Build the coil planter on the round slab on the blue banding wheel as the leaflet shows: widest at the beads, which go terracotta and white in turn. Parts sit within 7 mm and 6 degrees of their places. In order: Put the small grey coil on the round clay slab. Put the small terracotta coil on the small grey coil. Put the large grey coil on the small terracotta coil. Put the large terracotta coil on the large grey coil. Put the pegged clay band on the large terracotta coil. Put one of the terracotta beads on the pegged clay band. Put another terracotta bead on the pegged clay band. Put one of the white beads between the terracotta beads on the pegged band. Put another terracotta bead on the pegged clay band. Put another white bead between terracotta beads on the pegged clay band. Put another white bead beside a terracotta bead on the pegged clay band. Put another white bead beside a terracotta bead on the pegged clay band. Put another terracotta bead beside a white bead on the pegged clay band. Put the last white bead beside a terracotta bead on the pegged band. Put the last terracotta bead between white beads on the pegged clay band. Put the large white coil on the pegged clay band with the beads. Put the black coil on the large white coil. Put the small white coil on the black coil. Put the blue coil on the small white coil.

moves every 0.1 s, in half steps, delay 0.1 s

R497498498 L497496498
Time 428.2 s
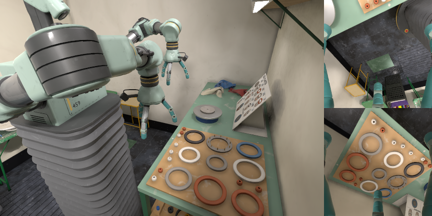C528 R486584375500600500534500594142t500418647i571541647m429541647e462513309 L509570461500600500466500406142t500582647i571459647m429459647e468509519

R497502498 L496502499
R497516498e502520501 L496516499e504518498
R496536499e502540501 L496536499e504536498
R496556499e503558502 L497554498e504554498
R497564501e503566502 L498562499e505560496
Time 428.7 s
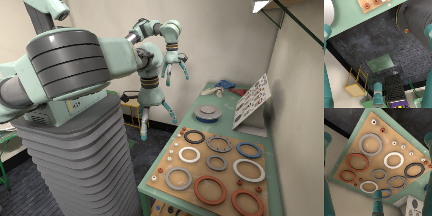C528 R485586375500600500534500594142t500418647i571541647m429541647e462515309 L509572461500600500466500406142t500582647i571459647m429459647e468511519

R498560499e502562501 L498558499e504558498
R498550499e502556501 L498550499e502554497
R497534498e497544501 L496534499e501544496
hold
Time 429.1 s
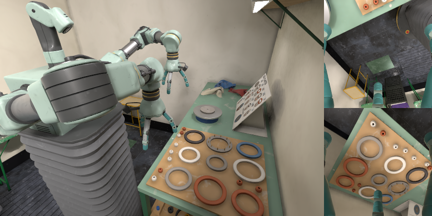C528 R486597375500600500534500594142t500418647i571541647m429541647e463526309 L509583461500600500466500406142t500582647i571459647m429459647e469521519

hold
hold
L497498498
hold
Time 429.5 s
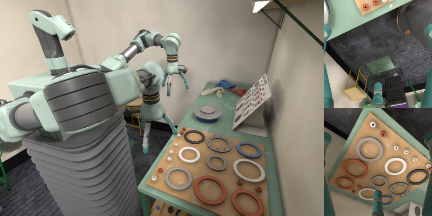C528 R485599375500600500534500594142t500418647i571541647m429541647e462529309 L509585461500600500466500406142t500582647i571459647m429459647e468524519

hold
hold
B502506507
B504517519
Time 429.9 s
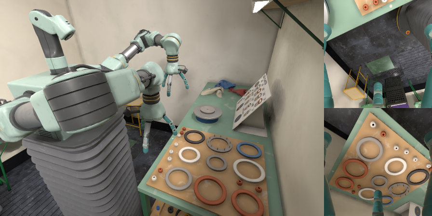C528 R486599375500600500534500594142t500418647i571541647m429541647e462529309 L509585461500600500466500406142t500582647i571459647m429459647e468524519

B508530535
B510541548
B512550559
B512556564
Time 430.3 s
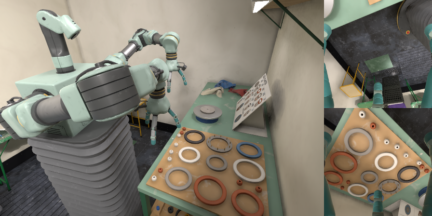C528 R492599389500600501526499596142t500418647i571541647m429541647e475529324 L509585478500600500474500403142t500582647i571459647m429459647e464524533

B513556565
B512552560
B510545553
B508535541
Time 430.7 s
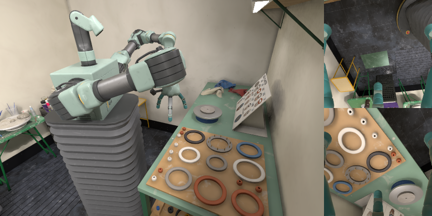C528 R505599429500600499509501600142t500418647i571541647m429541647e499529359 L506586519500600499491499400142t500582647i571459647m429459647e451525563

B505522526
B503510513
B506510514
B514520527
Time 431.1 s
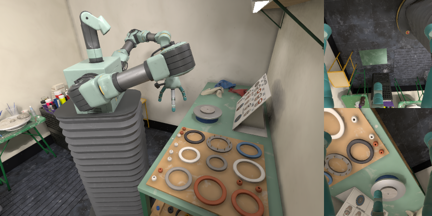C528 R508599447500600499501501600142t500418647i571541647m429541647e508529375 L501586536500600499500499400142t500582647i571459647m429459647e444524575

B522533546
B528544560
B531551569
B533554572
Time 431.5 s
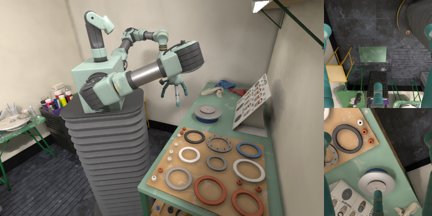C528 R512599460500600501492499600142t500418647i571541647m429541647e521529399 L498584548500600501508501400142t500582647i571459647m429459647e436524589

B531550568
B526543558
B519531543
B511518526
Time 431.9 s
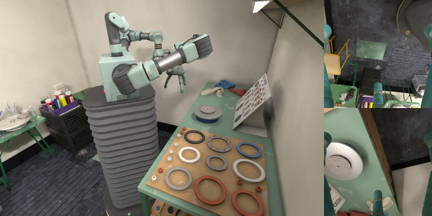C528 R519600508500600499471501596142t500418647i571541647m429541647e539529439 L487586592500600499529499404142t500582647i571459647m429459647e419524612

hold
hold
hold
hold
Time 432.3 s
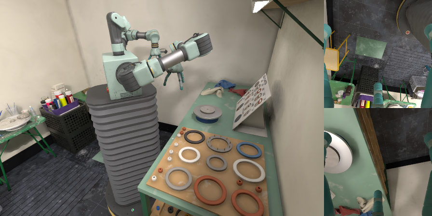C528 R518599515500600500467500594142t500418647i571541647m429541647e542529449 L482585597500600500533500406142t500582647i571459647m429459647e414524616

hold
hold
hold
hold
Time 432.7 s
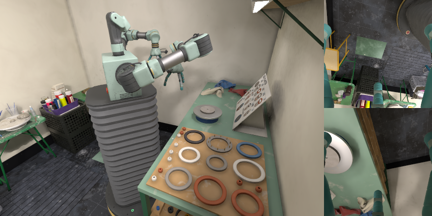C528 R518599516500600500467500594142t500418647i571541647m429541647e541529450 L482586598500600499533499406142t500582647i571459647m429459647e414524616

hold
hold
hold
hold
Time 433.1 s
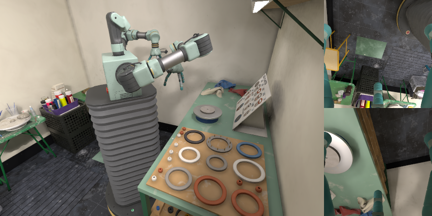C528 R518599515500600500467500594142t500418647i571541647m429541647e542529449 L482585597500600500533500406142t500582647i571459647m429459647e414524616

R504502483t500504500i497498500m503498500
R511508462t500512500i490494500m510494500
R522518431i490494500m510494500
R528526408t500506501i498499501m502499501
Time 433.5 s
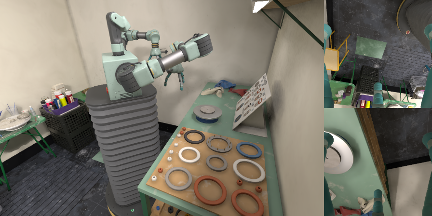C528 R519600513500600500467500594138t500423647i567538647m433538647e542529448 L482586598500600499533499406142t500582647i571459647m429459647e414524616

R535536389t500510502i486492503m514492503
R536542380t500499499i498499499m502499499
R539544377t500499498i500500498m500500498
R537546376t500498499i502501499m498501499
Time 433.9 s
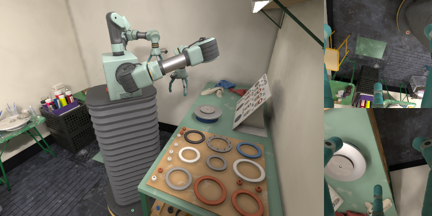C528 R525605497500600500467500594113t500434648i555532649m445532649e545533431 L482585597500600500533500406142t500582647i571459647m429459647e414524616

R537548376t500514501i485491501m515491501
R537548376t500501500i500500499m500500499
R538548374e474528372
R538546374i509505498m491505498e466528374
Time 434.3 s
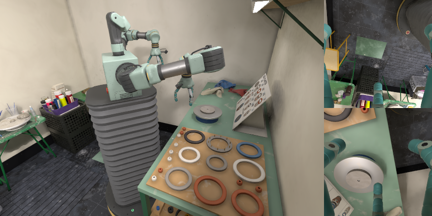C528 R531613477500600500467500594102t500439648i550529648m450529648e544538410 L482585597500600499533500406142t500582647i571459647m429459647e414524616

R536546373500498500500e457526380
R536544373
R536544373
R536540373
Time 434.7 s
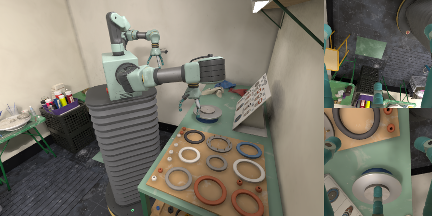C528 R538621457499600500466499594120t500432647i559534646m441534646e538543389 L482585597500600500533500406142t500582647i571459647m429459647e414524616

R535538372
R536536370
R536532370498500499500
R536530370
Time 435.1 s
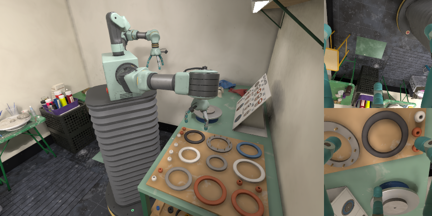C528 R544628436499600501466499594120t500432647i559534646m441534646e527549371 L482585597500600500533500406142t500582647i571459647m429459647e414524616

R534524369
R535522367
R535516367
R534514369
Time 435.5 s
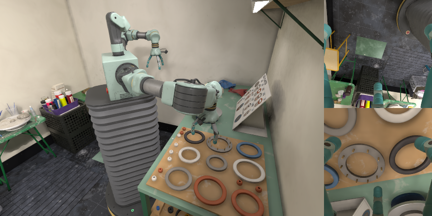C528 R550633415499600500466499594120t500432647i559534646m441534646e514554358 L482585597500600500533500406142t500582647i571459647m429459647e414524616

R529514380
R525518397
R517524432498498499500
R508528462
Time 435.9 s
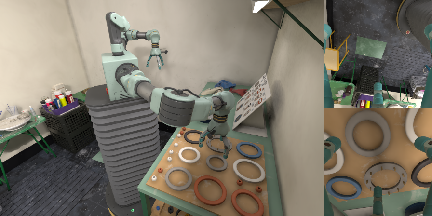C528 R556636394499600500466499594120t500432647i559534646m441534646e504558351 L482585597500600500533500406142t500582647i571459647m429459647e414524616

R502522487
L497498501
R498502499
hold
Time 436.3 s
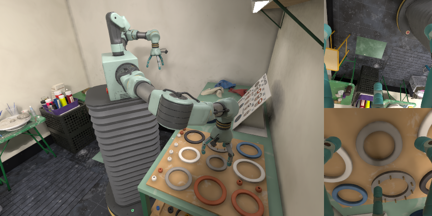C528 R557640390500600500465500594120t500432647i559534646m441534646e503559350 L482585597500600500533500406142t500582647i571459647m429459647e414524616

hold
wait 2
R497494501
R494494501
hold
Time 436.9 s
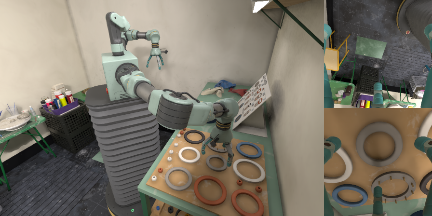C528 R557640389500600500465500594120t500432647i559534646m441534646e503559350 L482585597500600500533500406142t500582647i571459647m429459647e414524616

hold
hold
hold
R496518499t500506500i495497500m505497500
R494538498
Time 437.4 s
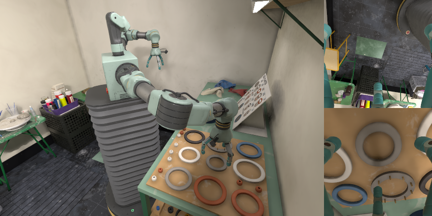C528 R557640390500600500465500594120t500432647i559534646m441534646e503559350 L482585597500600500533500406142t500582647i571459647m429459647e414524616

R494556498i495497500m505497500
R496558499t500502500i497498500m503498500
R497554501t500501500
R499544502t500502500
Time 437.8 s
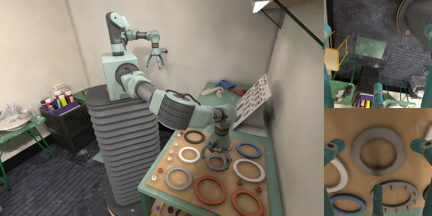C528 R556649389500600500465500594108t500438647i553530646m447531646e505560351 L482585597500600500533500406142t500582647i571459647m429459647e414524616

R498528499t500500501i496498501m504498501
Rt500505501i491495501m509495501
R497502501t500501500i500501500m500501500
Ri502502500m498501500
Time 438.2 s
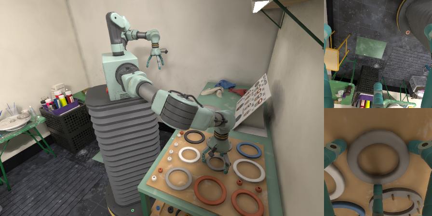C528 R556654389500600500465500594100t500440647i549528647m451528647e507561352 L482585597500600500533500406142t500582647i571459647m429459647e414524616

Ri504503499
Ri504502500m497502500
Rt500506500i496498500m504498500
Ri496497500
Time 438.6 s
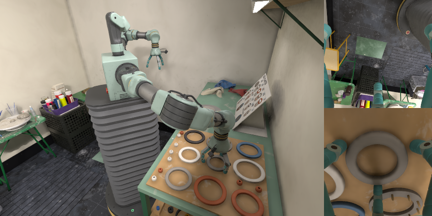C528 R556654389500600500465500594104t500440647i553531647m449529647e506561352 L482585597500600500533500406142t500582647i571459647m429459647e414524616

hold
Rt500498500i496497500m501500500
Rt500504500i492495500m509495500
Rt500512499i483490499m518490499
Rt500520498i476486496m526485496
Ri476487497
R498490499m524486497
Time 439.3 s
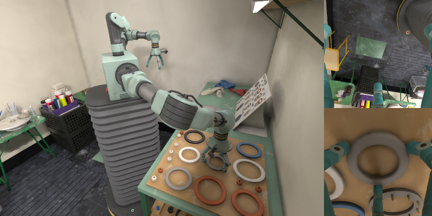C528 R556654390500600500465500594094t500445647i547527646m452527646e506561352 L482585597500600500533500406142t500582647i571459647m429459647e414524616

R498474499t500517499i478488497m522487497
R498452506t500515499i480489498m520489498
R502428518t500513499i482490498m518490498
R505420547t500512500i484491499m516491499
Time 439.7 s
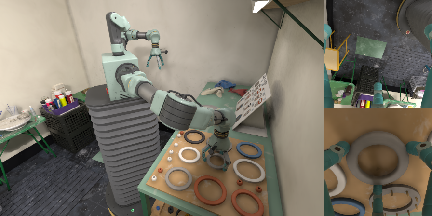C528 R556650390500600500465500594094t500444647i547527646m452527646e505561352 L482585597500600500533500406142t500582647i571459647m429459647e414524616

R510428586t500511500i485492499m515492499
R516444621t500510500i486492499m514492499
R518458639500500500500
R519464645t500512499i485492499m515492499
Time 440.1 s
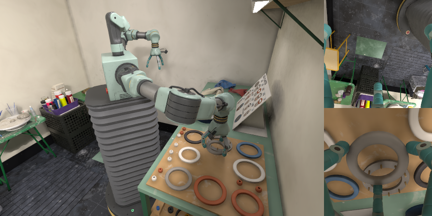C528 R558639403500600500465500594095t500444647i548527646m452527646e510558354 L482585597500600500533500406142t500582647i571459647m429459647e414524616

R517468644
R517470644
R517474644
R518476646
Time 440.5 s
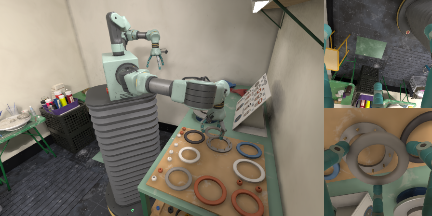C528 R562634427500600499466500594095t500444647i548527647m452527646e525555368 L482585597500600500533500406142t500582647i571459647m429459647e414524616

R518480646
R518484646e573490628
R518486646
R521488646t500510500i486492499
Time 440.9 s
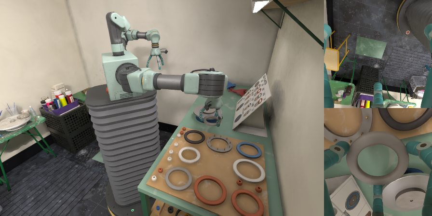C528 R565631451500600499466501594095t500444647i548527647m452527646e538553386 L482585597500600500533500406142t500582647i571459647m429459647e414524616

R518492646
R519496645
R516496645
R519496638t500512500i485491499m516492499
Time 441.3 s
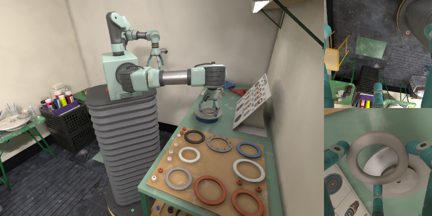C528 R568631476500600499465500594095t500444647i548527647m452527646e546553408 L482585597500600500533500406142t500582647i571459647m429459647e414524616

R515496625
R513502600
R508508570t500513499i484491499m516491499
R505512539i483491499m517490499
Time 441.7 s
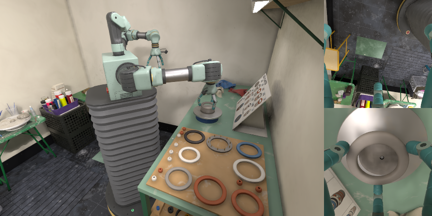C528 R571631496500600499466500594095t500444647i548527647m452528646e549555430 L482585597500600500533500406142t500582647i571459647m429459647e414524616

hold
hold
hold
hold
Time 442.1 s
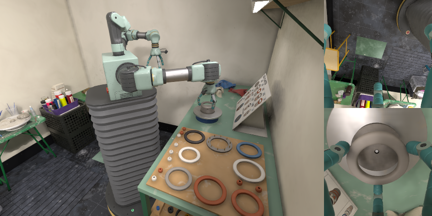C528 R572632500500600500465500594095t500444647i548527647m452528647e549556435 L482585597500600500533500406142t500582647i571459647m429459647e414524616

hold
hold
hold
R499496494
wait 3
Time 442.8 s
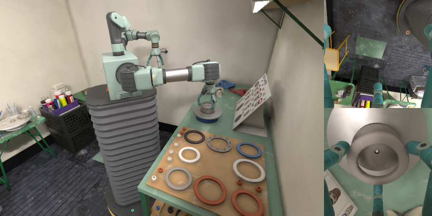C528 R572632500500600500465500594095t500444647i548527647m452528647e549556435 L482585597500600500533500406142t500582647i571459647m429459647e414524616

hold
R497516493
R497534491
R497542491
R497530493
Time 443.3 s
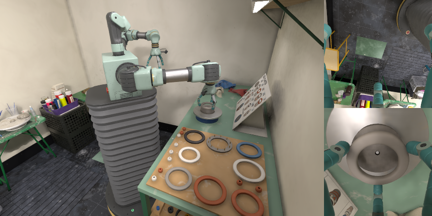C528 R572633500500600500465500594095t500444647i548527647m452528647e549558435 L482585597500600500533500406142t500582647i571459647m429459647e414524616

R498516496
hold
hold
hold
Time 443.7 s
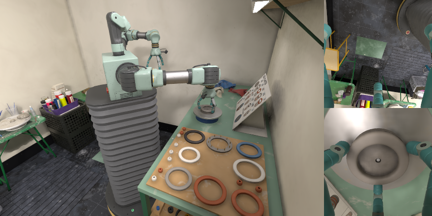C528 R572639499500600500465500594095t500444647i548527647m452528647e549561434 L482585597500600500533500406142t500582647i571459647m429459647e414524616

Rt500506500i492495500m509495500
R499500497t500501500i500500501m501500500
R499498497t500499500i501501500m499501500
R499494497t500497500i502501500m498501500
R497478498t500496500i503502500m497502500
R497460493t500492500i507504500m493504500
R497448469t500487500i512507500m488507500
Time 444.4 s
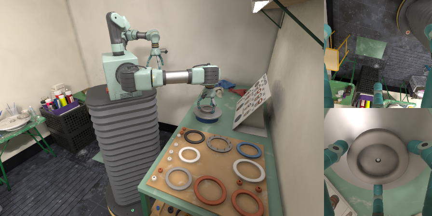C528 R572638499500600500465500594101t500441647i550529647m450529647e549560434 L482585597500600500533500406142t500582647i571459647m429459647e414524616

R499450437500498500500
R495464398500496500500
R496480372
R496492358500496500500
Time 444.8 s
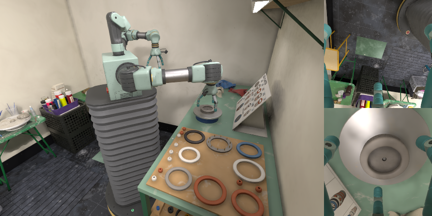C528 R572631491500600500465500594126t500429647i562535647m439536647e549555426 L482585597500600499533500406142t500582647i571459647m429459647e414524616

R496498354500496500500e474488372
R496498354500494500500e468488378
R496500354499494502500
R495500355499494502500
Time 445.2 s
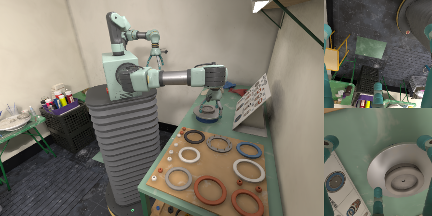C528 R571630468501600500462500593127t500428647i562535647m438536647e545553405 L482585597500600500533500406142t500582647i571459647m429459647e414524616

R495502352499494502500
R495502355
R496504354500496500500
R495506355500496500500
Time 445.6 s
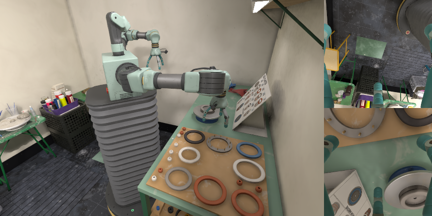C528 R571631447500600500459500591127t500428647i562535647m438536647e537552385 L482585597500600500533500406142t500582647i571459647m429459647e414524616

R495506355500494500500
R495508355
R495508355498494499500
R495510355e433510434
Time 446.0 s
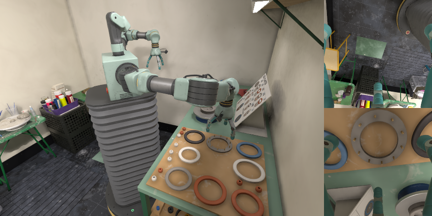C528 R571632421500600501457500590127t500428647i562535647m438536647e526554369 L482585597500600500533500406142t500582647i571459647m429459647e414524616

R495510355500494500500e438506445
R497512356
R497514356500494500500
R497516356
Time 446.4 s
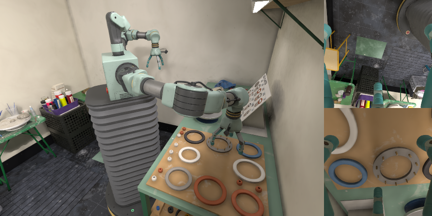C528 R571634400500600501454500589127t500428647i562535647m438536647e514555358 L482585597500600500533500406142t500582647i571459647m429459647e414524616

R494516357498494499500
R494518357
R494518357497494501500
R496520358
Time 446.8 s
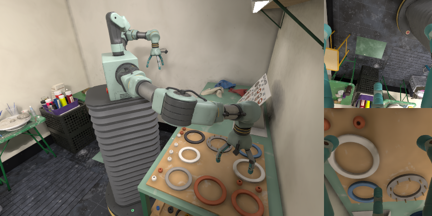C528 R570637373500600501451499587127t500428647i562535647m438536647e505559352 L482585597500600500533500406142t500582647i571459647m429459647e414524616

R496520361498494499500
R494520371498494499500
R496520387
R495522420498496499500
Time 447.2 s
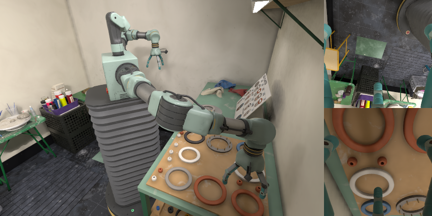C528 R570641350500600500449500586127t500428647i562535647m438536647e503560350 L482585597500600500533500406142t500582647i571459647m429459647e414524616

R498526453
R497520479
R499510494500498500500
hold
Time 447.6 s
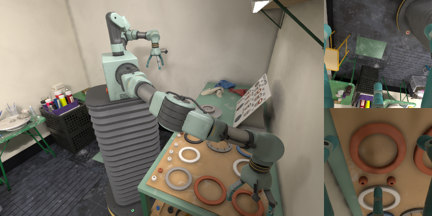C528 R570646339500600500447500585127t500428647i562535647m438536647e505562351 L482585597500600500533500406142t500582647i571459647m429459647e414524616

hold
hold
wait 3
R497494505
hold
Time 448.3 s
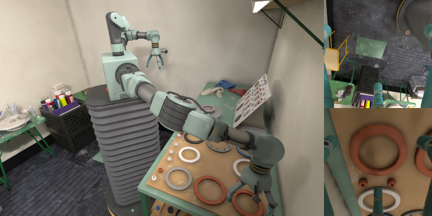C528 R570646339500600500447500585127t500428647i562535647m438536647e505562351 L482585597500600500533500406142t500582647i571459647m429459647e414524616

hold
hold
hold
R497514501t500506500i497498500m504498500
R498532499
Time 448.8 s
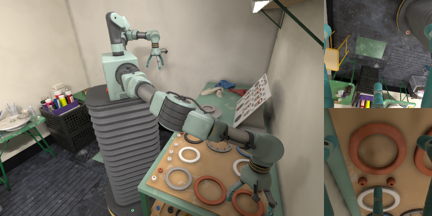C528 R570646340500600500447500585127t500428647i562535647m438536647e505562351 L482585597500600500533500406142t500582647i571459647m429459647e414524616

R497544501i497498500m504498500
R497540501t500501500i499500500m499500500
R499526502t500502501i494497501m506496501
Rt500499500i498499500m501499500
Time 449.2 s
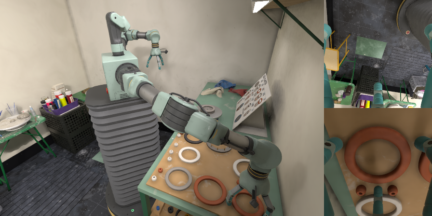C528 R570653339500600500447499585119t500434647i559534647m441534647e507564353 L482585597500600500533500406142t500582647i571459647m429459647e414524616

Rt500503501i494497501m506496501
Rt500510501i486492501m514492501
Rt500515500i481489500m519489500
Rt500511500i485491500m515491500
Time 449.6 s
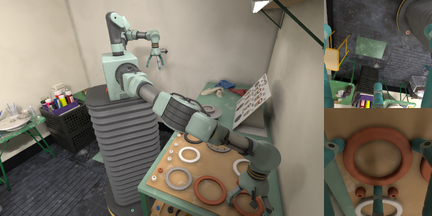C528 R570654340500600500447499585106t500438648i553530648m448530648e508564353 L482585597500600500533500406142t500582647i571459647m429459647e414524616

Rt500514499i480489499m520489499
Rt500516499i477487498m522487498
R497490498
R497476498i478488499
R498452506
R499428519m522488498
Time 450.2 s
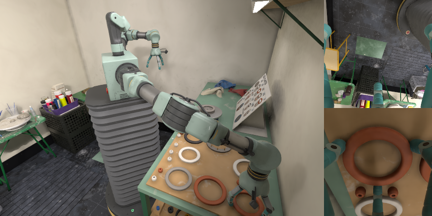C528 R570653339500600501447499585104t500439647i552530647m448529647e507564353 L482585597500600500533500406142t500582647i571459647m429459647e414524616

R497422551
R498434590
R497452623
R501464640
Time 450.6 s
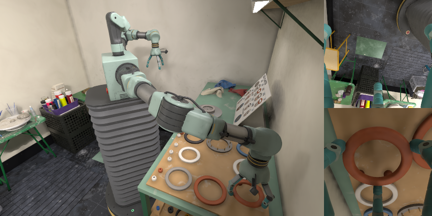C528 R570642346500600500447500585104t500439647i552530647m448529647e503561350 L482585597500600500533500406142t500582647i571459647m429459647e414524616

R502470645
R501470647500500500500
R498472648
R498472648i479489499m521489499e548484532
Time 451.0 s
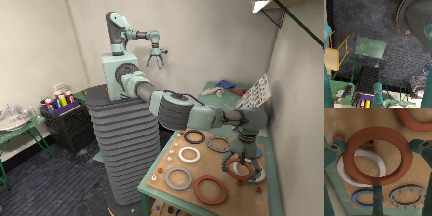C528 R570637369500600500447500585104t500439647i552530647m448529647e504560351 L482585597500600500533500406142t500582647i571459647m429459647e414524616

R498476648e559482542
R501476647e564480548
R501480647e571482556
R501480647
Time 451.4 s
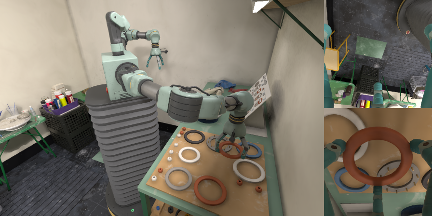C528 R570634393500600500447500585104t500439647i552530647m449529647e513557356 L482585597500600500533500406142t500582647i571459647m429459647e414524616

R499482646
R499482646
R498484648
R498486648
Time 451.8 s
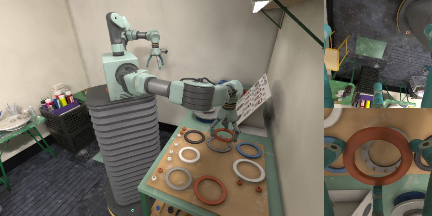C528 R571631417500600500447500585104t500439647i552530647m448529647e524555367 L482585597500600500533500406142t500582647i571459647m429459647e414524616

R500488649
R499490646e570492611
R499490646
R499490646
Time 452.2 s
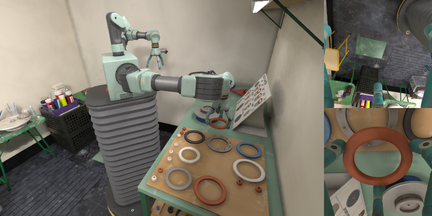C528 R571630442500600500447500585104t500439647i552530647m448529647e536554383 L482585597500600500533500406142t500582647i571459647m429459647e414524616

R501492647
R501496647
R499498646
R499496646
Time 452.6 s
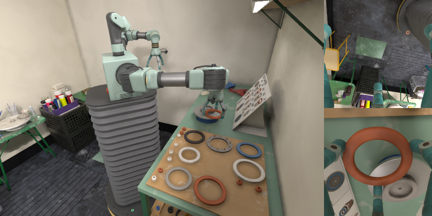C528 R571629463500600500447500585104t500439647i552530647m448529647e545553403 L482585597500600500533500406142t500582647i571459647m429459647e414524616

R499496639
R500496627
R498502600
R500508569
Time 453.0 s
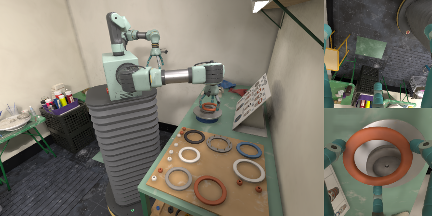C528 R572629490500600499447500585104t500439647i552530647m448529647e549555424 L482585597500600500533500406142t500582647i571459647m429459647e414524616

R499512538
R499508516
hold
hold
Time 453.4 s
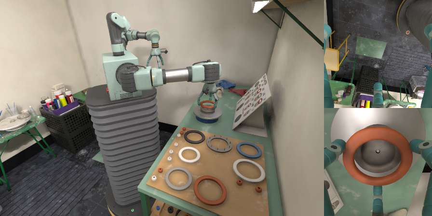C528 R572631499500600500447500585104t500439647i552530647m448529647e549557434 L482585597500600500533500406142t500582647i571459647m429459647e414524616

hold
hold
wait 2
R499498494
hold
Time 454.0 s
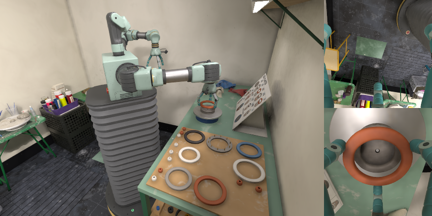C528 R572631499500600500447500585104t500439647i552530647m448529647e549557434 L482585597500600500533500406142t500582647i571459647m429459647e414525616

hold
hold
R498496496
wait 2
R498510499
R498522499
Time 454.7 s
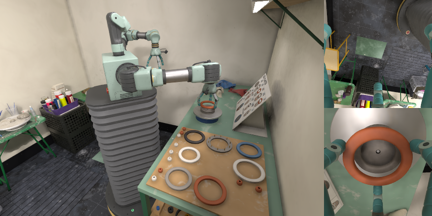C528 R572631499500600500447500585104t500439647i552530647m448529647e549557433 L482585597500600500533500406142t500582647i571459647m429459647e414524616

R498528499
R498522499
R497512498
hold
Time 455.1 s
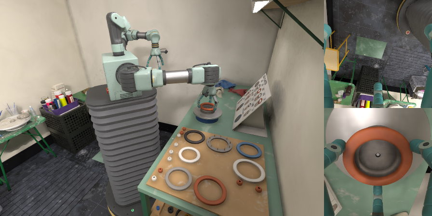C528 R572635499500600500447500585104t500439647i552530647m448529647e549559434 L482585597500600500533500406142t500582647i571459647m429459647e414524616

hold
R498498496t500516500m521490498
hold
R499498497
R499498497t500508500i489494500m511495500
R499500497t500499500i500499500m500500501
Rt500498500i501501500m499500500
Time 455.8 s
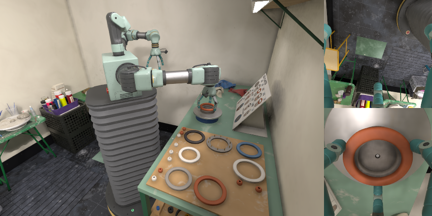C528 R572636499500600500447500585106t500439647i553530647m448530647e549560434 L482585597500600500533500406142t500582647i571459647m429459647e414524616

R498498496t500497500i502501500m498501500
R498486496t500497500i503502500m497501500
R498468496t500492500i507504500m493504500
R494452484t500489500i512507500m487507500
R482446459t500489500i509506500m490506500
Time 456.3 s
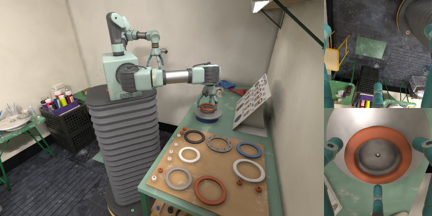C528 R572633499500600500447500585119t500432647i559533647m442533647e549559434 L482585597500600500533500406142t500582647i571459647m429459647e414524616

R469456424m494504499
R459472391i501501499
R453488372
R451496364
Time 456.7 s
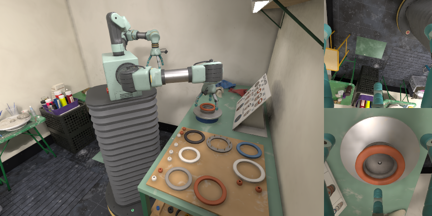C528 R567627487500600500447500585137t500423647i566538647m434538647e549554423 L482585597500600499533500406142t500582647i571459647m429459647e414524616

R451498364e468488371
R451500364
R451500364
R449502363
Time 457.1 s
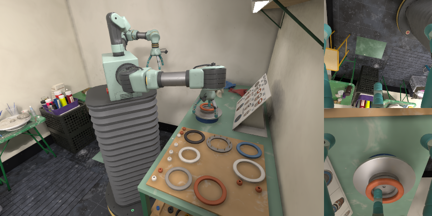C528 R560627465501600500447500585137t500423647i566538646m434538647e544552400 L482585597500600500533500406142t500582647i571459647m429459647e414525616

R449502363
R447506364
R445508365
R444510367
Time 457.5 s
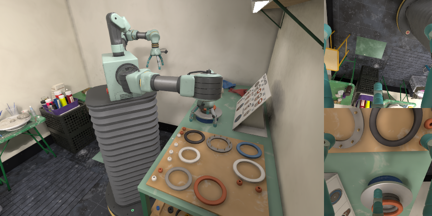C528 R552628443500600500447500585137t500423647i566538646m434538647e533553379 L482585597500600500533500406142t500582647i571459647m429459647e414525616

R443514369
R440514369
R439516371
R437518371
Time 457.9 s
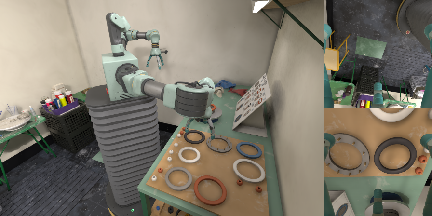C528 R542630421500600500447500585137t500423647i566538646m434538647e517556360 L482585597500600500533500406142t500582647i571459647m429459647e414525616

R433520374
R429522376
R426524381
R422526383
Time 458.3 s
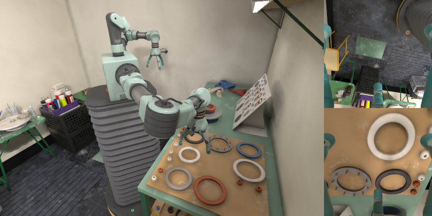C528 R532634400500600501447500585137t500423647i566538646m434538647e493562345 L482585597500600500533500406142t500582647i571459647m429459647e414525616

R419528386e345524466
R416528389e344518478
R417530397e355516490
R419530408
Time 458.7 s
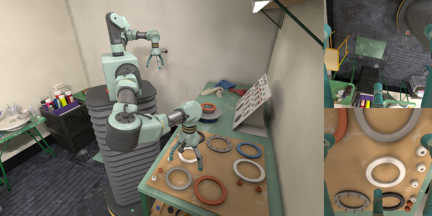C528 R519639381500600501447500585137t500423647i566538646m434538647e467567339 L482585597500600500533500406142t500582647i571459647m429459647e414524616

R437530429498502499500
R456532454
R477526477
hold
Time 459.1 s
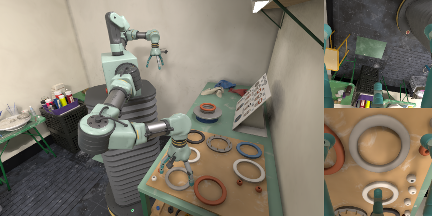C528 R509644370501600500447500585137t500423647i566538646m434538647e449568339 L482585597500600500533500406142t500582647i571459647m429459647e415524616

hold
R498500499
hold
hold
hold
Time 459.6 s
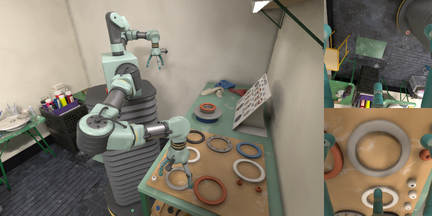C528 R508646369500600500447500585137t500423647i566538646m434538647e448568339 L482585597500600500533500406142t500582647i571459647m429459647e415524616

hold
hold
R499498502
hold
R499498502
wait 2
R497514501t500505499i495497500m504497500
R498532499
R498542499t500504500m504498500
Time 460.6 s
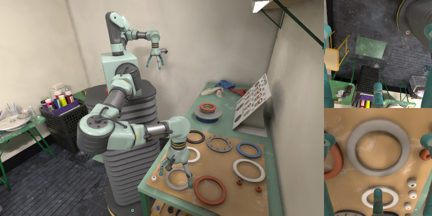C528 R509646370501600500447500585135t500424647i565538646m435538647e448568339 L482585597500600500533500406142t500582647i571459647m429459647e415524616

R498540499t500500501i498499501e513518502
R497526501t500506502i490494502m510495502
R497512501500500500500t500500501i498498500m502499500
R497502501t500506501i491495501m509495501
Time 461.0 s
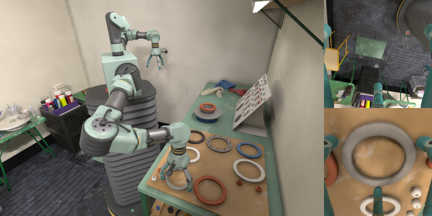C528 R509653369500600500447500585124t500428647i559534647m440535647e450570339 L482585597500600500533500406142t500582647i571459647m429459647e415524616

Rt500499499i504502499m497502499
Ri504503499m496502499
Ri505504499m495503499
Rt500505499i501501500m499501500
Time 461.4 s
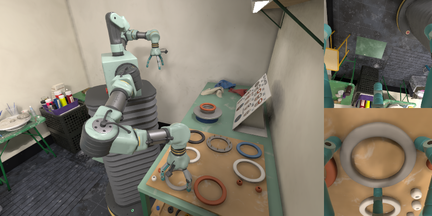C528 R508654370500600500447500585122t500431647i560534647m441534647e450571339 L482585597500600500533500406142t500582647i571459647m429459647e415524616

hold
Rt500506499m501500500
Rt500503500i493496501m507496501
Rt500509501i484491502m515491502
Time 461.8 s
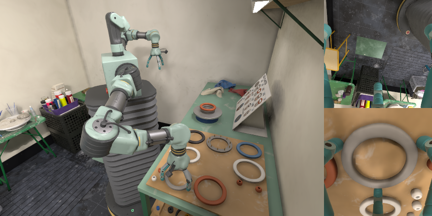C528 R508654369500600500447500585121t500436646i561535647m439535647e450571339 L482585597500600500533500406142t500582647i571459647m429459647e415524616

Rt500516501i476486501m524486501
Rt500517501i475486501m524486501
R498498499
R498490499
R498476499t500517500
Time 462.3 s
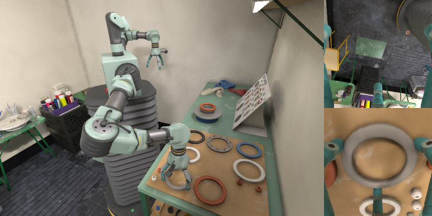C528 R508654370500600500447500585114t500437647i557533647m443532647e450570339 L482585597500600500533500406142t500582647i571459647m429459647e415524616

R502454504i477487500m524488500
R509430511
R528420533
R553428564e582492497
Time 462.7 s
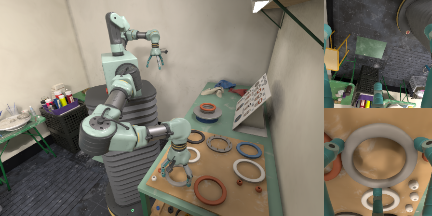C528 R509646370500600500447500585113t500437647i557532647m443532647e449568339 L482585597500600500533500406142t500582647i571459647m429459647e415524616

R574444590
R586456605
R586462612
R581464616
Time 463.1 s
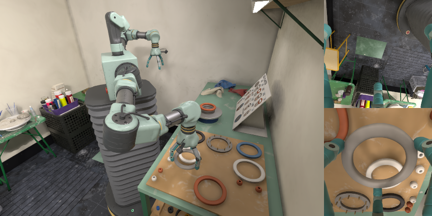C528 R519638382500600500447500585113t500437647i557532647m443532647e466567339 L482585597500600500533500406142t500582647i571459647m429459647e415524616

R574464619
R569466623
R567468626
R563472629
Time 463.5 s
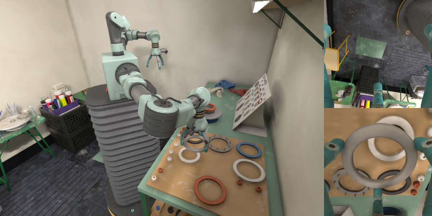C528 R534632404500600499447501585113t500437647i557532647m443532647e493561345 L482585597500600500533500406142t500582647i571459647m429459647e414524616

R562474630
R560476631e630466604
R556478633e621466611
R553480634e611474619
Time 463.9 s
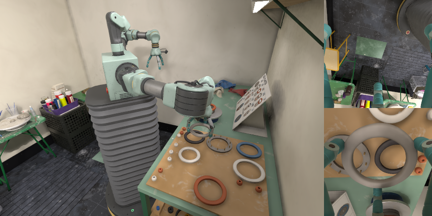C528 R545628426500600499448500585113t500437647i557532647m443532647e517555360 L482585597500600500533500406142t500582647i571459647m429459647e414524616

R552482635e600482624
R549486636e588490624
R549488636e579492630
R548492638
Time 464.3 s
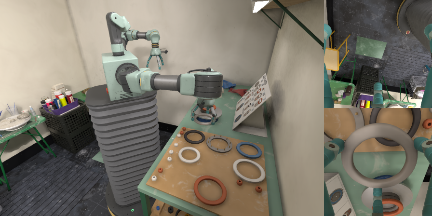C528 R554626448500600499448501585113t500437647i557532647m443532647e534551379 L482585597500600500533500406142t500582647i571459647m429459647e414524616

R548492638
R546496636
R546496636
R546496636
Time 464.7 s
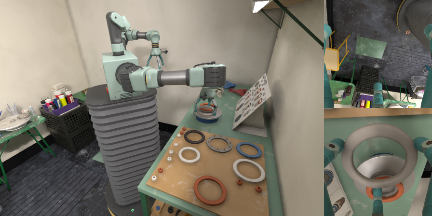C528 R562625471500600499448500585113t500437647i557532647m443532647e544551401 L482585597500600500533500406142t500582647i571459647m429459647e414524616

R545496628
R541498616
R535502593
R524508564
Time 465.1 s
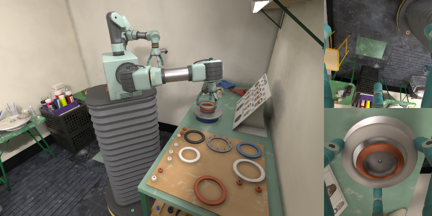C528 R569625492500600499448500585113t500437647i557532647m443532647e549552424 L482585597500600500533500406142t500582647i571459647m429459647e414524616

R514510536
R504508515
hold
hold
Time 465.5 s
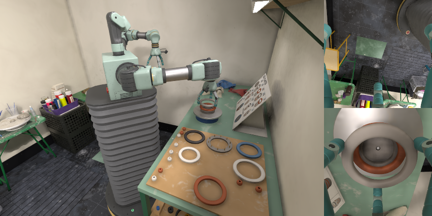C528 R572627499500600500447500585113t500437647i557532647m443532647e549554433 L482585597500600500533500406142t500582647i571459647m429459647e414524616

hold
hold
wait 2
R499496494
hold
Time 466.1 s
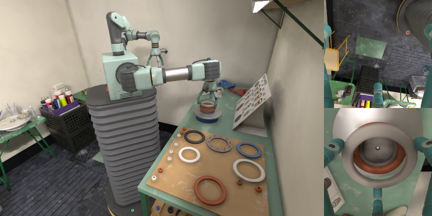C528 R572628499500600500447500585113t500437647i557532647m443532647e549554434 L482585597500600500533500406142t500582647i571459647m429459647e414524616

hold
R498496496
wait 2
R498510496
R499522494
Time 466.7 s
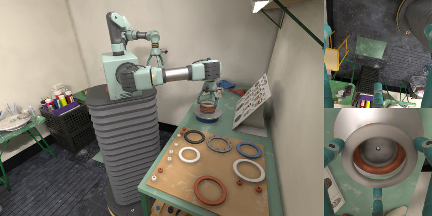C528 R572627499500600500447500585113t500437647i557532647m443532647e549554433 L482585597500600500533500406142t500582647i571459647m429459647e414524616

R499528494
R501524496
hold
hold
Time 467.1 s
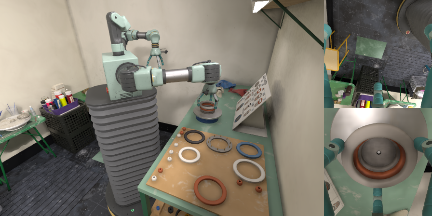C528 R572631499500600500447500585113t500437647i557532647m443532647e549557433 L482585597500600500533500406142t500582647i571459647m429459647e414524616

hold
Rt500516500i477486501
R498498496
hold
hold
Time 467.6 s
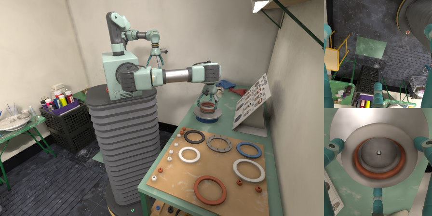C528 R572632499500600500447500585113t500437647i558532647m443532647e549557433 L482585597500600500533500406142t500582647i571459647m429459647e414524616

hold
R498498496
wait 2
R498500496t500508500i488493501m511493501
Rt500501500i500500501m500500501
Rt500499500i501501500m499501500
R498494496t500497500i502501500m498502500
R498478496t500496500i503501500m497501500
R497460493t500490500i507504500m493504500
R491448470t500487501i510507500m489507500
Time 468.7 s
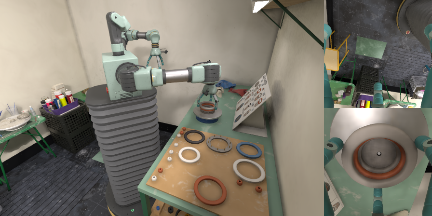C528 R572632498500600500447500585120t500434647i560533648m440534647e549557433 L482585597500600500533500406142t500582647i571459647m429459647e414524616

R483450438t500490500m492505499
R475464400t500493499i504503499m496503499
R472480373
R469492359
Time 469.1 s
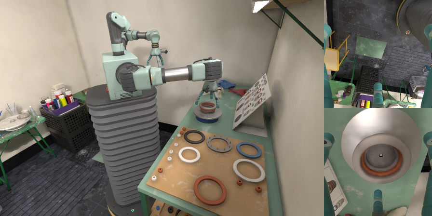C528 R570624491501600500447500585142t500421647i570540647m430540647e549552424 L482585597500600499533500406142t500582647i571459647m429459647e414524616

R467498355m499500500
R464500356e460490368
R464500356e452494370
R465500357e444496374
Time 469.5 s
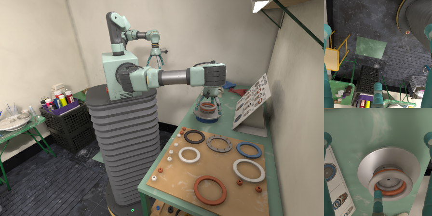C528 R565624468501600500447500585142t500419646i570540647m429541647e544551402 L482585597500600500533500406142t500582647i571459647m429459647e414524616

R465502357
R465506357
R464508356
R465510357
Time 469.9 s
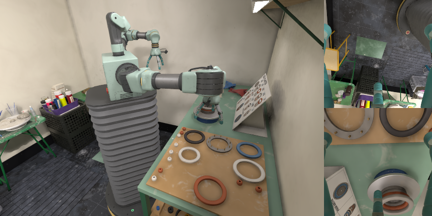C528 R560624444501600500447500585142t500419646i570540647m429541647e534551380 L482585597500600500533500406142t500582647i571459647m429459647e414525616

R464512359
R464516359
R464518359
R466522360
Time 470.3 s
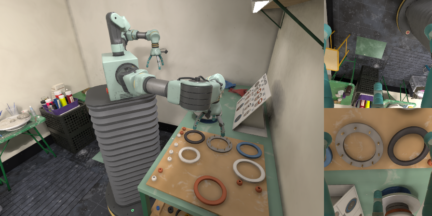C528 R555626424500600500447500585142t500419646i570540647m429541647e518554361 L482585597500600500533500406142t500582647i571459647m429459647e414525616

R465524361
R465526361
R465528361
R465530361
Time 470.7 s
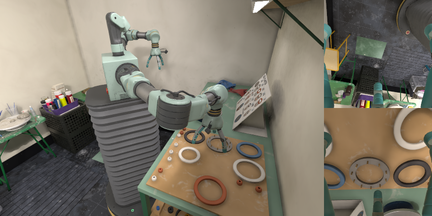C528 R549631398500600500447500585142t500419646i570540647m429541647e500560348 L482585597500600500533500406142t500582647i571459647m429459647e414524616

R467532362
R467534362e411528475
R467538365
R469538376
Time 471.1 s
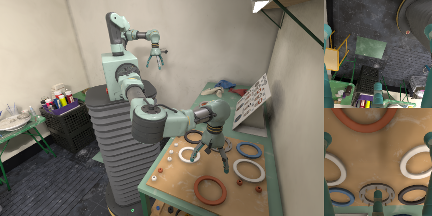C528 R544636375500600500447500585142t500419646i570540647m429541647e483564342 L482585597500600500533500406142t500582647i571459647m429459647e414524616

R473536393
R480534425
R487532455
R493522481
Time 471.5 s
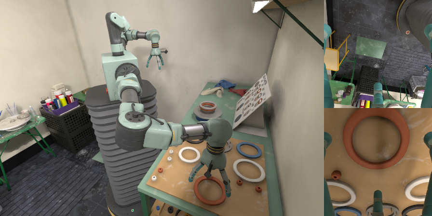C528 R540643356500600500447500585142t500419646i570540647m429541647e473567340 L482585597500600500533500406142t500582647i571459647m429459647e414524616

hold
hold
hold
hold
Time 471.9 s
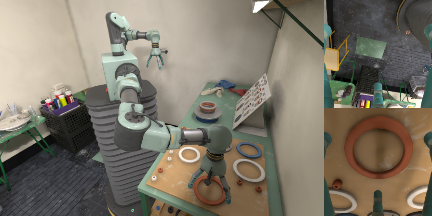C528 R539646354500600500447500585142t500419646i570540647m429541647e473567340 L482585597500600500533500406142t500582647i571459647m429459647e414524616

hold
R498496503
R497496505
hold
R498496503
hold
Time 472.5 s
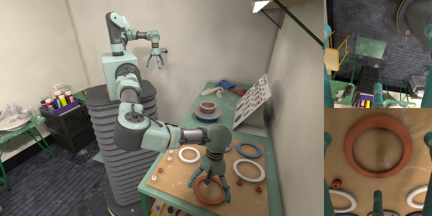C528 R539646355500600500447500585142t500419646i570540647m429541647e473567340 L482585597500600500533500406142t500582647i571459647m429459647e414524616

hold
R497514501t500506500i495498500m504498500
R498532499
R498544499i496498500m504498500
R500540500t500502501i497498501m504498501
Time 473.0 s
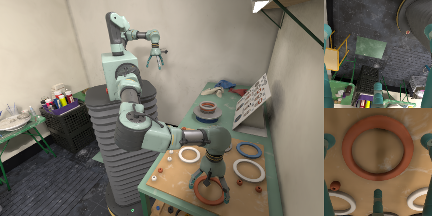C528 R539649355500600500447500585137t500424647i566538647m433539647e473567340 L482585597500600500533500406142t500582647i571459647m429459647e414524616

R497526501t500507502i490494503m510494503
R497512501t500500501i498498501m502499501
Rt500504501i493496501m507496501
Rt500496499i504503498m496502498
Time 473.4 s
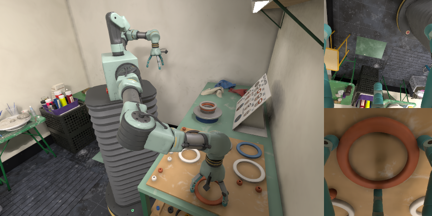C528 R539654355500600500447500585129t500427648i562536648m437536648e476567340 L482585597500600500533500406142t500582647i571459647m429459647e414524616

Ri505503498m496503498
Ri506504498m495503498
Rt500499499i502501499m498502499
Rt500506500i496498500m504498500
Rt500507500
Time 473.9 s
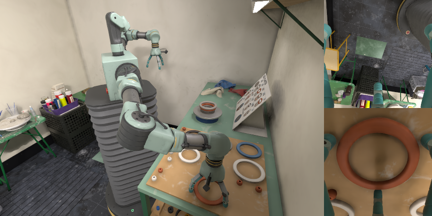C528 R539654354500600500447500585137t500424647i566538646m434538646e476567340 L482585597500600500533500406142t500582647i571459647m429459647e414524616

Rt500505500i495497500m505497500
Rt500499500i499499500m502499500
Rt500504501i491494502m510494502
Rt500513502i481489503m520488503
R497494501t500519502i473485502m527484502
R497482501
R499464502t500518502m526486502
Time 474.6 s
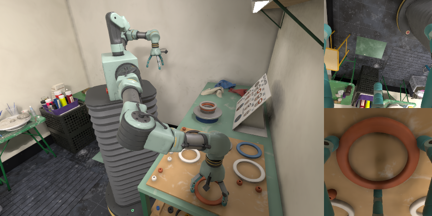C528 R539654354500600500447500585124t500430647i561534647m439535647e476567340 L482585597500600500533500406142t500582647i571459647m429459647e414524616

R501438513
R504420529i476487502m525487502
R513418567t500517502i477488502m524488502
R521430603t500516502i477489502m523489502
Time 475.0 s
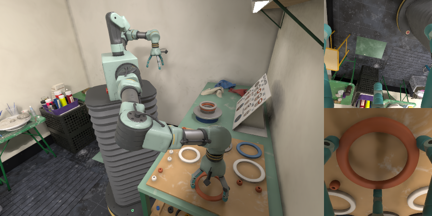C528 R539648355500600500447500585124t500430647i560534647m439534647e474566340 L482585597500600500533500406142t500582647i571459647m429459647e414524616

R527444629i478489502m522489502
R530452640t500515502
R531456641
R530458643
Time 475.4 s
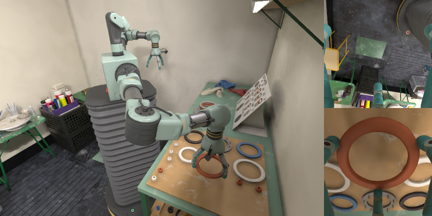C528 R544636374500600500448501585124t500430648i561534647m439535647e482563342 L482585597500600500533500406142t500582647i571459647m429459647e415524616

R528460641
R528462641e615466555 Le503498499
R528464641
R532466644
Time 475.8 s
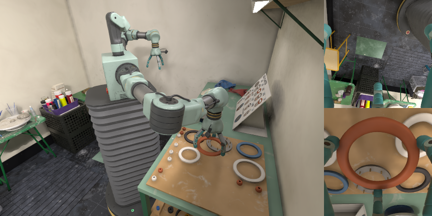C528 R549630397500600499448501585124t500430648i561534647m439535647e500560348 L482585597500600500533500406142t500582647i571459647m429459647e414524616

R532470644
R531474645
R529478644
R529480644
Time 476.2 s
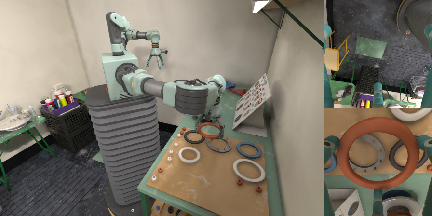C528 R554626421500600499448501585124t500430648i561534647m439535647e519554362 L482585597500600500533500406142t500582647i571459647m429459647e414524616

R531482645e593482620
R531484645e587484630
R531488645e577488633
R529492644e568496636
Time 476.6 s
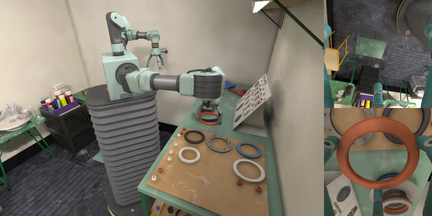C528 R560623445500600499448501585124t500430648i561534647m439535647e535551381 L482585597500600500533500406142t500582647i571459647m429459647e414524616

R531494645e558500640
R531494645i478490502m521489502e549502643
R532496644
R531496641
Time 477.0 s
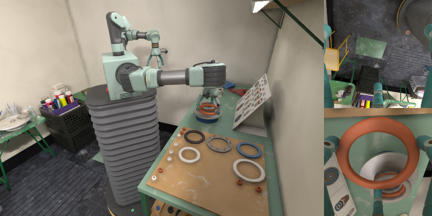C528 R565622469500600499448500585124t500430648i561534647m439535647e545550403 L482585597500600500533500406142t500582647i571459647m429459647e414524616

R528496631
R525498615
R517504583
R512510554
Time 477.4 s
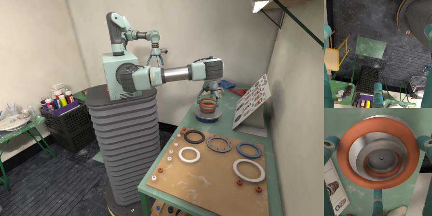C528 R570622492500600499448500585124t500430648i561534647m439535647e549551426 L482585597500600500533500406142t500582647i571459647m429459647e414524616

R505510525
hold
hold
hold
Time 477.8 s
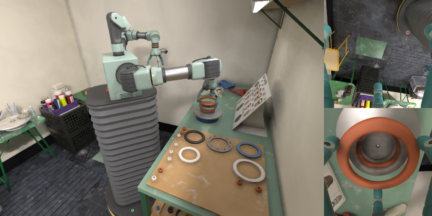C528 R572624499500600500447500585124t500430648i561534647m439535647e549553433 L482585597500600500533500406142t500582647i571459647m429459647e414524616

hold
hold
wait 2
R499498494
hold
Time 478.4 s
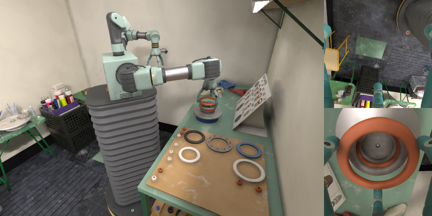C528 R572624499500600500447500585124t500430648i561534647m439535647e549553433 L482585597500600500533500406142t500582647i571459647m429459647e414524616

hold
R498496496
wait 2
R497510498
R497522498
R497528498
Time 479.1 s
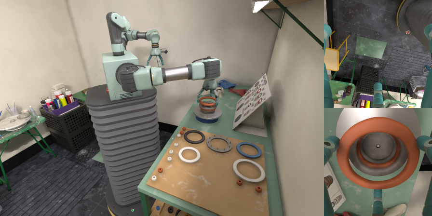C528 R572624499500600500447500585124t500430648i561534647m439535647e549553433 L482585597500600500533500406142t500582647i571459647m429459647e414524616

R499522497
R499512497
hold
hold
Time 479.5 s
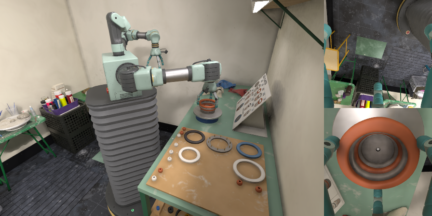C528 R572629499500600500447500585124t500430648i561534647m439535647e549556433 L482585597500600500533500406142t500582647i571459647m429459647e414524616

hold
R498500496t500511501i483492502m517492502
Rt500504500i494497501m506497501
Rt500499500i501500500m499500500
R498494496t500498500i502501500m498501500
R497478498t500497500i503502500m498501500
R497462493t500496500i503502500m497502500
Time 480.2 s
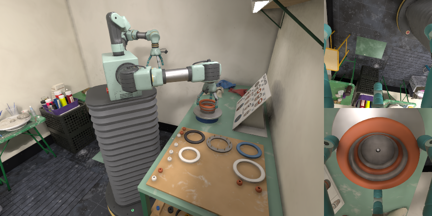C528 R572629499500600500447500585128t500428647i562535647m437536646e549556433 L482585597500600500533500406142t500582647i571459647m429459647e414524616

R497448472t500493500i507505500m492505500
R499448444t500492500i506504500m493504500
R499462408i505503500
R497480382
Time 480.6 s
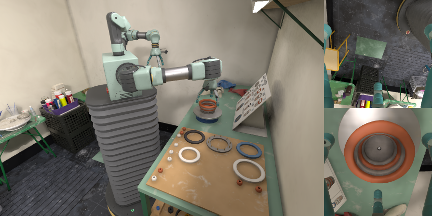C528 R572623496500600500447500585142t500421647i569540647m429541646e549552429 L482585597500600500533500406142t500582647i571459647m429459647e414524616

R496492365
R496496361
R496498361
R495504362
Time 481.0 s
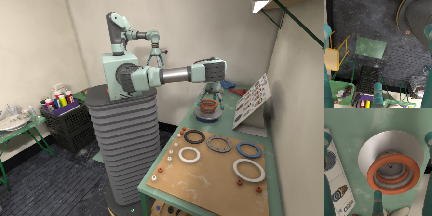C528 R571620476501600500447500585142t500418647i571541647m429541646e547550410 L482585597500600500533500406142t500582647i571459647m429459647e414524616

R494514364499502502500
R495526367
R494542371
R495556377500500500500e456526415
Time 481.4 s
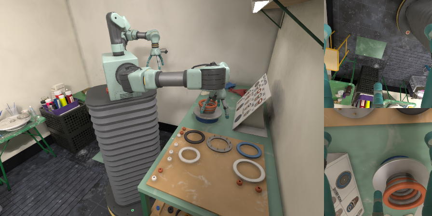C528 R571622454500600500448500585142t500418647i571541647m429541646e540551391 L482585597500600500533500406142t500582647i571459647m429459647e414524616

R495568384
R495576391
R495578406
R497574421
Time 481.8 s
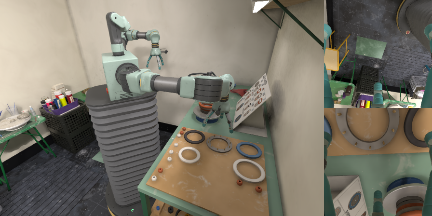C528 R571633434500600500448500585142t500418647i571541647m429541646e533555377 L482585597500600500533500406142t500582647i571459647m429459647e414524616

R497560447
R498546470
R498528489
R498512496
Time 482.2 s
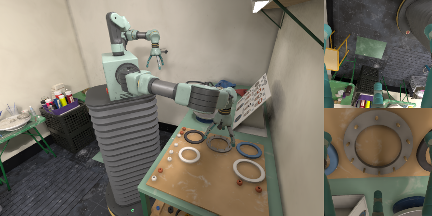C528 R571644424500600500448500585142t500418647i571541647m429541646e529561372 L482585597500600500533500406142t500582647i571459647m429459647e414524616

hold
hold
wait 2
R499496502
hold
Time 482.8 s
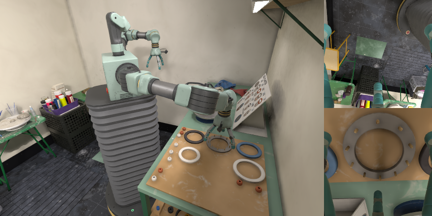C528 R570646423500600500448500585142t500418647i571541647m429541646e529562372 L482585597500600500533500406142t500582647i571459647m429459647e414524616

hold
R497516501t500502500i497499501m503498501
R494532501t500508502i489494504m511494504
R494544501t500502500i496498501m504498501
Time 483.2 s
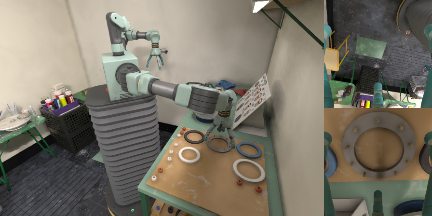C528 R571647424500600500448500585142t500419647i570540647m430540647e529562372 L482585597500600500533500406142t500582647i571459647m429459647e414524616

R497540501t500508502i489494503m511494503
R498526499t500499499i501501499m499500499
R498512499t500504501i496498501m504498501
Ri494497502
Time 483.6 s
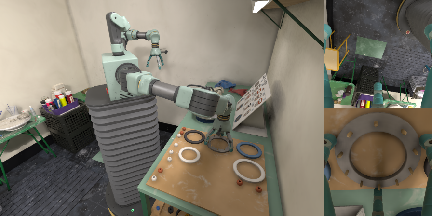C528 R570653424500600500448500585135t500424648i566538648m436537649e530565373 L482585597500600500533500406142t500582647i571459647m429459647e414524616

Rt500503500i496497501m504498501
Rt500501500i498498500m502499500
Ri499499500m501500500
Rt500505501i493496502m506497501
Rt500510502i485492503m513493503
R498492499t500511502i484491504m515492503
R498478499t500513502i482489503m517491503
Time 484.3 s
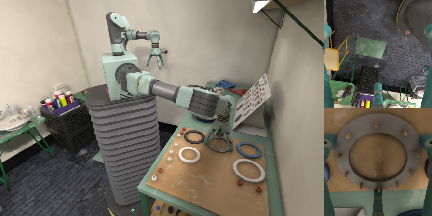C528 R570653424500600500448500585132t500425648i564538648m437536648e530565373 L482585597500600500533500406142t500582647i571459647m429459647e414524616

R498454503t500513502i481489503m518490502
R499424512t500514502i480488503m520490502
R498404532t500515502i478487503m521489502e509454511 Le506496499
R499394559t500517503i477487503m522489503e522446529
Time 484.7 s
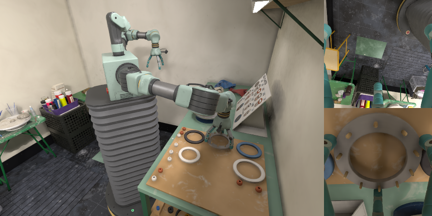C528 R570648424500600500448500585131t500425648i564537648m437536648e529563373 L482585597500600500533500406142t500582647i571459647m429459647e414524616

R500396584t500518503i475486503m523488503
R500400601t500519503i474485503m525488503
R501410611
R501420618
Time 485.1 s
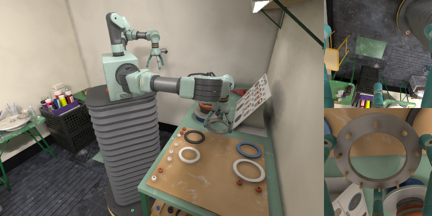C528 R571630438500600500448500585131t500426648i564537648m438536648e533555378 L482585597500600500533500406142t500582647i571459647m429459647e414524616

R502436624
R500452630
R501470635
R499484639
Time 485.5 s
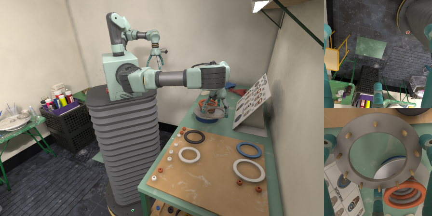C528 R571620459500600500448500585131t500426648i564537648m438536648e541549393 L482585597500600500533500406142t500582647i571459647m429459647e414524616

R501492640t500518503i475486503m524488503
R501496640
R501496633
R500498620
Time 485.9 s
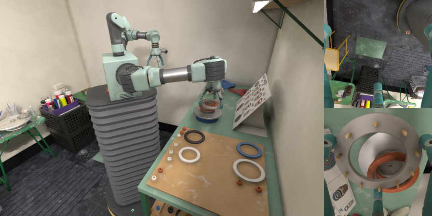C528 R572619482500600500448500585131t500426648i564537648m438536648e547549414 L482585597500600500533500406142t500582647i571459647m429459647e414524616

R499502595
R499508567501498498500
R499510538
R499508516
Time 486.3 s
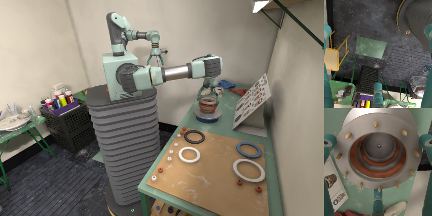C528 R572620498500600500448500585131t500426648i564537648m438536648e549550431 L482585597500600500533500406142t500582647i571459647m429459647e414524616

hold
hold
hold
hold
R498510499
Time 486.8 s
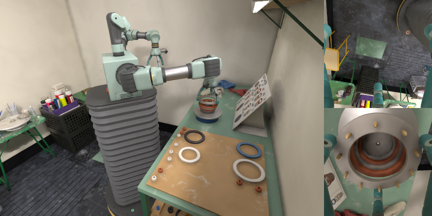C528 R572621499500600500447500585131t500426648i564537648m438536648e549551433 L482585597500600500533500406142t500582647i571459647m429459647e414524616

R498522499
R499528497
R499522497i474487503m524489503
hold
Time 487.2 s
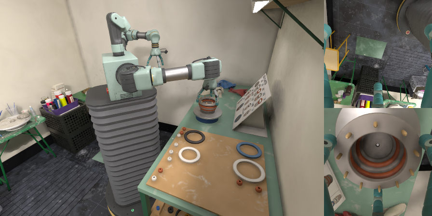C528 R572625500500600500447500585131t500426648i564537648m438536648e549553433 L482585597500600500533500406142t500582647i571459647m429459647e414524616

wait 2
R497500498t501513502i481490503m519492503
Rt500504501i494496502m506497502
Rt500499500i501500500m499500500
R499494497t500498500i502501500m498501500
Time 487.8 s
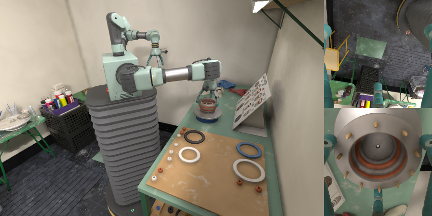C528 R572626500500600500447500585133t500425648i565538648m436537648e549554434 L482585597500600500533500406142t500582647i571459647m429459647e414524616

R499478497t500497500i502502500m498502500
R499458497t500496500m497502500
R498442496t500495500i503501500m496502500
R498442496t500497499i503501499m496502499
R498456496i503501499
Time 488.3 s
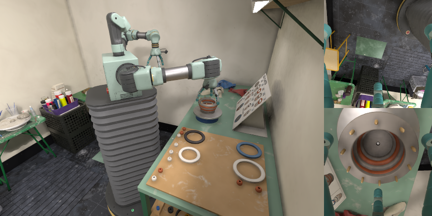C528 R572622500500600500447500585141t500421647i567540648m433539648e549551433 L482585597500600500533500406142t500582647i571459647m429459647e414524616

Rm498501499
hold
hold
Rt500499500
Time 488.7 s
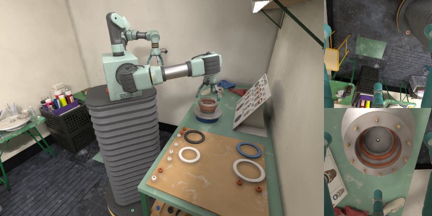C528 R572616499500600500447500585142t500419647i570541647m430541647e548548433 L482585597500600500533500406142t500582647i571459647m429459647e414524616

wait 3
R498498496
hold
hold
R500498478500502500500t500509500i493496500m507496500
R503498456500506500500t500513500i490494500m510494500
R505498424500508500500t500512500i491494500m510494500
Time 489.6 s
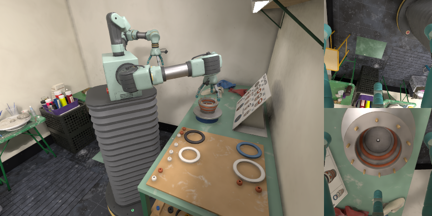C528 R572616499500600500447500585142t500420647i569540647m431540647e548548433 L482585597500600500533500406142t500582647i571459647m429459647e414524616

R508498397500510500500t500508499i491495499m509495499
R510498377500512500500t500506500i491495500m509495500
R511496364502512501500t500505500i491495500m510494500
R512498359502512501500t500506500i490494500m510494500
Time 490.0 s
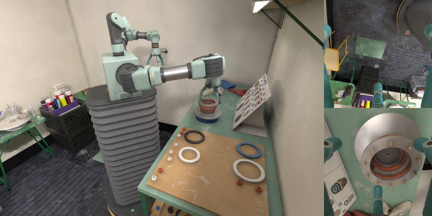C528 R573616485501600500452501588114t500434646i556532647m444532647e548548419 L482585597500600500533500406142t500582647i571459647m429459647e414524616

R513498357500512500500t500507500i490494500m510494500e472496390
R512502359500512500500t500508500i490494500m510494500e468498397
R512504359499512502500t500508500i490494500m510494500
R512510359499512502500t500508500i490494500m510494500
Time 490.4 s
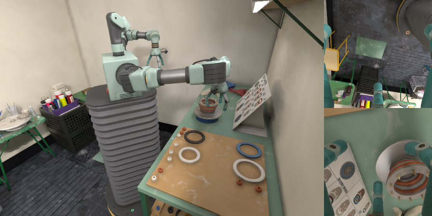C528 R576616462501600500458500591091t500442647i545526647m456525647e543547400 L482585597500600500533500406142t500582647i571459647m429459647e414524616

R513512357499512502500t500508500i490494500m510494500
R513514357498512499500t500508500i489494500m511494500
R512518359498512499500t500511500i489494500m511494500
R511522361498512499500t500512500i494497500m505497500
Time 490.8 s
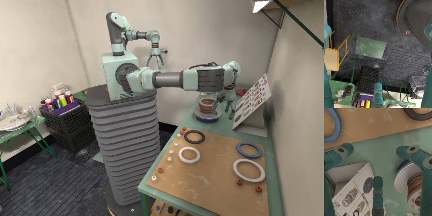C528 R578618439500600500465500593067t500452647i533519647m468519647e536549383 L482585597500600500533500406142t500582647i571459647m429459647e414524616

R511524361500512500500t500512500i495497500m505497500
R511526361500512500500t500512500i497498500
R511530361500512500500t500502500i496498499m504498499
R511532364500512500500t500506498i489494496m511494496
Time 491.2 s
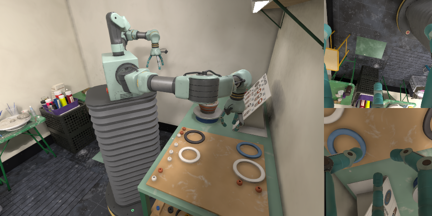C528 R581622416500600500471500596046t500466647i525515647m475514647e527552371 L482585597500600500533500406142t500582647i571459647m429459647e414524616

R511534364498512499500t500502500i499499500m501499500
R512536366498512499500t500508498i493496497m507496497e471514471
R512540366498512499500t500501501i505503502m495503502
R511542368500512500500t500501500i504502501
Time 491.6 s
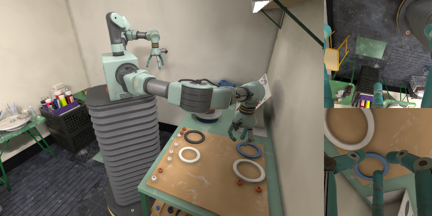C528 R583628394500600500478500597034t500471646i520512645m480511645e520556363 L482585597500600500533500406142t500582647i571459647m429459647e414524616

R511546368500512500500t500500501
R511548368500512500500
R511548371498512499500
R511548382498512499500
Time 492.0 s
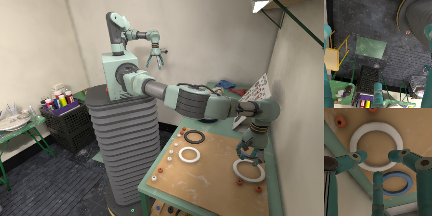C528 R585636372499600501484499599038t500473646i523513646m477514647e518559361 L482585597500600500533500406142t500582647i571459647m429459647e414524616

R506546401498512499500
R505542431498510499500
R501534460498508499500
R501522484
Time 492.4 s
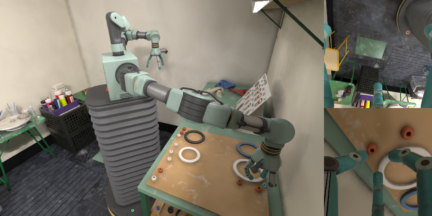C528 R587644354499600500491499600039t500473646i524513646m476514647e521564363 L482585597500600500533500406142t500582647i571459647m429459647e414524616

hold
hold
hold
hold
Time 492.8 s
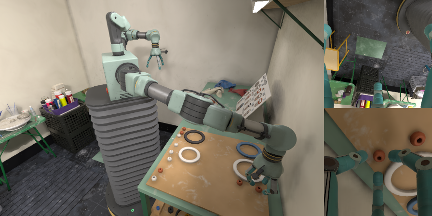C528 R588648352500600500493500600039t500473646i524513646m476514647e522566365 L482585597500600500533500406142t500582647i571459647m429459647e414524616

hold
hold
R497494505
hold
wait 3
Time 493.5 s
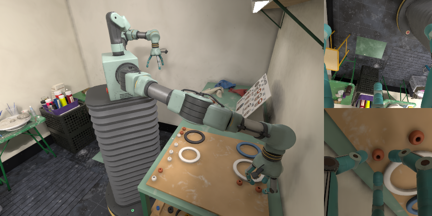C528 R587647352500600500493500600039t500473646i524513646m476514647e522566364 L482585597500600500533500406142t500582647i571459647m429459647e414524616

R496510499t500507500i494497500m507496500
R494524498t500502500i499500500m502499499
R494532498t500505498i493496498m508496497
R496528499t500505500i496498500m505497500
R497518501t500504501i497498501m503498501
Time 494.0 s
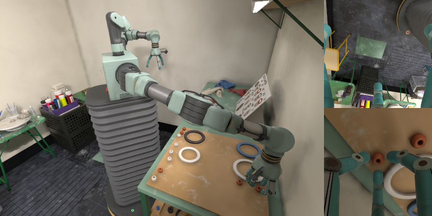C528 R587651352499600500493500600031t500477646i521512646m480511646e522567365 L482585597500600500533500406142t500582647i571459647m429459647e414524616

R498510503t500502501i498499501m501499501
Rt500503500i497498500m502498500
Rt500505498i494496497m506496497
R497496501t500502500i498498500m502499500
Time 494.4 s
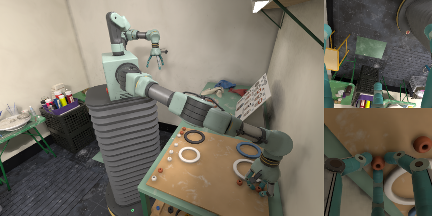C528 R587654352500600500493500600022t500481647i517510647m484509646e523569366 L482585597500600500533500406142t500582647i571459647m429459647e414524616

R497494501t500503499i496498498m504498498
R497482501t500507497i491495496m509495496
R496464502t500511495i486492493m513492493
R496440514501496498500t500510495i487493493m512493493
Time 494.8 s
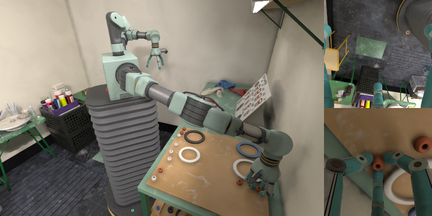C528 R587653352500600500493500600019t500483646i515509646m485509646e523569366 L482585597500600500533500406142t500582647i571459647m429459647e414524616

R494424534501492498500
R491422571500486500500i489494494
R489428603500482500500
R488436626500478500500i488493493m513493493e498462496 Le506498499
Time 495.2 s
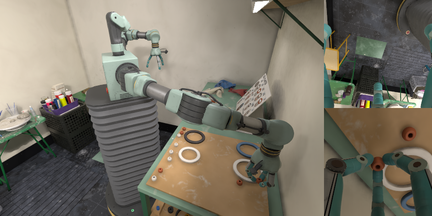C528 R587643357500600500489500599017t500483646i514508646m485508646e519563362 L482585597500600500533500406142t500582647i571459647m429459647e414524616

R490442635500476500500
R490446638500476500500
R490448638500476500500
R490450638500476500500t500511495i487493493m514492492
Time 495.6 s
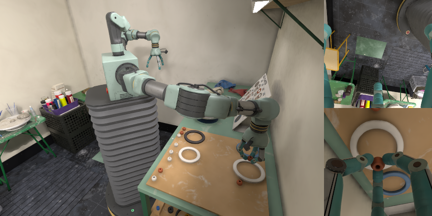C528 R585634378500600500477500597017t500483646i514508646m485508646e518557361 L482585597500600500533500406142t500582647i571459647m429459647e414524616

R490452638502476501500
R491456640502478501500
R492458641502478501500
R494460643500476500500
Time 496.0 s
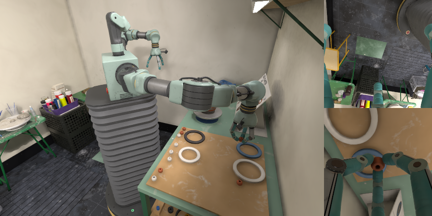C528 R584626400500600500464500593017t500484646i514508646m485508646e523554366 L482585597500600500533500406142t500582647i571459647m429459647e414524616

R492462641500476500500e555470573
R494466643500476500500e557474581
R495470641502478501500e557476588
R497472642502476501500
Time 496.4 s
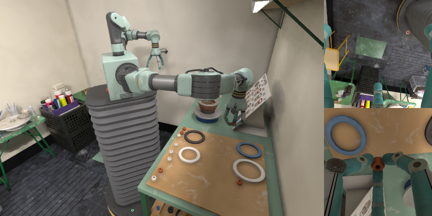C528 R583620424500600500452501588017t500484646i514508646m485508646e532549377 L482585597500600500533500406142t500582647i571459647m429459647e414524616

R497476642502476501500
R496478644500476500500
R496482644500478500500
R499484643501478498500
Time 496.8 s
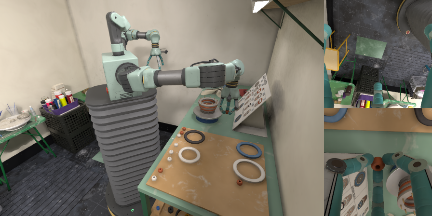C528 R583616448500600500440500580017t500484646i514508646m485508646e540547392 L482585597500600500533500406142t500582647i571459647m429459647e414524616

R500488644501476498500
R501492643501476498500
R500492644500476500500
R501494643502478501500
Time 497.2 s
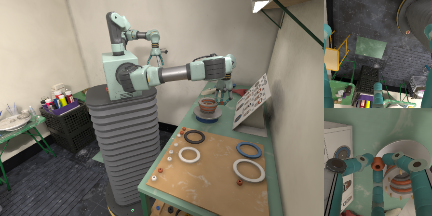C528 R583615472500600500430500572017t500484646i514508646m485508646e546545412 L482585597500600500533500406142t500582647i571459647m429459647e414524616

R502496641502478501500
R503500629503476499500
R501502614501476498500
R500510579501480498500
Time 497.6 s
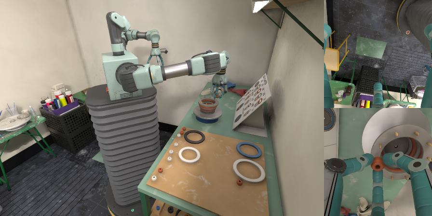C528 R584614495499600500422499562017t500484646i514508646m485508646e548546435 L482585597500600500533500406142t500582647i571459647m429459647e414524616

R500518548501484498500
R499516519501490498500
hold
hold
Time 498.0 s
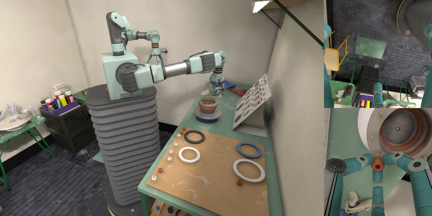C528 R584617506500600500416500554017t500484646i514508646m485508646e547549446 L482585597500600500533500406142t500582647i571459647m429459647e414524616

hold
hold
hold
hold
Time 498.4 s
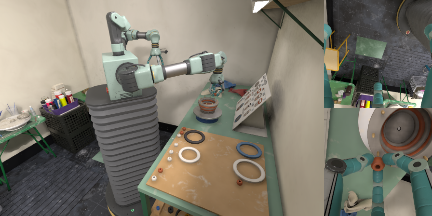C528 R584617507500600500415500553017t500484646i514508646m485508646e547549447 L482585597500600500533500406142t500582647i571459647m429459647e414524616

R499498494
R498500492
hold
hold
hold
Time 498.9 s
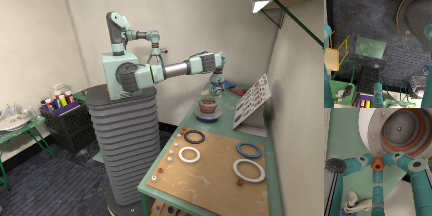C528 R584617506500600500415500553017t500484646i514508646m485508646e547549446 L482585597500600500533500406142t500582647i571459647m429459647e414524616

hold
R498500496
R498504496i487494494
R496508495
R496512495
R496512495
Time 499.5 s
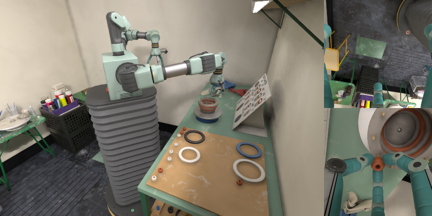C528 R584618506500600500415500553017t500484646i514509646m485508646e547550446 L482585597500600500533500406142t500582647i571459647m429459647e414524616

R498512496
R498512496t500510495m513493493
R497512498
R497512498
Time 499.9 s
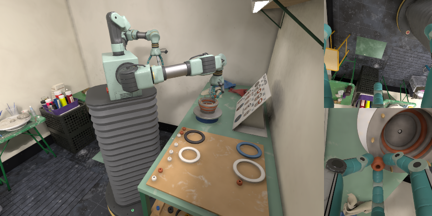C528 R584621506500600500415500553017t500484646i514509646m485508646e547551446 L482585597500600500533500406142t500582647i571459647m429459647e414524616

R497512498
R498510496
hold
hold
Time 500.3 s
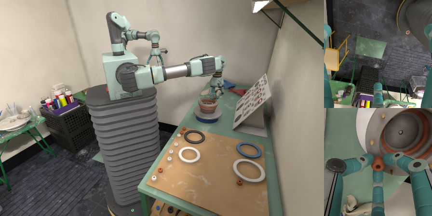C528 R584623506500600500415500553017t500484646i514509646m485508646e547553446 L482585597500600500533500406142t500582647i571459647m429459647e414524616

hold
hold
Rt500505498i493497497m507496497
R497494498t500501500i499500500m501500500
Rt500498500i501501500m499501500
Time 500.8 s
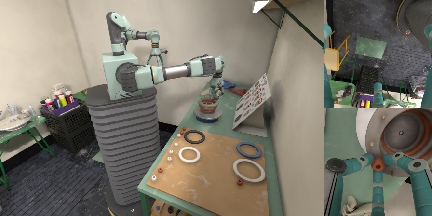C528 R584624506500600500415500553018t500484646i514509646m485509646e547553446 L482585597500600500533500406142t500582647i571459647m429459647e414524616

R499490497t500497500i502501500m498501500
R499476497t500496499i503502499m497501499
R497460493t500492500i507504500m493504500
R487446477500496500500
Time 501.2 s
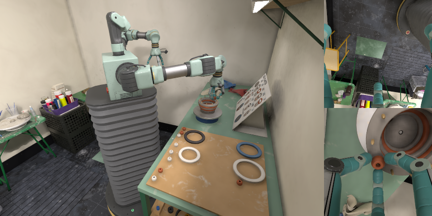C528 R584622506500600500415500553025t500480646i517511646m482510646e547552446 L482585597500600500533500406142t500582647i571459647m429459647e414524616

R474444452500492500500t500495501i505502501
R461458419500488500500i503501500
R448476394500484500500t500499500
R441492379500482500500t500499500
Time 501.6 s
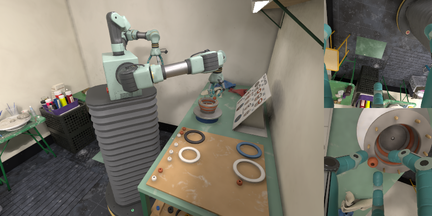C528 R581614500500600500413500550037t500474646i523513647m477513646e548546438 L482585597500600499533500406142t500582647i571459647m429459647e414524616

R439496375499482502500
R439498375499482502500
R439500375499482502500
R439508375499480502500
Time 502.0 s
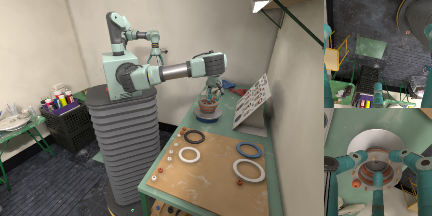C528 R571613478501600500408501540039t500473646i524514646m477513646e547543415 L482585597500600500533500406142t500582647i571459647m429459647e414524616

R439518378501480503500
R440532381501480503500
R443546383500482500500
R444560389500482500500
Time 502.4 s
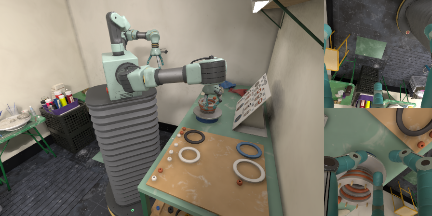C528 R561617458500600500404500529039t500473646i524514646m477513646e541544394 L482585597500600500533500406142t500582647i571459647m429459647e414524616

R447570395500482500500
R450580402499482502500
R454586410499482502500
R459584420500482500500e461536447
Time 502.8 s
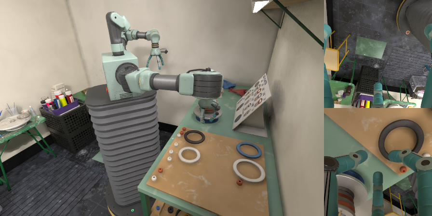C528 R553629441500600500402500519039t500473646i524514646m477513646e532551378 L482585597500600500533500406142t500582647i571459647m429459647e414524616

R467578435500482500500e467532456
R477564456500482500500
R486548474500486500500
R493528488
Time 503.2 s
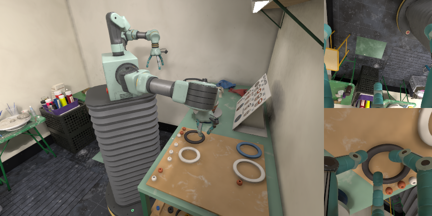C528 R548642431500600500400500509039t500473646i524514646m477513646e526557369 L482585597500600500533500406142t500582647i571459647m429459647e414524616

hold
hold
hold
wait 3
R499498502
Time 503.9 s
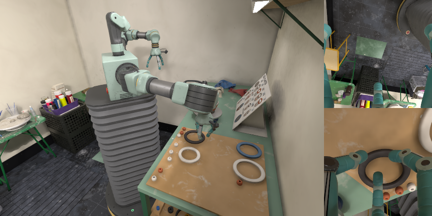C528 R548644430500600500400500507039t500473646i524514646m477513646e526558368 L482585597500600500533500406142t500582647i571459647m429459647e414524616

hold
hold
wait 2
B501503498
B502510492
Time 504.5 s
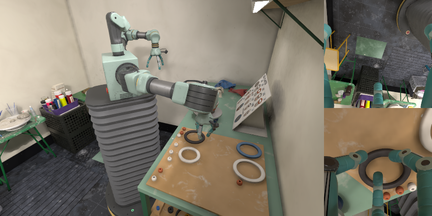C528 R548644430500600500400500507039t500473646i524514646m477513646e526558369 L482585597500600500533500406142t500582647i571459647m429459647e414524616

B504521484
B507533475
B510544467
B512552461
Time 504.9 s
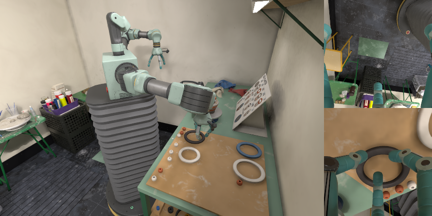C528 R545645432500600501401500511039t500473646i524514646m477513646e521558373 L486585600500600500529500404142t500582647i571459647m429459647e419524624

B514559456
B515563452
B516566449
B516565449
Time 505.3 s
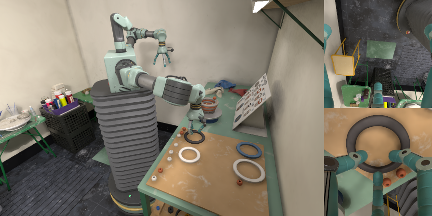C528 R537644443500600500402500522039t500473646i524514646m477513646e506558386 L498585618500600500518500402142t500582647i571459647m429459647e434524647

B516564451
B514559455
B512553460
B510544466
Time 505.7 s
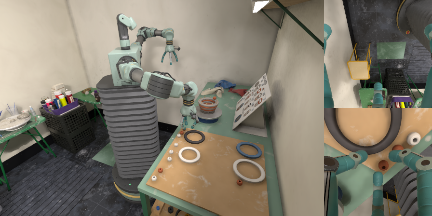C528 R530644455500600500406500535039t500473646i524514646m477513646e491558402 L515585634500600500504500400142t500582647i571459647m429459647e455524671

B508535473
B505524482
B502512491
hold
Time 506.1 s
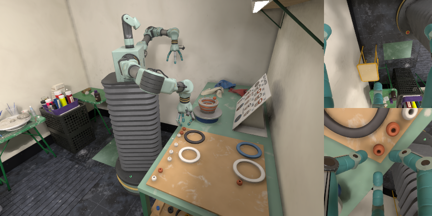C528 R526644463500600500409500542039t500473646i524514646m477513646e482558412 L525586642500600499496499400142t500582647i571459647m429459647e469524683

hold
hold
hold
hold
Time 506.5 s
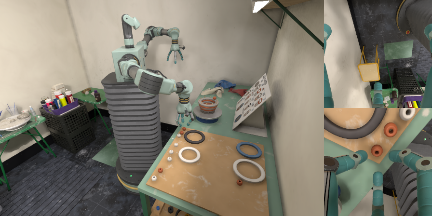C528 R525645462500600500410500543039t500473646i524514646m477513646e482558413 L525585641500600500496500400142t500582647i571459647m429459647e469524684

hold
hold
hold
hold
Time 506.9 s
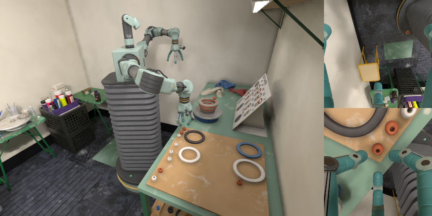C528 R526644463500600500410500543039t500473646i524514646m477513646e482558413 L526585642500600500496500400142t500582647i571459647m429459647e469524684

R498500492
R501504488
R501514488
R500522493
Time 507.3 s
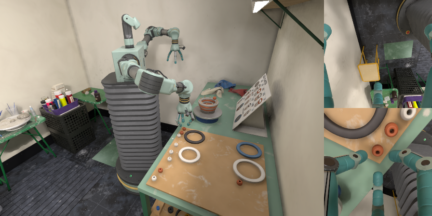C528 R526645461500600500410500543039t500473646i524514646m477513646e482558413 L526585641500600500496500400142t500582647i571459647m429459647e469524684

R497526498
R498526499
R497528501
R498532499
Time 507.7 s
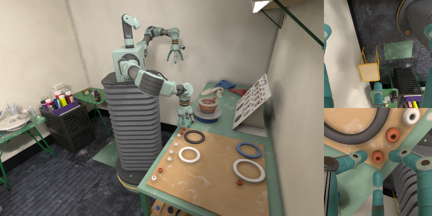C528 R526649461500600500410500543039t500473646i524514646m477513646e482560413 L526585642500600500496500400142t500582647i571459647m429459647e469524684

R497524501
hold
hold
hold
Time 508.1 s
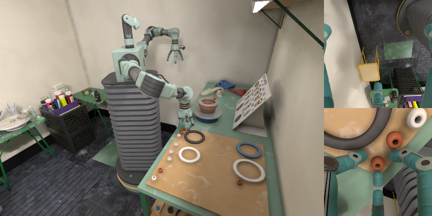C528 R526653461500600500410500543039t500473646i524514646m477513646e483563414 L526585641500600500496500400142t500582647i571459647m429459647e469524684

Rt500504500i497498500m503498500
Rt500511500i491494500m509495500
Rt500503499i496497499m504498499
Rt500502500i499499500m502499500
Rt500504500i496498500m504498500
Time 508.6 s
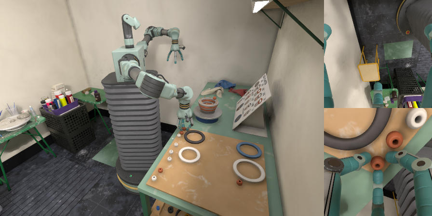C528 R526653461500600500410500543025t500480646i518510646m482510646e483563414 L526585641500600500496500400142t500582647i571459647m429459647e469524684

Rt500506499i494497498m506497498
Rt500502500i498499500m502499500
Rt500501499i498499499m502499499
Rt500506498i492496497m508495497
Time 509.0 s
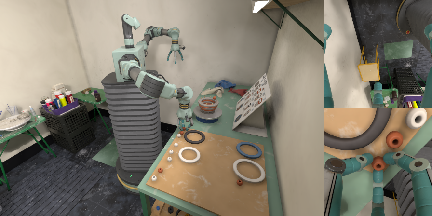C528 R526653461500600500410500543020t500482646i516509646m484509646e483563414 L526585641500600500496500400142t500582647i571459647m429459647e469524684

Rt500511495i486492493m514492493
R500496500t500512495i485491492m515491492
R500484500i486492492
R500468500m514492492
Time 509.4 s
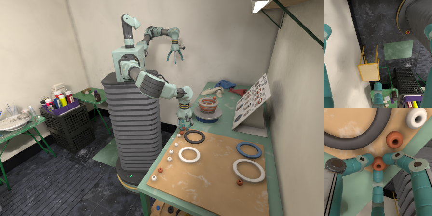C528 R526653461500600500410500543017t500484646i515508645m485508646e483563414 L526585641500600500496500400142t500582647i571459647m429459647e469524684

R502440504500508500500
R507418512500516500500
R520400528500526500500
R534392547500534500500e539452524
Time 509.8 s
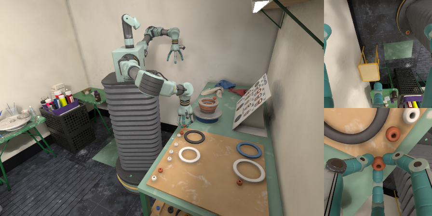C528 R526646461500600500411500546017t500484646i515508645m485508646e482560413 L526585641500600500496500400142t500582647i571459647m429459647e469524684

R548392561500538500500
R556396571500540500500
R562404577500542500500
R564412584500540500500
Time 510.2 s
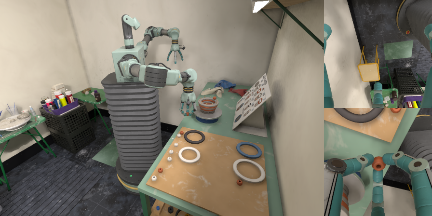C528 R533629470500600500422500563017t500484646i515508645m485508646e489552417 L526585641500600500496500400142t500582647i571459647m429459647e469524684

R570428590500540500500
R576444596500540500500
R581466602500542500500
R583482603500542500500
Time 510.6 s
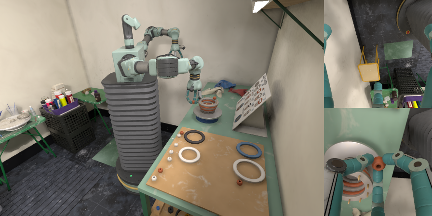C528 R545616484500600500439500579017t500484646i515508645m485508646e503546429 L526585642500600500496500400142t500582647i571459647m429459647e469524684

R584492604500540500500
R583496603501540498500
R576500596501540498500m515493492
R564502584501540498500
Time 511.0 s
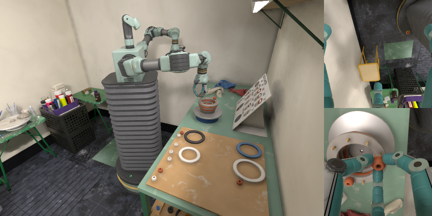C528 R559614501500600499459500591017t500484646i515508645m485508646e517546446 L526585642500600500496500400142t500582647i571459647m429459647e469524684

R545510559501534498500
R527518535501528498500
R513516513501518498500
R503510502
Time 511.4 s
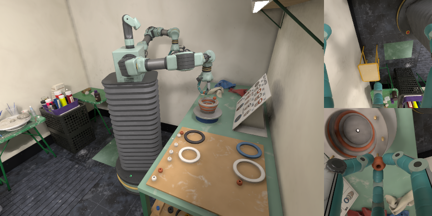C528 R568616513500600500478500598017t500484646i515508645m486509646e524548458 L526585642500600500496500400142t500582647i571459647m429459647e469524684

hold
hold
hold
hold
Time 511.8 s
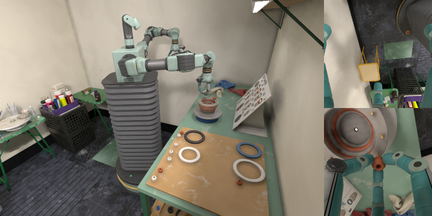C528 R569617514500600500482500598017t500484646i515508645m486509646e525549459 L526585642500600500496500400142t500582647i571459647m429459647e469524684

R497502498
R498506496
R499512494
R499512494
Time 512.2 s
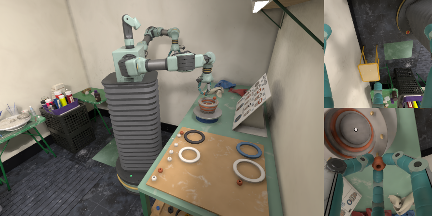C528 R569618514500600500482500598017t500484646i515508645m486509646e525550459 L526585642500600500496500400142t500582647i571459647m429459647e469524684

R498512496
R497512498
R497514498
R497514498
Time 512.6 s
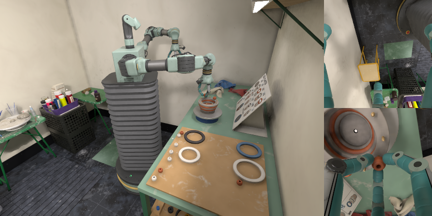C528 R569620513500600500482500598017t500484646i515508645m486509646e525551459 L526585642500600500496500400142t500582647i571459647m429459647e469524684

R497512498
R497510498t500510495i486493492
R498508499
hold
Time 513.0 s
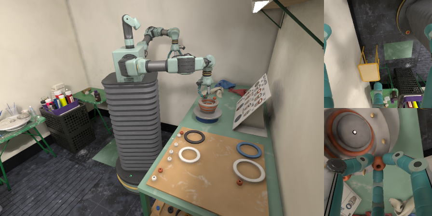C528 R569623513500600500482500598017t500484646i515508645m486508646e525553459 L526585642500600500496500400142t500582647i571459647m429459647e469524684

R498500499
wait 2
R497496498t500505498i492497497m508496497
Rt500500499i499500500m501500500
R497494498t500498500i501501500m499501500
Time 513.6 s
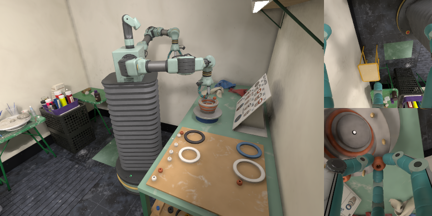C528 R569623513500600500482500598017t500484646i515509645m486509646e525553459 L526585642500600500496500400142t500582647i571459647m429459647e469524684

R497490498t500497500i502501500m498501500
R497474498t500497500i503501499m497502499
R494458494t500493500i507504500m493504500
R481446475t500493500
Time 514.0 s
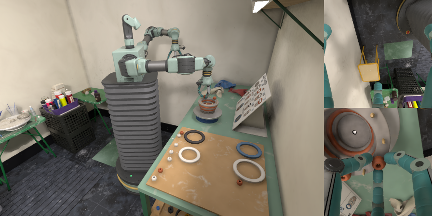C528 R569622513500600500482500598023t500481646i517510646m483510646e525552459 L526585642500600500496500400142t500582647i571459647m429459647e469524684

R465446448t500494501e473460453
R444460415i502501501
R428478392t500498501
R418492378m499500500
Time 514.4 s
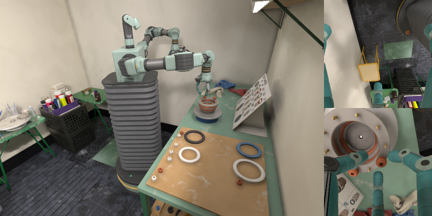C528 R565614507500600500482500598037t500474646i523513646m477513646e521546452 L526585642500600500496500400142t500582647i571459647m429459647e469524684

R414498373
R416498374
R414502376
R416510377
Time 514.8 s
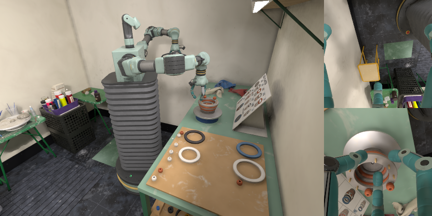C528 R552613487501600500482500598038t500473647i524513647m476513646e507546433 L526585641500600500496500400142t500582647i571459647m429459647e469524684

R416518377
R418526378
R417536380
R419546384
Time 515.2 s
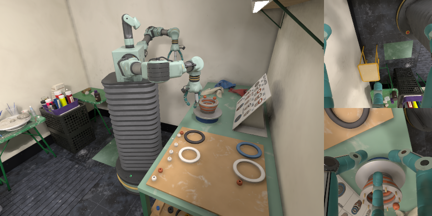C528 R539616467501600500482500598038t500473647i524513647m476513646e488549417 L526585642500600500496500400142t500582647i571459647m429459647e469524684

R422554386
R424562390
R426568391
R426576395
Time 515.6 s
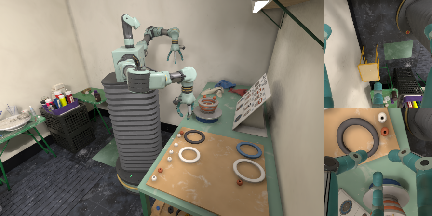C528 R526624448500600501482500598038t500473647i524513647m476513646e468555408 L525585641500600500496500400142t500582647i571459647m429459647e469524684

R431580399
R437580410
R447574424
R462560448
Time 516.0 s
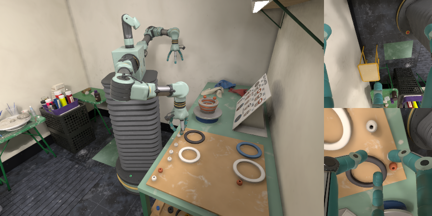C528 R515638431500600501482499598038t500473647i524513647m476513646e452561404 L525585641500600500496500400142t500582647i571459647m429459647e469524684

R477546470
R489528488
hold
hold
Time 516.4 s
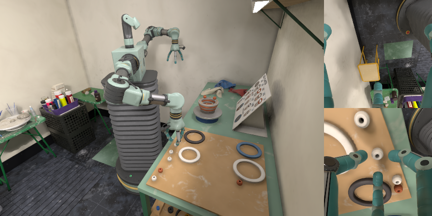C528 R510647424500600500482500598038t500473647i524513647m476513646e447562404 L526585641500600500496500400142t500582647i571459647m429459647e469524684

hold
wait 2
R498510499t500505500i496498500m503498500
R498522499t500511500i491495500m509495500
R498532499t500504499i495497499m504498499
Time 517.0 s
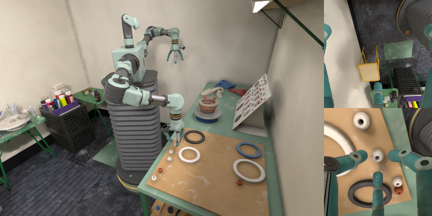C528 R510648423500600500482500598037t500474647i523513647m477513646e447562404 L526585641500600500496500400142t500582647i571459647m429459647e469524684

R498528499t500503500i498499500m502499500
R498518499t500503500i497498500m504498500
R497510501t500506498i494497497m506497498
Rt500503500i497499500m502499500
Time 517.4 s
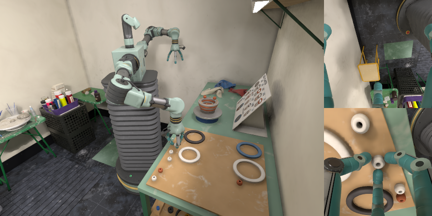C528 R510653423500600500482500598025t500480647i518510647m482510646e449563404 L526585641500600500496500400142t500582647i571459647m429459647e469524684

Rt500502499i497499499m502499499
Rt500506498i492496497m508496497
R499496502t500511495i486492493m514492493
R499484502t500512494i485491491m515491491
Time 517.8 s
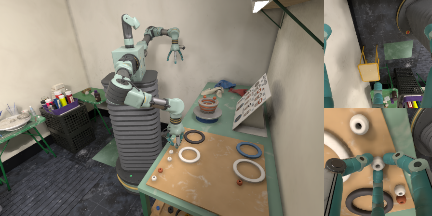C528 R510653423500600500482500598019t500483646i515509646m484509646e449563404 L525585641500600500496500400142t500582647i571459647m429459647e469524684

R501466503i486492492m514492492
R506440509500502500500t500510495i487493493m514492493
R514420522500508500500
R532410545500512500500
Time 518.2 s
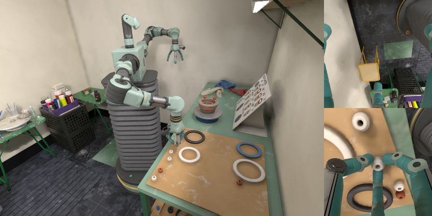C528 R510649424500600500482500598017t500484646i514508646m485509645e448562404 L526585641500600500496500400142t500582647i571459647m429459647e469524684

R550412569500516500500e560476507 Le505498496
R565416586500518500500
R571422595500520500500
R573426599500520500500i488493494
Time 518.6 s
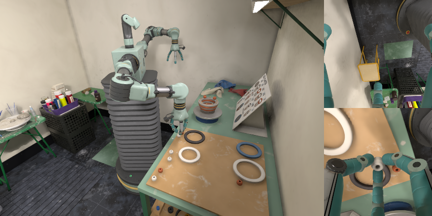C528 R517635433500600500490500600017t500484646i514508646m485509646e455559404 L525585641500600500496500400142t500582647i571459647m429459647e469524684

R574432602500520500500t500509496
R576436603500520500500m513492493
R577442604500520500500
R579450605500520500500
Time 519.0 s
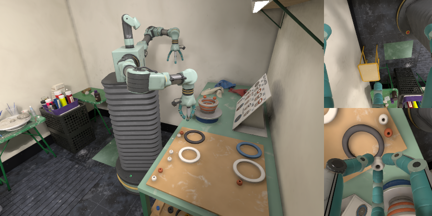C528 R530624449500600500502500600017t500484646i514508646m485509646e473554409 L526585641500600500496500400142t500582647i571459647m429459647e469524684

R581456609500520500500
R583464610500520500500i489494494m513493493e618472579
R582470612501520498500
R583480610501520498500
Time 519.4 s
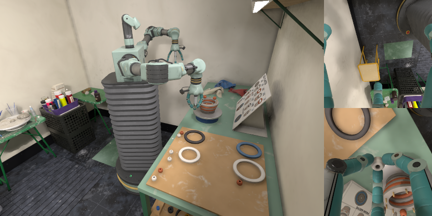C528 R543617467500600499513501599017t500484646i514508646m485508646e492549420 L526585641500600500496500400142t500582647i571459647m429459647e469524684

R583486610501520498500
R584492611501520498500
R583496613501518498500
R583496613501518498500
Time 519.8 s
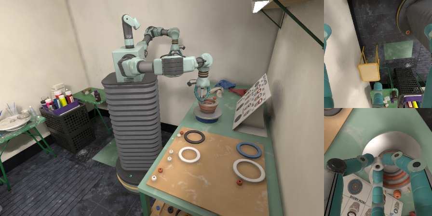C528 R557614485500600499525501597017t500484646i514508646m485509646e509547435 L526585642500600500496500400142t500582647i571459647m429459647e469524684

R583498610501518498500
R577498601500520500500
R566502589501520498500
R544510563501518498500
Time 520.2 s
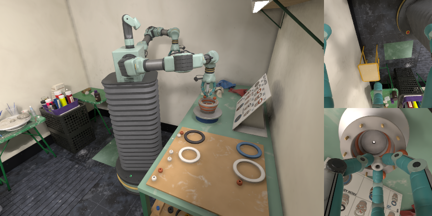C528 R571614504500600500535500594017t500484646i514508646m485509646e522548454 L526585642500600500496500400142t500582647i571459647m429459647e469524684

R526518537501514498500
R511516512
R503508502
hold
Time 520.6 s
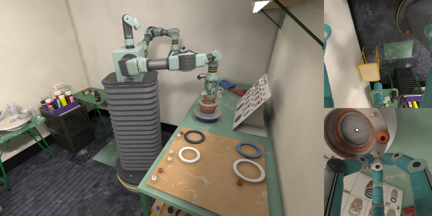C528 R578617513499600500543500590017t500484646i514508646m485509646e527550464 L526585642500600500496500400142t500582647i571459647m429459647e469524684

hold
hold
hold
R497502498
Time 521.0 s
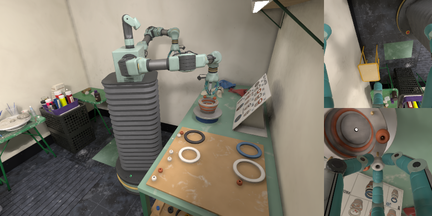C528 R578617513500600500543500590017t500484646i514508646m485509646e527551464 L526585642500600500496500400142t500582647i571459647m429459647e469524684

R495508497
R495512497
R495512497
R497512498t500508496i489495494
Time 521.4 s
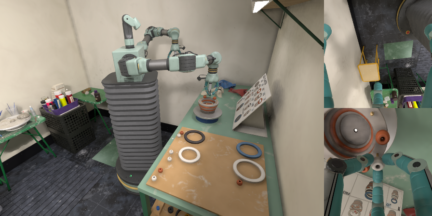C528 R578618513500600500543500590017t500484646i514508646m485509646e527551464 L526585642500600500496500400142t500582647i571459647m429459647e469524684

R497512498
R498514499
R497514498
R497514498t499509496i488495494
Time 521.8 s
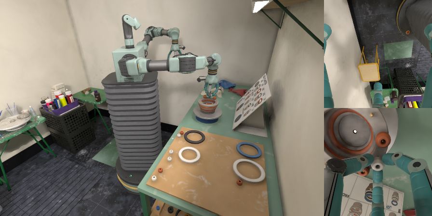C528 R578621512500600500543500590017t500484646i514508646m485508646e527553464 L526585642500600500496500400142t500582647i571459647m429459647e469524684

R497512498
R497508498m514492492
hold
hold
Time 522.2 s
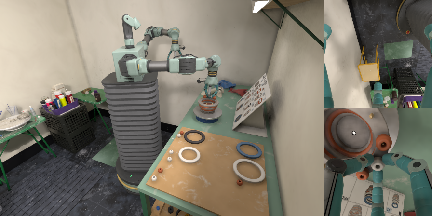C528 R578623512500600500543500590017t500484646i514508646m485508646e527555464 L526585642500600500496500400142t500582647i571459647m429459647e469524684

R498498499t500508496i490495495m511494494
R498496499t500503499i496498498m504498498
Rt500499500i501500500m499500500
R497490498t500498500i502501500m499501500
R497476498t500497500i503502500m498501500
R493458496t500496500i503502500m497502500
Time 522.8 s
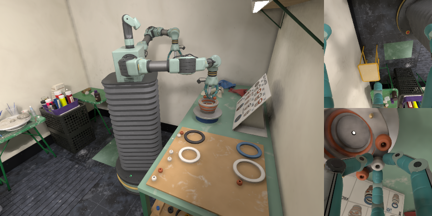C528 R578623513500600500543500590021t500482646i515509646m483509646e527554464 L526585642500600500496500400142t500582647i571459647m429459647e469524684

R480446480500498500500
R462446460500494500500t500497500i503502500
R437460432500488500500t500498500
R417478411500484500500t500498500
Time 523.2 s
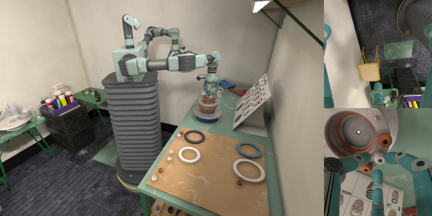C528 R576616510500600500542500591028t500478646i518511646m480511646e525550461 L526585642500600500496500400142t500582647i571459647m429459647e469524684

R406492399500482500500i501501501m499501501
R402498394500482500500
R401498396500482500500
R403498397500482500500
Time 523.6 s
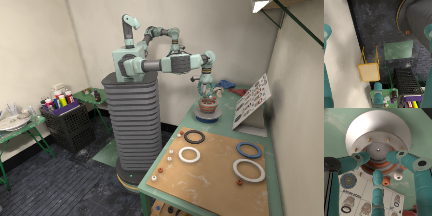C528 R562614495501600500534500594031t500476646i520512647m479512647e515548442 L526585642500600500496500400142t500582647i571459647m429459647e469524684

R403504397499482502500
R404514398501482503500
R407532402501482503500e405512422
R411550407501482503500e407522431
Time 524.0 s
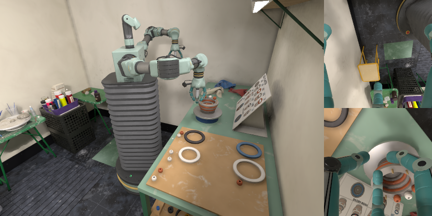C528 R547614478501600500524500597032t500476646i520512647m479512647e500548426 L526585642500600500496500400142t500582647i571459647m429459647e469524684

R416568413500482500500
R423582417500482500500
R427592425500482500500
R433596431500480500500
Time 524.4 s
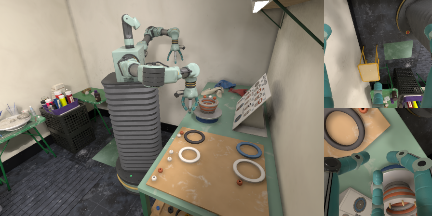C528 R533624463500600500514500599032t500476646i520512647m479512647e484553414 L526585641500600500496500400142t500582647i571459647m429459647e469524684

R442594440499480502500
R451588451500482500500
R467570466500484500500
R481552482498488499500
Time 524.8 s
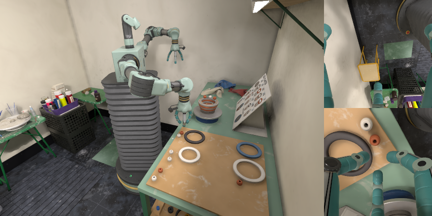C528 R523640453500600500503500600032t500476646i520512647m479512647e472560409 L525585641500600500496500400142t500582647i571459647m429459647e469524684

R491528492498492499500
hold
hold
R497498501
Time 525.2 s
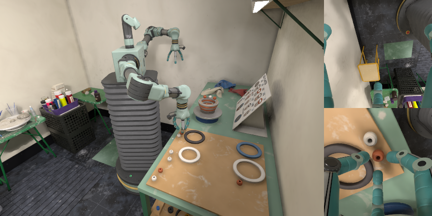C528 R521647450500600500497500600032t500476646i520512647m479512647e470562408 L526585641500600500496500400142t500582647i571459647m429459647e469524684

hold
hold
R499498502500496500500
R499498502500492500500
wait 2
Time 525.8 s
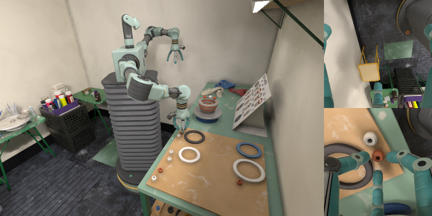C528 R521647450500600500495500600032t500476646i520512647m479512647e471563408 L526585641500600500496500400142t500582647i571459647m429459647e469524684

hold
R497510501
R498524499
R498534499
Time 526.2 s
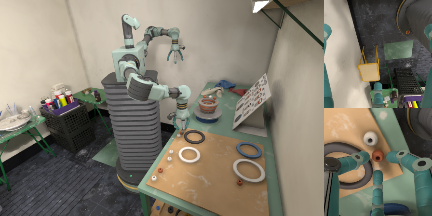C528 R521648451500600500493500600032t500476646i520512647m479512647e471563408 L526585641500600500496500400142t500582647i571459647m429459647e469524684

R498532499
R497520501
hold
hold
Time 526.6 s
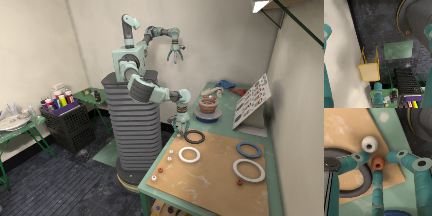C528 R521653450500600500494500600032t500476646i520512647m479512647e472565409 L526585641500600500496500400142t500582647i571459647m429459647e469524684

hold
Rt500503501i496497500m504498500
Rt500504501m505497500
Rt500504501i495497500m505497500
Rt500501499i498499499m502499499
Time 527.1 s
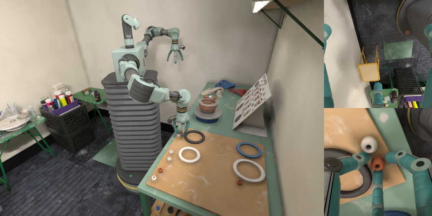C528 R521654451500600500493500600027t500479647i518511647m481510647e472565409 L526585641500600500496500400142t500582647i571459647m429459647e469524684

Rt500505498i494496497m506497497
Rt500510496i489493494m512494494
Rt500514494i484491491m516491491
Ri484491491m516491491
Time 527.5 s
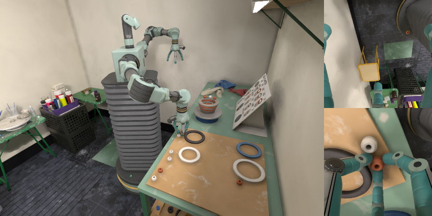C528 R521654451500600500493500600019t500482646i515508646m485509646e472565409 L526585641500600500496500400142t500582647i571459647m429459647e469524684

R498496499
R498488499
R498474499500498500500e500488500
R499454502500492500500i485492492e497480498
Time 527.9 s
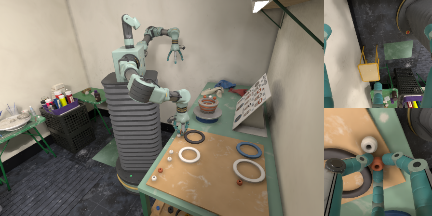C528 R521653450500600500493500600017t500483646i514508645m486509645e472565409 L526585641500600500496500400142t500582647i571459647m429459647e469524684

R503436507500482500500e499468497
R512426518500470500500e511470502
R521420533500460500500e527466511
R531422547500454500500
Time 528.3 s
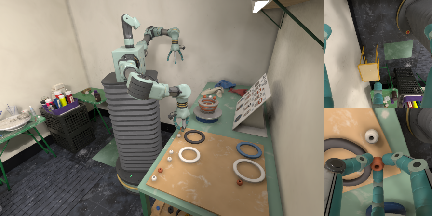C528 R521645451500600500486500599017t500483646i514508645m486509645e471561408 L525585641500600500496500400142t500582647i571459647m429459647e469524684

R538424554500454500500
R541428558500454500500
R541430561500454500500
R544434563500452500500m514490492
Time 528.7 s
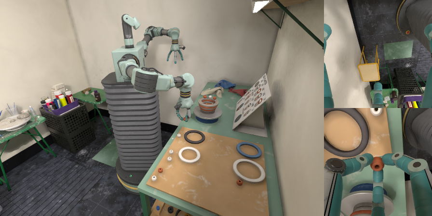C528 R527633459500600500461500592017t500483646i514508645m486509645e479555411 L526585641500600500496500400142t500582647i571459647m429459647e469524684

R545438566500452500500
R547444567500454500500
R549448571500454500500
R551456572500454500500
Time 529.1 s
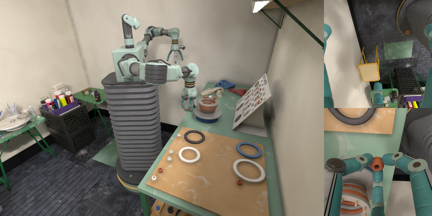C528 R535622470500600500437500578017t500483646i513508645m485508646e489549418 L526585641500600500496500400142t500582647i571459647m429459647e469524684

R553460576500454500500
R554468577501454498500
R553476579501454498500
R555486580501452498500
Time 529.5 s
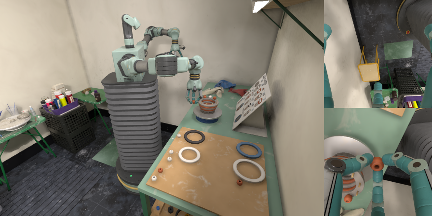C528 R544616482500600500419500559017t500483646i513508645m485508646e501544428 L526585642500600500496500400142t500582647i571459647m429459647e469524684

R553492579500452500500e566484578
R551498572500452500500
R543504562500454500500
R530512542501460498500
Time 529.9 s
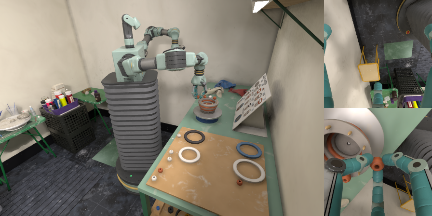C528 R553614495500600500406500535017t500483646i513508645m485508646e512541440 L526585642500600500496500400142t500582647i571459647m429459647e469524684

R515518524501468498500
R504514508501480498500
hold
hold
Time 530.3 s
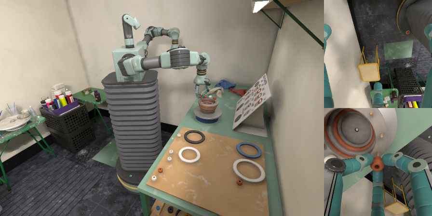C528 R557617501500600500401500515017t500483646i513508645m485508646e516542445 L526585642500600500496500400142t500582647i571459647m429459647e469524684

hold
R498498499
hold
R498500499
R497504498
R495510497
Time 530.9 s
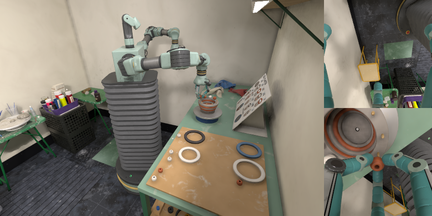C528 R557617501500600500401500514017t500483646i513508645m485508646e516542446 L526585642500600500496500400142t500582647i571459647m429459647e469524684

R495512497
R495512497m515492492
R497512498
R497512498
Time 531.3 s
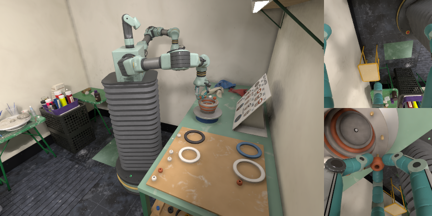C528 R557619501500600500401500514017t500483646i513508645m485508646e516544445 L526585642500600500496500400142t500582647i571459647m429459647e469524684

R498514499
R498514499
R498514499
R498510496
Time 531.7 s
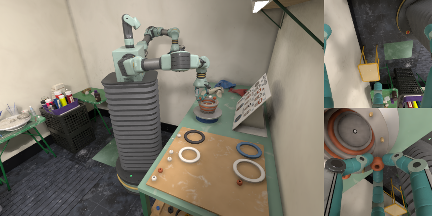C528 R557622501500600500401500514017t500483646i514508645m486508646e517545445 L526585642500600500496500400142t500582647i571459647m429459647e469524684

hold
R497500498
hold
hold
R498498499
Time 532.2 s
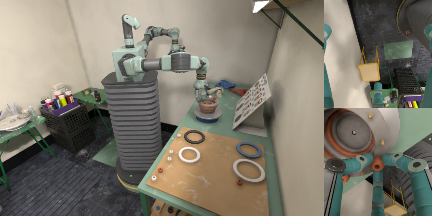C528 R557623501500600500401500514017t500483646i514508645m486508646e517546445 L526585642500600500496500400142t500582647i571459647m429459647e469524684

Rt500510496i489493495m512493494
Rt500504498i496497498m505497498
R498496499t500499500i501500500m499500500
R497494498t500498500i501501500m498501500
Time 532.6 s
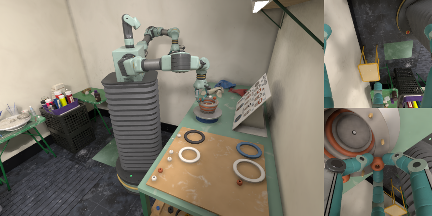C528 R557624501500600500401500514018t500483646i514508646m485509646e517546445 L526585642500600500496500400142t500582647i571459647m429459647e469524684

R497490498t500497500i502502500m497501500
R497478498t500496500i503502500m497502500
R498462496t500493500i507504500m494504500
R486448481500506500500m494503500
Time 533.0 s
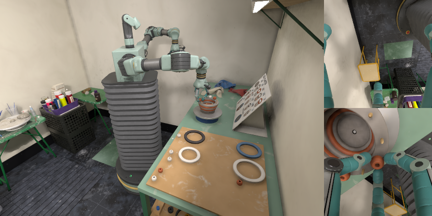C528 R557622501500600500401500514026t500478646i517510646m482510646e517546445 L526585642500600500496500400142t500582647i571459647m429459647e469524684

R471444461500514500500t500496500i505503500m495503500
R449458432500526500500
R434476411500532500500t500499500i502501500
R423494396500538500500
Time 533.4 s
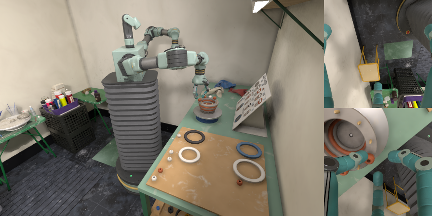C528 R552614495501600500403501523038t500473646i523514646m477514646e512541440 L526585642500600500496500400142t500582647i571459647m429459647e469524684

R419506391499538502500
R421518392499540502500
R421530395501540503500
R425544400500540500500
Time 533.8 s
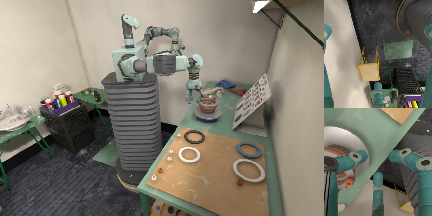C528 R540615477500600500410500544039t500473646i524514646m476514646e498543425 L525585641500600500496500400142t500582647i571459647m429459647e469524684

R427556401500538500500
R431566406500538500500e405542444
R433574410500540500500
R436580416500540500500
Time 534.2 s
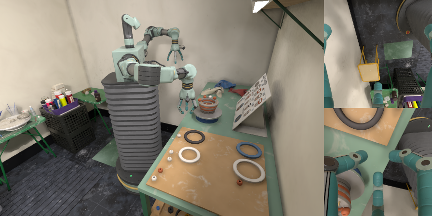C528 R528625461500600500422500562039t500473646i524514646m476514646e481550413 L526585641500600500496500400142t500582647i571459647m429459647e469524684

R439586421500540500500
R446584430499538502500
R456580440499538502500
R467564459500534500500
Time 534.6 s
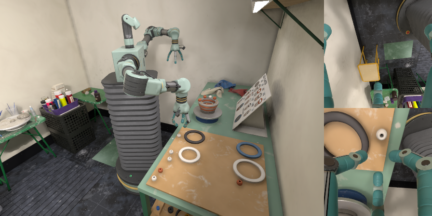C528 R519639448500600500438500578039t500473646i524514646m476514646e467557407 L525585641500600500496500400142t500582647i571459647m429459647e469524684

R481550475498530499500
R491528492
R497512498498510499500
hold
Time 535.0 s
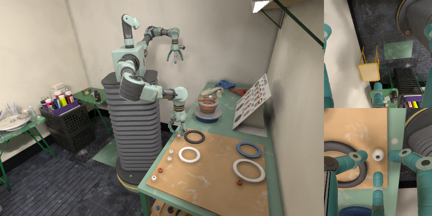C528 R516647444500600500451500587039t500473646i524514646m476514646e463561406 L526585641500600500496500400142t500582647i571459647m429459647e469524684

R497498501
hold
hold
R497510501t500507500i494496500m506497500
R498524499t500504500i497498500m503498500
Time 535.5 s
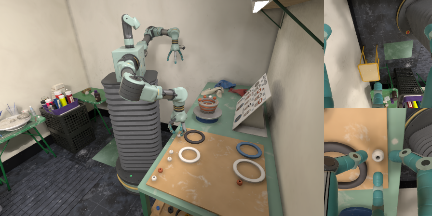C528 R516648444500600500452500587039t500473646i524514646m476514646e463561406 L526585641500600500496500400142t500582647i571459647m429459647e469524684

R498532499t500504499i495497498m505497498
R498528499t500502500i498499500m502499500
R497518501t500504501i497498501m503498501
R497510501t500503501
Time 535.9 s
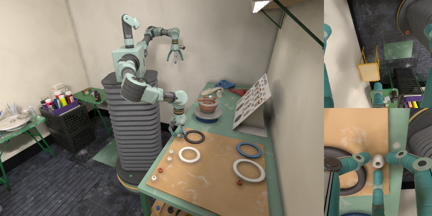C528 R516652443500600500452500587028t500478646i519511646m481511646e464562406 L526585641500600500496500400142t500582647i571459647m429459647e469524684

Rt500504500i497498500m503498500
Rt500502499
Rt500507497i492495496m508495496
R500494500t500511495i486492493m514492493
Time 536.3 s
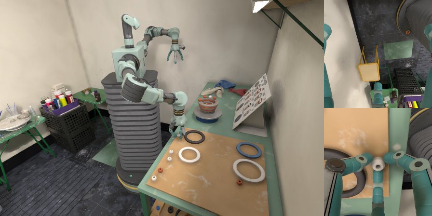C528 R516654443500600500452500588021t500482646i516509646m483510646e465563406 L526585641500600500496500400142t500582647i571459647m429459647e469524684

R500482500t500513494i484491491m516491491
R499464502i486492492
R505438511500498500500t500511495
R513416523500496500500e509472501 Le504498498
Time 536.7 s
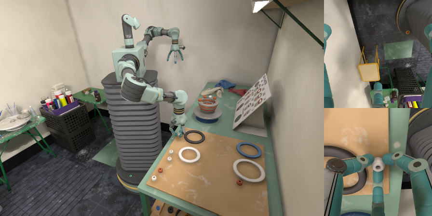C528 R516651444500600500451500587017t500484645i514508645m485509646e464562406 L526585641500600500496500400142t500582647i571459647m429459647e469524684

R531402547500492500500e538462511
R546400571500490500500
R558404589499488502500
R564408598501486503500
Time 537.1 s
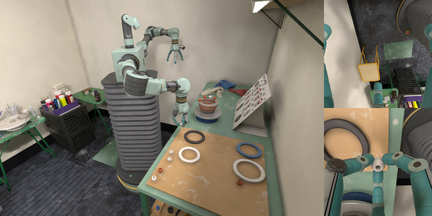C528 R520637449501600500449501586017t500484645i514508645m485509646e467557407 L525585641500600500496500400142t500582647i571459647m429459647e469524684

R568416603502486501500
R571422607502488501500
R573432611500488500500
R576442613500488500500
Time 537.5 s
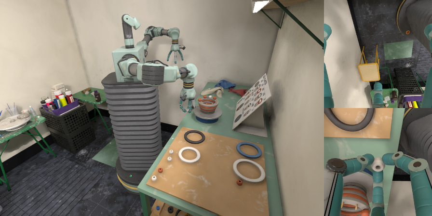C528 R533622468500600500442500581017t500484645i514508645m485509646e485550415 L526585641500600500496500400142t500582647i571459647m429459647e469524684

R578454617501486498500e611462593
R582466619501488498500e607472600
R581478621501488498500i486494493m515491492e603478609
R581490621500488500500e596494612
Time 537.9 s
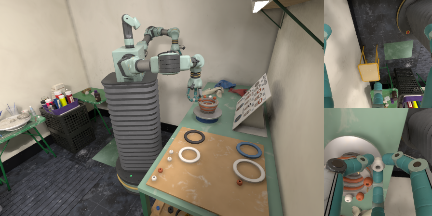C528 R546615487500600500436500577017t500484645i514508645m485509646e503543429 L526585642500600500496500400142t500582647i571459647m429459647e469524684

R574496612501486498500
R566502596501486498500
R546510569501488498500
R527518539501492498500
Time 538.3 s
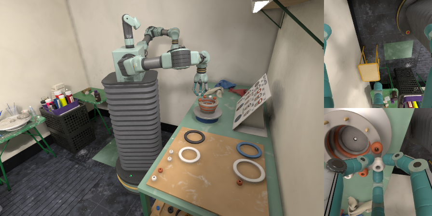C528 R559615506500600500430500572017t500485645i514509645m485509646e517543447 L526585642500600500496500400142t500582647i571459647m429459647e469524684

R511516517
R502510504501498498500
hold
hold
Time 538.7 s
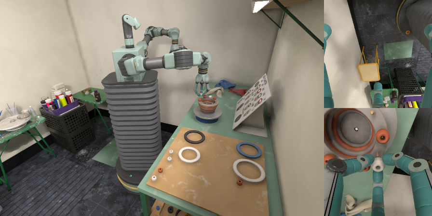C528 R561617510500600500428500570017t500485645i514509645m485509646e521545453 L526585642500600500496500400142t500582647i571459647m429459647e469524684

hold
hold
R498502496
R498506496
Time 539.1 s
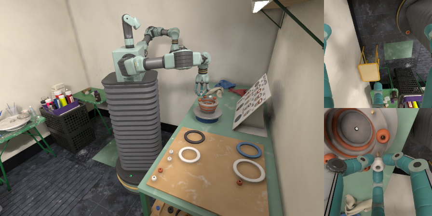C528 R561617510500600500428500570017t500485645i514509645m485509646e521545453 L526585642500600500496500400142t500582647i571459647m429459647e469524684

R497512493
R498512496
R498514496
R498512499
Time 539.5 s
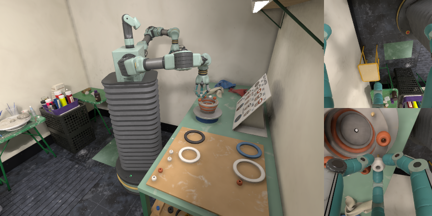C528 R561619509500600500428500570017t500485645i514509645m485509646e521546453 L526585642500600500496500400142t500582647i571459647m429459647e469524684

R497514498
R497512498
R497512498
R498512499
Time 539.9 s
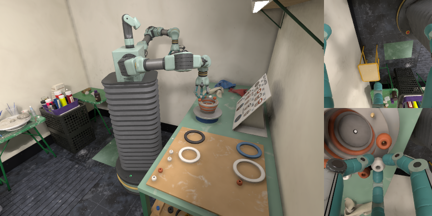C528 R561622509500600500428500570017t500485645i514509645m485509646e521547453 L526585642500600500496500400142t500582647i571459647m429459647e469524684

R498512499
hold
hold
Ri487493494
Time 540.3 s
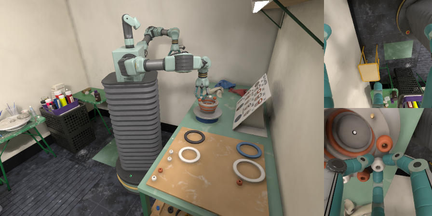C528 R561624509500600500428500570017t500485645i514509645m485509646e522549453 L526585642500600500496500400142t500582647i571459647m429459647e469524684

hold
R497500498
Rt499510495i488493493m514492492
Rt500505498i494497497m507496497
R497498498t500499500i500501500m500500501
Rt500498500i501501500m499501500
R497496498t500497500i502501500m498502500
R498484499t500497500i503502500m497502500
R498466499t500492500i507504500m493504500
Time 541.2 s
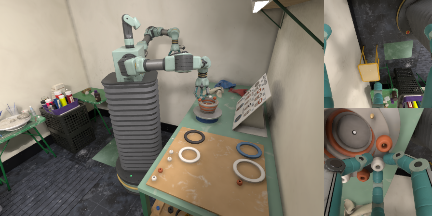C528 R561624509500600500428500570021t500482646i516509646m483509646e522549453 L526585642500600500496500400142t500582647i571459647m429459647e469524684

R490450486
R475442462t500494501i505503501
R456452430
R440470402i502501501
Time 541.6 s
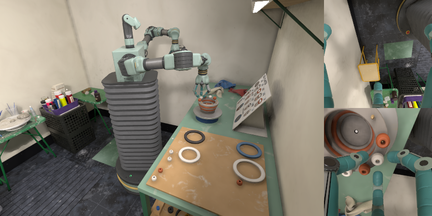C528 R561619509500600500428500570035t500475646i521513646m478513646e520545451 L526585642500600500496500400142t500582647i571459647m429459647e469524684

R431488384
R426496376
R424500375
R423502377
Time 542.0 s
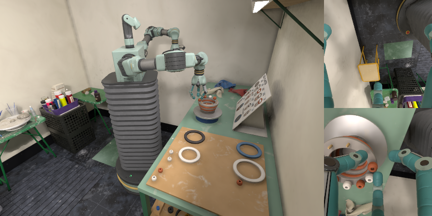C528 R550614491501600500428500570038t500473647i523514647m476513646e508543435 L525585642500600500496500400142t500582647i571459647m429459647e469524684

R425508378499498502500
R425514378e392514421
R425520378e389520429
R427526379e386524436
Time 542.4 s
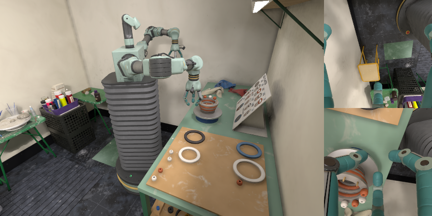C528 R538615470500600500428500569038t500473647i524514647m476513646e491545419 L526585642500600500496500400142t500582647i571459647m429459647e469524684

R426532381
R427538382
R428544385
R429548386
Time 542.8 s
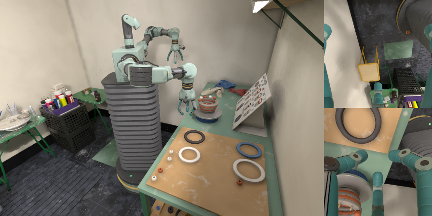C528 R527620451500600500428500569038t500473647i524514647m476513646e471550409 L526585641500600500496500400142t500582647i571459647m429459647e469524684

R431554387
R432558390
R432562392
R434566394
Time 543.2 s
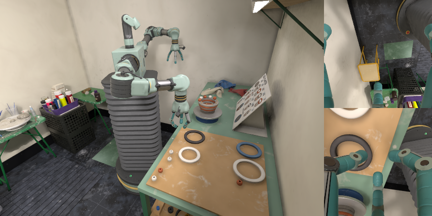C528 R517628434500600501428500569038t500473647i524514647m476513646e452558404 L525585641500600500496500400142t500582647i571459647m429459647e469524684

R438566401
R445564413
R459556435
R472548460
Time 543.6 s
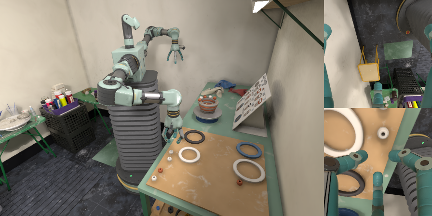C528 R506640415500600501428500569038t500473647i524514647m476513646e438564404 L525585641500600500496500400142t500582647i571459647m429459647e469524684

R486532481
R494516494
hold
hold
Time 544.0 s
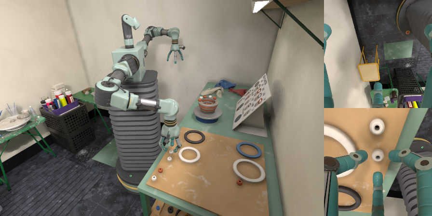C528 R502647409500600500428500569038t500473647i524514647m476513646e436565404 L526585641500600500496500400142t500582647i571459647m429459647e469524684

hold
hold
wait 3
R499510502t500506500i495497500m503498501
R499524502t500511500i491494500m509495501
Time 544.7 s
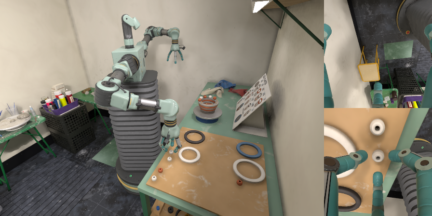C528 R502648409500600500428500569038t500473647i524514647m476513646e436565404 L526585641500600500496500400142t500582647i571459647m429459647e469524684

R497532501t500504499i494497498m504498499
R497528501t500503500i497498500m503499500
R497518501t500501499i498499499m502499499
R498510503t500507498i493496497m508495497
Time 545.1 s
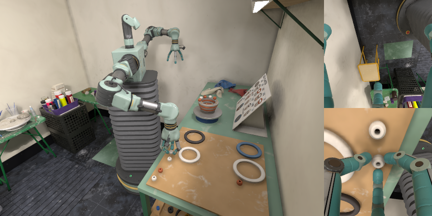C528 R502652409500600500428500569025t500480647i517510646m482511646e438564404 L526585641500600500496500400142t500582647i571459647m429459647e469524684

Rt500503500i498499500m502499500
Rt500501499i498499499m502499499
Rt500506497i492495496m507496496
R497496501t500511495i485492492m513493493
R497484501t500511495i485491492m514492493
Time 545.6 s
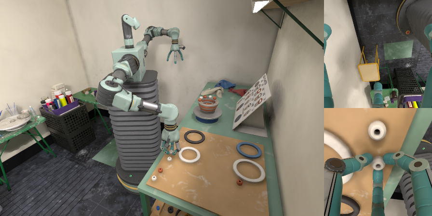C528 R502653410500600500428500569019t500483646i515509646m484509645e439564404 L525585641500600500496500400142t500582647i571459647m429459647e469524684

R499466502m513493493
R506442509500502500500
R517422521500504500500
R539416543500508500500
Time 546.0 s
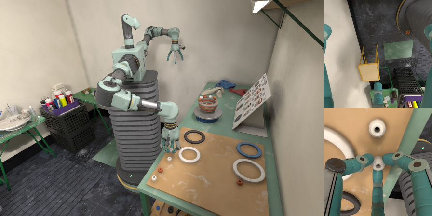C528 R503650410500600500428500569017t500484645i514508645m485508645e437564404 L526585641500600500496500400142t500582647i571459647m429459647e469524684

R561420564500510500500
R578428581500512500500
R584432590500512500500
R585436593500512500500
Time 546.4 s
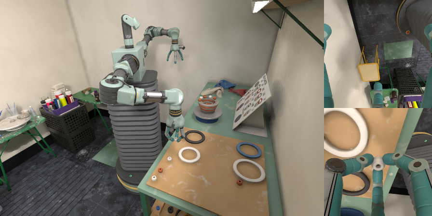C528 R511637418500600500431500573017t500484645i514508645m485508645e444562403 L525585641500600500496500400142t500582647i571459647m429459647e469524684

R585438593500512500500
R585442593500512500500
R585446593500512500500
R586452595501512498500m513495494
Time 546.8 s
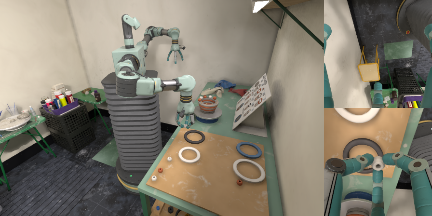C528 R525627433500600500437500577017t500484645i514508645m485508645e461556406 L526585641500600500496500400142t500582647i571459647m429459647e469524684

R590456596501512498500
R592460597501512498500
R592464597500512500500
R591470599500512500500
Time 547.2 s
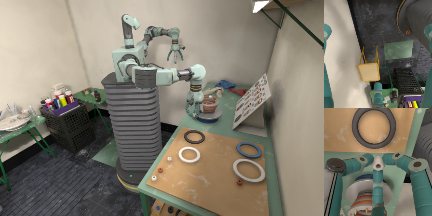C528 R540620449500600500442500582017t500484645i514508645m485509645e480551413 L526585641500600500496500400142t500582647i571459647m429459647e469524684

R591474599500512500500
R592478600501512498500
R592482600501512498500
R592488600501514498500
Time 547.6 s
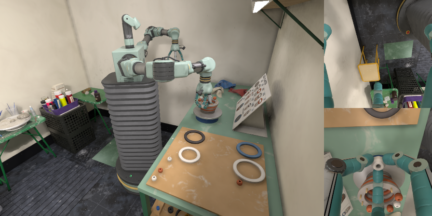C528 R556615465500600500448500585017t500484645i515508645m485509645e499548425 L526585642500600500496500400142t500582647i571459647m429459647e469524684

R592492600501512498500
R592496600501512498500
R592498597501512498500
R584498590501512498500
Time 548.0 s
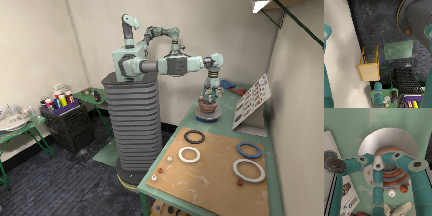C528 R571614482500600500454500589017t500484645i515508645m485509645e514548441 L526585642500600500496500400142t500582647i571459647m429459647e469524684

R573502578501512498500
R550510555499510497500
R530518534499510497500
R511516512
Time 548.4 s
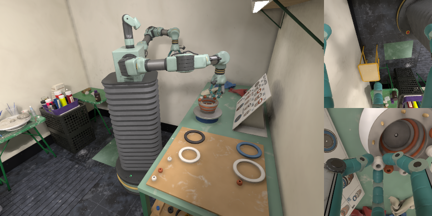C528 R585615496500600500460499592017t500484645i515508645m485509645e524550458 L526585642500600500496500400142t500582647i571459647m429459647e469524684

hold
hold
R497498498
hold
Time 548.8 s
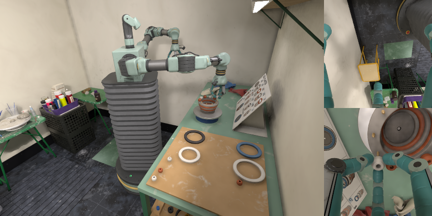C528 R586617498500600500463500593017t500484645i515508645m485509645e526551461 L526585642500600500496500400142t500582647i571459647m429459647e469524684

hold
hold
hold
R496498495
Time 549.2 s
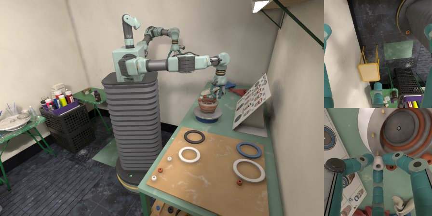C528 R586617498501600500463500593017t500484645i515508645m485509645e526551461 L526585642500600500496500400142t500582647i571459647m429459647e469524684

hold
hold
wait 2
R497500498
R497504498
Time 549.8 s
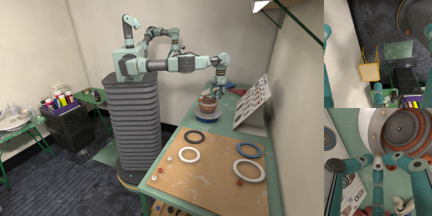C528 R586617497501600500463500593017t500484645i515508645m485509645e526552460 L526585642500600500496500400142t500582647i571459647m429459647e469524684

R496508495
R496512495
R498512496
R497514498
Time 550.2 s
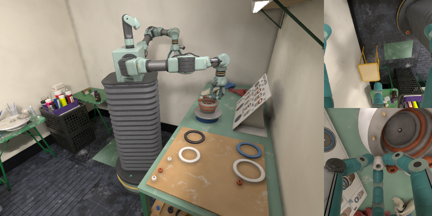C528 R586619497501600500463500593017t500484645i515508645m485509645e525552460 L526585642500600500496500400142t500582647i571459647m429459647e469524684

R498512499
R496514499
R497512498i485491491m512494494
R497512498
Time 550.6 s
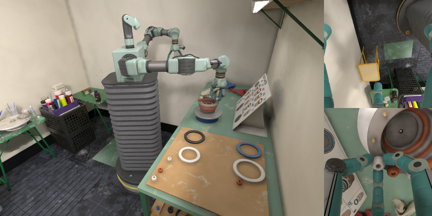C528 R586622497501600500463500593017t500484645i515508645m485509645e526554460 L526585642500600500496500400142t500582647i571459647m429459647e469524684

R497508498
hold
hold
hold
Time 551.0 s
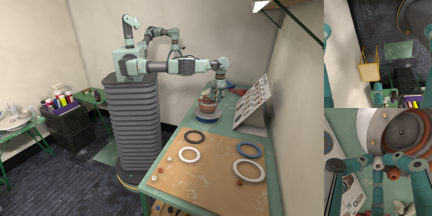C528 R586623497501600500463500593017t500484645i514508645m485508645e526555460 L526585642500600500496500400142t500582647i571459647m429459647e469524684

R497496498t501509496i488492493m510496496
Rt500504498i495497497m504498498
R497494498t500499500i501500500m499500500
R497490498t500498500i501501500m499501500
R497474498t500497500i502501500m498501500
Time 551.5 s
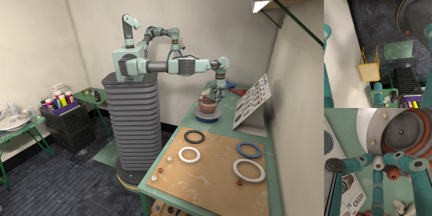C528 R586623497501600500463500593020t500483646i516509646m484509645e526555460 L526585642500600500496500400142t500582647i571459647m429459647e469524684

R494458494t500496500i503502500m497502500
R479446477t500493500i506504500m494504500
R459446453t500493501i506504501m494503501
R434460425m496503501
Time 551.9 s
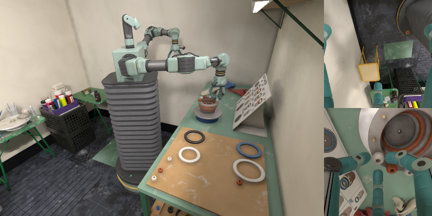C528 R585617496501600500463500593030t500477646i520512646m480512646e525552459 L526585642500600500496500400142t500582647i571459647m429459647e469524684

R416478403i503501501m497501501
R404492391t500499500
R399498388t500499500m499501500
R399500388
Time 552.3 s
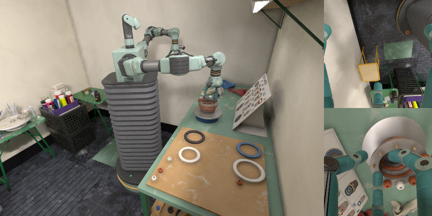C528 R572613480501600500463500593038t500473646i523513647m477513647e515548442 L525585642500600500496500400142t500582647i571459647m429459647e469524684

R400500390
R401506389
R400510390
R401516389
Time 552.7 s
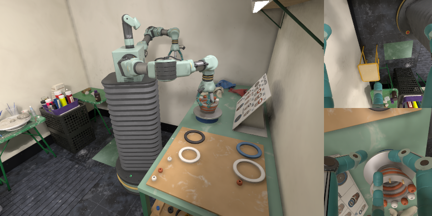C528 R556614462501600500463500593039t500473646i523513647m476514646e499549425 L526585642500600500496500400142t500582647i571459647m429459647e469524684

R403520390
R404526391
R405530394
R404536395
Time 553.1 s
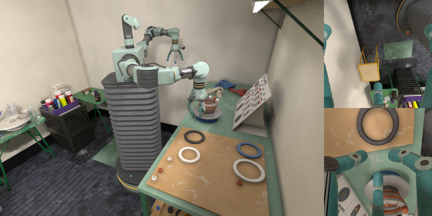C528 R540618444501600500463500593039t500473646i523513647m476514646e480552412 L525585641500600500496500400142t500582647i571459647m429459647e469524684

R404540395499500502500
R406546396
R407550397
R409554399
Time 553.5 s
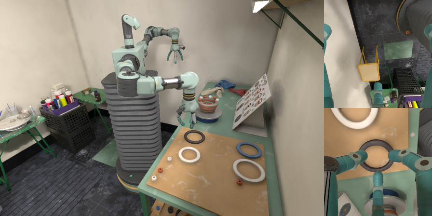C528 R525625426501600500463500593039t500473646i523513647m476514646e460557405 L525585641500600500496500400142t500582647i571459647m429459647e469524684

R411558400
R411562400
R413564404
R421562414
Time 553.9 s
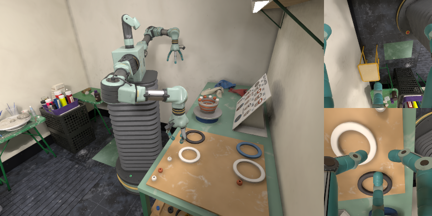C528 R511635410500600500463500593039t500473646i523513647m476514646e443561403 L525585641500600500496500400142t500582647i571459647m429459647e469524684

R432558426500498500500
R452550449
R472542470
R486526488
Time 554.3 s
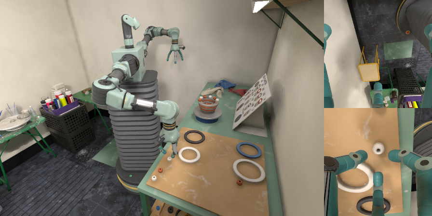C528 R500645398500600501462499592039t500473646i524513647m476514646e434563404 L525585641500600500496500400142t500582647i571459647m429459647e469524684

hold
hold
hold
hold
hold
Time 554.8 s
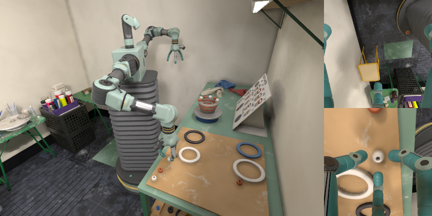C528 R499648397500600500462500592039t500473646i524513647m476514646e434563404 L526585641500600500496500400142t500582647i571459647m429459647e469524684

R501496503
hold
hold
R501510503t500508500i492496500m507496500
R501524503t500501499i497499499m502499499
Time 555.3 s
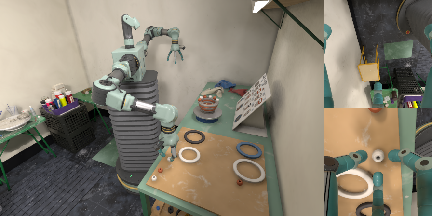C528 R500647397500600500462500593038t500473646i523513647m476514646e434563404 L526585641500600500496500400142t500582647i571459647m429459647e469524684

R498532503t500506498i492496497m507495497
R497528501t500504500i495497500m504498500
R497518501t500503501i497498501m502499501
R499510502t500502502m501499502
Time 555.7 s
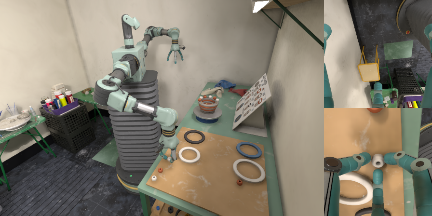C528 R500652397500600500462500593024t500480646i516509646m483510645e436563404 L526585641500600500496500400142t500582647i571459647m429459647e469524684

Rt500504501i498499501m503498501
Rt500504498i495497497m504497498
Rt500509496i488493494m511493495
R497494501t500511494i485491491m514492492
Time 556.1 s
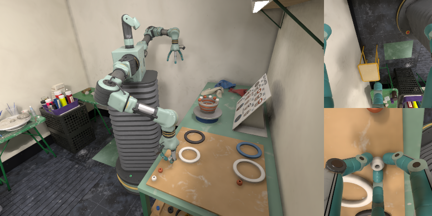C528 R500654397500600500462500592019t500482646i514508646m484509646e437563404 L526585641500600500496500400142t500582647i571459647m429459647e469524684

R497482501i486492493
R499466502t500511495i486492493m515492492
R506442513500502500500e484504502
R516424527500506500500i486492492
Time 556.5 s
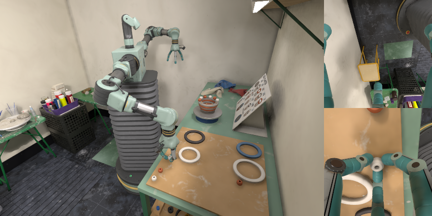C528 R500651397500600500462500593017t500483646i513507646m485508646e436563404 L526585641500600500496500400142t500582647i571459647m429459647e469524684

R531418554500510500500
R546422579500512500500
R559430599500512500500
R565436608499514502500t500510496i487493493m514493493
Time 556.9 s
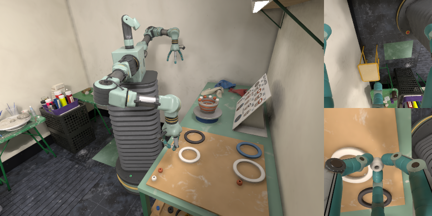C528 R504640404500600500466500594017t500483646i513507646m485508646e435563404 L525585641500600500496500400142t500582647i571459647m429459647e469524684

R567440609499514502500e585478502
R567442612500514500500e593470504 Le504496501
R567446612500512500500
R566450614500512500500t500509496i488493494m513493494
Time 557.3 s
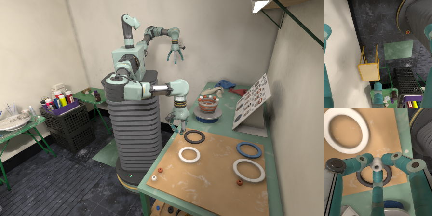C528 R517629424500600500474500597017t500483646i513507646m485508646e448560404 L526585641500600500496500400142t500582647i571459647m429459647e469524684

R566452614500514500500i489494494m512494494
R568454615501514498500t500508496
R569460616503514499500m511494494
R569464616503512499500t500508497i489494495
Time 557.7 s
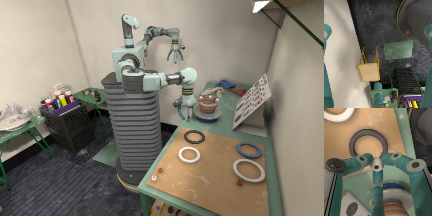C528 R528621443500600499482501598017t500483646i513508646m485508646e465555407 L526585641500600500496500400142t500582647i571459647m429459647e469524684

R571468617502514501500e622472555
R571472617500514500500i489494494m512494494e619470563
R570476619500514500500e618476571
R570480619501512498500t500507497i490495495m510494495
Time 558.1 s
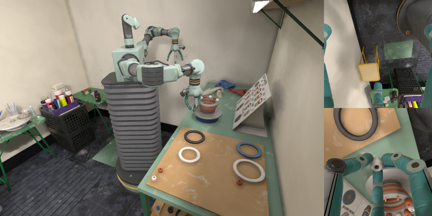C528 R540617462500600500490500599017t500483646i513507646m485508646e485551415 L526585641500600500496500400142t500582647i571459647m429459647e469524684

R570484619501512498500i491495495m509495495
R571488617501514498500t500506497i491496496m509495496
R565494608501514498500i492496496
R557500595500514500500
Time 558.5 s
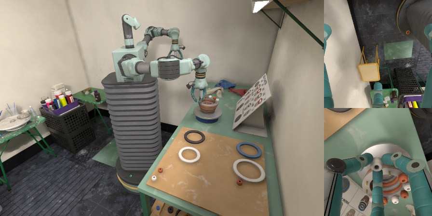C528 R552614481500600500497500600018t500483646i513508646m484508646e502549428 L526585642500600500496500400142t500582647i571459647m429459647e469524684

R539510567500512500500
R523516542t500507497i491495495m510495495
R508516517501506498500
Rm511495495
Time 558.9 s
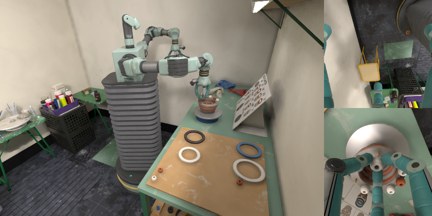C528 R559616493499600499504501600018t500483646i513508646m484508646e513550439 L526585642500600500496500400142t500582647i571459647m429459647e469524684

hold
Rt500508497i490494495
hold
hold
hold
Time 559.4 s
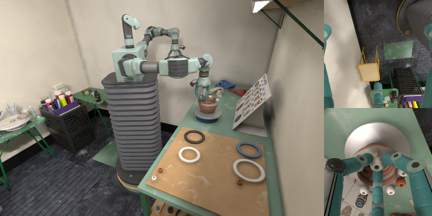C528 R559617493500600500505500600018t500483646i513508646m484508646e514551440 L525585642500600500496500400142t500582647i571459647m429459647e469524684

R498498496t500507497i491495495m510494495
R496498495
Rt499506498i491495496m509495496
hold
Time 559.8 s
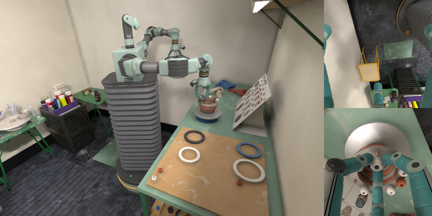C528 R559617493500600500505500600018t500483646i513508646m484508646e513551439 L526585642500600500496500400142t500582647i571459647m429459647e469524684

Rt499506497i492496496
Rm508496496
Rt499505497i493496496
Ri493496497
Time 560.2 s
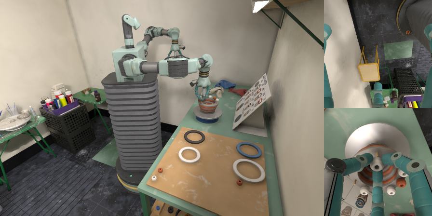C528 R559617493500600500505500600018t500483646i513508646m484508646e513551439 L526585642500600500496500400142t500582647i571459647m429459647e469524684

R497500498t499506497i491495495m509495495
R497506498t499508496i489494494m511494494
R495510497t499509497i488494494m512493494
R496512499t499510496i487493493m513493493
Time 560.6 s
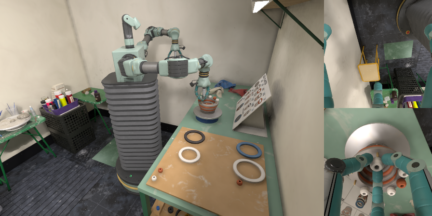C528 R559618493500600500505500600018t500483646i513507646m485508646e513551439 L526585642500600500496500400142t500582647i571459647m429459647e469524684

R496512499t499510496m514492493
R496514499t499510495m514493493
R497514498t499509496i488494494m513493494
R497514498t499508496i489494494m512494494
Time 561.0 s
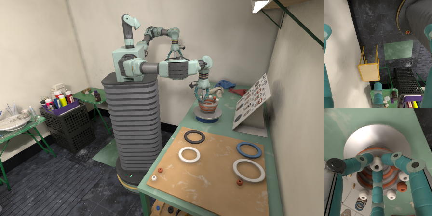C528 R559620493500600500505500600017t500483646i513507646m485508646e513552439 L526585642500600500496500400142t500582647i571459647m429459647e469524684

R498512499m511494494
R498512499t499508497
R498510499t499508497
hold
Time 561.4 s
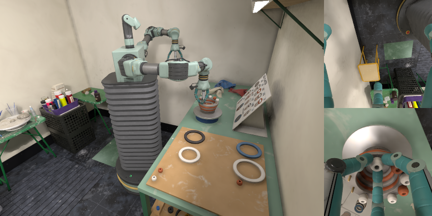C528 R559623493500600500505500600017t500483646i513507646m485508646e513554439 L526585642500600500496500400142t500582647i571459647m429459647e469524684

R497502498
hold
Rt499507497i490495495m511494495
Rt499507497
Rt499506497i492496496m509495496
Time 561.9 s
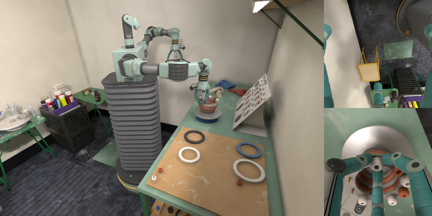C528 R559624493500600500505500600017t500483646i513507646m485508646e513555439 L526585642500600500496500400142t500582647i571459647m429459647e469524684

R498498499t500503499i497498498m504498498
R498496499t500499500i501500500m500500499
R498494499t500498500i501501500m499501500
R498492499t500497500i502501500m498501500
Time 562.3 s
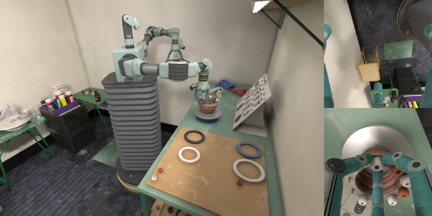C528 R559623493500600500505500600020t500482647i514508646m483509646e514555439 L526585642500600500496500400142t500582647i571459647m429459647e469524684

R498478499t500496500i503502500m497502500
R497462498t500492500i508505500m492504500
R484448480m494503500
R469444456m496503500
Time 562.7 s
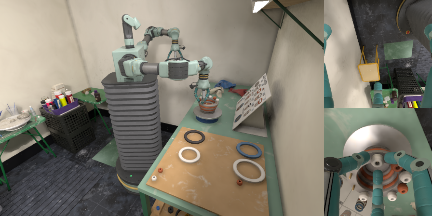C528 R559620493500600500505500600032t500475647i519511646m479512646e513553439 L526585642500600500496500400142t500582647i571459647m429459647e469524684

R450456424i503502500
R433476398
R423494381
R420502375
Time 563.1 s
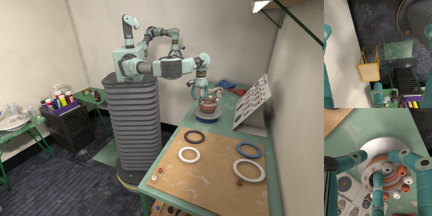C528 R553614483500600500505500600038t500473646i523514646m476514646e505549430 L526585642500600500496500400142t500582647i571459647m429459647e469524684

R420506375
R420510375e385506428
R421514378
R421518378
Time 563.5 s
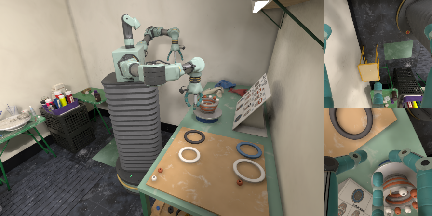C528 R540615462500600500505500600039t500473646i524514646m476514646e487551416 L526585641500600500496500400142t500582647i571459647m429459647e469524684

R419522379
R421524378
R421528380
R421532380
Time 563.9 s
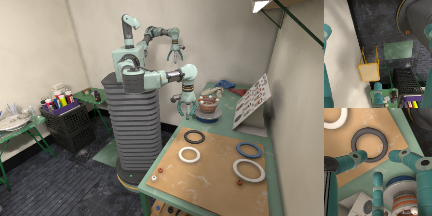C528 R526619440500600500505500600039t500473646i524514646m476514646e466554407 L525585641500600500496500400142t500582647i571459647m429459647e469524684

R423536381
R423538381
R424540382
R423544384
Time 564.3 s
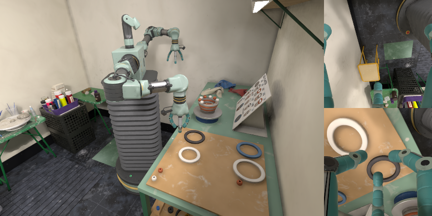C528 R513625420500600501504499600039t500473646i524514646m476514646e447560404 L525585641500600500496500400142t500582647i571459647m429459647e469524684

R425546385
R425550385
R427552386
R426556388e454516508
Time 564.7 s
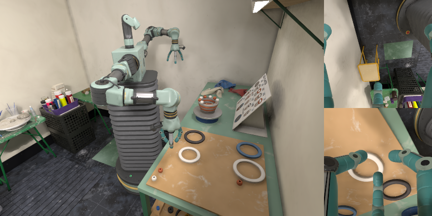C528 R501633401500600501504499600039t500473646i524514646m476514646e433563404 L525585641500600500496500400142t500582647i571459647m429459647e469524684

R432554397
R439552411
R457546435
R471540461
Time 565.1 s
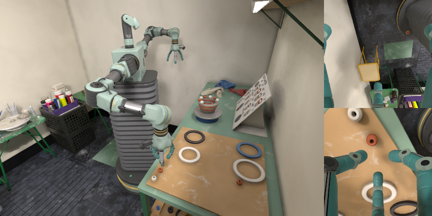C528 R490643384500600501505499600039t500473646i524514646m476514646e426565405 L525585641500600500496500400142t500582647i571459647m429459647e469524684

R488526482
hold
R497502501
hold
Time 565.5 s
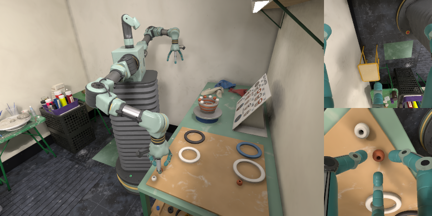C528 R488648380500600500504500600039t500473646i524514646m476514646e426566405 L526585641500600500496500400142t500582647i571459647m429459647e470524684

hold
hold
hold
R499496504
hold
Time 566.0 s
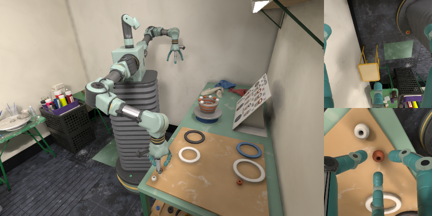C528 R488648380500600500505500600039t500473646i524514646m476514646e426566405 L525585641500600500496500400142t500582647i571459647m429459647e469524684

hold
hold
R499510502t500502500i498499500m501499500
R497524501t500511500i491495500m508495500
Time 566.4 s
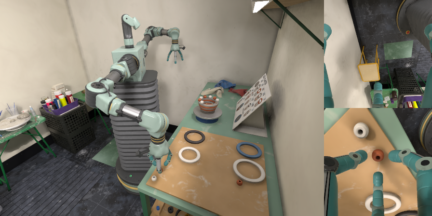C528 R488647381500600500505500600039t500473646i524514646m476514646e426566405 L526585641500600500496500400142t500582647i571459647m429459647e469524684

R497532501t500502499i497498499m502499499
R497528501t500506498i492495497m508495497
R499518502t500504500i496498500m503498500
Rt500503501i498499501m501499501
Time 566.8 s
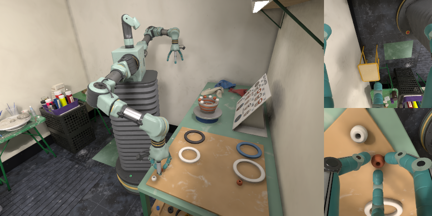C528 R488652380500600500505500600025t500479645i517510645m482510645e428566405 L526585641500600500496500400142t500582647i571459647m429459647e469524684

R498502503t500502501i499499502m501500502
Rt500498500m502499501
Rt500503499i497498499m503499499
R497496501t500508497i491495495m508495496
R497482501t500513495i485492491m514492492
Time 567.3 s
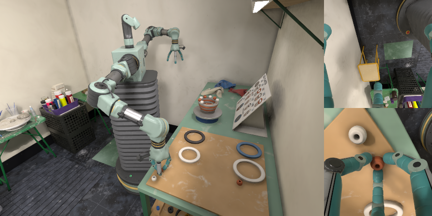C528 R488653381500600500505500600021t500481646i515509647m484509647e428566404 L526585641500600500496500400142t500582647i571459647m429459647e469524684

R499464502t500512495i485491491m514492492
R508440513500502500500e486502503
R522424529i487491492
R547422555500504500500
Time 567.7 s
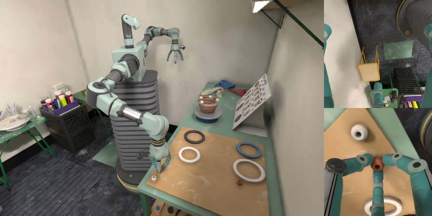C528 R488649381500600500505500600017t500483646i513509645m485509645e427566405 L526585641500600500496500400142t500582647i571459647m429459647e469524684

R568428579500504500500
R583438596500506500500
R587442604500506500500
R588446606500506500500
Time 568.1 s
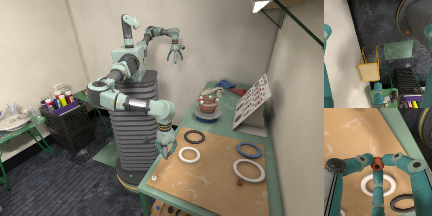C528 R498638392500600500507500600017t500483646i513508645m485509645e430564404 L525585641500600500496500400142t500582647i571459647m429459647e470524684

R588446606500506500500
R588450606
R589452607500504500500
R591456609500504500500
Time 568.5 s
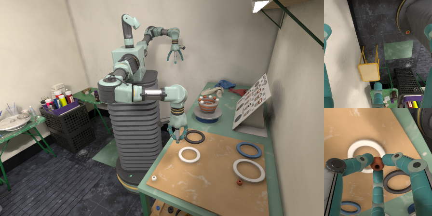C528 R511630407500600499510501599017t500483646i513508645m485509645e443561403 L526585641500600500496500400142t500582647i571459647m429459647e469524684

R591458609501506498500e615466519
R591460609501506498500
R591462609501506498500
R593466610502506501500t500512494i488491493
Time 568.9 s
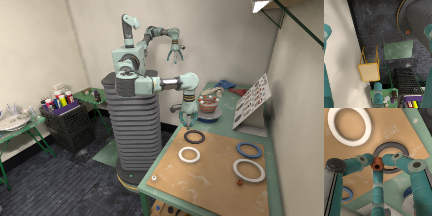C528 R528623426500600499513501599017t500483646i513508645m485509645e461556406 L526585641500600500496500400142t500582647i571459647m429459647e469524684

R593470610
R593474610500506500500
R593476610
R592478611501506498500
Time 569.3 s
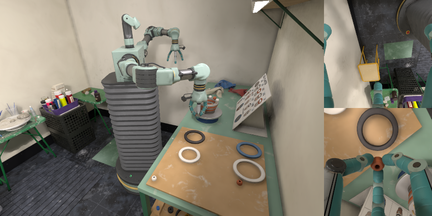C528 R544618444499600500516500599017t500483646i513508645m485509645e481551413 L526585641500600500496500400142t500582647i571459647m429459647e469524684

R593482612501506498500
R593486612501506498500e612486591
R594488611
R594490611501504498500
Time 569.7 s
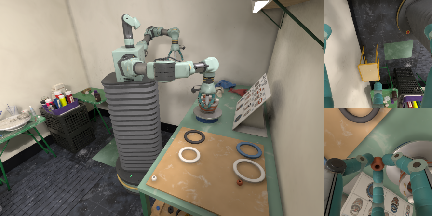C528 R559615463500600500520500598017t500483646i513508645m485509645e500549425 L526585641500600500496500400142t500582647i571459647m429459647e469524684

R591492609501506498500
R584496601
R572502586500506500500
R553510562
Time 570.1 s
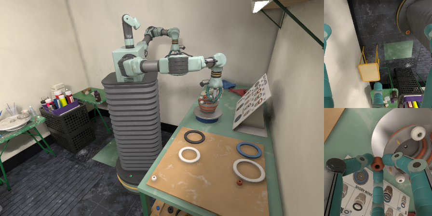C528 R575614481500600500523500597017t500483646i513508645m485509645e516548443 L526585642500600500496500400142t500582647i571459647m429459647e469524684

R532518538499504497500
R513516516
R502508504
hold
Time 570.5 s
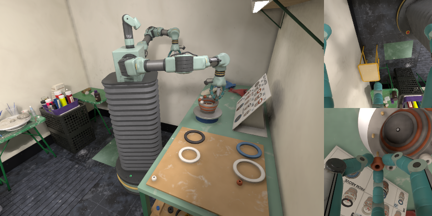C528 R582616489499600500524501597017t500483646i513508645m485509645e522550453 L526585642500600500496500400142t500582647i571459647m429459647e469524684

hold
hold
hold
hold
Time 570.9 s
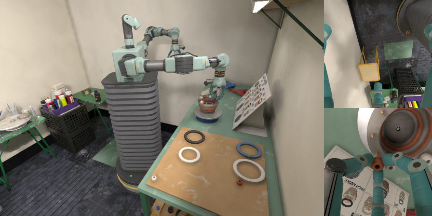C528 R582617490500600500525500597017t500483646i513508645m485509645e522550453 L526585642500600500496500400142t500582647i571459647m429459647e469524684

hold
R496498495
hold
R496498495
hold
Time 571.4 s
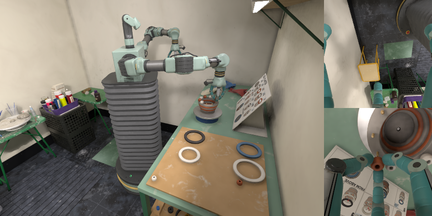C528 R582617489500600500525500597017t500483646i513508645m485509645e522550453 L526585642500600500496500400142t500582647i571459647m429459647e469524684

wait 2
R496500499
R496506499
R494510498
R494512498
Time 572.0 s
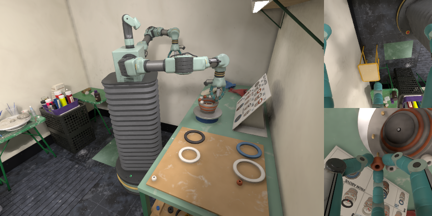C528 R582618489500600500525500597017t500483646i513508645m485509645e522551452 L526585642500600500496500400142t500582647i571459647m429459647e469524684

R496512499
R496512499t500513493i489491493m512492493
R496512499
R497512498
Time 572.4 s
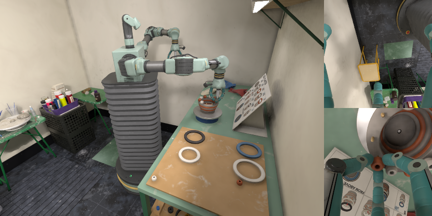C528 R582620489500600500525500597017t500484646i513508645m485509645e522552452 L526585642500600500496500400142t500582647i571459647m429459647e469524684

R497512498
R498514499
R498512499
hold
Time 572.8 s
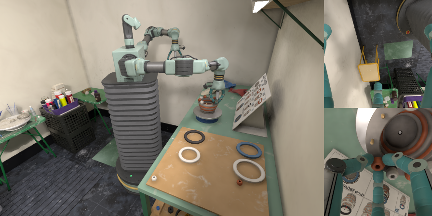C528 R582623489500600500525500597017t500484645i514509645m485509645e522554452 L526585642500600500496500400142t500582647i571459647m429459647e469524684

hold
hold
R497496498t500510495i491492495m510494495
Rt500504498i496497498m504498498
R497494498t500499500i501500500m499500500
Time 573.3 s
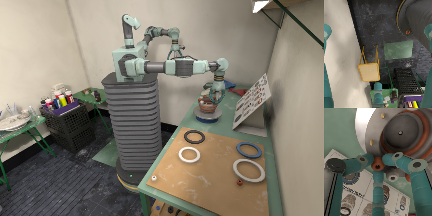C528 R582624489500600500525500597017t500484645i514509645m486509645e522554452 L526585642500600500496500400142t500582647i571459647m429459647e469524684

R497490498t500498500i501501500m498501500
R497474498t500497500i502502500m497501500
R493458496t500496500i503502500m497502500
R479446477t500493500i507504500m494503500
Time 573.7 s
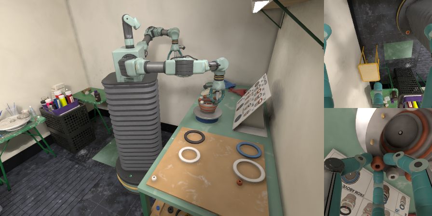C528 R582622489500600500525500597022t500481646i515510646m483511646e522554452 L526585642500600500496500400142t500582647i571459647m429459647e469524684

R461446455t500493501m495503501
R437460425i506502501m495502501
R417478404
R407492390
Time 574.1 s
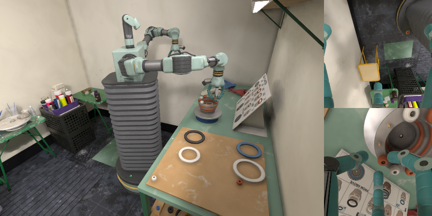C528 R577614484501600499525500597036t500474646i522513646m478514646e517548445 L526585642500600500496500400142t500582647i571459647m429459647e469524684

R402498387
R404502388
R403506390
R404508388
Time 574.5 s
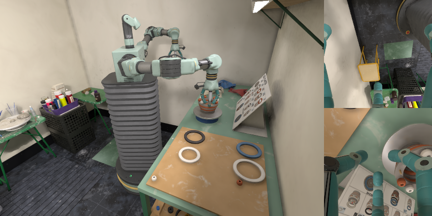C528 R562614466501600500525500597038t500473647i523513647m477514646e502548428 L525585641500600500496500400142t500582647i571459647m429459647e469524684

R404510388
R404512388
R404514391
R404518391501498503500
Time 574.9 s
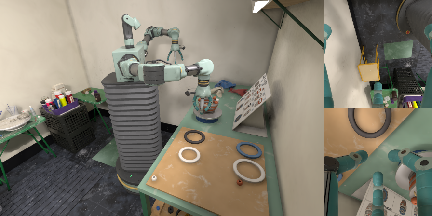C528 R547615447501600500525500597038t500473647i523513647m477514646e484550415 L526585642500600500496500400142t500582647i571459647m429459647e469524684

R404522391
R404524391
R406526392
R406528392
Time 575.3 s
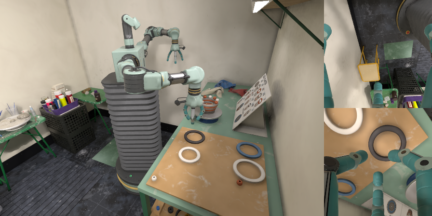C528 R531619429500600500524500597038t500473647i523513647m477514646e465555407 L526585641500600500496500400142t500582647i571459647m429459647e469524684

R408532393
R406536392
R408538393
R408538393
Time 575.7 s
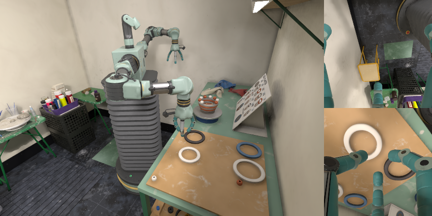C528 R517625411500600500524500597038t500473647i523513647m477514646e447560404 L525585641500600500496500400142t500582647i571459647m429459647e469524684

R408540396
R410544397e430522508
R410546397
R412548398
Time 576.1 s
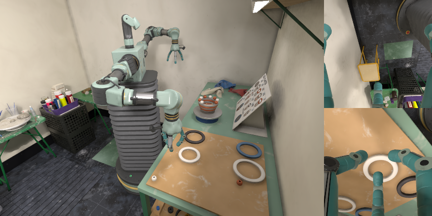C528 R502632394500600501524500597038t500473647i523513647m477514646e433563404 L525585641500600500496500400142t500582647i571459647m429459647e469524684

R411550400498498499500
R417550409
R428546421
R450542445e497510501
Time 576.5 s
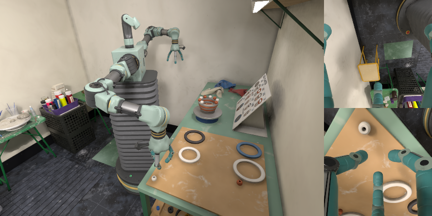C528 R488640377500600500523499597038t500473647i523513647m477514646e425566405 L525585641500600500496500400142t500582647i571459647m429459647e470524684

R471536468e506510499
R487522487e506508499
R495510497e506504499
hold
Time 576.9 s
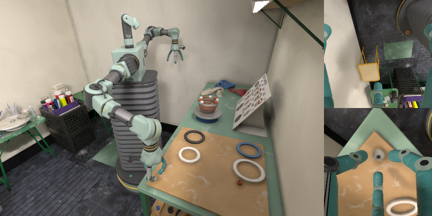C528 R481647369500600500523500597038t500473647i523513647m477514646e424567405 L525585641500600500496500400142t500582647i571459647m429459647e470524684

hold
hold
hold
hold
hold
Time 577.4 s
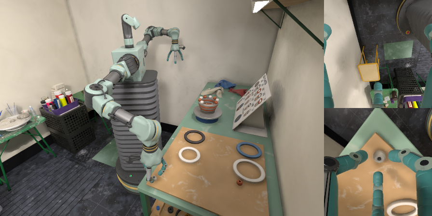C528 R481648369500600500523500597038t500473647i523513647m477514646e424568405 L526585641500600500496500400142t500582647i571459647m429459647e470524684

R501494506
hold
hold
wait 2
R496512502t500507500i493496500m506496500
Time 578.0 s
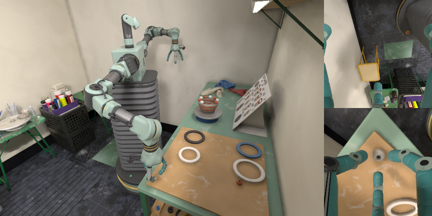C528 R482647369500600500523500597038t500473647i523513647m477514646e424568405 L526585641500600500496500400142t500582647i571459647m429459647e470524684

R495524504t500502499i497499499m502499499
R495530504t500506498i492496497m508496497
R498526503t500505500i495497500m504498500
R499518502t500503501i497498501m502499501
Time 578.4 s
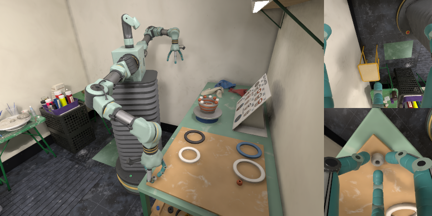C528 R481651370500600500523500597027t500478645i518510645m482511645e425568405 L526585641500600500496500400142t500582647i571459647m429459647e470524684

Rt500502501i498499501m501499501e512492496
R499502502t500503500i498499500m503498500
Rt500504498i494497497m505497498
Rt500509496i489493494m511494495
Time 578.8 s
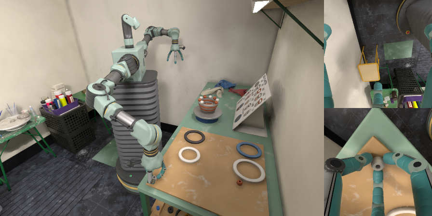C528 R481653370500600500523500597021t500482646i515509647m484510646e426567405 L526585641500600500496500400142t500582647i571459647m429459647e470524684

R499496502t500512494i484491491m515491491
R497482501t500509496i487493493m512493493
R499466502t500507497i490495495m509494495
R507442512500494500500
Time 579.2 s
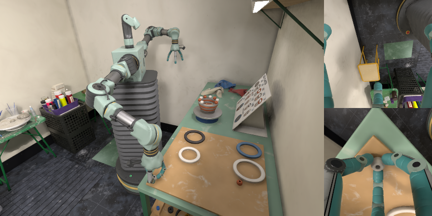C528 R481653370500600500523500597017t500483646i514507645m485509645e426567405 L526585641500600500496500400142t500582647i571459647m429459647e469524684

R518428527500486500500
R541426554500476500500
R559432578500470500500m510494495
R574442595500466500500t500509496i488494494m512493494
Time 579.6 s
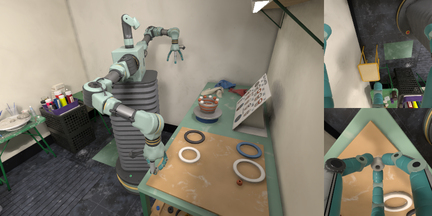C528 R485642374501600500515500599018t500483646i514507645m485509645e424565405 L525585641500600500496500400142t500582647i571459647m429459647e470524684

R580446604500464500500t500507497i490496495m509495495
R582450605500464500500
R582452605500464500500
R582454605502464501500m510494495
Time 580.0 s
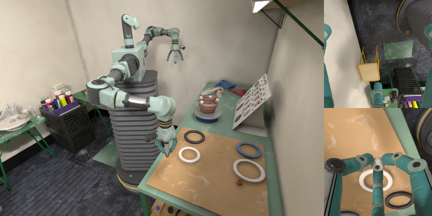C528 R498634391501600500495500600018t500483646i514508645m484509645e429563404 L526585641500600500496500400142t500582647i571459647m429459647e470524684

R582456605502464501500
R582458608502464501500
R583460606500464500500
R584462609500464500500
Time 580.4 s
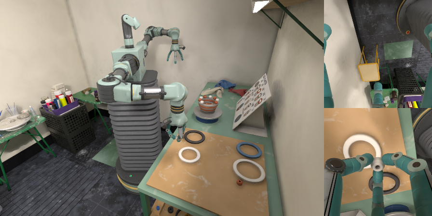C528 R512627408500600500475500597018t500483646i514508645m484509645e440561403 L526585641500600500496500400142t500582647i571459647m429459647e469524684

R583464606500464500500e606476510 Le503500499
R584466609501466498500
R583468606501466498500
R584470609501466498500
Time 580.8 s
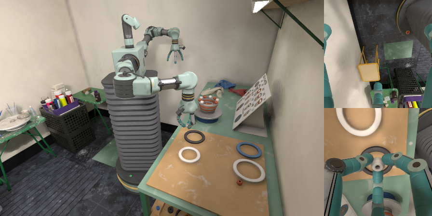C528 R525622423500600500458500591018t500483646i514508645m484509645e457558405 L526585641500600500496500400142t500582647i571459647m429459647e469524684

R584472609500464500500
R586476610500464500500
R584478609500464500500
R585482607501464498500e615474562
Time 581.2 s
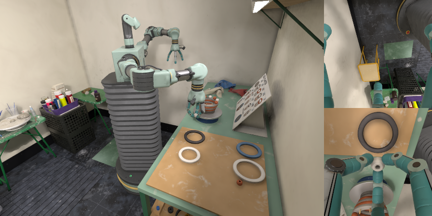C528 R541617443500600500438500579018t500483646i514508645m484509645e476554410 L526585641500600500496500400142t500582647i571459647m429459647e469524684

R584482609501464498500e613480568
R584486609501464498500e612482577
R586486610500464500500
R587492608500464500500
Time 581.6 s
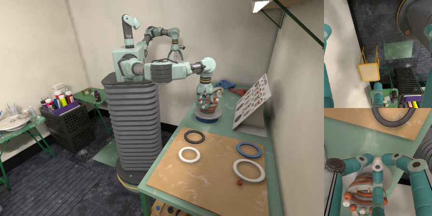C528 R555615461500600500424500565018t500483646i514508645m484509645e494550421 L526585641500600500496500400142t500582647i571459647m429459647e469524684

R585494607500464500500
R578494600501466498500
R567500588501466498500
R546510562501470498500
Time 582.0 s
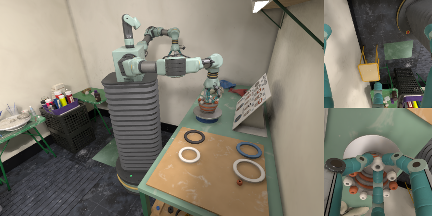C528 R569614479499600500412499548018t500483646i514508645m484509645e510549436 L526585642500600500496500400142t500582647i571459647m429459647e469524684

R526518537501474498500
R510516514501484498500
hold
hold
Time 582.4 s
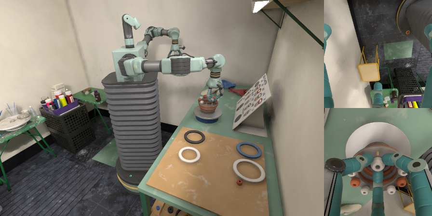C528 R574617485500600500406500535018t500483646i514508645m484509645e517550444 L526585642500600500496500400142t500582647i571459647m429459647e469524684

hold
R498498499
hold
R498500499
R498504496
R496508495
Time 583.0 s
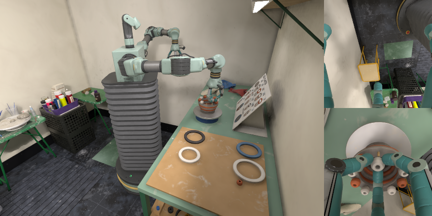C528 R574617485500600500406500535018t500483646i514508645m484509645e517550444 L526585642500600500496500400142t500582647i571459647m429459647e469524684

R496512495
R496514495
R497514498
R497512498
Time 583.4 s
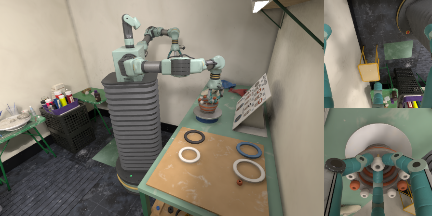C528 R574619485500600500406500535018t500483646i514508645m484509645e517551444 L526585642500600500496500400142t500582647i571459647m429459647e469524684

R498512499
R498512499
R498512499
R497510498
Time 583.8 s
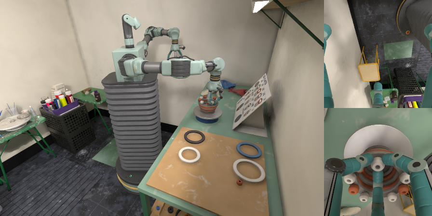C528 R574622485500600500406500535018t500483646i514508645m484509645e517553444 L526585642500600500496500400142t500582647i571459647m429459647e469524684

hold
R496502499
Ri491496496
hold
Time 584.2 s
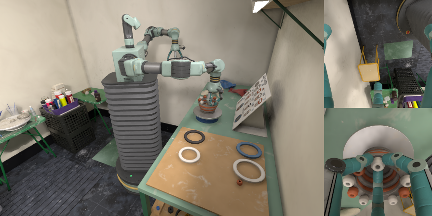C528 R574623485500600500406500535018t500483646i514508645m484509645e517554444 L526585642500600500496500400142t500582647i571459647m429459647e469524684

hold
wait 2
R498498496
R496498495
hold
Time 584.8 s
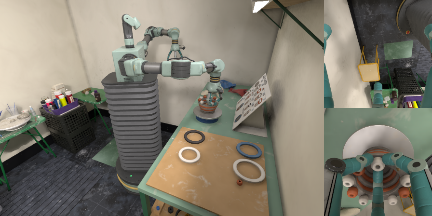C528 R574623485500600500406500535018t500483646i514508646m484509645e517554444 L526585642500600500496500400142t500582647i571459647m429459647e469524684

hold
hold
Rt500506498i492497497m508496497
R498496499t500502499i497499499m503498499
R498494499t500499500i501500500m499500500
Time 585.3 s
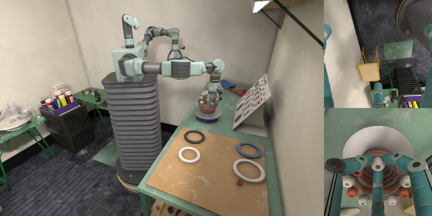C528 R574623484500600500406500535018t500483646i514508646m484509645e517554444 L526585642500600500496500400142t500582647i571459647m429459647e469524684

R498490499t500498500i502501500m498501500
R497474498t500497500i503501500m497501500
R494458494t500496500i503502500m497502500
R484446473t500493500i507504500m494503500
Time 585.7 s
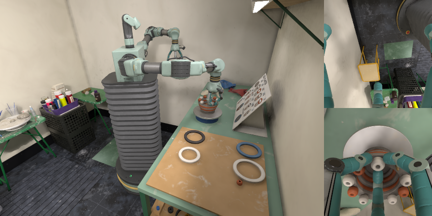C528 R574622484500600500406500535023t500481646i516509646m482510646e517553444 L526585642500600500496500400142t500582647i571459647m429459647e469524684

R471446447500502500500m496503500
R452462410500504500500t500495500i505503500
R441478386500506500500m498501501
R432494371500506500500t500499501
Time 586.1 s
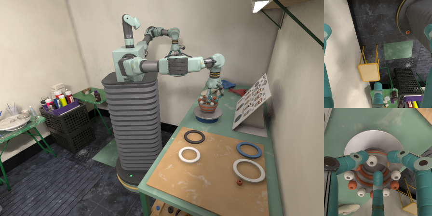C528 R571614478500600500407500536036t500474646i522512646m478513646e512548438 L526585642500600500496500400142t500582647i571459647m429459647e469524684

R430502367500506500500
R430508367500506500500i501501500
R430512367500506500500
R432516368499506502500
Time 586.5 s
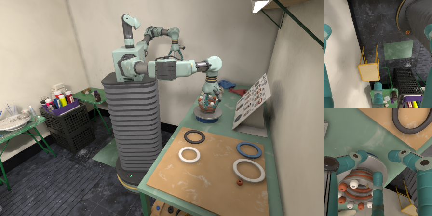C528 R561614459500600500408500539038t500473647i523513646m476513647e497549423 L525585641500600500496500400142t500582647i571459647m429459647e469524684

R430520370499506502500
R430524370499506502500
R432528371500506500500
R432532371500506500500
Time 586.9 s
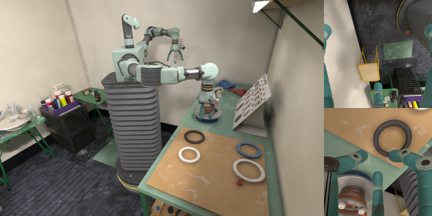C528 R549618435500600500409500542039t500473647i524514646m476513647e482551413 L526585641500600500496500400142t500582647i571459647m429459647e469524684

R431536373500508500500
R433540374
R433542376498506499500
R435546377498506499500
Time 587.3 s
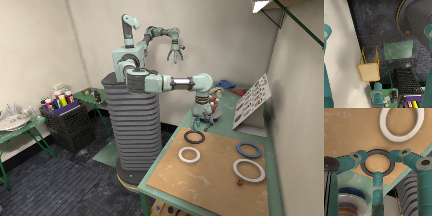C528 R538624413500600501411500546039t500473647i524514646m476513647e468556408 L526585641500600500496500400142t500582647i571459647m429459647e469524684

R435550377498508499500
R435554377
R437554381499506502500
R442554392499506502500
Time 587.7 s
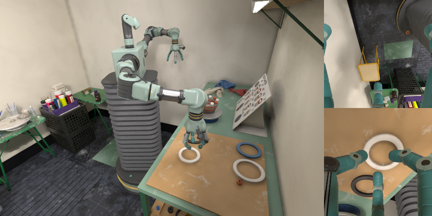C528 R528632393500600501413500549039t500473647i524514646m476513647e460559405 L525585641500600500496500400142t500582647i571459647m429459647e469524684

R450550409500506500500
R464544435498506499500
R478538461
R491524484498504499500
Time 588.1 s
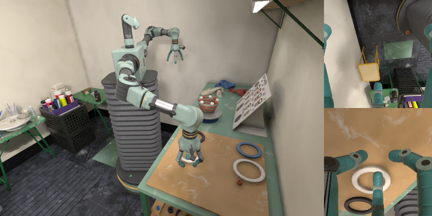C528 R520641377500600501414499552039t500473647i524514646m476513647e458562405 L526585641500600500496500400142t500582647i571459647m429459647e469524684

hold
hold
R498496503
hold
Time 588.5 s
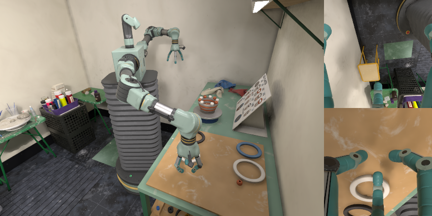C528 R519645374500600501415500553039t500473647i524514646m476513647e459563405 L526585641500600500496500400142t500582647i571459647m429459647e469524684

hold
B501497503
B503488511
B506474522
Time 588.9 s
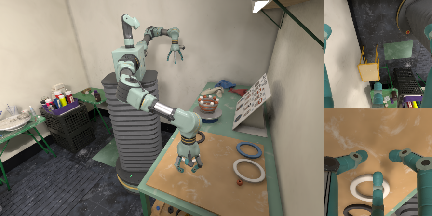C528 R519644375500600500415500553039t500473647i524514646m476513647e459563405 L525585641500600500497500400142t500582647i571459647m429459647e469524684

B510460533
B513450542
B515444547
B515442549
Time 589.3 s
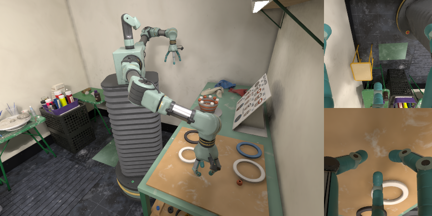C528 R539644367500600500410500544039t500473647i524514646m476513647e475563394 L520585634500600500506500400142t500582647i571459647m429459647e462524672

B514445546
B512452541
B509462532
B506475522
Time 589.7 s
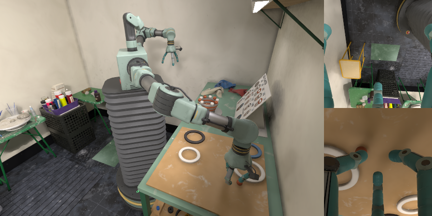C528 R566645360500600501406500533039t500473647i524514646m476513647e499563378 L514585621500600500518500402142t500582647i571459647m429459647e450524653

hold
hold
hold
hold
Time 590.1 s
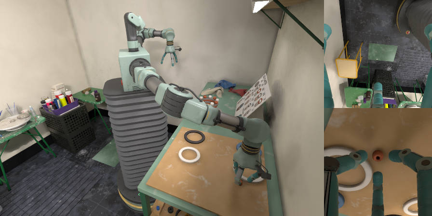C528 R572645360500600500405500531039t500473647i524514646m476513647e506563374 L513585620500600500521500402142t500582647i571459647m429459647e447525648

hold
hold
hold
hold
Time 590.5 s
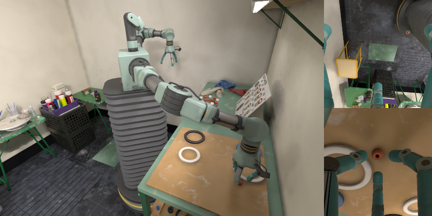C528 R572645360500600501405500531039t500473647i524514646m476513647e506563375 L513585620500600500521500402142t500582647i571459647m429459647e448524648

hold
hold
hold
hold
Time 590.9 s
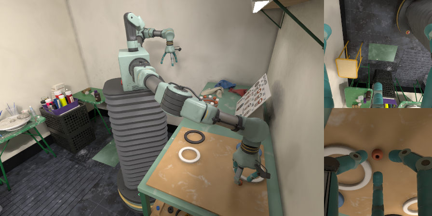C528 R572645360500600500405500531039t500473647i524514646m476513647e506563375 L513585620500600500521500402142t500582647i571459647m429459647e448524648

R499500502
R499510504
R498522506
R498528506
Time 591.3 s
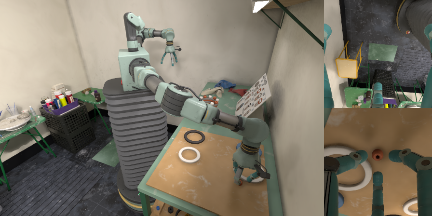C528 R572646360500600501405500531039t500473647i524514646m476513647e506563375 L513585620500600500521500402142t500582647i571459647m429459647e448524648

R498528503
R499530502
R497532501
R497524501
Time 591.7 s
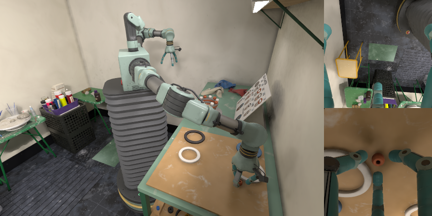C528 R572651360500600501405500531039t500473647i524514646m476513647e508565376 L513585620500600500521500402142t500582647i571459647m429459647e448524648

hold
hold
hold
Rt500499500
hold
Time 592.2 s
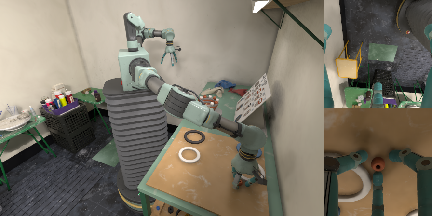C528 R572654360500600501405500531039t500473647i524514646m476513647e509566376 L513585620500600500521500402142t500582647i571459647m429459647e448524648

R498498503m500501500
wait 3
Rt500504500i497498501m503498500
Rt500511500i490494500m509495500
Rt500505498i495497498m506496498
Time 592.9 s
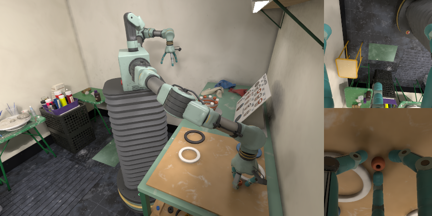C528 R572654361500600500405500531036t500474647i523513647m478513647e509566376 L513585620500600500521500402142t500582647i571459647m429459647e448524648

Rt500510496i487493494m513492494
Rt500513494i484491491m517490491
hold
R497494501i487493494m513493494
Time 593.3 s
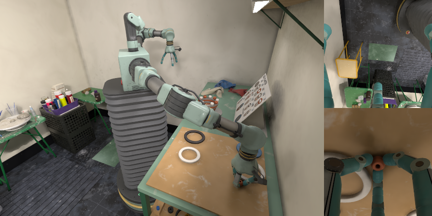C528 R572654361500600500405500531017t500483645i515509644m486507644e509566376 L513585620500600500521500402142t500582647i571459647m429459647e448524648

R497480501
R498464503i487492494
R497444519498504499500
R497430541500508500500
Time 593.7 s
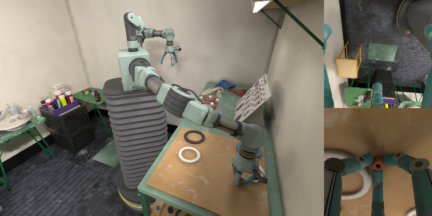C528 R572651361500600500405500531017t500483645i515509645m487507645e508565376 L513585620500600500521500402142t500582647i571459647m429459647e448524648

R495426573500512500500
R493428601500516500500
R492434620499518502500
R491438629500520500500
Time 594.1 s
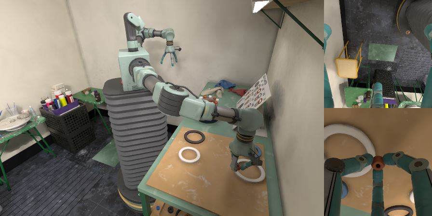C528 R571641370500600500407500536017t500483645i515508645m487507645e503562373 L513585620500600500521500402142t500582647i571459647m429459647e448524648

R490442630500520500500
R492446631500520500500
R491448633502518501500
R492450634502518501500
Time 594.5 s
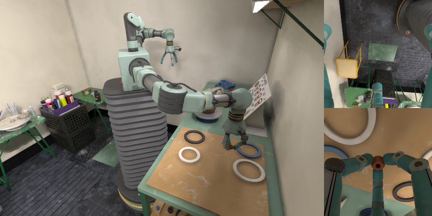C528 R570631394501600499412501547017t500483645i515508645m487507645e503560373 L513585620500600500521500402142t500582647i571459647m429459647e448524648

R490454635502518501500e549482523 Le503498499
R492456634502520501500
R491460636502520501500
R491462636502520501500i486492493m513495494
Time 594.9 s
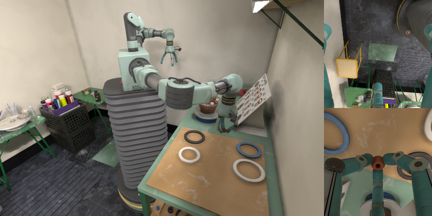C528 R569623416500600500418501557017t500483645i515508645m487507645e509558376 L513585620500600500521500402142t500582647i571459647m429459647e448524648

R490466638500520500500
R490468638500520500500
R490474638500518500500
R490476638502518501500e586486574
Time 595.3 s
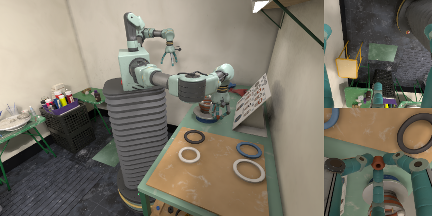C528 R568618438500600499425501566017t500483645i515509645m487508645e521556383 L513585620500600500521500402142t500582647i571459647m429459647e448524648

R490480638502518501500e588488585
R491482640502520501500e586490591
R491486640500520500500e585498600
R490490638500520500500e581502606
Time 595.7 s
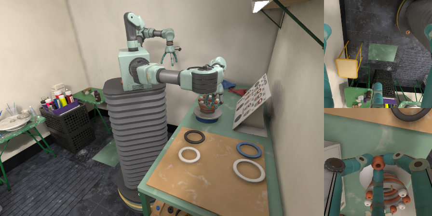C528 R567615461500600499432500573017t500483645i515509645m487508645e535553396 L513585620500600500521500402142t500582647i571459647m429459647e448524648

R492494627501520498500e570504604
R492500610503518499500
R494510578503516499500
R493518546502514501500i485492492m512493493
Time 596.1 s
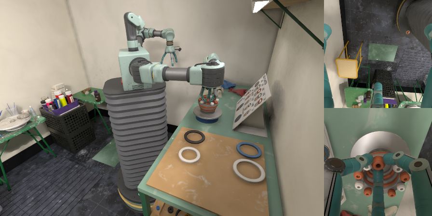C528 R566615482500600499440500580017t500483645i515509645m487508645e547554413 L513585620500600500521500402142t500582647i571459647m429459647e448524648

R497516519
hold
hold
R498498499501500498500
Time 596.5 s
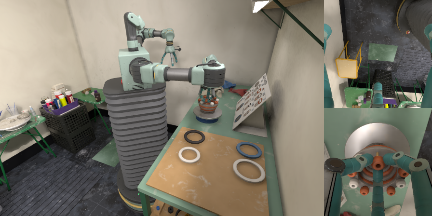C528 R565617487499600500445500583017t500483645i515509645m487508645e550556418 L513585620500600500521500402142t500582647i571459647m429459647e448524648

hold
hold
hold
Rm513495493
R498498496
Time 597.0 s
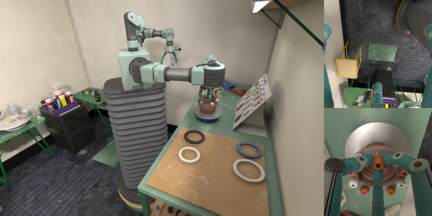C528 R565617487500600500445500583017t500483645i515509645m487508645e550556418 L513585620500600500521500402142t500582647i571459647m429459647e448524648

R499498494
hold
R499498494
hold
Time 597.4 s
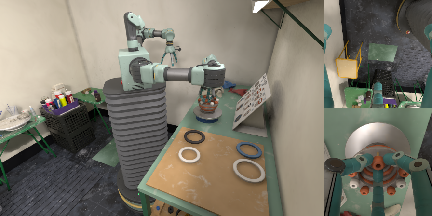C528 R565617486500600500445500583017t500483645i515509645m487508645e550556418 L513585620500600500521500402142t500582647i571459647m429459647e448524648

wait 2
R498498499
R498502499
R500506500
R500512500
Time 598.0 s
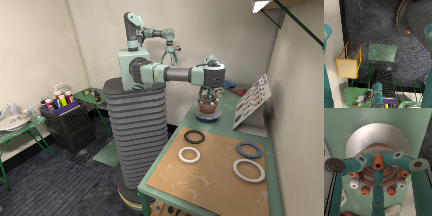C528 R565618486500600500445500583017t500483645i515509645m487508645e549556418 L513585620500600500521500402142t500582647i571459647m429459647e448524648

R498512499
R498514499
R497512498
R497514498
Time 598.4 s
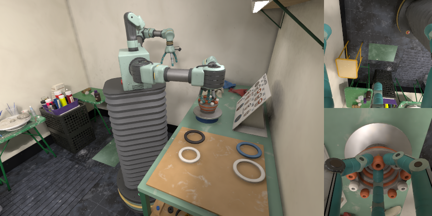C528 R566620486500600500445500583017t500483645i515509645m487508645e550558418 L513585620500600500521500402142t500582647i571459647m429459647e448524648

R497512498
R499512497t501509496i485492491
R499512497
hold
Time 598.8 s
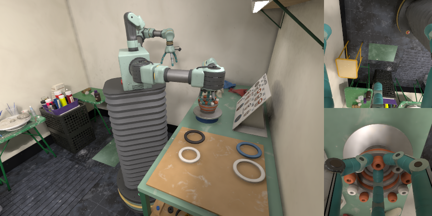C528 R565622486500600500445500583017t500483645i515509645m487508645e550559418 L513585620500600500521500402142t500582647i571459647m429459647e448524648

hold
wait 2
Rt500505498i492496496m507497497
R498496499t500500499i499500500m501500500
R498494499t500498500i501501500m499501500
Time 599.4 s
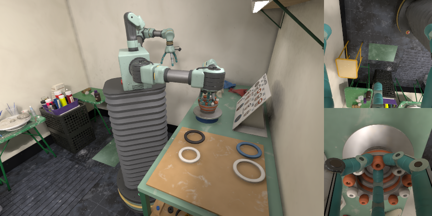C528 R566624486500600500445500583017t500483645i515509645m487508645e550560418 L513585620500600500521500402142t500582647i571459647m429459647e448524648

R498490499t500497500i502501500m498501500
R497476498t500496500i503502499m497502499
R499460494t500492500i507504500m491505500
R503446473500498500500t500484501i515508501m484509501
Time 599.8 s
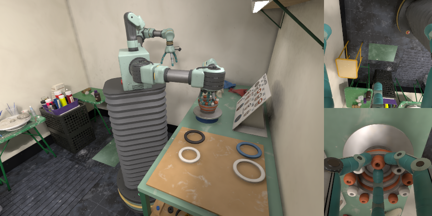C528 R566622486500600500445500583023t500480645i517510645m484509645e550559418 L513585620500600500521500402142t500582647i571459647m429459647e448524648

R509444446500494500500t500477501i521512501m478512501
R517460410500492500500t500473501i524514501m475514501
R520478383500488500500t500472500i525515500m475515500
R525494365500488500500t500473500i525515500m475515500
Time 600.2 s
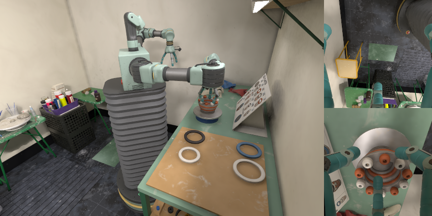C528 R567614480500600500443500582070t500456647i537521646m464521646e547554412 L513585620500600500521500402142t500582647i571459647m429459647e448524648

R526498359500486500500t500472500i525514500m476514500
R526504359500486500500t500482501i519511500m481510500
R527506362500486500500m488506499
R526514364498486499500t500494499
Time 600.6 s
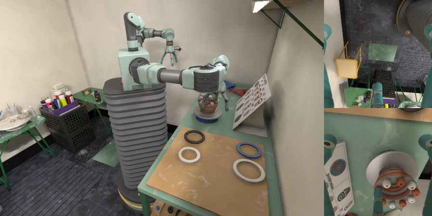C528 R572614458500600500437500577139t500422647i567539647m434538647e536553397 L513585620500600500521500402142t500582647i571459647m429459647e448524648

R526518366498488499500t500496499m499501500
R525526365498488499500t500498499
R526532366500488500500
R525538368500486500500t500501500
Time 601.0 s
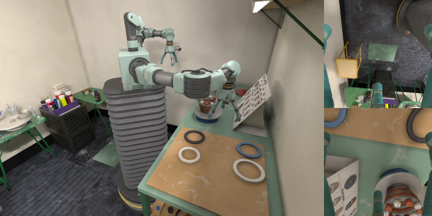C528 R577617436500600500431500572142t500417646i571541647m429541646e525555387 L513585620500600500521500402142t500582647i571459647m429459647e448524648

R524544370498486499500
R523548371498486499500
R524552374498486499500
R524556377498486499500
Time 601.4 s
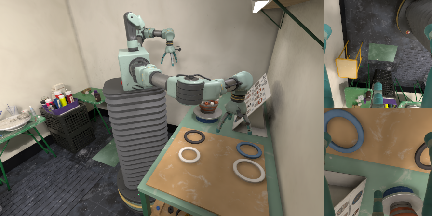C528 R581624414500600500426499567142t500418647i571541647m429541647e519558382 L513585620500600500521500402142t500582647i571459647m429459647e448524648

R523562378498486499500
R522566380498488499500e510518507
R521568385498488499500
R519566395498488499500
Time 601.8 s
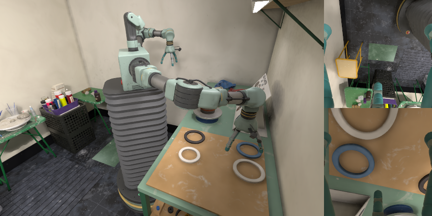C528 R585634394499600500421499561142t500418647i571541647m429541647e517561381 L513585620500600500521500402142t500582647i571459647m429459647e448524648

R515562412498486499500
R511552440498488499500
R506540466499490497500
R502524487
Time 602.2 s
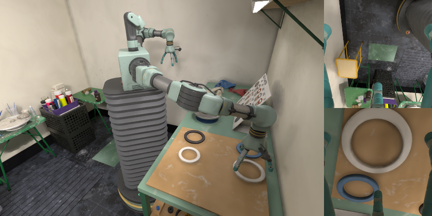C528 R588645378499600500416499555142t500418647i571541647m429541647e522565384 L513585620500600500521500402142t500582647i571459647m429459647e448524648

hold
hold
hold
hold
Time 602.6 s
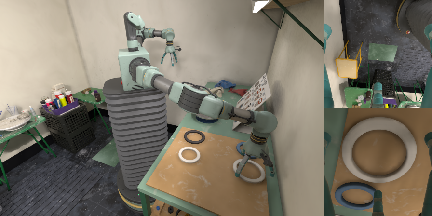C528 R589649376500600500415500553142t500418647i571541647m429541647e522567385 L513585620500600500521500402142t500582647i571459647m429459647e448524648

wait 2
R498496503
R497496505
hold
R496496502
hold
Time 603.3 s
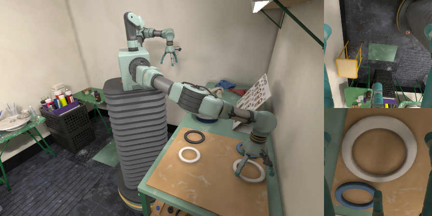C528 R589649377500600500415500553142t500418647i571541647m429541647e522567385 L513585620500600500521500402142t500582647i571459647m429459647e448524648

hold
R497508501t500505500i496497500m504497500
R496518499
R494526501t500505500m504498500
R496524502t500502501i498499501m503499501
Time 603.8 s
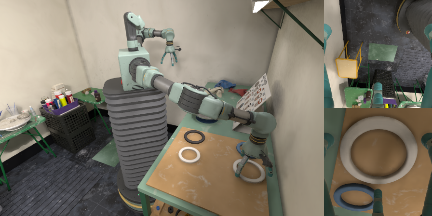C528 R589651377500600500415500553139t500422647i567538647m433538647e522568385 L513585620500600500521500402142t500582647i571459647m429459647e448524648

R497516501t500506502i492496503m509495503
Rt500501501i498499501m502499501
Rt500504501i493496501m507496501
R497498501t500505501i491495502m509495502
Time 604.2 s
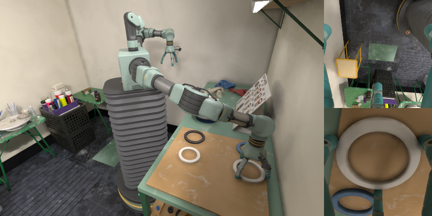C528 R589654377500600500415500553131t500426648i564537649m437537648e523569386 L513585620500600500521500402142t500582647i571459647m429459647e448524648

hold
Rt500502500i496498501m504498501
Rt500505500i492495501m508495501
Rt500513502i482490502m517490502
Rt500518502i475486502m524486502
hold
R499490502m524486502
R499476502
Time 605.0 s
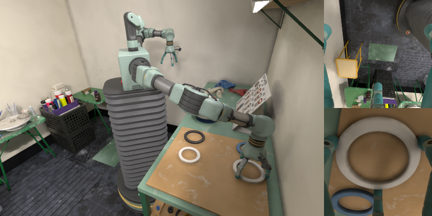C528 R589654377500600500415500553126t500429648i561535648m439535648e523569386 L513585620500600500521500402142t500582647i571459647m429459647e448524648

R496454509
R494430523
R491416549
R487412578
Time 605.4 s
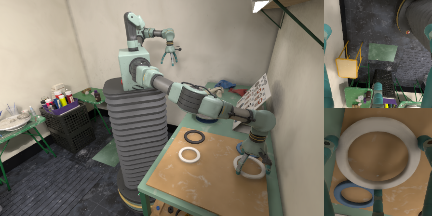C528 R588647378500600500415500553126t500429648i561535648m439535648e521567384 L513585620500600500521500402142t500582647i571459647m429459647e448524648

R483416602
R481420615
R482424620
R481428622
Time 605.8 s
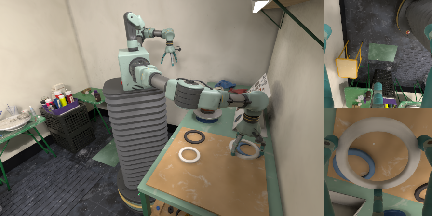C528 R587635392501600500415501553126t500429648i561535648m439535648e518561381 L513585620500600500521500402142t500582647i571459647m429459647e448524648

R482432625e524472518
R481436626
R480442628
R479446630
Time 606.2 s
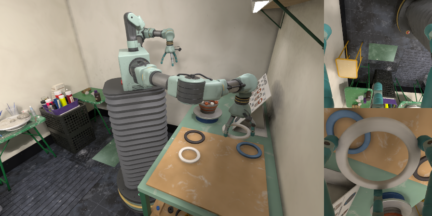C528 R584623415501600500415501553126t500429648i561535648m439535648e520556383 L513585620500600500521500402142t500582647i571459647m429459647e448524648

R479452633
R481458634
R480464635
R480468635
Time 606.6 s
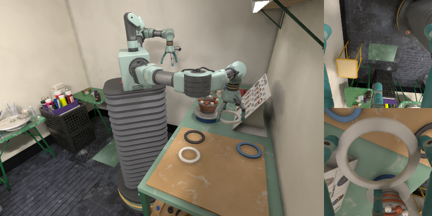C528 R580616437501600500415501553126t500429648i561535648m439535648e527553388 L513585620500600500521500402142t500582647i571459647m429459647e448524648

R479476637
R479482637e566486578
R477488639
R479492640
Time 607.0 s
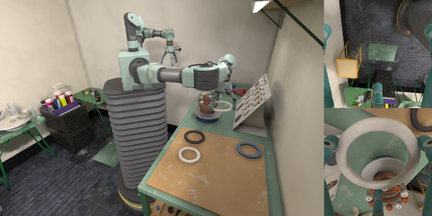C528 R577612459500600500415501553126t500429648i561535648m439535648e537551399 L513585620500600500521500402142t500582647i571459647m429459647e448524648

R479494640
R479498637
R480498631
R481498619
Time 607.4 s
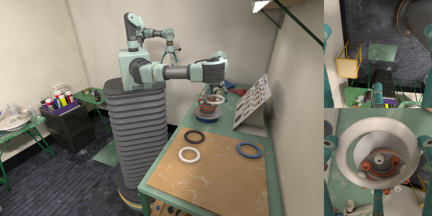C528 R574612482500600500415500553126t500429648i561535648m439535648e547550414 L513585620500600500521500402142t500582647i571459647m429459647e448524648

R485502595
R487508566
R492510538
R494508516
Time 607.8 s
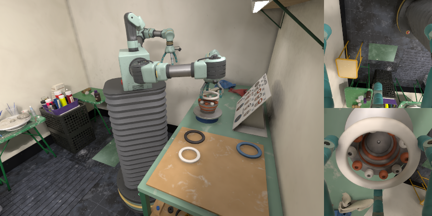C528 R572613498500600500415500553126t500429648i561535648m439535648e554551429 L513585621500600500521500402142t500582647i571459647m429459647e447524648

hold
hold
hold
hold
hold
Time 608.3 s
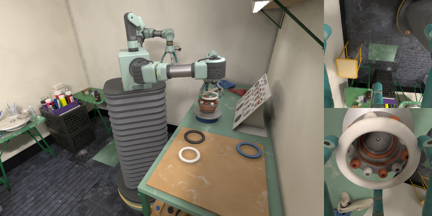C528 R572614499500600500415500553126t500429648i561535648m439535648e554552431 L513585620500600500521500402142t500582647i571459647m429459647e447524648

hold
R499498494
R500498493
hold
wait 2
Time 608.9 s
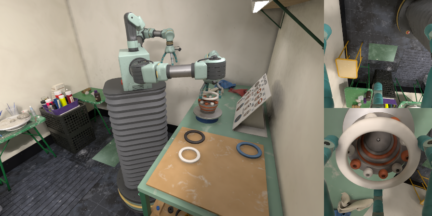C528 R572614499500600500415500553126t500429648i561535648m439535648e554552431 L513585620500600500521500402142t500582647i571459647m429459647e447524648

R497510498
R496522499i476488502
R494528498
R496522499
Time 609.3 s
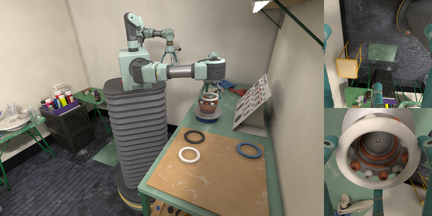C528 R572616499500600500415500553126t500429648i561536648m439535648e554553431 L513585620500600500521500402142t500582647i571459647m429459647e447524648

R497512498
hold
hold
hold
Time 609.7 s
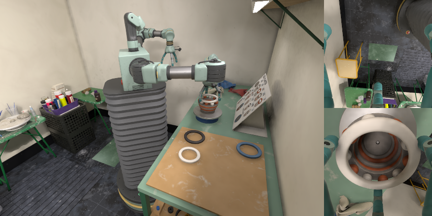C528 R571619499500600500415500553126t500429648i561536648m439535648e554555431 L513585620500600500521500402142t500582647i571459647m429459647e447524648

R499500497t500513502i482490502m518489502
Rt500504501i494497501m506496501
Rt500499500i501500500m499500500
R498494499t500498500i502501500m498501500
R498478499t500497500i503501501m498501501
R494460494t500496500i503502501m497502501
R483448472t500495500i502501500m498501500
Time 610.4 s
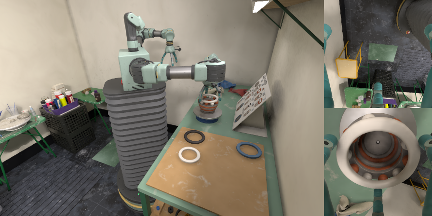C528 R572618499500600500415500553133t500425648i564538648m436537648e554555431 L513585620500600500521500402142t500582647i571459647m429459647e447524648

R467450445t500497499i501501499m498501499
R449464411t500498499i502501499m498501499
R437480389i502501499
R430492374i502501499m498501499
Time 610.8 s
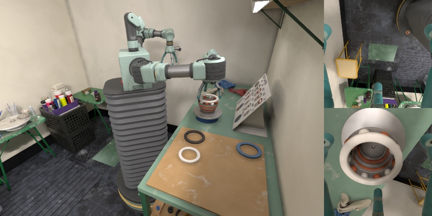C528 R567611490501600500415501553139t500421647i566539648m433538648e552551423 L513585620500600500521500402142t500582647i571459647m429459647e447524648

R428498370
R427504372499498502500i501500499
R427512375
R428532380
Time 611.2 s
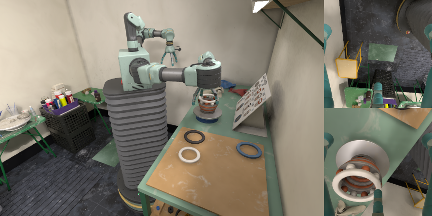C528 R555611469501600500415500552142t500421647i568539647m432539647e540551403 L513585620500600500521500402142t500582647i571459647m429459647e447524648

R434552386
R438574394
R444590403
R453604419
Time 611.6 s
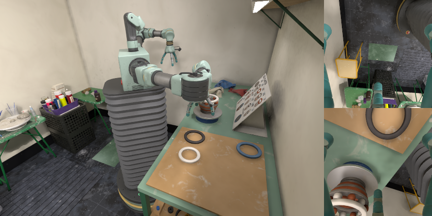C528 R546618453500600500415500552142t500421647i568539647m432539647e524556386 L513585620500600500521500402142t500582647i571459647m429459647e448524648

R461614436
R474614459e469532482
R484608480
R494584494
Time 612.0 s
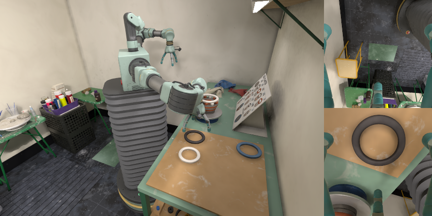C528 R539638441500600500415500552142t500421647i568539647m432539647e512563378 L513585620500600500521500402142t500582647i571459647m429459647e448524648

R497560501
R500532500
hold
R498502499
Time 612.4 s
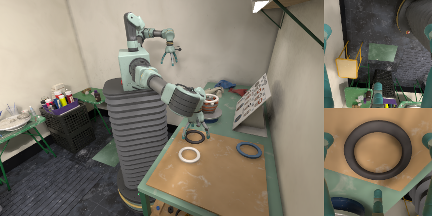C528 R539648440500600500414500552142t500421647i568539647m432539647e514566379 L513585620500600500521500402142t500582647i571459647m429459647e448524648

hold
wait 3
R499498502
hold
hold
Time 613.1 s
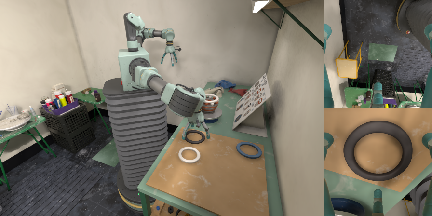C528 R539649440500600500415500552142t500421647i568539647m432539647e514567379 L513585620500600500521500402142t500582647i571459647m429459647e448524648

hold
R497508501t500505500i496498500m503498500
R497520501m504498500
R497528501t500505500i496498500m504498500
R498526499t500503500i497498500m504498500
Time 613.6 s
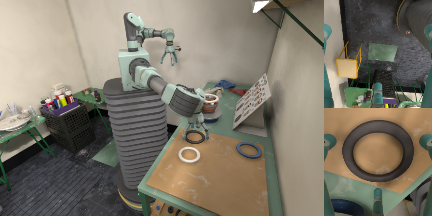C528 R539651441500600500415500552133t500425647i564537647m435537647e514567379 L513585620500600500521500402142t500582647i571459647m429459647e448524648

R498516499
Rt500500501i497498501m502499501
Rt500506501i489494502m510494502
Rt500501500i497499500m502499500
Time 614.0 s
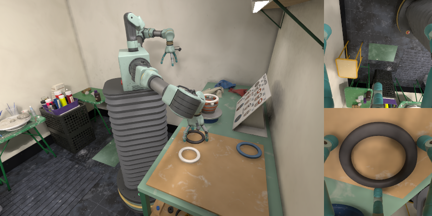C528 R539654441500600500415500552127t500427647i561535647m438536647e515569380 L513585620500600500521500402142t500582647i571459647m429459647e448524648

Rt500506501i492495501m509495501
Rt500498499i505503499m497502499
Rt500503499i503502499
Rt500502499i496498500m503499500
Rt500510501i484491501m515492501
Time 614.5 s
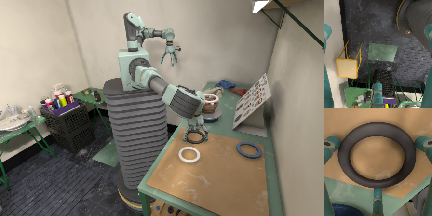C528 R539654441500600500415500552122t500431647i560534647m440535647e515569380 L513585620500600500521500402142t500582647i571459647m429459647e448524648

Rt500517501i475486500m525486500
Rt500519501i475486500m525485500
hold
R497490501
R497476501
R498450499i477487500
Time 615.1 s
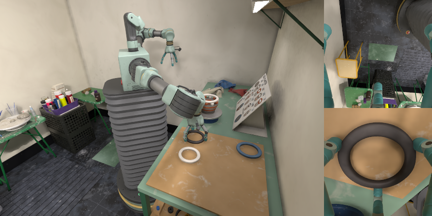C528 R539654441500600500415500552116t500433647i556532647m443533647e515569380 L513585620500600500521500402142t500582647i571459647m429459647e448524648

R498420499t500517501i478487500m523487501
R502392504t500516501i479488500m522487501
R506374513i480488500m521488501
R517370533t500515501i480489500m520488501
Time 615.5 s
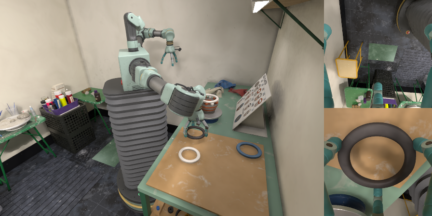C528 R539643441500600500415500552116t500433647i556532647m443533647e513565378 L513585620500600500521500402142t500582647i571459647m429459647e448524648

R528374555e556452535 Le503498499
R541384575i481489500m519488501e584446558
R549394588e596446573
R554410599
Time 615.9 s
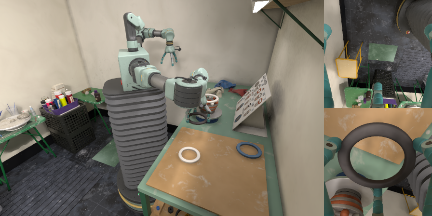C528 R543623448500600500415500552116t500433647i556532647m442533647e519558382 L513585620500600500521500402142t500582647i571459647m429459647e448524648

R559428609
R563450619
R567470624
R570486626
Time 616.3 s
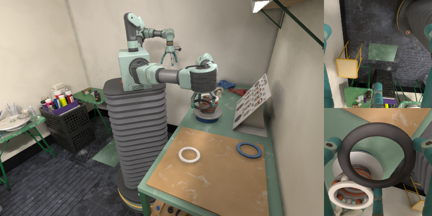C528 R551611463500600499415500552116t500433647i556532647m442533647e535551397 L513585620500600500521500402142t500582647i571459647m429459647e448524648

R570494626
R566498621t500514501i482490500m518488501
R559498609
R547502589
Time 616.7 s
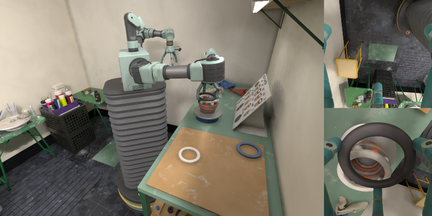C528 R564609486499600499415500552116t500433647i556532647m442533647e549549418 L513585620500600500521500402142t500582647i571459647m429459647e448524648

R534508561i483489501
R518512534
R508508513m518489501
Rt500514501
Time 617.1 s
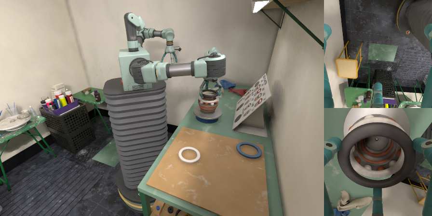C528 R571610499500600499415500552116t500433647i556532647m442532647e554550430 L513585621500600500521500402142t500582647i571459647m429459647e447524648

hold
hold
hold
hold
hold
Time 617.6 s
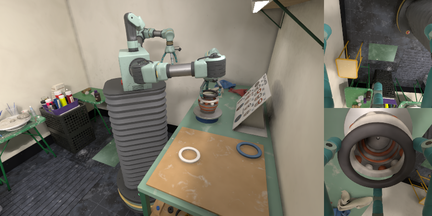C528 R572611499500600500415500552116t500433647i556532647m442532647e554550431 L513585620500600500521500402142t500582647i571459647m429459647e447524648

R498498496
R496498495
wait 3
R497510498m518488501
R497522498
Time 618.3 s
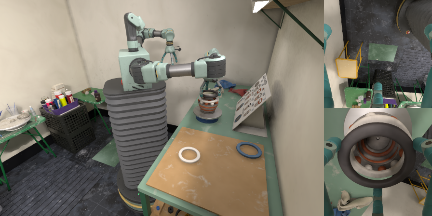C528 R572611499500600500415500552116t500433647i556532647m442532647e554550431 L513585620500600500521500402142t500582647i571459647m429459647e447524648

R495528497
R497524498
hold
hold
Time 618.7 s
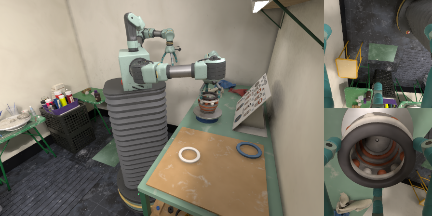C528 R571614499500600500415500552116t500433647i556532647m442532647e554553431 L513585620500600500521500402142t500582647i571459647m429459647e447524648

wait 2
R498500496t500507501i491494501m509494501
Rt500501500i500500501m500500501
Rt500499500i501501500m499501500
R499494497t500497500i502501500m498501500
R498478499t500496500i503502500m497501500
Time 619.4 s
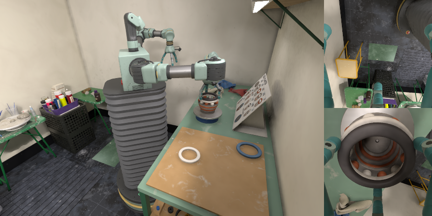C528 R571616499500600500415500552119t500432647i557533647m441534647e554554431 L513585620500600500521500402142t500582647i571459647m429459647e447524648

R497462493t500494500i505503500m495503500
R489450473t500496500i505503500
R479450445m499502500
R468462411
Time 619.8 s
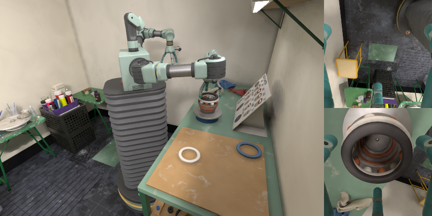C528 R571611498500600500415500552130t500425647i562535647m436536647e554551430 L513585620500600500521500402142t500582647i571459647m429459647e447524648

R460478387t500501500
R453492372i501501500
R449498370i501501500
R447500371i500501500
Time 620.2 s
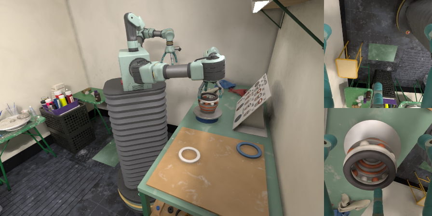C528 R566607485500600500415500552131t500426647i563536647m436537647e547548414 L513585620500600500521500402142t500582647i571459647m429459647e447524648

R445502372i500500499
R443510373
R440518376
R441528379499502502500
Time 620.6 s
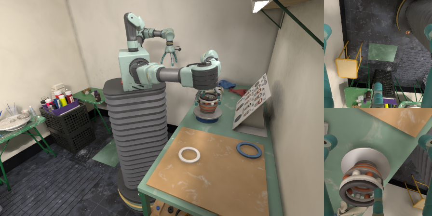C528 R557608461500600500415500552132t500426647i564537647m436537647e533550395 L513585620500600500521500402142t500582647i571459647m429459647e447524648

R442538382
R441548386
R439554390
R438562394
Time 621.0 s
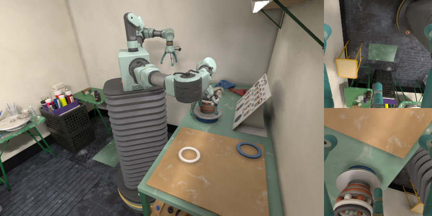C528 R548613442500600500415500553132t500426647i564537646m436537647e515555379 L513585620500600500521500402142t500582647i571459647m429459647e448524648

R441568398
R441574401
R443580405
R443584409
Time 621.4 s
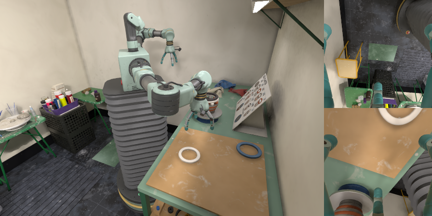C528 R538625425500600500415500553132t500426647i564537646m436537647e494560370 L513585620500600500521500402142t500582647i571459647m429459647e448524648

R444586415500502500500e400512484
R447582424
R456576437
R468562457
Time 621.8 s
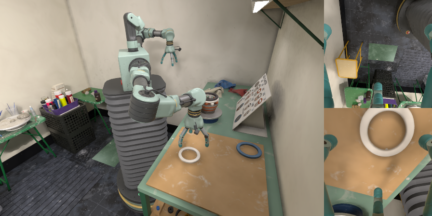C528 R529639410499600500415499553132t500426647i564537646m436537647e477562366 L513585620500600500521500402142t500582647i571459647m429459647e448524648

R482548476
R492526490
R497512498
hold
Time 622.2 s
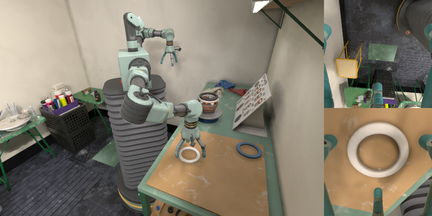C528 R526648404499600500415499553132t500426647i564537646m436537647e473563366 L513585620500600500521500402142t500582647i571459647m429459647e448524648

hold
hold
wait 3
R501496503
hold
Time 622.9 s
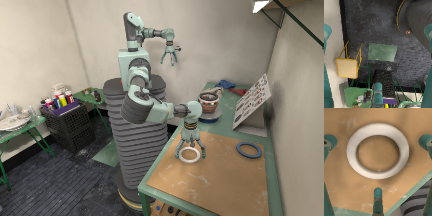C528 R525649404499600500415500553132t500426647i564537646m436537647e473563366 L513585620500600500521500402142t500582647i571459647m429459647e448524648

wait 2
R497498501
hold
R497500501t500504499i496498500m502498499
R497510498t500505499i495497500m503498499
R495520497t500504500i495497500m503498500
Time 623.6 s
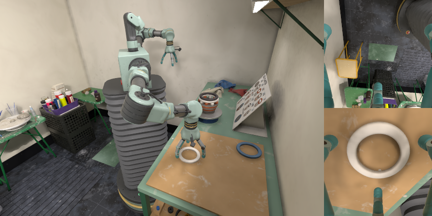C528 R526649405499600500415500553128t500428647i562536646m438536647e474563366 L513585620500600500521500402142t500582647i571459647m429459647e448524648

R497526498t500503500i497498500m504498500
R497526498i498499500
Rt500502500
R498508499t500502501i493496501m506497501
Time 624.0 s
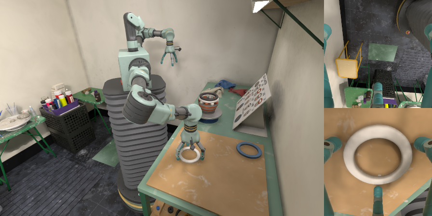C528 R525653404499600500415499553119t500432646i558533646m442534647e475563366 L513585620500600500521500402142t500582647i571459647m429459647e448524648

Rt500501500i499500500m501500500
Ri501501500
Rm498501500
hold
Rt500505500i496498500m504497500
Rt500506500m504498500
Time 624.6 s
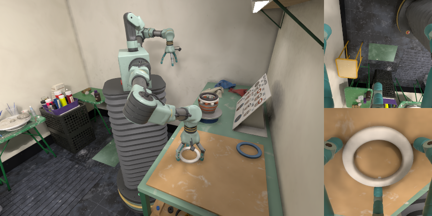C528 R525654404499600500415500553117t500434646i558533647m442533647e476563366 L513585620500600500521500402142t500582647i571459647m429459647e448524648

Ri496497500m504498500
Rt500499500i499500500m501500500
Rt500505501i491495501m509494501
Rt500513501i481489500m519488500
Rt500519500i474485499m526485499
hold
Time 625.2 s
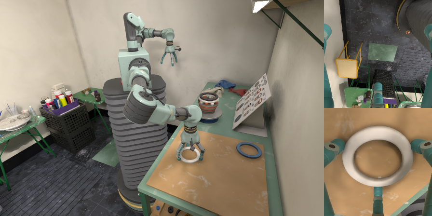C528 R525654404499600500415500553107t500438647i553531647m446531647e476563366 L513585620500600500521500402142t500582647i571459647m429459647e448524648

R497490501i476486498
R497476501
R501454506i477487499
R509430516t500516500i479488499m523488499
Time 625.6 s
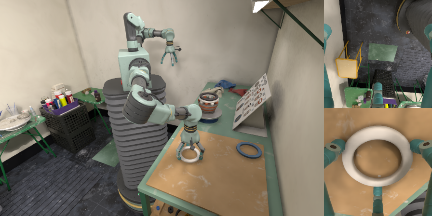C528 R525652404499600500415500553106t500439647i552530647m447530647e475563366 L513585620500600500521500402142t500582647i571459647m429459647e448524648

R521412533t500515500i480489499m521489499
R534404557t500514500i481490499m520489499
R547402574i482490499m519489499
R553404586m518490500
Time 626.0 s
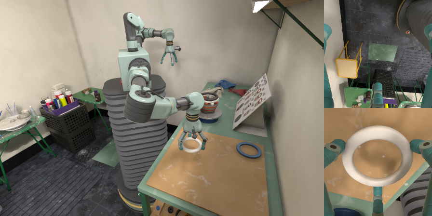C528 R528640408500600500415500553106t500438647i552530647m447530647e476562366 L513585620500600500521500402142t500582647i571459647m429459647e448524648

R554408591500500500500t500513500i483491500
R555412594
R553418598
R555422601e627466551
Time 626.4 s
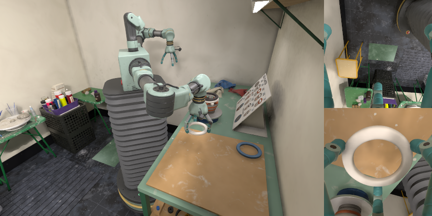C528 R539624425500600500415500553106t500438647i552530647m447530647e492560369 L513585620500600500521500402142t500582647i571459647m429459647e448524648

R556428604e629458562
R558432608
R556442611
R555450616
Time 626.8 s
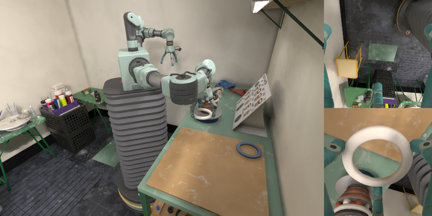C528 R548613442500600500415500553106t500438647i552530647m447530647e513554378 L513585620500600500521500402142t500582647i571459647m429459647e448524648

R555458620
R555470623
R553478626
R553488626
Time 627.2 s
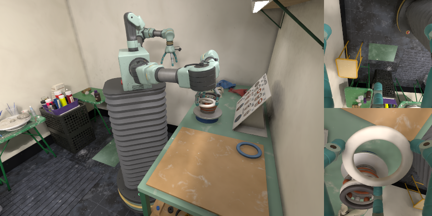C528 R558606462499600500415500553106t500438647i552530647m447530647e532549394 L513585620500600500521500402142t500582647i571459647m429459647e448524648

R550492627
R547496628
R543498623
R538498612
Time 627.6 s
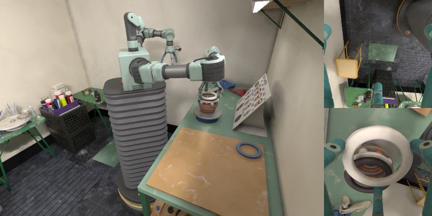C528 R566605483499600499415500553106t500438647i552530647m447530647e546548413 L513585620500600500521500402142t500582647i571459647m429459647e448524648

R530502589
R520508564
R510512535
hold
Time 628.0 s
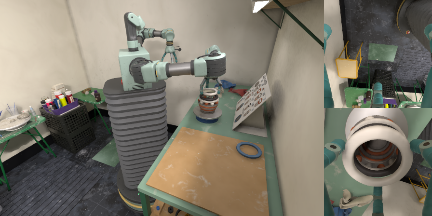C528 R571606498499600499415500553106t500438647i552530647m447530647e553548429 L513585621500600500521500402142t500582647i571459647m429459647e447524648

hold
hold
hold
hold
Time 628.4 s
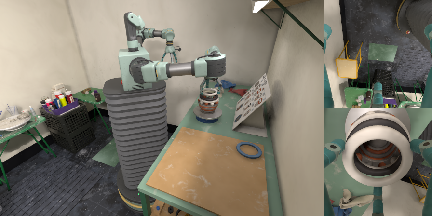C528 R572607499500600500415500553106t500438647i552530647m447530647e554549431 L513585620500600500521500402142t500582647i571459647m429459647e447524648

hold
hold
hold
R499498494
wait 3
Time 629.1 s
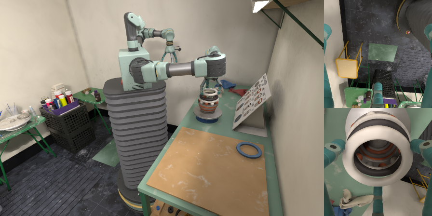C528 R572608499500600500415500553106t500438647i552530647m447530647e554549431 L513585620500600500521500402142t500582647i571459647m429459647e447524648

R497510498
R497522498
R497528498
R497522498
R497512498
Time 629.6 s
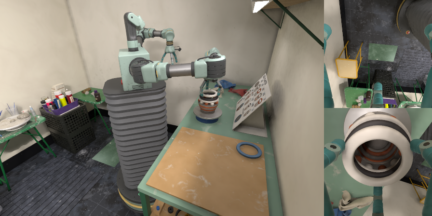C528 R572611499499600500415500553106t500438647i552530647m447530647e554551431 L513585620500600500521500402142t500582647i571459647m429459647e447524648

hold
hold
hold
R499500497t500510500i487493500m513492500
Rt500503500i496498500m504497500
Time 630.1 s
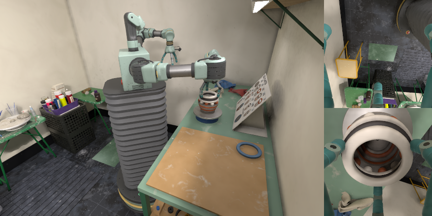C528 R571612499500600500415500553106t500438647i552530647m447530647e554552431 L513585620500600500521500402142t500582647i571459647m429459647e447524648

R499498497t500499500i501500500m499500500
R499494497t500498500i502501500m498501500
R498478496t500497500i503501500m497501500
R500460493t500496500i503502500m497502500
R504448469t500488500i510506500m490506500
R512450438
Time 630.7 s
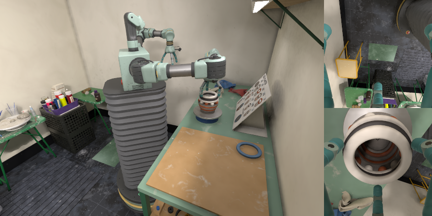C528 R572610499500600500415500553114t500435647i556532647m443532647e554551431 L513585620500600500521500402142t500582647i571459647m429459647e448524648

R518464401
R524480374i503502500
R526492359
R527498355
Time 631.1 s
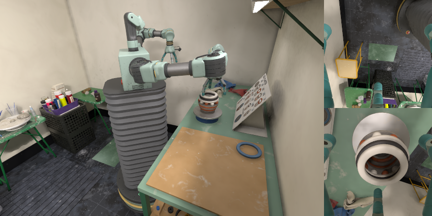C528 R574604487500600500415500553135t500424647i565537647m435538647e550546420 L513585620500600500521500402142t500582647i571459647m429459647e447524648

R528502357500502500500
R529506359
R533518361
R533530364
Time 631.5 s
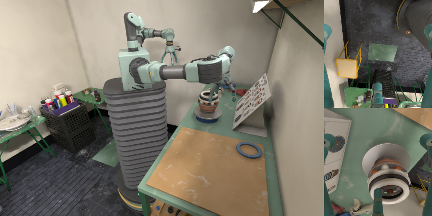C528 R579604463500600501416499554136t500424647i566538647m434538647e540547404 L513585620500600500521500402142t500582647i571459647m429459647e447524648

R537546368e462518453
R538558374
R543570382
R544578390
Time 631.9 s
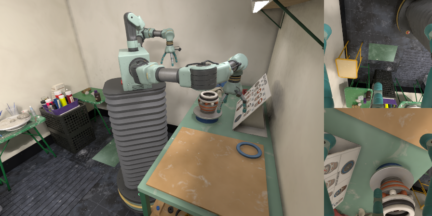C528 R586611441499600501416499554136t500424647i566538647m434538647e533550394 L513585620500600500521500402142t500582647i571459647m429459647e448524648

R546588398
R549594405498502499500
R551600412
R551600419
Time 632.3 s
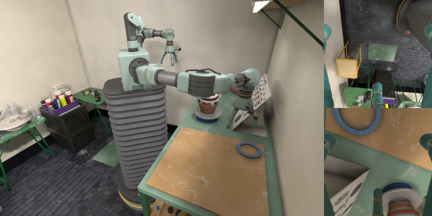C528 R594625424499600501416499554136t500424647i566538647m434538647e531556392 L513585620500600500521500402142t500582647i571459647m429459647e448524648

R548596431
R542588444
R529570464
R516552479
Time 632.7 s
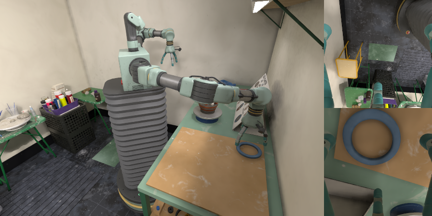C528 R602641411499600500416499555136t500424647i566538647m434538647e536565397 L513585620500600500521500402142t500582647i571459647m429459647e448524648

R504528493
R498512499
hold
hold
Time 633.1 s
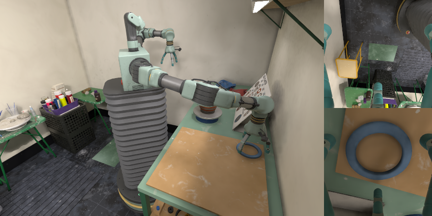C528 R604649409499600500416499555136t500424647i566538647m434538647e537569400 L513585620500600500521500402142t500582647i571459647m429459647e447524648

hold
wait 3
R498496503
hold
hold
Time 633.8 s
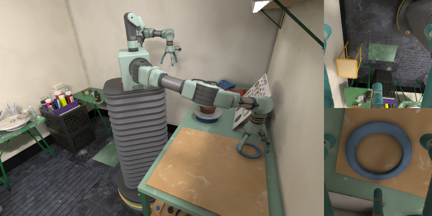C528 R604649409500600500416500555136t500424647i566538647m434538647e537569399 L513585620500600500521500402142t500582647i571459647m429459647e447524648

hold
hold
R496508499t500506500i497498500m504498500
R494518498
R492526497i497498500m504498500
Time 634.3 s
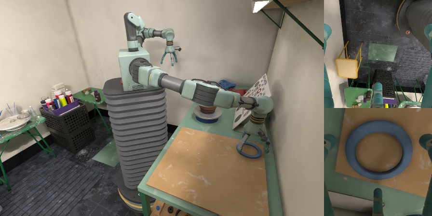C528 R604649409500600500416500555131t500427647i564537647m436537647e537569400 L513585620500600500521500402142t500582647i571459647m429459647e447524648

R494526498t500501500i499500500m500500499
R496518499t500502501i494497501m506497501
Rt500499500i498499500m501499500
Rt500503500i494496501m507496501
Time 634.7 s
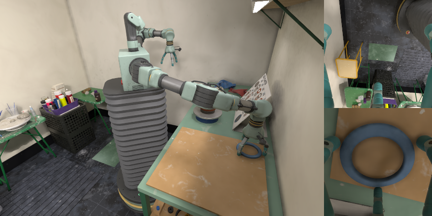C528 R604654409500600500416500555123t500430647i560535648m440534647e538571400 L513585620500600500521500402142t500582647i571459647m429459647e447524648

Rt500511501i486492501m515491501
Rt500510501i488493501m513493501
R498498499t500497499i504503498m495503499
Rt500503500i495498500m506496500
Rt500512500i484491500m517490500
Rt500519501i475486500m526485499
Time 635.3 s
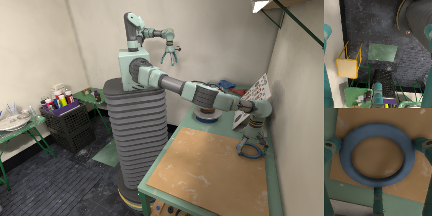C528 R604654409500600500416500555115t500434647i556533647m444532647e538572400 L513585620500600500521500402142t500582647i571459647m429459647e447524648

hold
R497488501
R497474501
R493452507
R484428521i478487500
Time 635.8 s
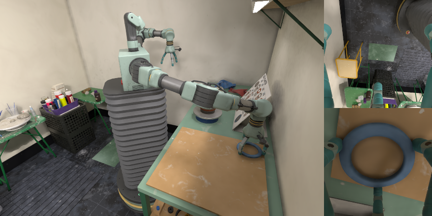C528 R604652409500600500416500555112t500435647i555532647m445531647e537571400 L513585620500600500521500402142t500582647i571459647m429459647e448524648

R472406539i479488500m523487499
R460392557t500516501m522488500
R452386572i480489501m521488500
R450386582t500515501
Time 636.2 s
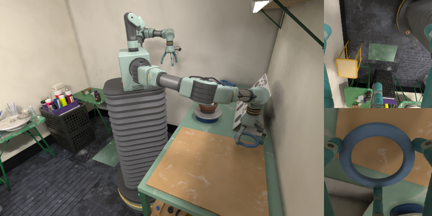C528 R600638415500600500416500555112t500435647i555531647m445531647e534564395 L513585620500600500521500402142t500582647i571459647m429459647e447524648

R450390587i481489500
R449396591i480489500
R449402598t500516501i479489500m522487500
R447408604e514456519
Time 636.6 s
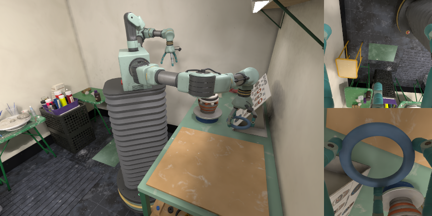C528 R592620429500600500416500555112t500435647i555531647m445531647e532555393 L513585620500600500521500402142t500582647i571459647m429459647e448524648

R447416612e523458530
R449426617e529458539
R450440623
R452454629
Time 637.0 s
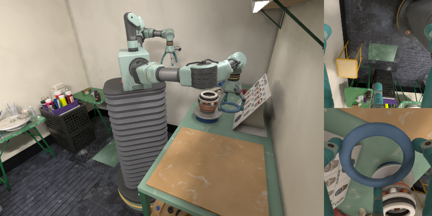C528 R584607448500600500416500555112t500435647i555532647m445531647e534548396 L513585620500600500521500402142t500582647i571459647m429459647e448524648

R456468634
R459480638
R463490639
R466496641
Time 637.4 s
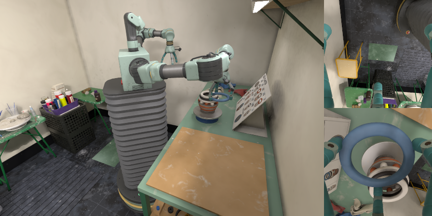C528 R577602470500600499416500555112t500435647i555532647m445531647e542545406 L513585620500600500521500402142t500582647i571459647m429459647e448524648

R472498635
R477498624
R484502600
R490508570
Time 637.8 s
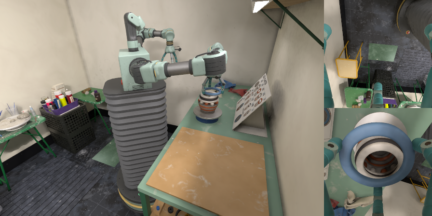C528 R572602492500600499416500555112t500435647i555532647m445531647e551545423 L513585620500600500521500402142t500582647i571459647m429459647e448524648

R493512539
hold
R498502503
hold
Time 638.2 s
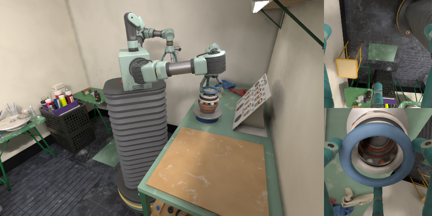C528 R572604499500600500416500555112t500435647i555532647m445531647e554546431 L513585620500600500521500402142t500582647i571459647m429459647e447524648

hold
hold
hold
hold
R499496494
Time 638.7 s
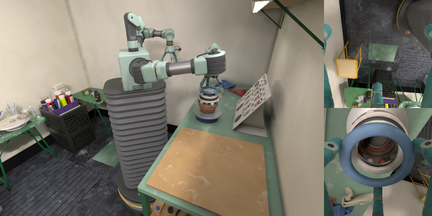C528 R572604500500600500416500555112t500435647i555532647m445531647e554546431 L513585620500600500521500402142t500582647i571459647m429459647e447524648

R497498493
hold
hold
hold
R498510499
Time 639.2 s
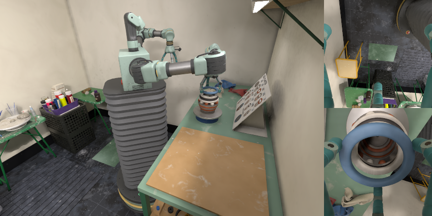C528 R572604499500600500416500555112t500435647i555532647m445531647e554546431 L513585620500600500521500402142t500582647i571459647m429459647e447524648

R498522499
R497528498
R497524498
hold
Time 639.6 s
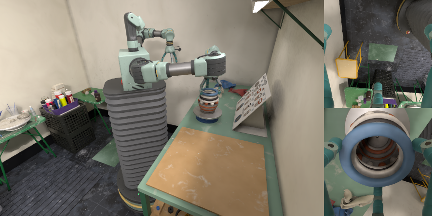C528 R571608499499600500416500555112t500435647i555532647m445531647e554548431 L513585620500600500521500402142t500582647i571459647m429459647e447524648

Ri480488500m522486500
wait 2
R497500498t500508501i490494501m511493501
Rt500501500i500501500m500501500
Rt500499500i501501500m499501500
R499494497t500498500i502502500m498501500
R499480497t500497500i503502500m497502500
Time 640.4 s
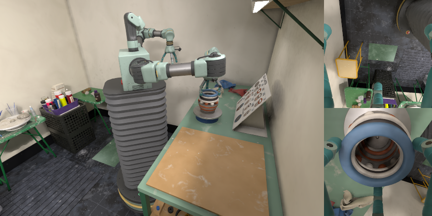C528 R571609499500600500416500555115t500433647i556532647m444532647e554549431 L513585620500600500521500402142t500582647i571459647m429459647e447524648

R498462496t500492500i507504500m492504500
R496436492t500489500i512507500m486508500
R492422480i511507499
R481430449t500493499
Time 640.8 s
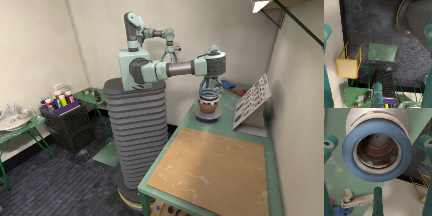C528 R571605499500600500416500555133t500425647i564537648m436537647e554546431 L513585620500600500521500402142t500582647i571459647m429459647e447524648

R470450415
R460472390
R458480379
R457484377
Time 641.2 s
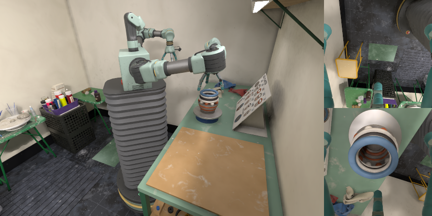C528 R568595489500600500416500555142t500418646i571541647m429541647e549541421 L513585620500600499521500402142t500582647i571459647m429459647e447524648

R459484381
R462484391
R465486405
R472488426
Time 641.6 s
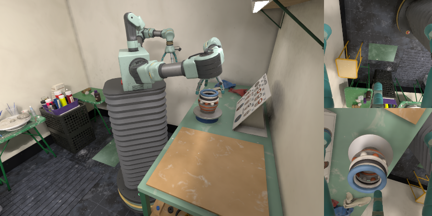C528 R561593469500600500416500555142t500418646i571541647m429541647e538541403 L513585620500600500521500402142t500582647i571459647m429459647e447524648

R479492448
R488496471
R494498487
hold
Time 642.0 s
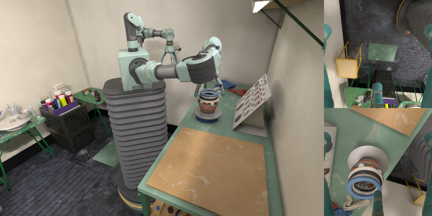C528 R558592459500600500416500555142t500418646i571541647m429541647e531542394 L513585620500600500521500402142t500582647i571459647m429459647e448524648

hold
hold
hold
hold
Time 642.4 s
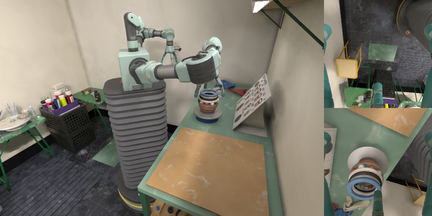C528 R558592459500600500416500555142t500418646i571541647m429541647e531542394 L513585620500600500521500402142t500582647i571459647m429459647e448524648

hold
hold
hold
hold
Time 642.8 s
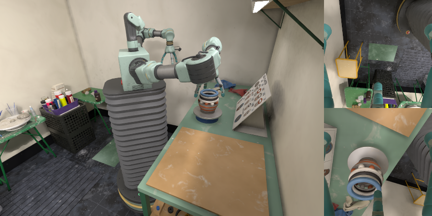C528 R558592458500600500416500555142t500418646i571541647m429541647e531542394 L513585620500600500521500402142t500582647i571459647m429459647e448524648

hold
hold
hold
hold
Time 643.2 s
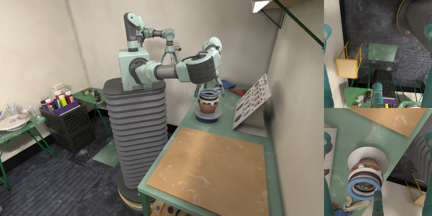C528 R558592459500600500416500555142t500418646i571541647m429541647e531542394 L513585620500600500521500402142t500582647i571459647m429459647e448524648

done
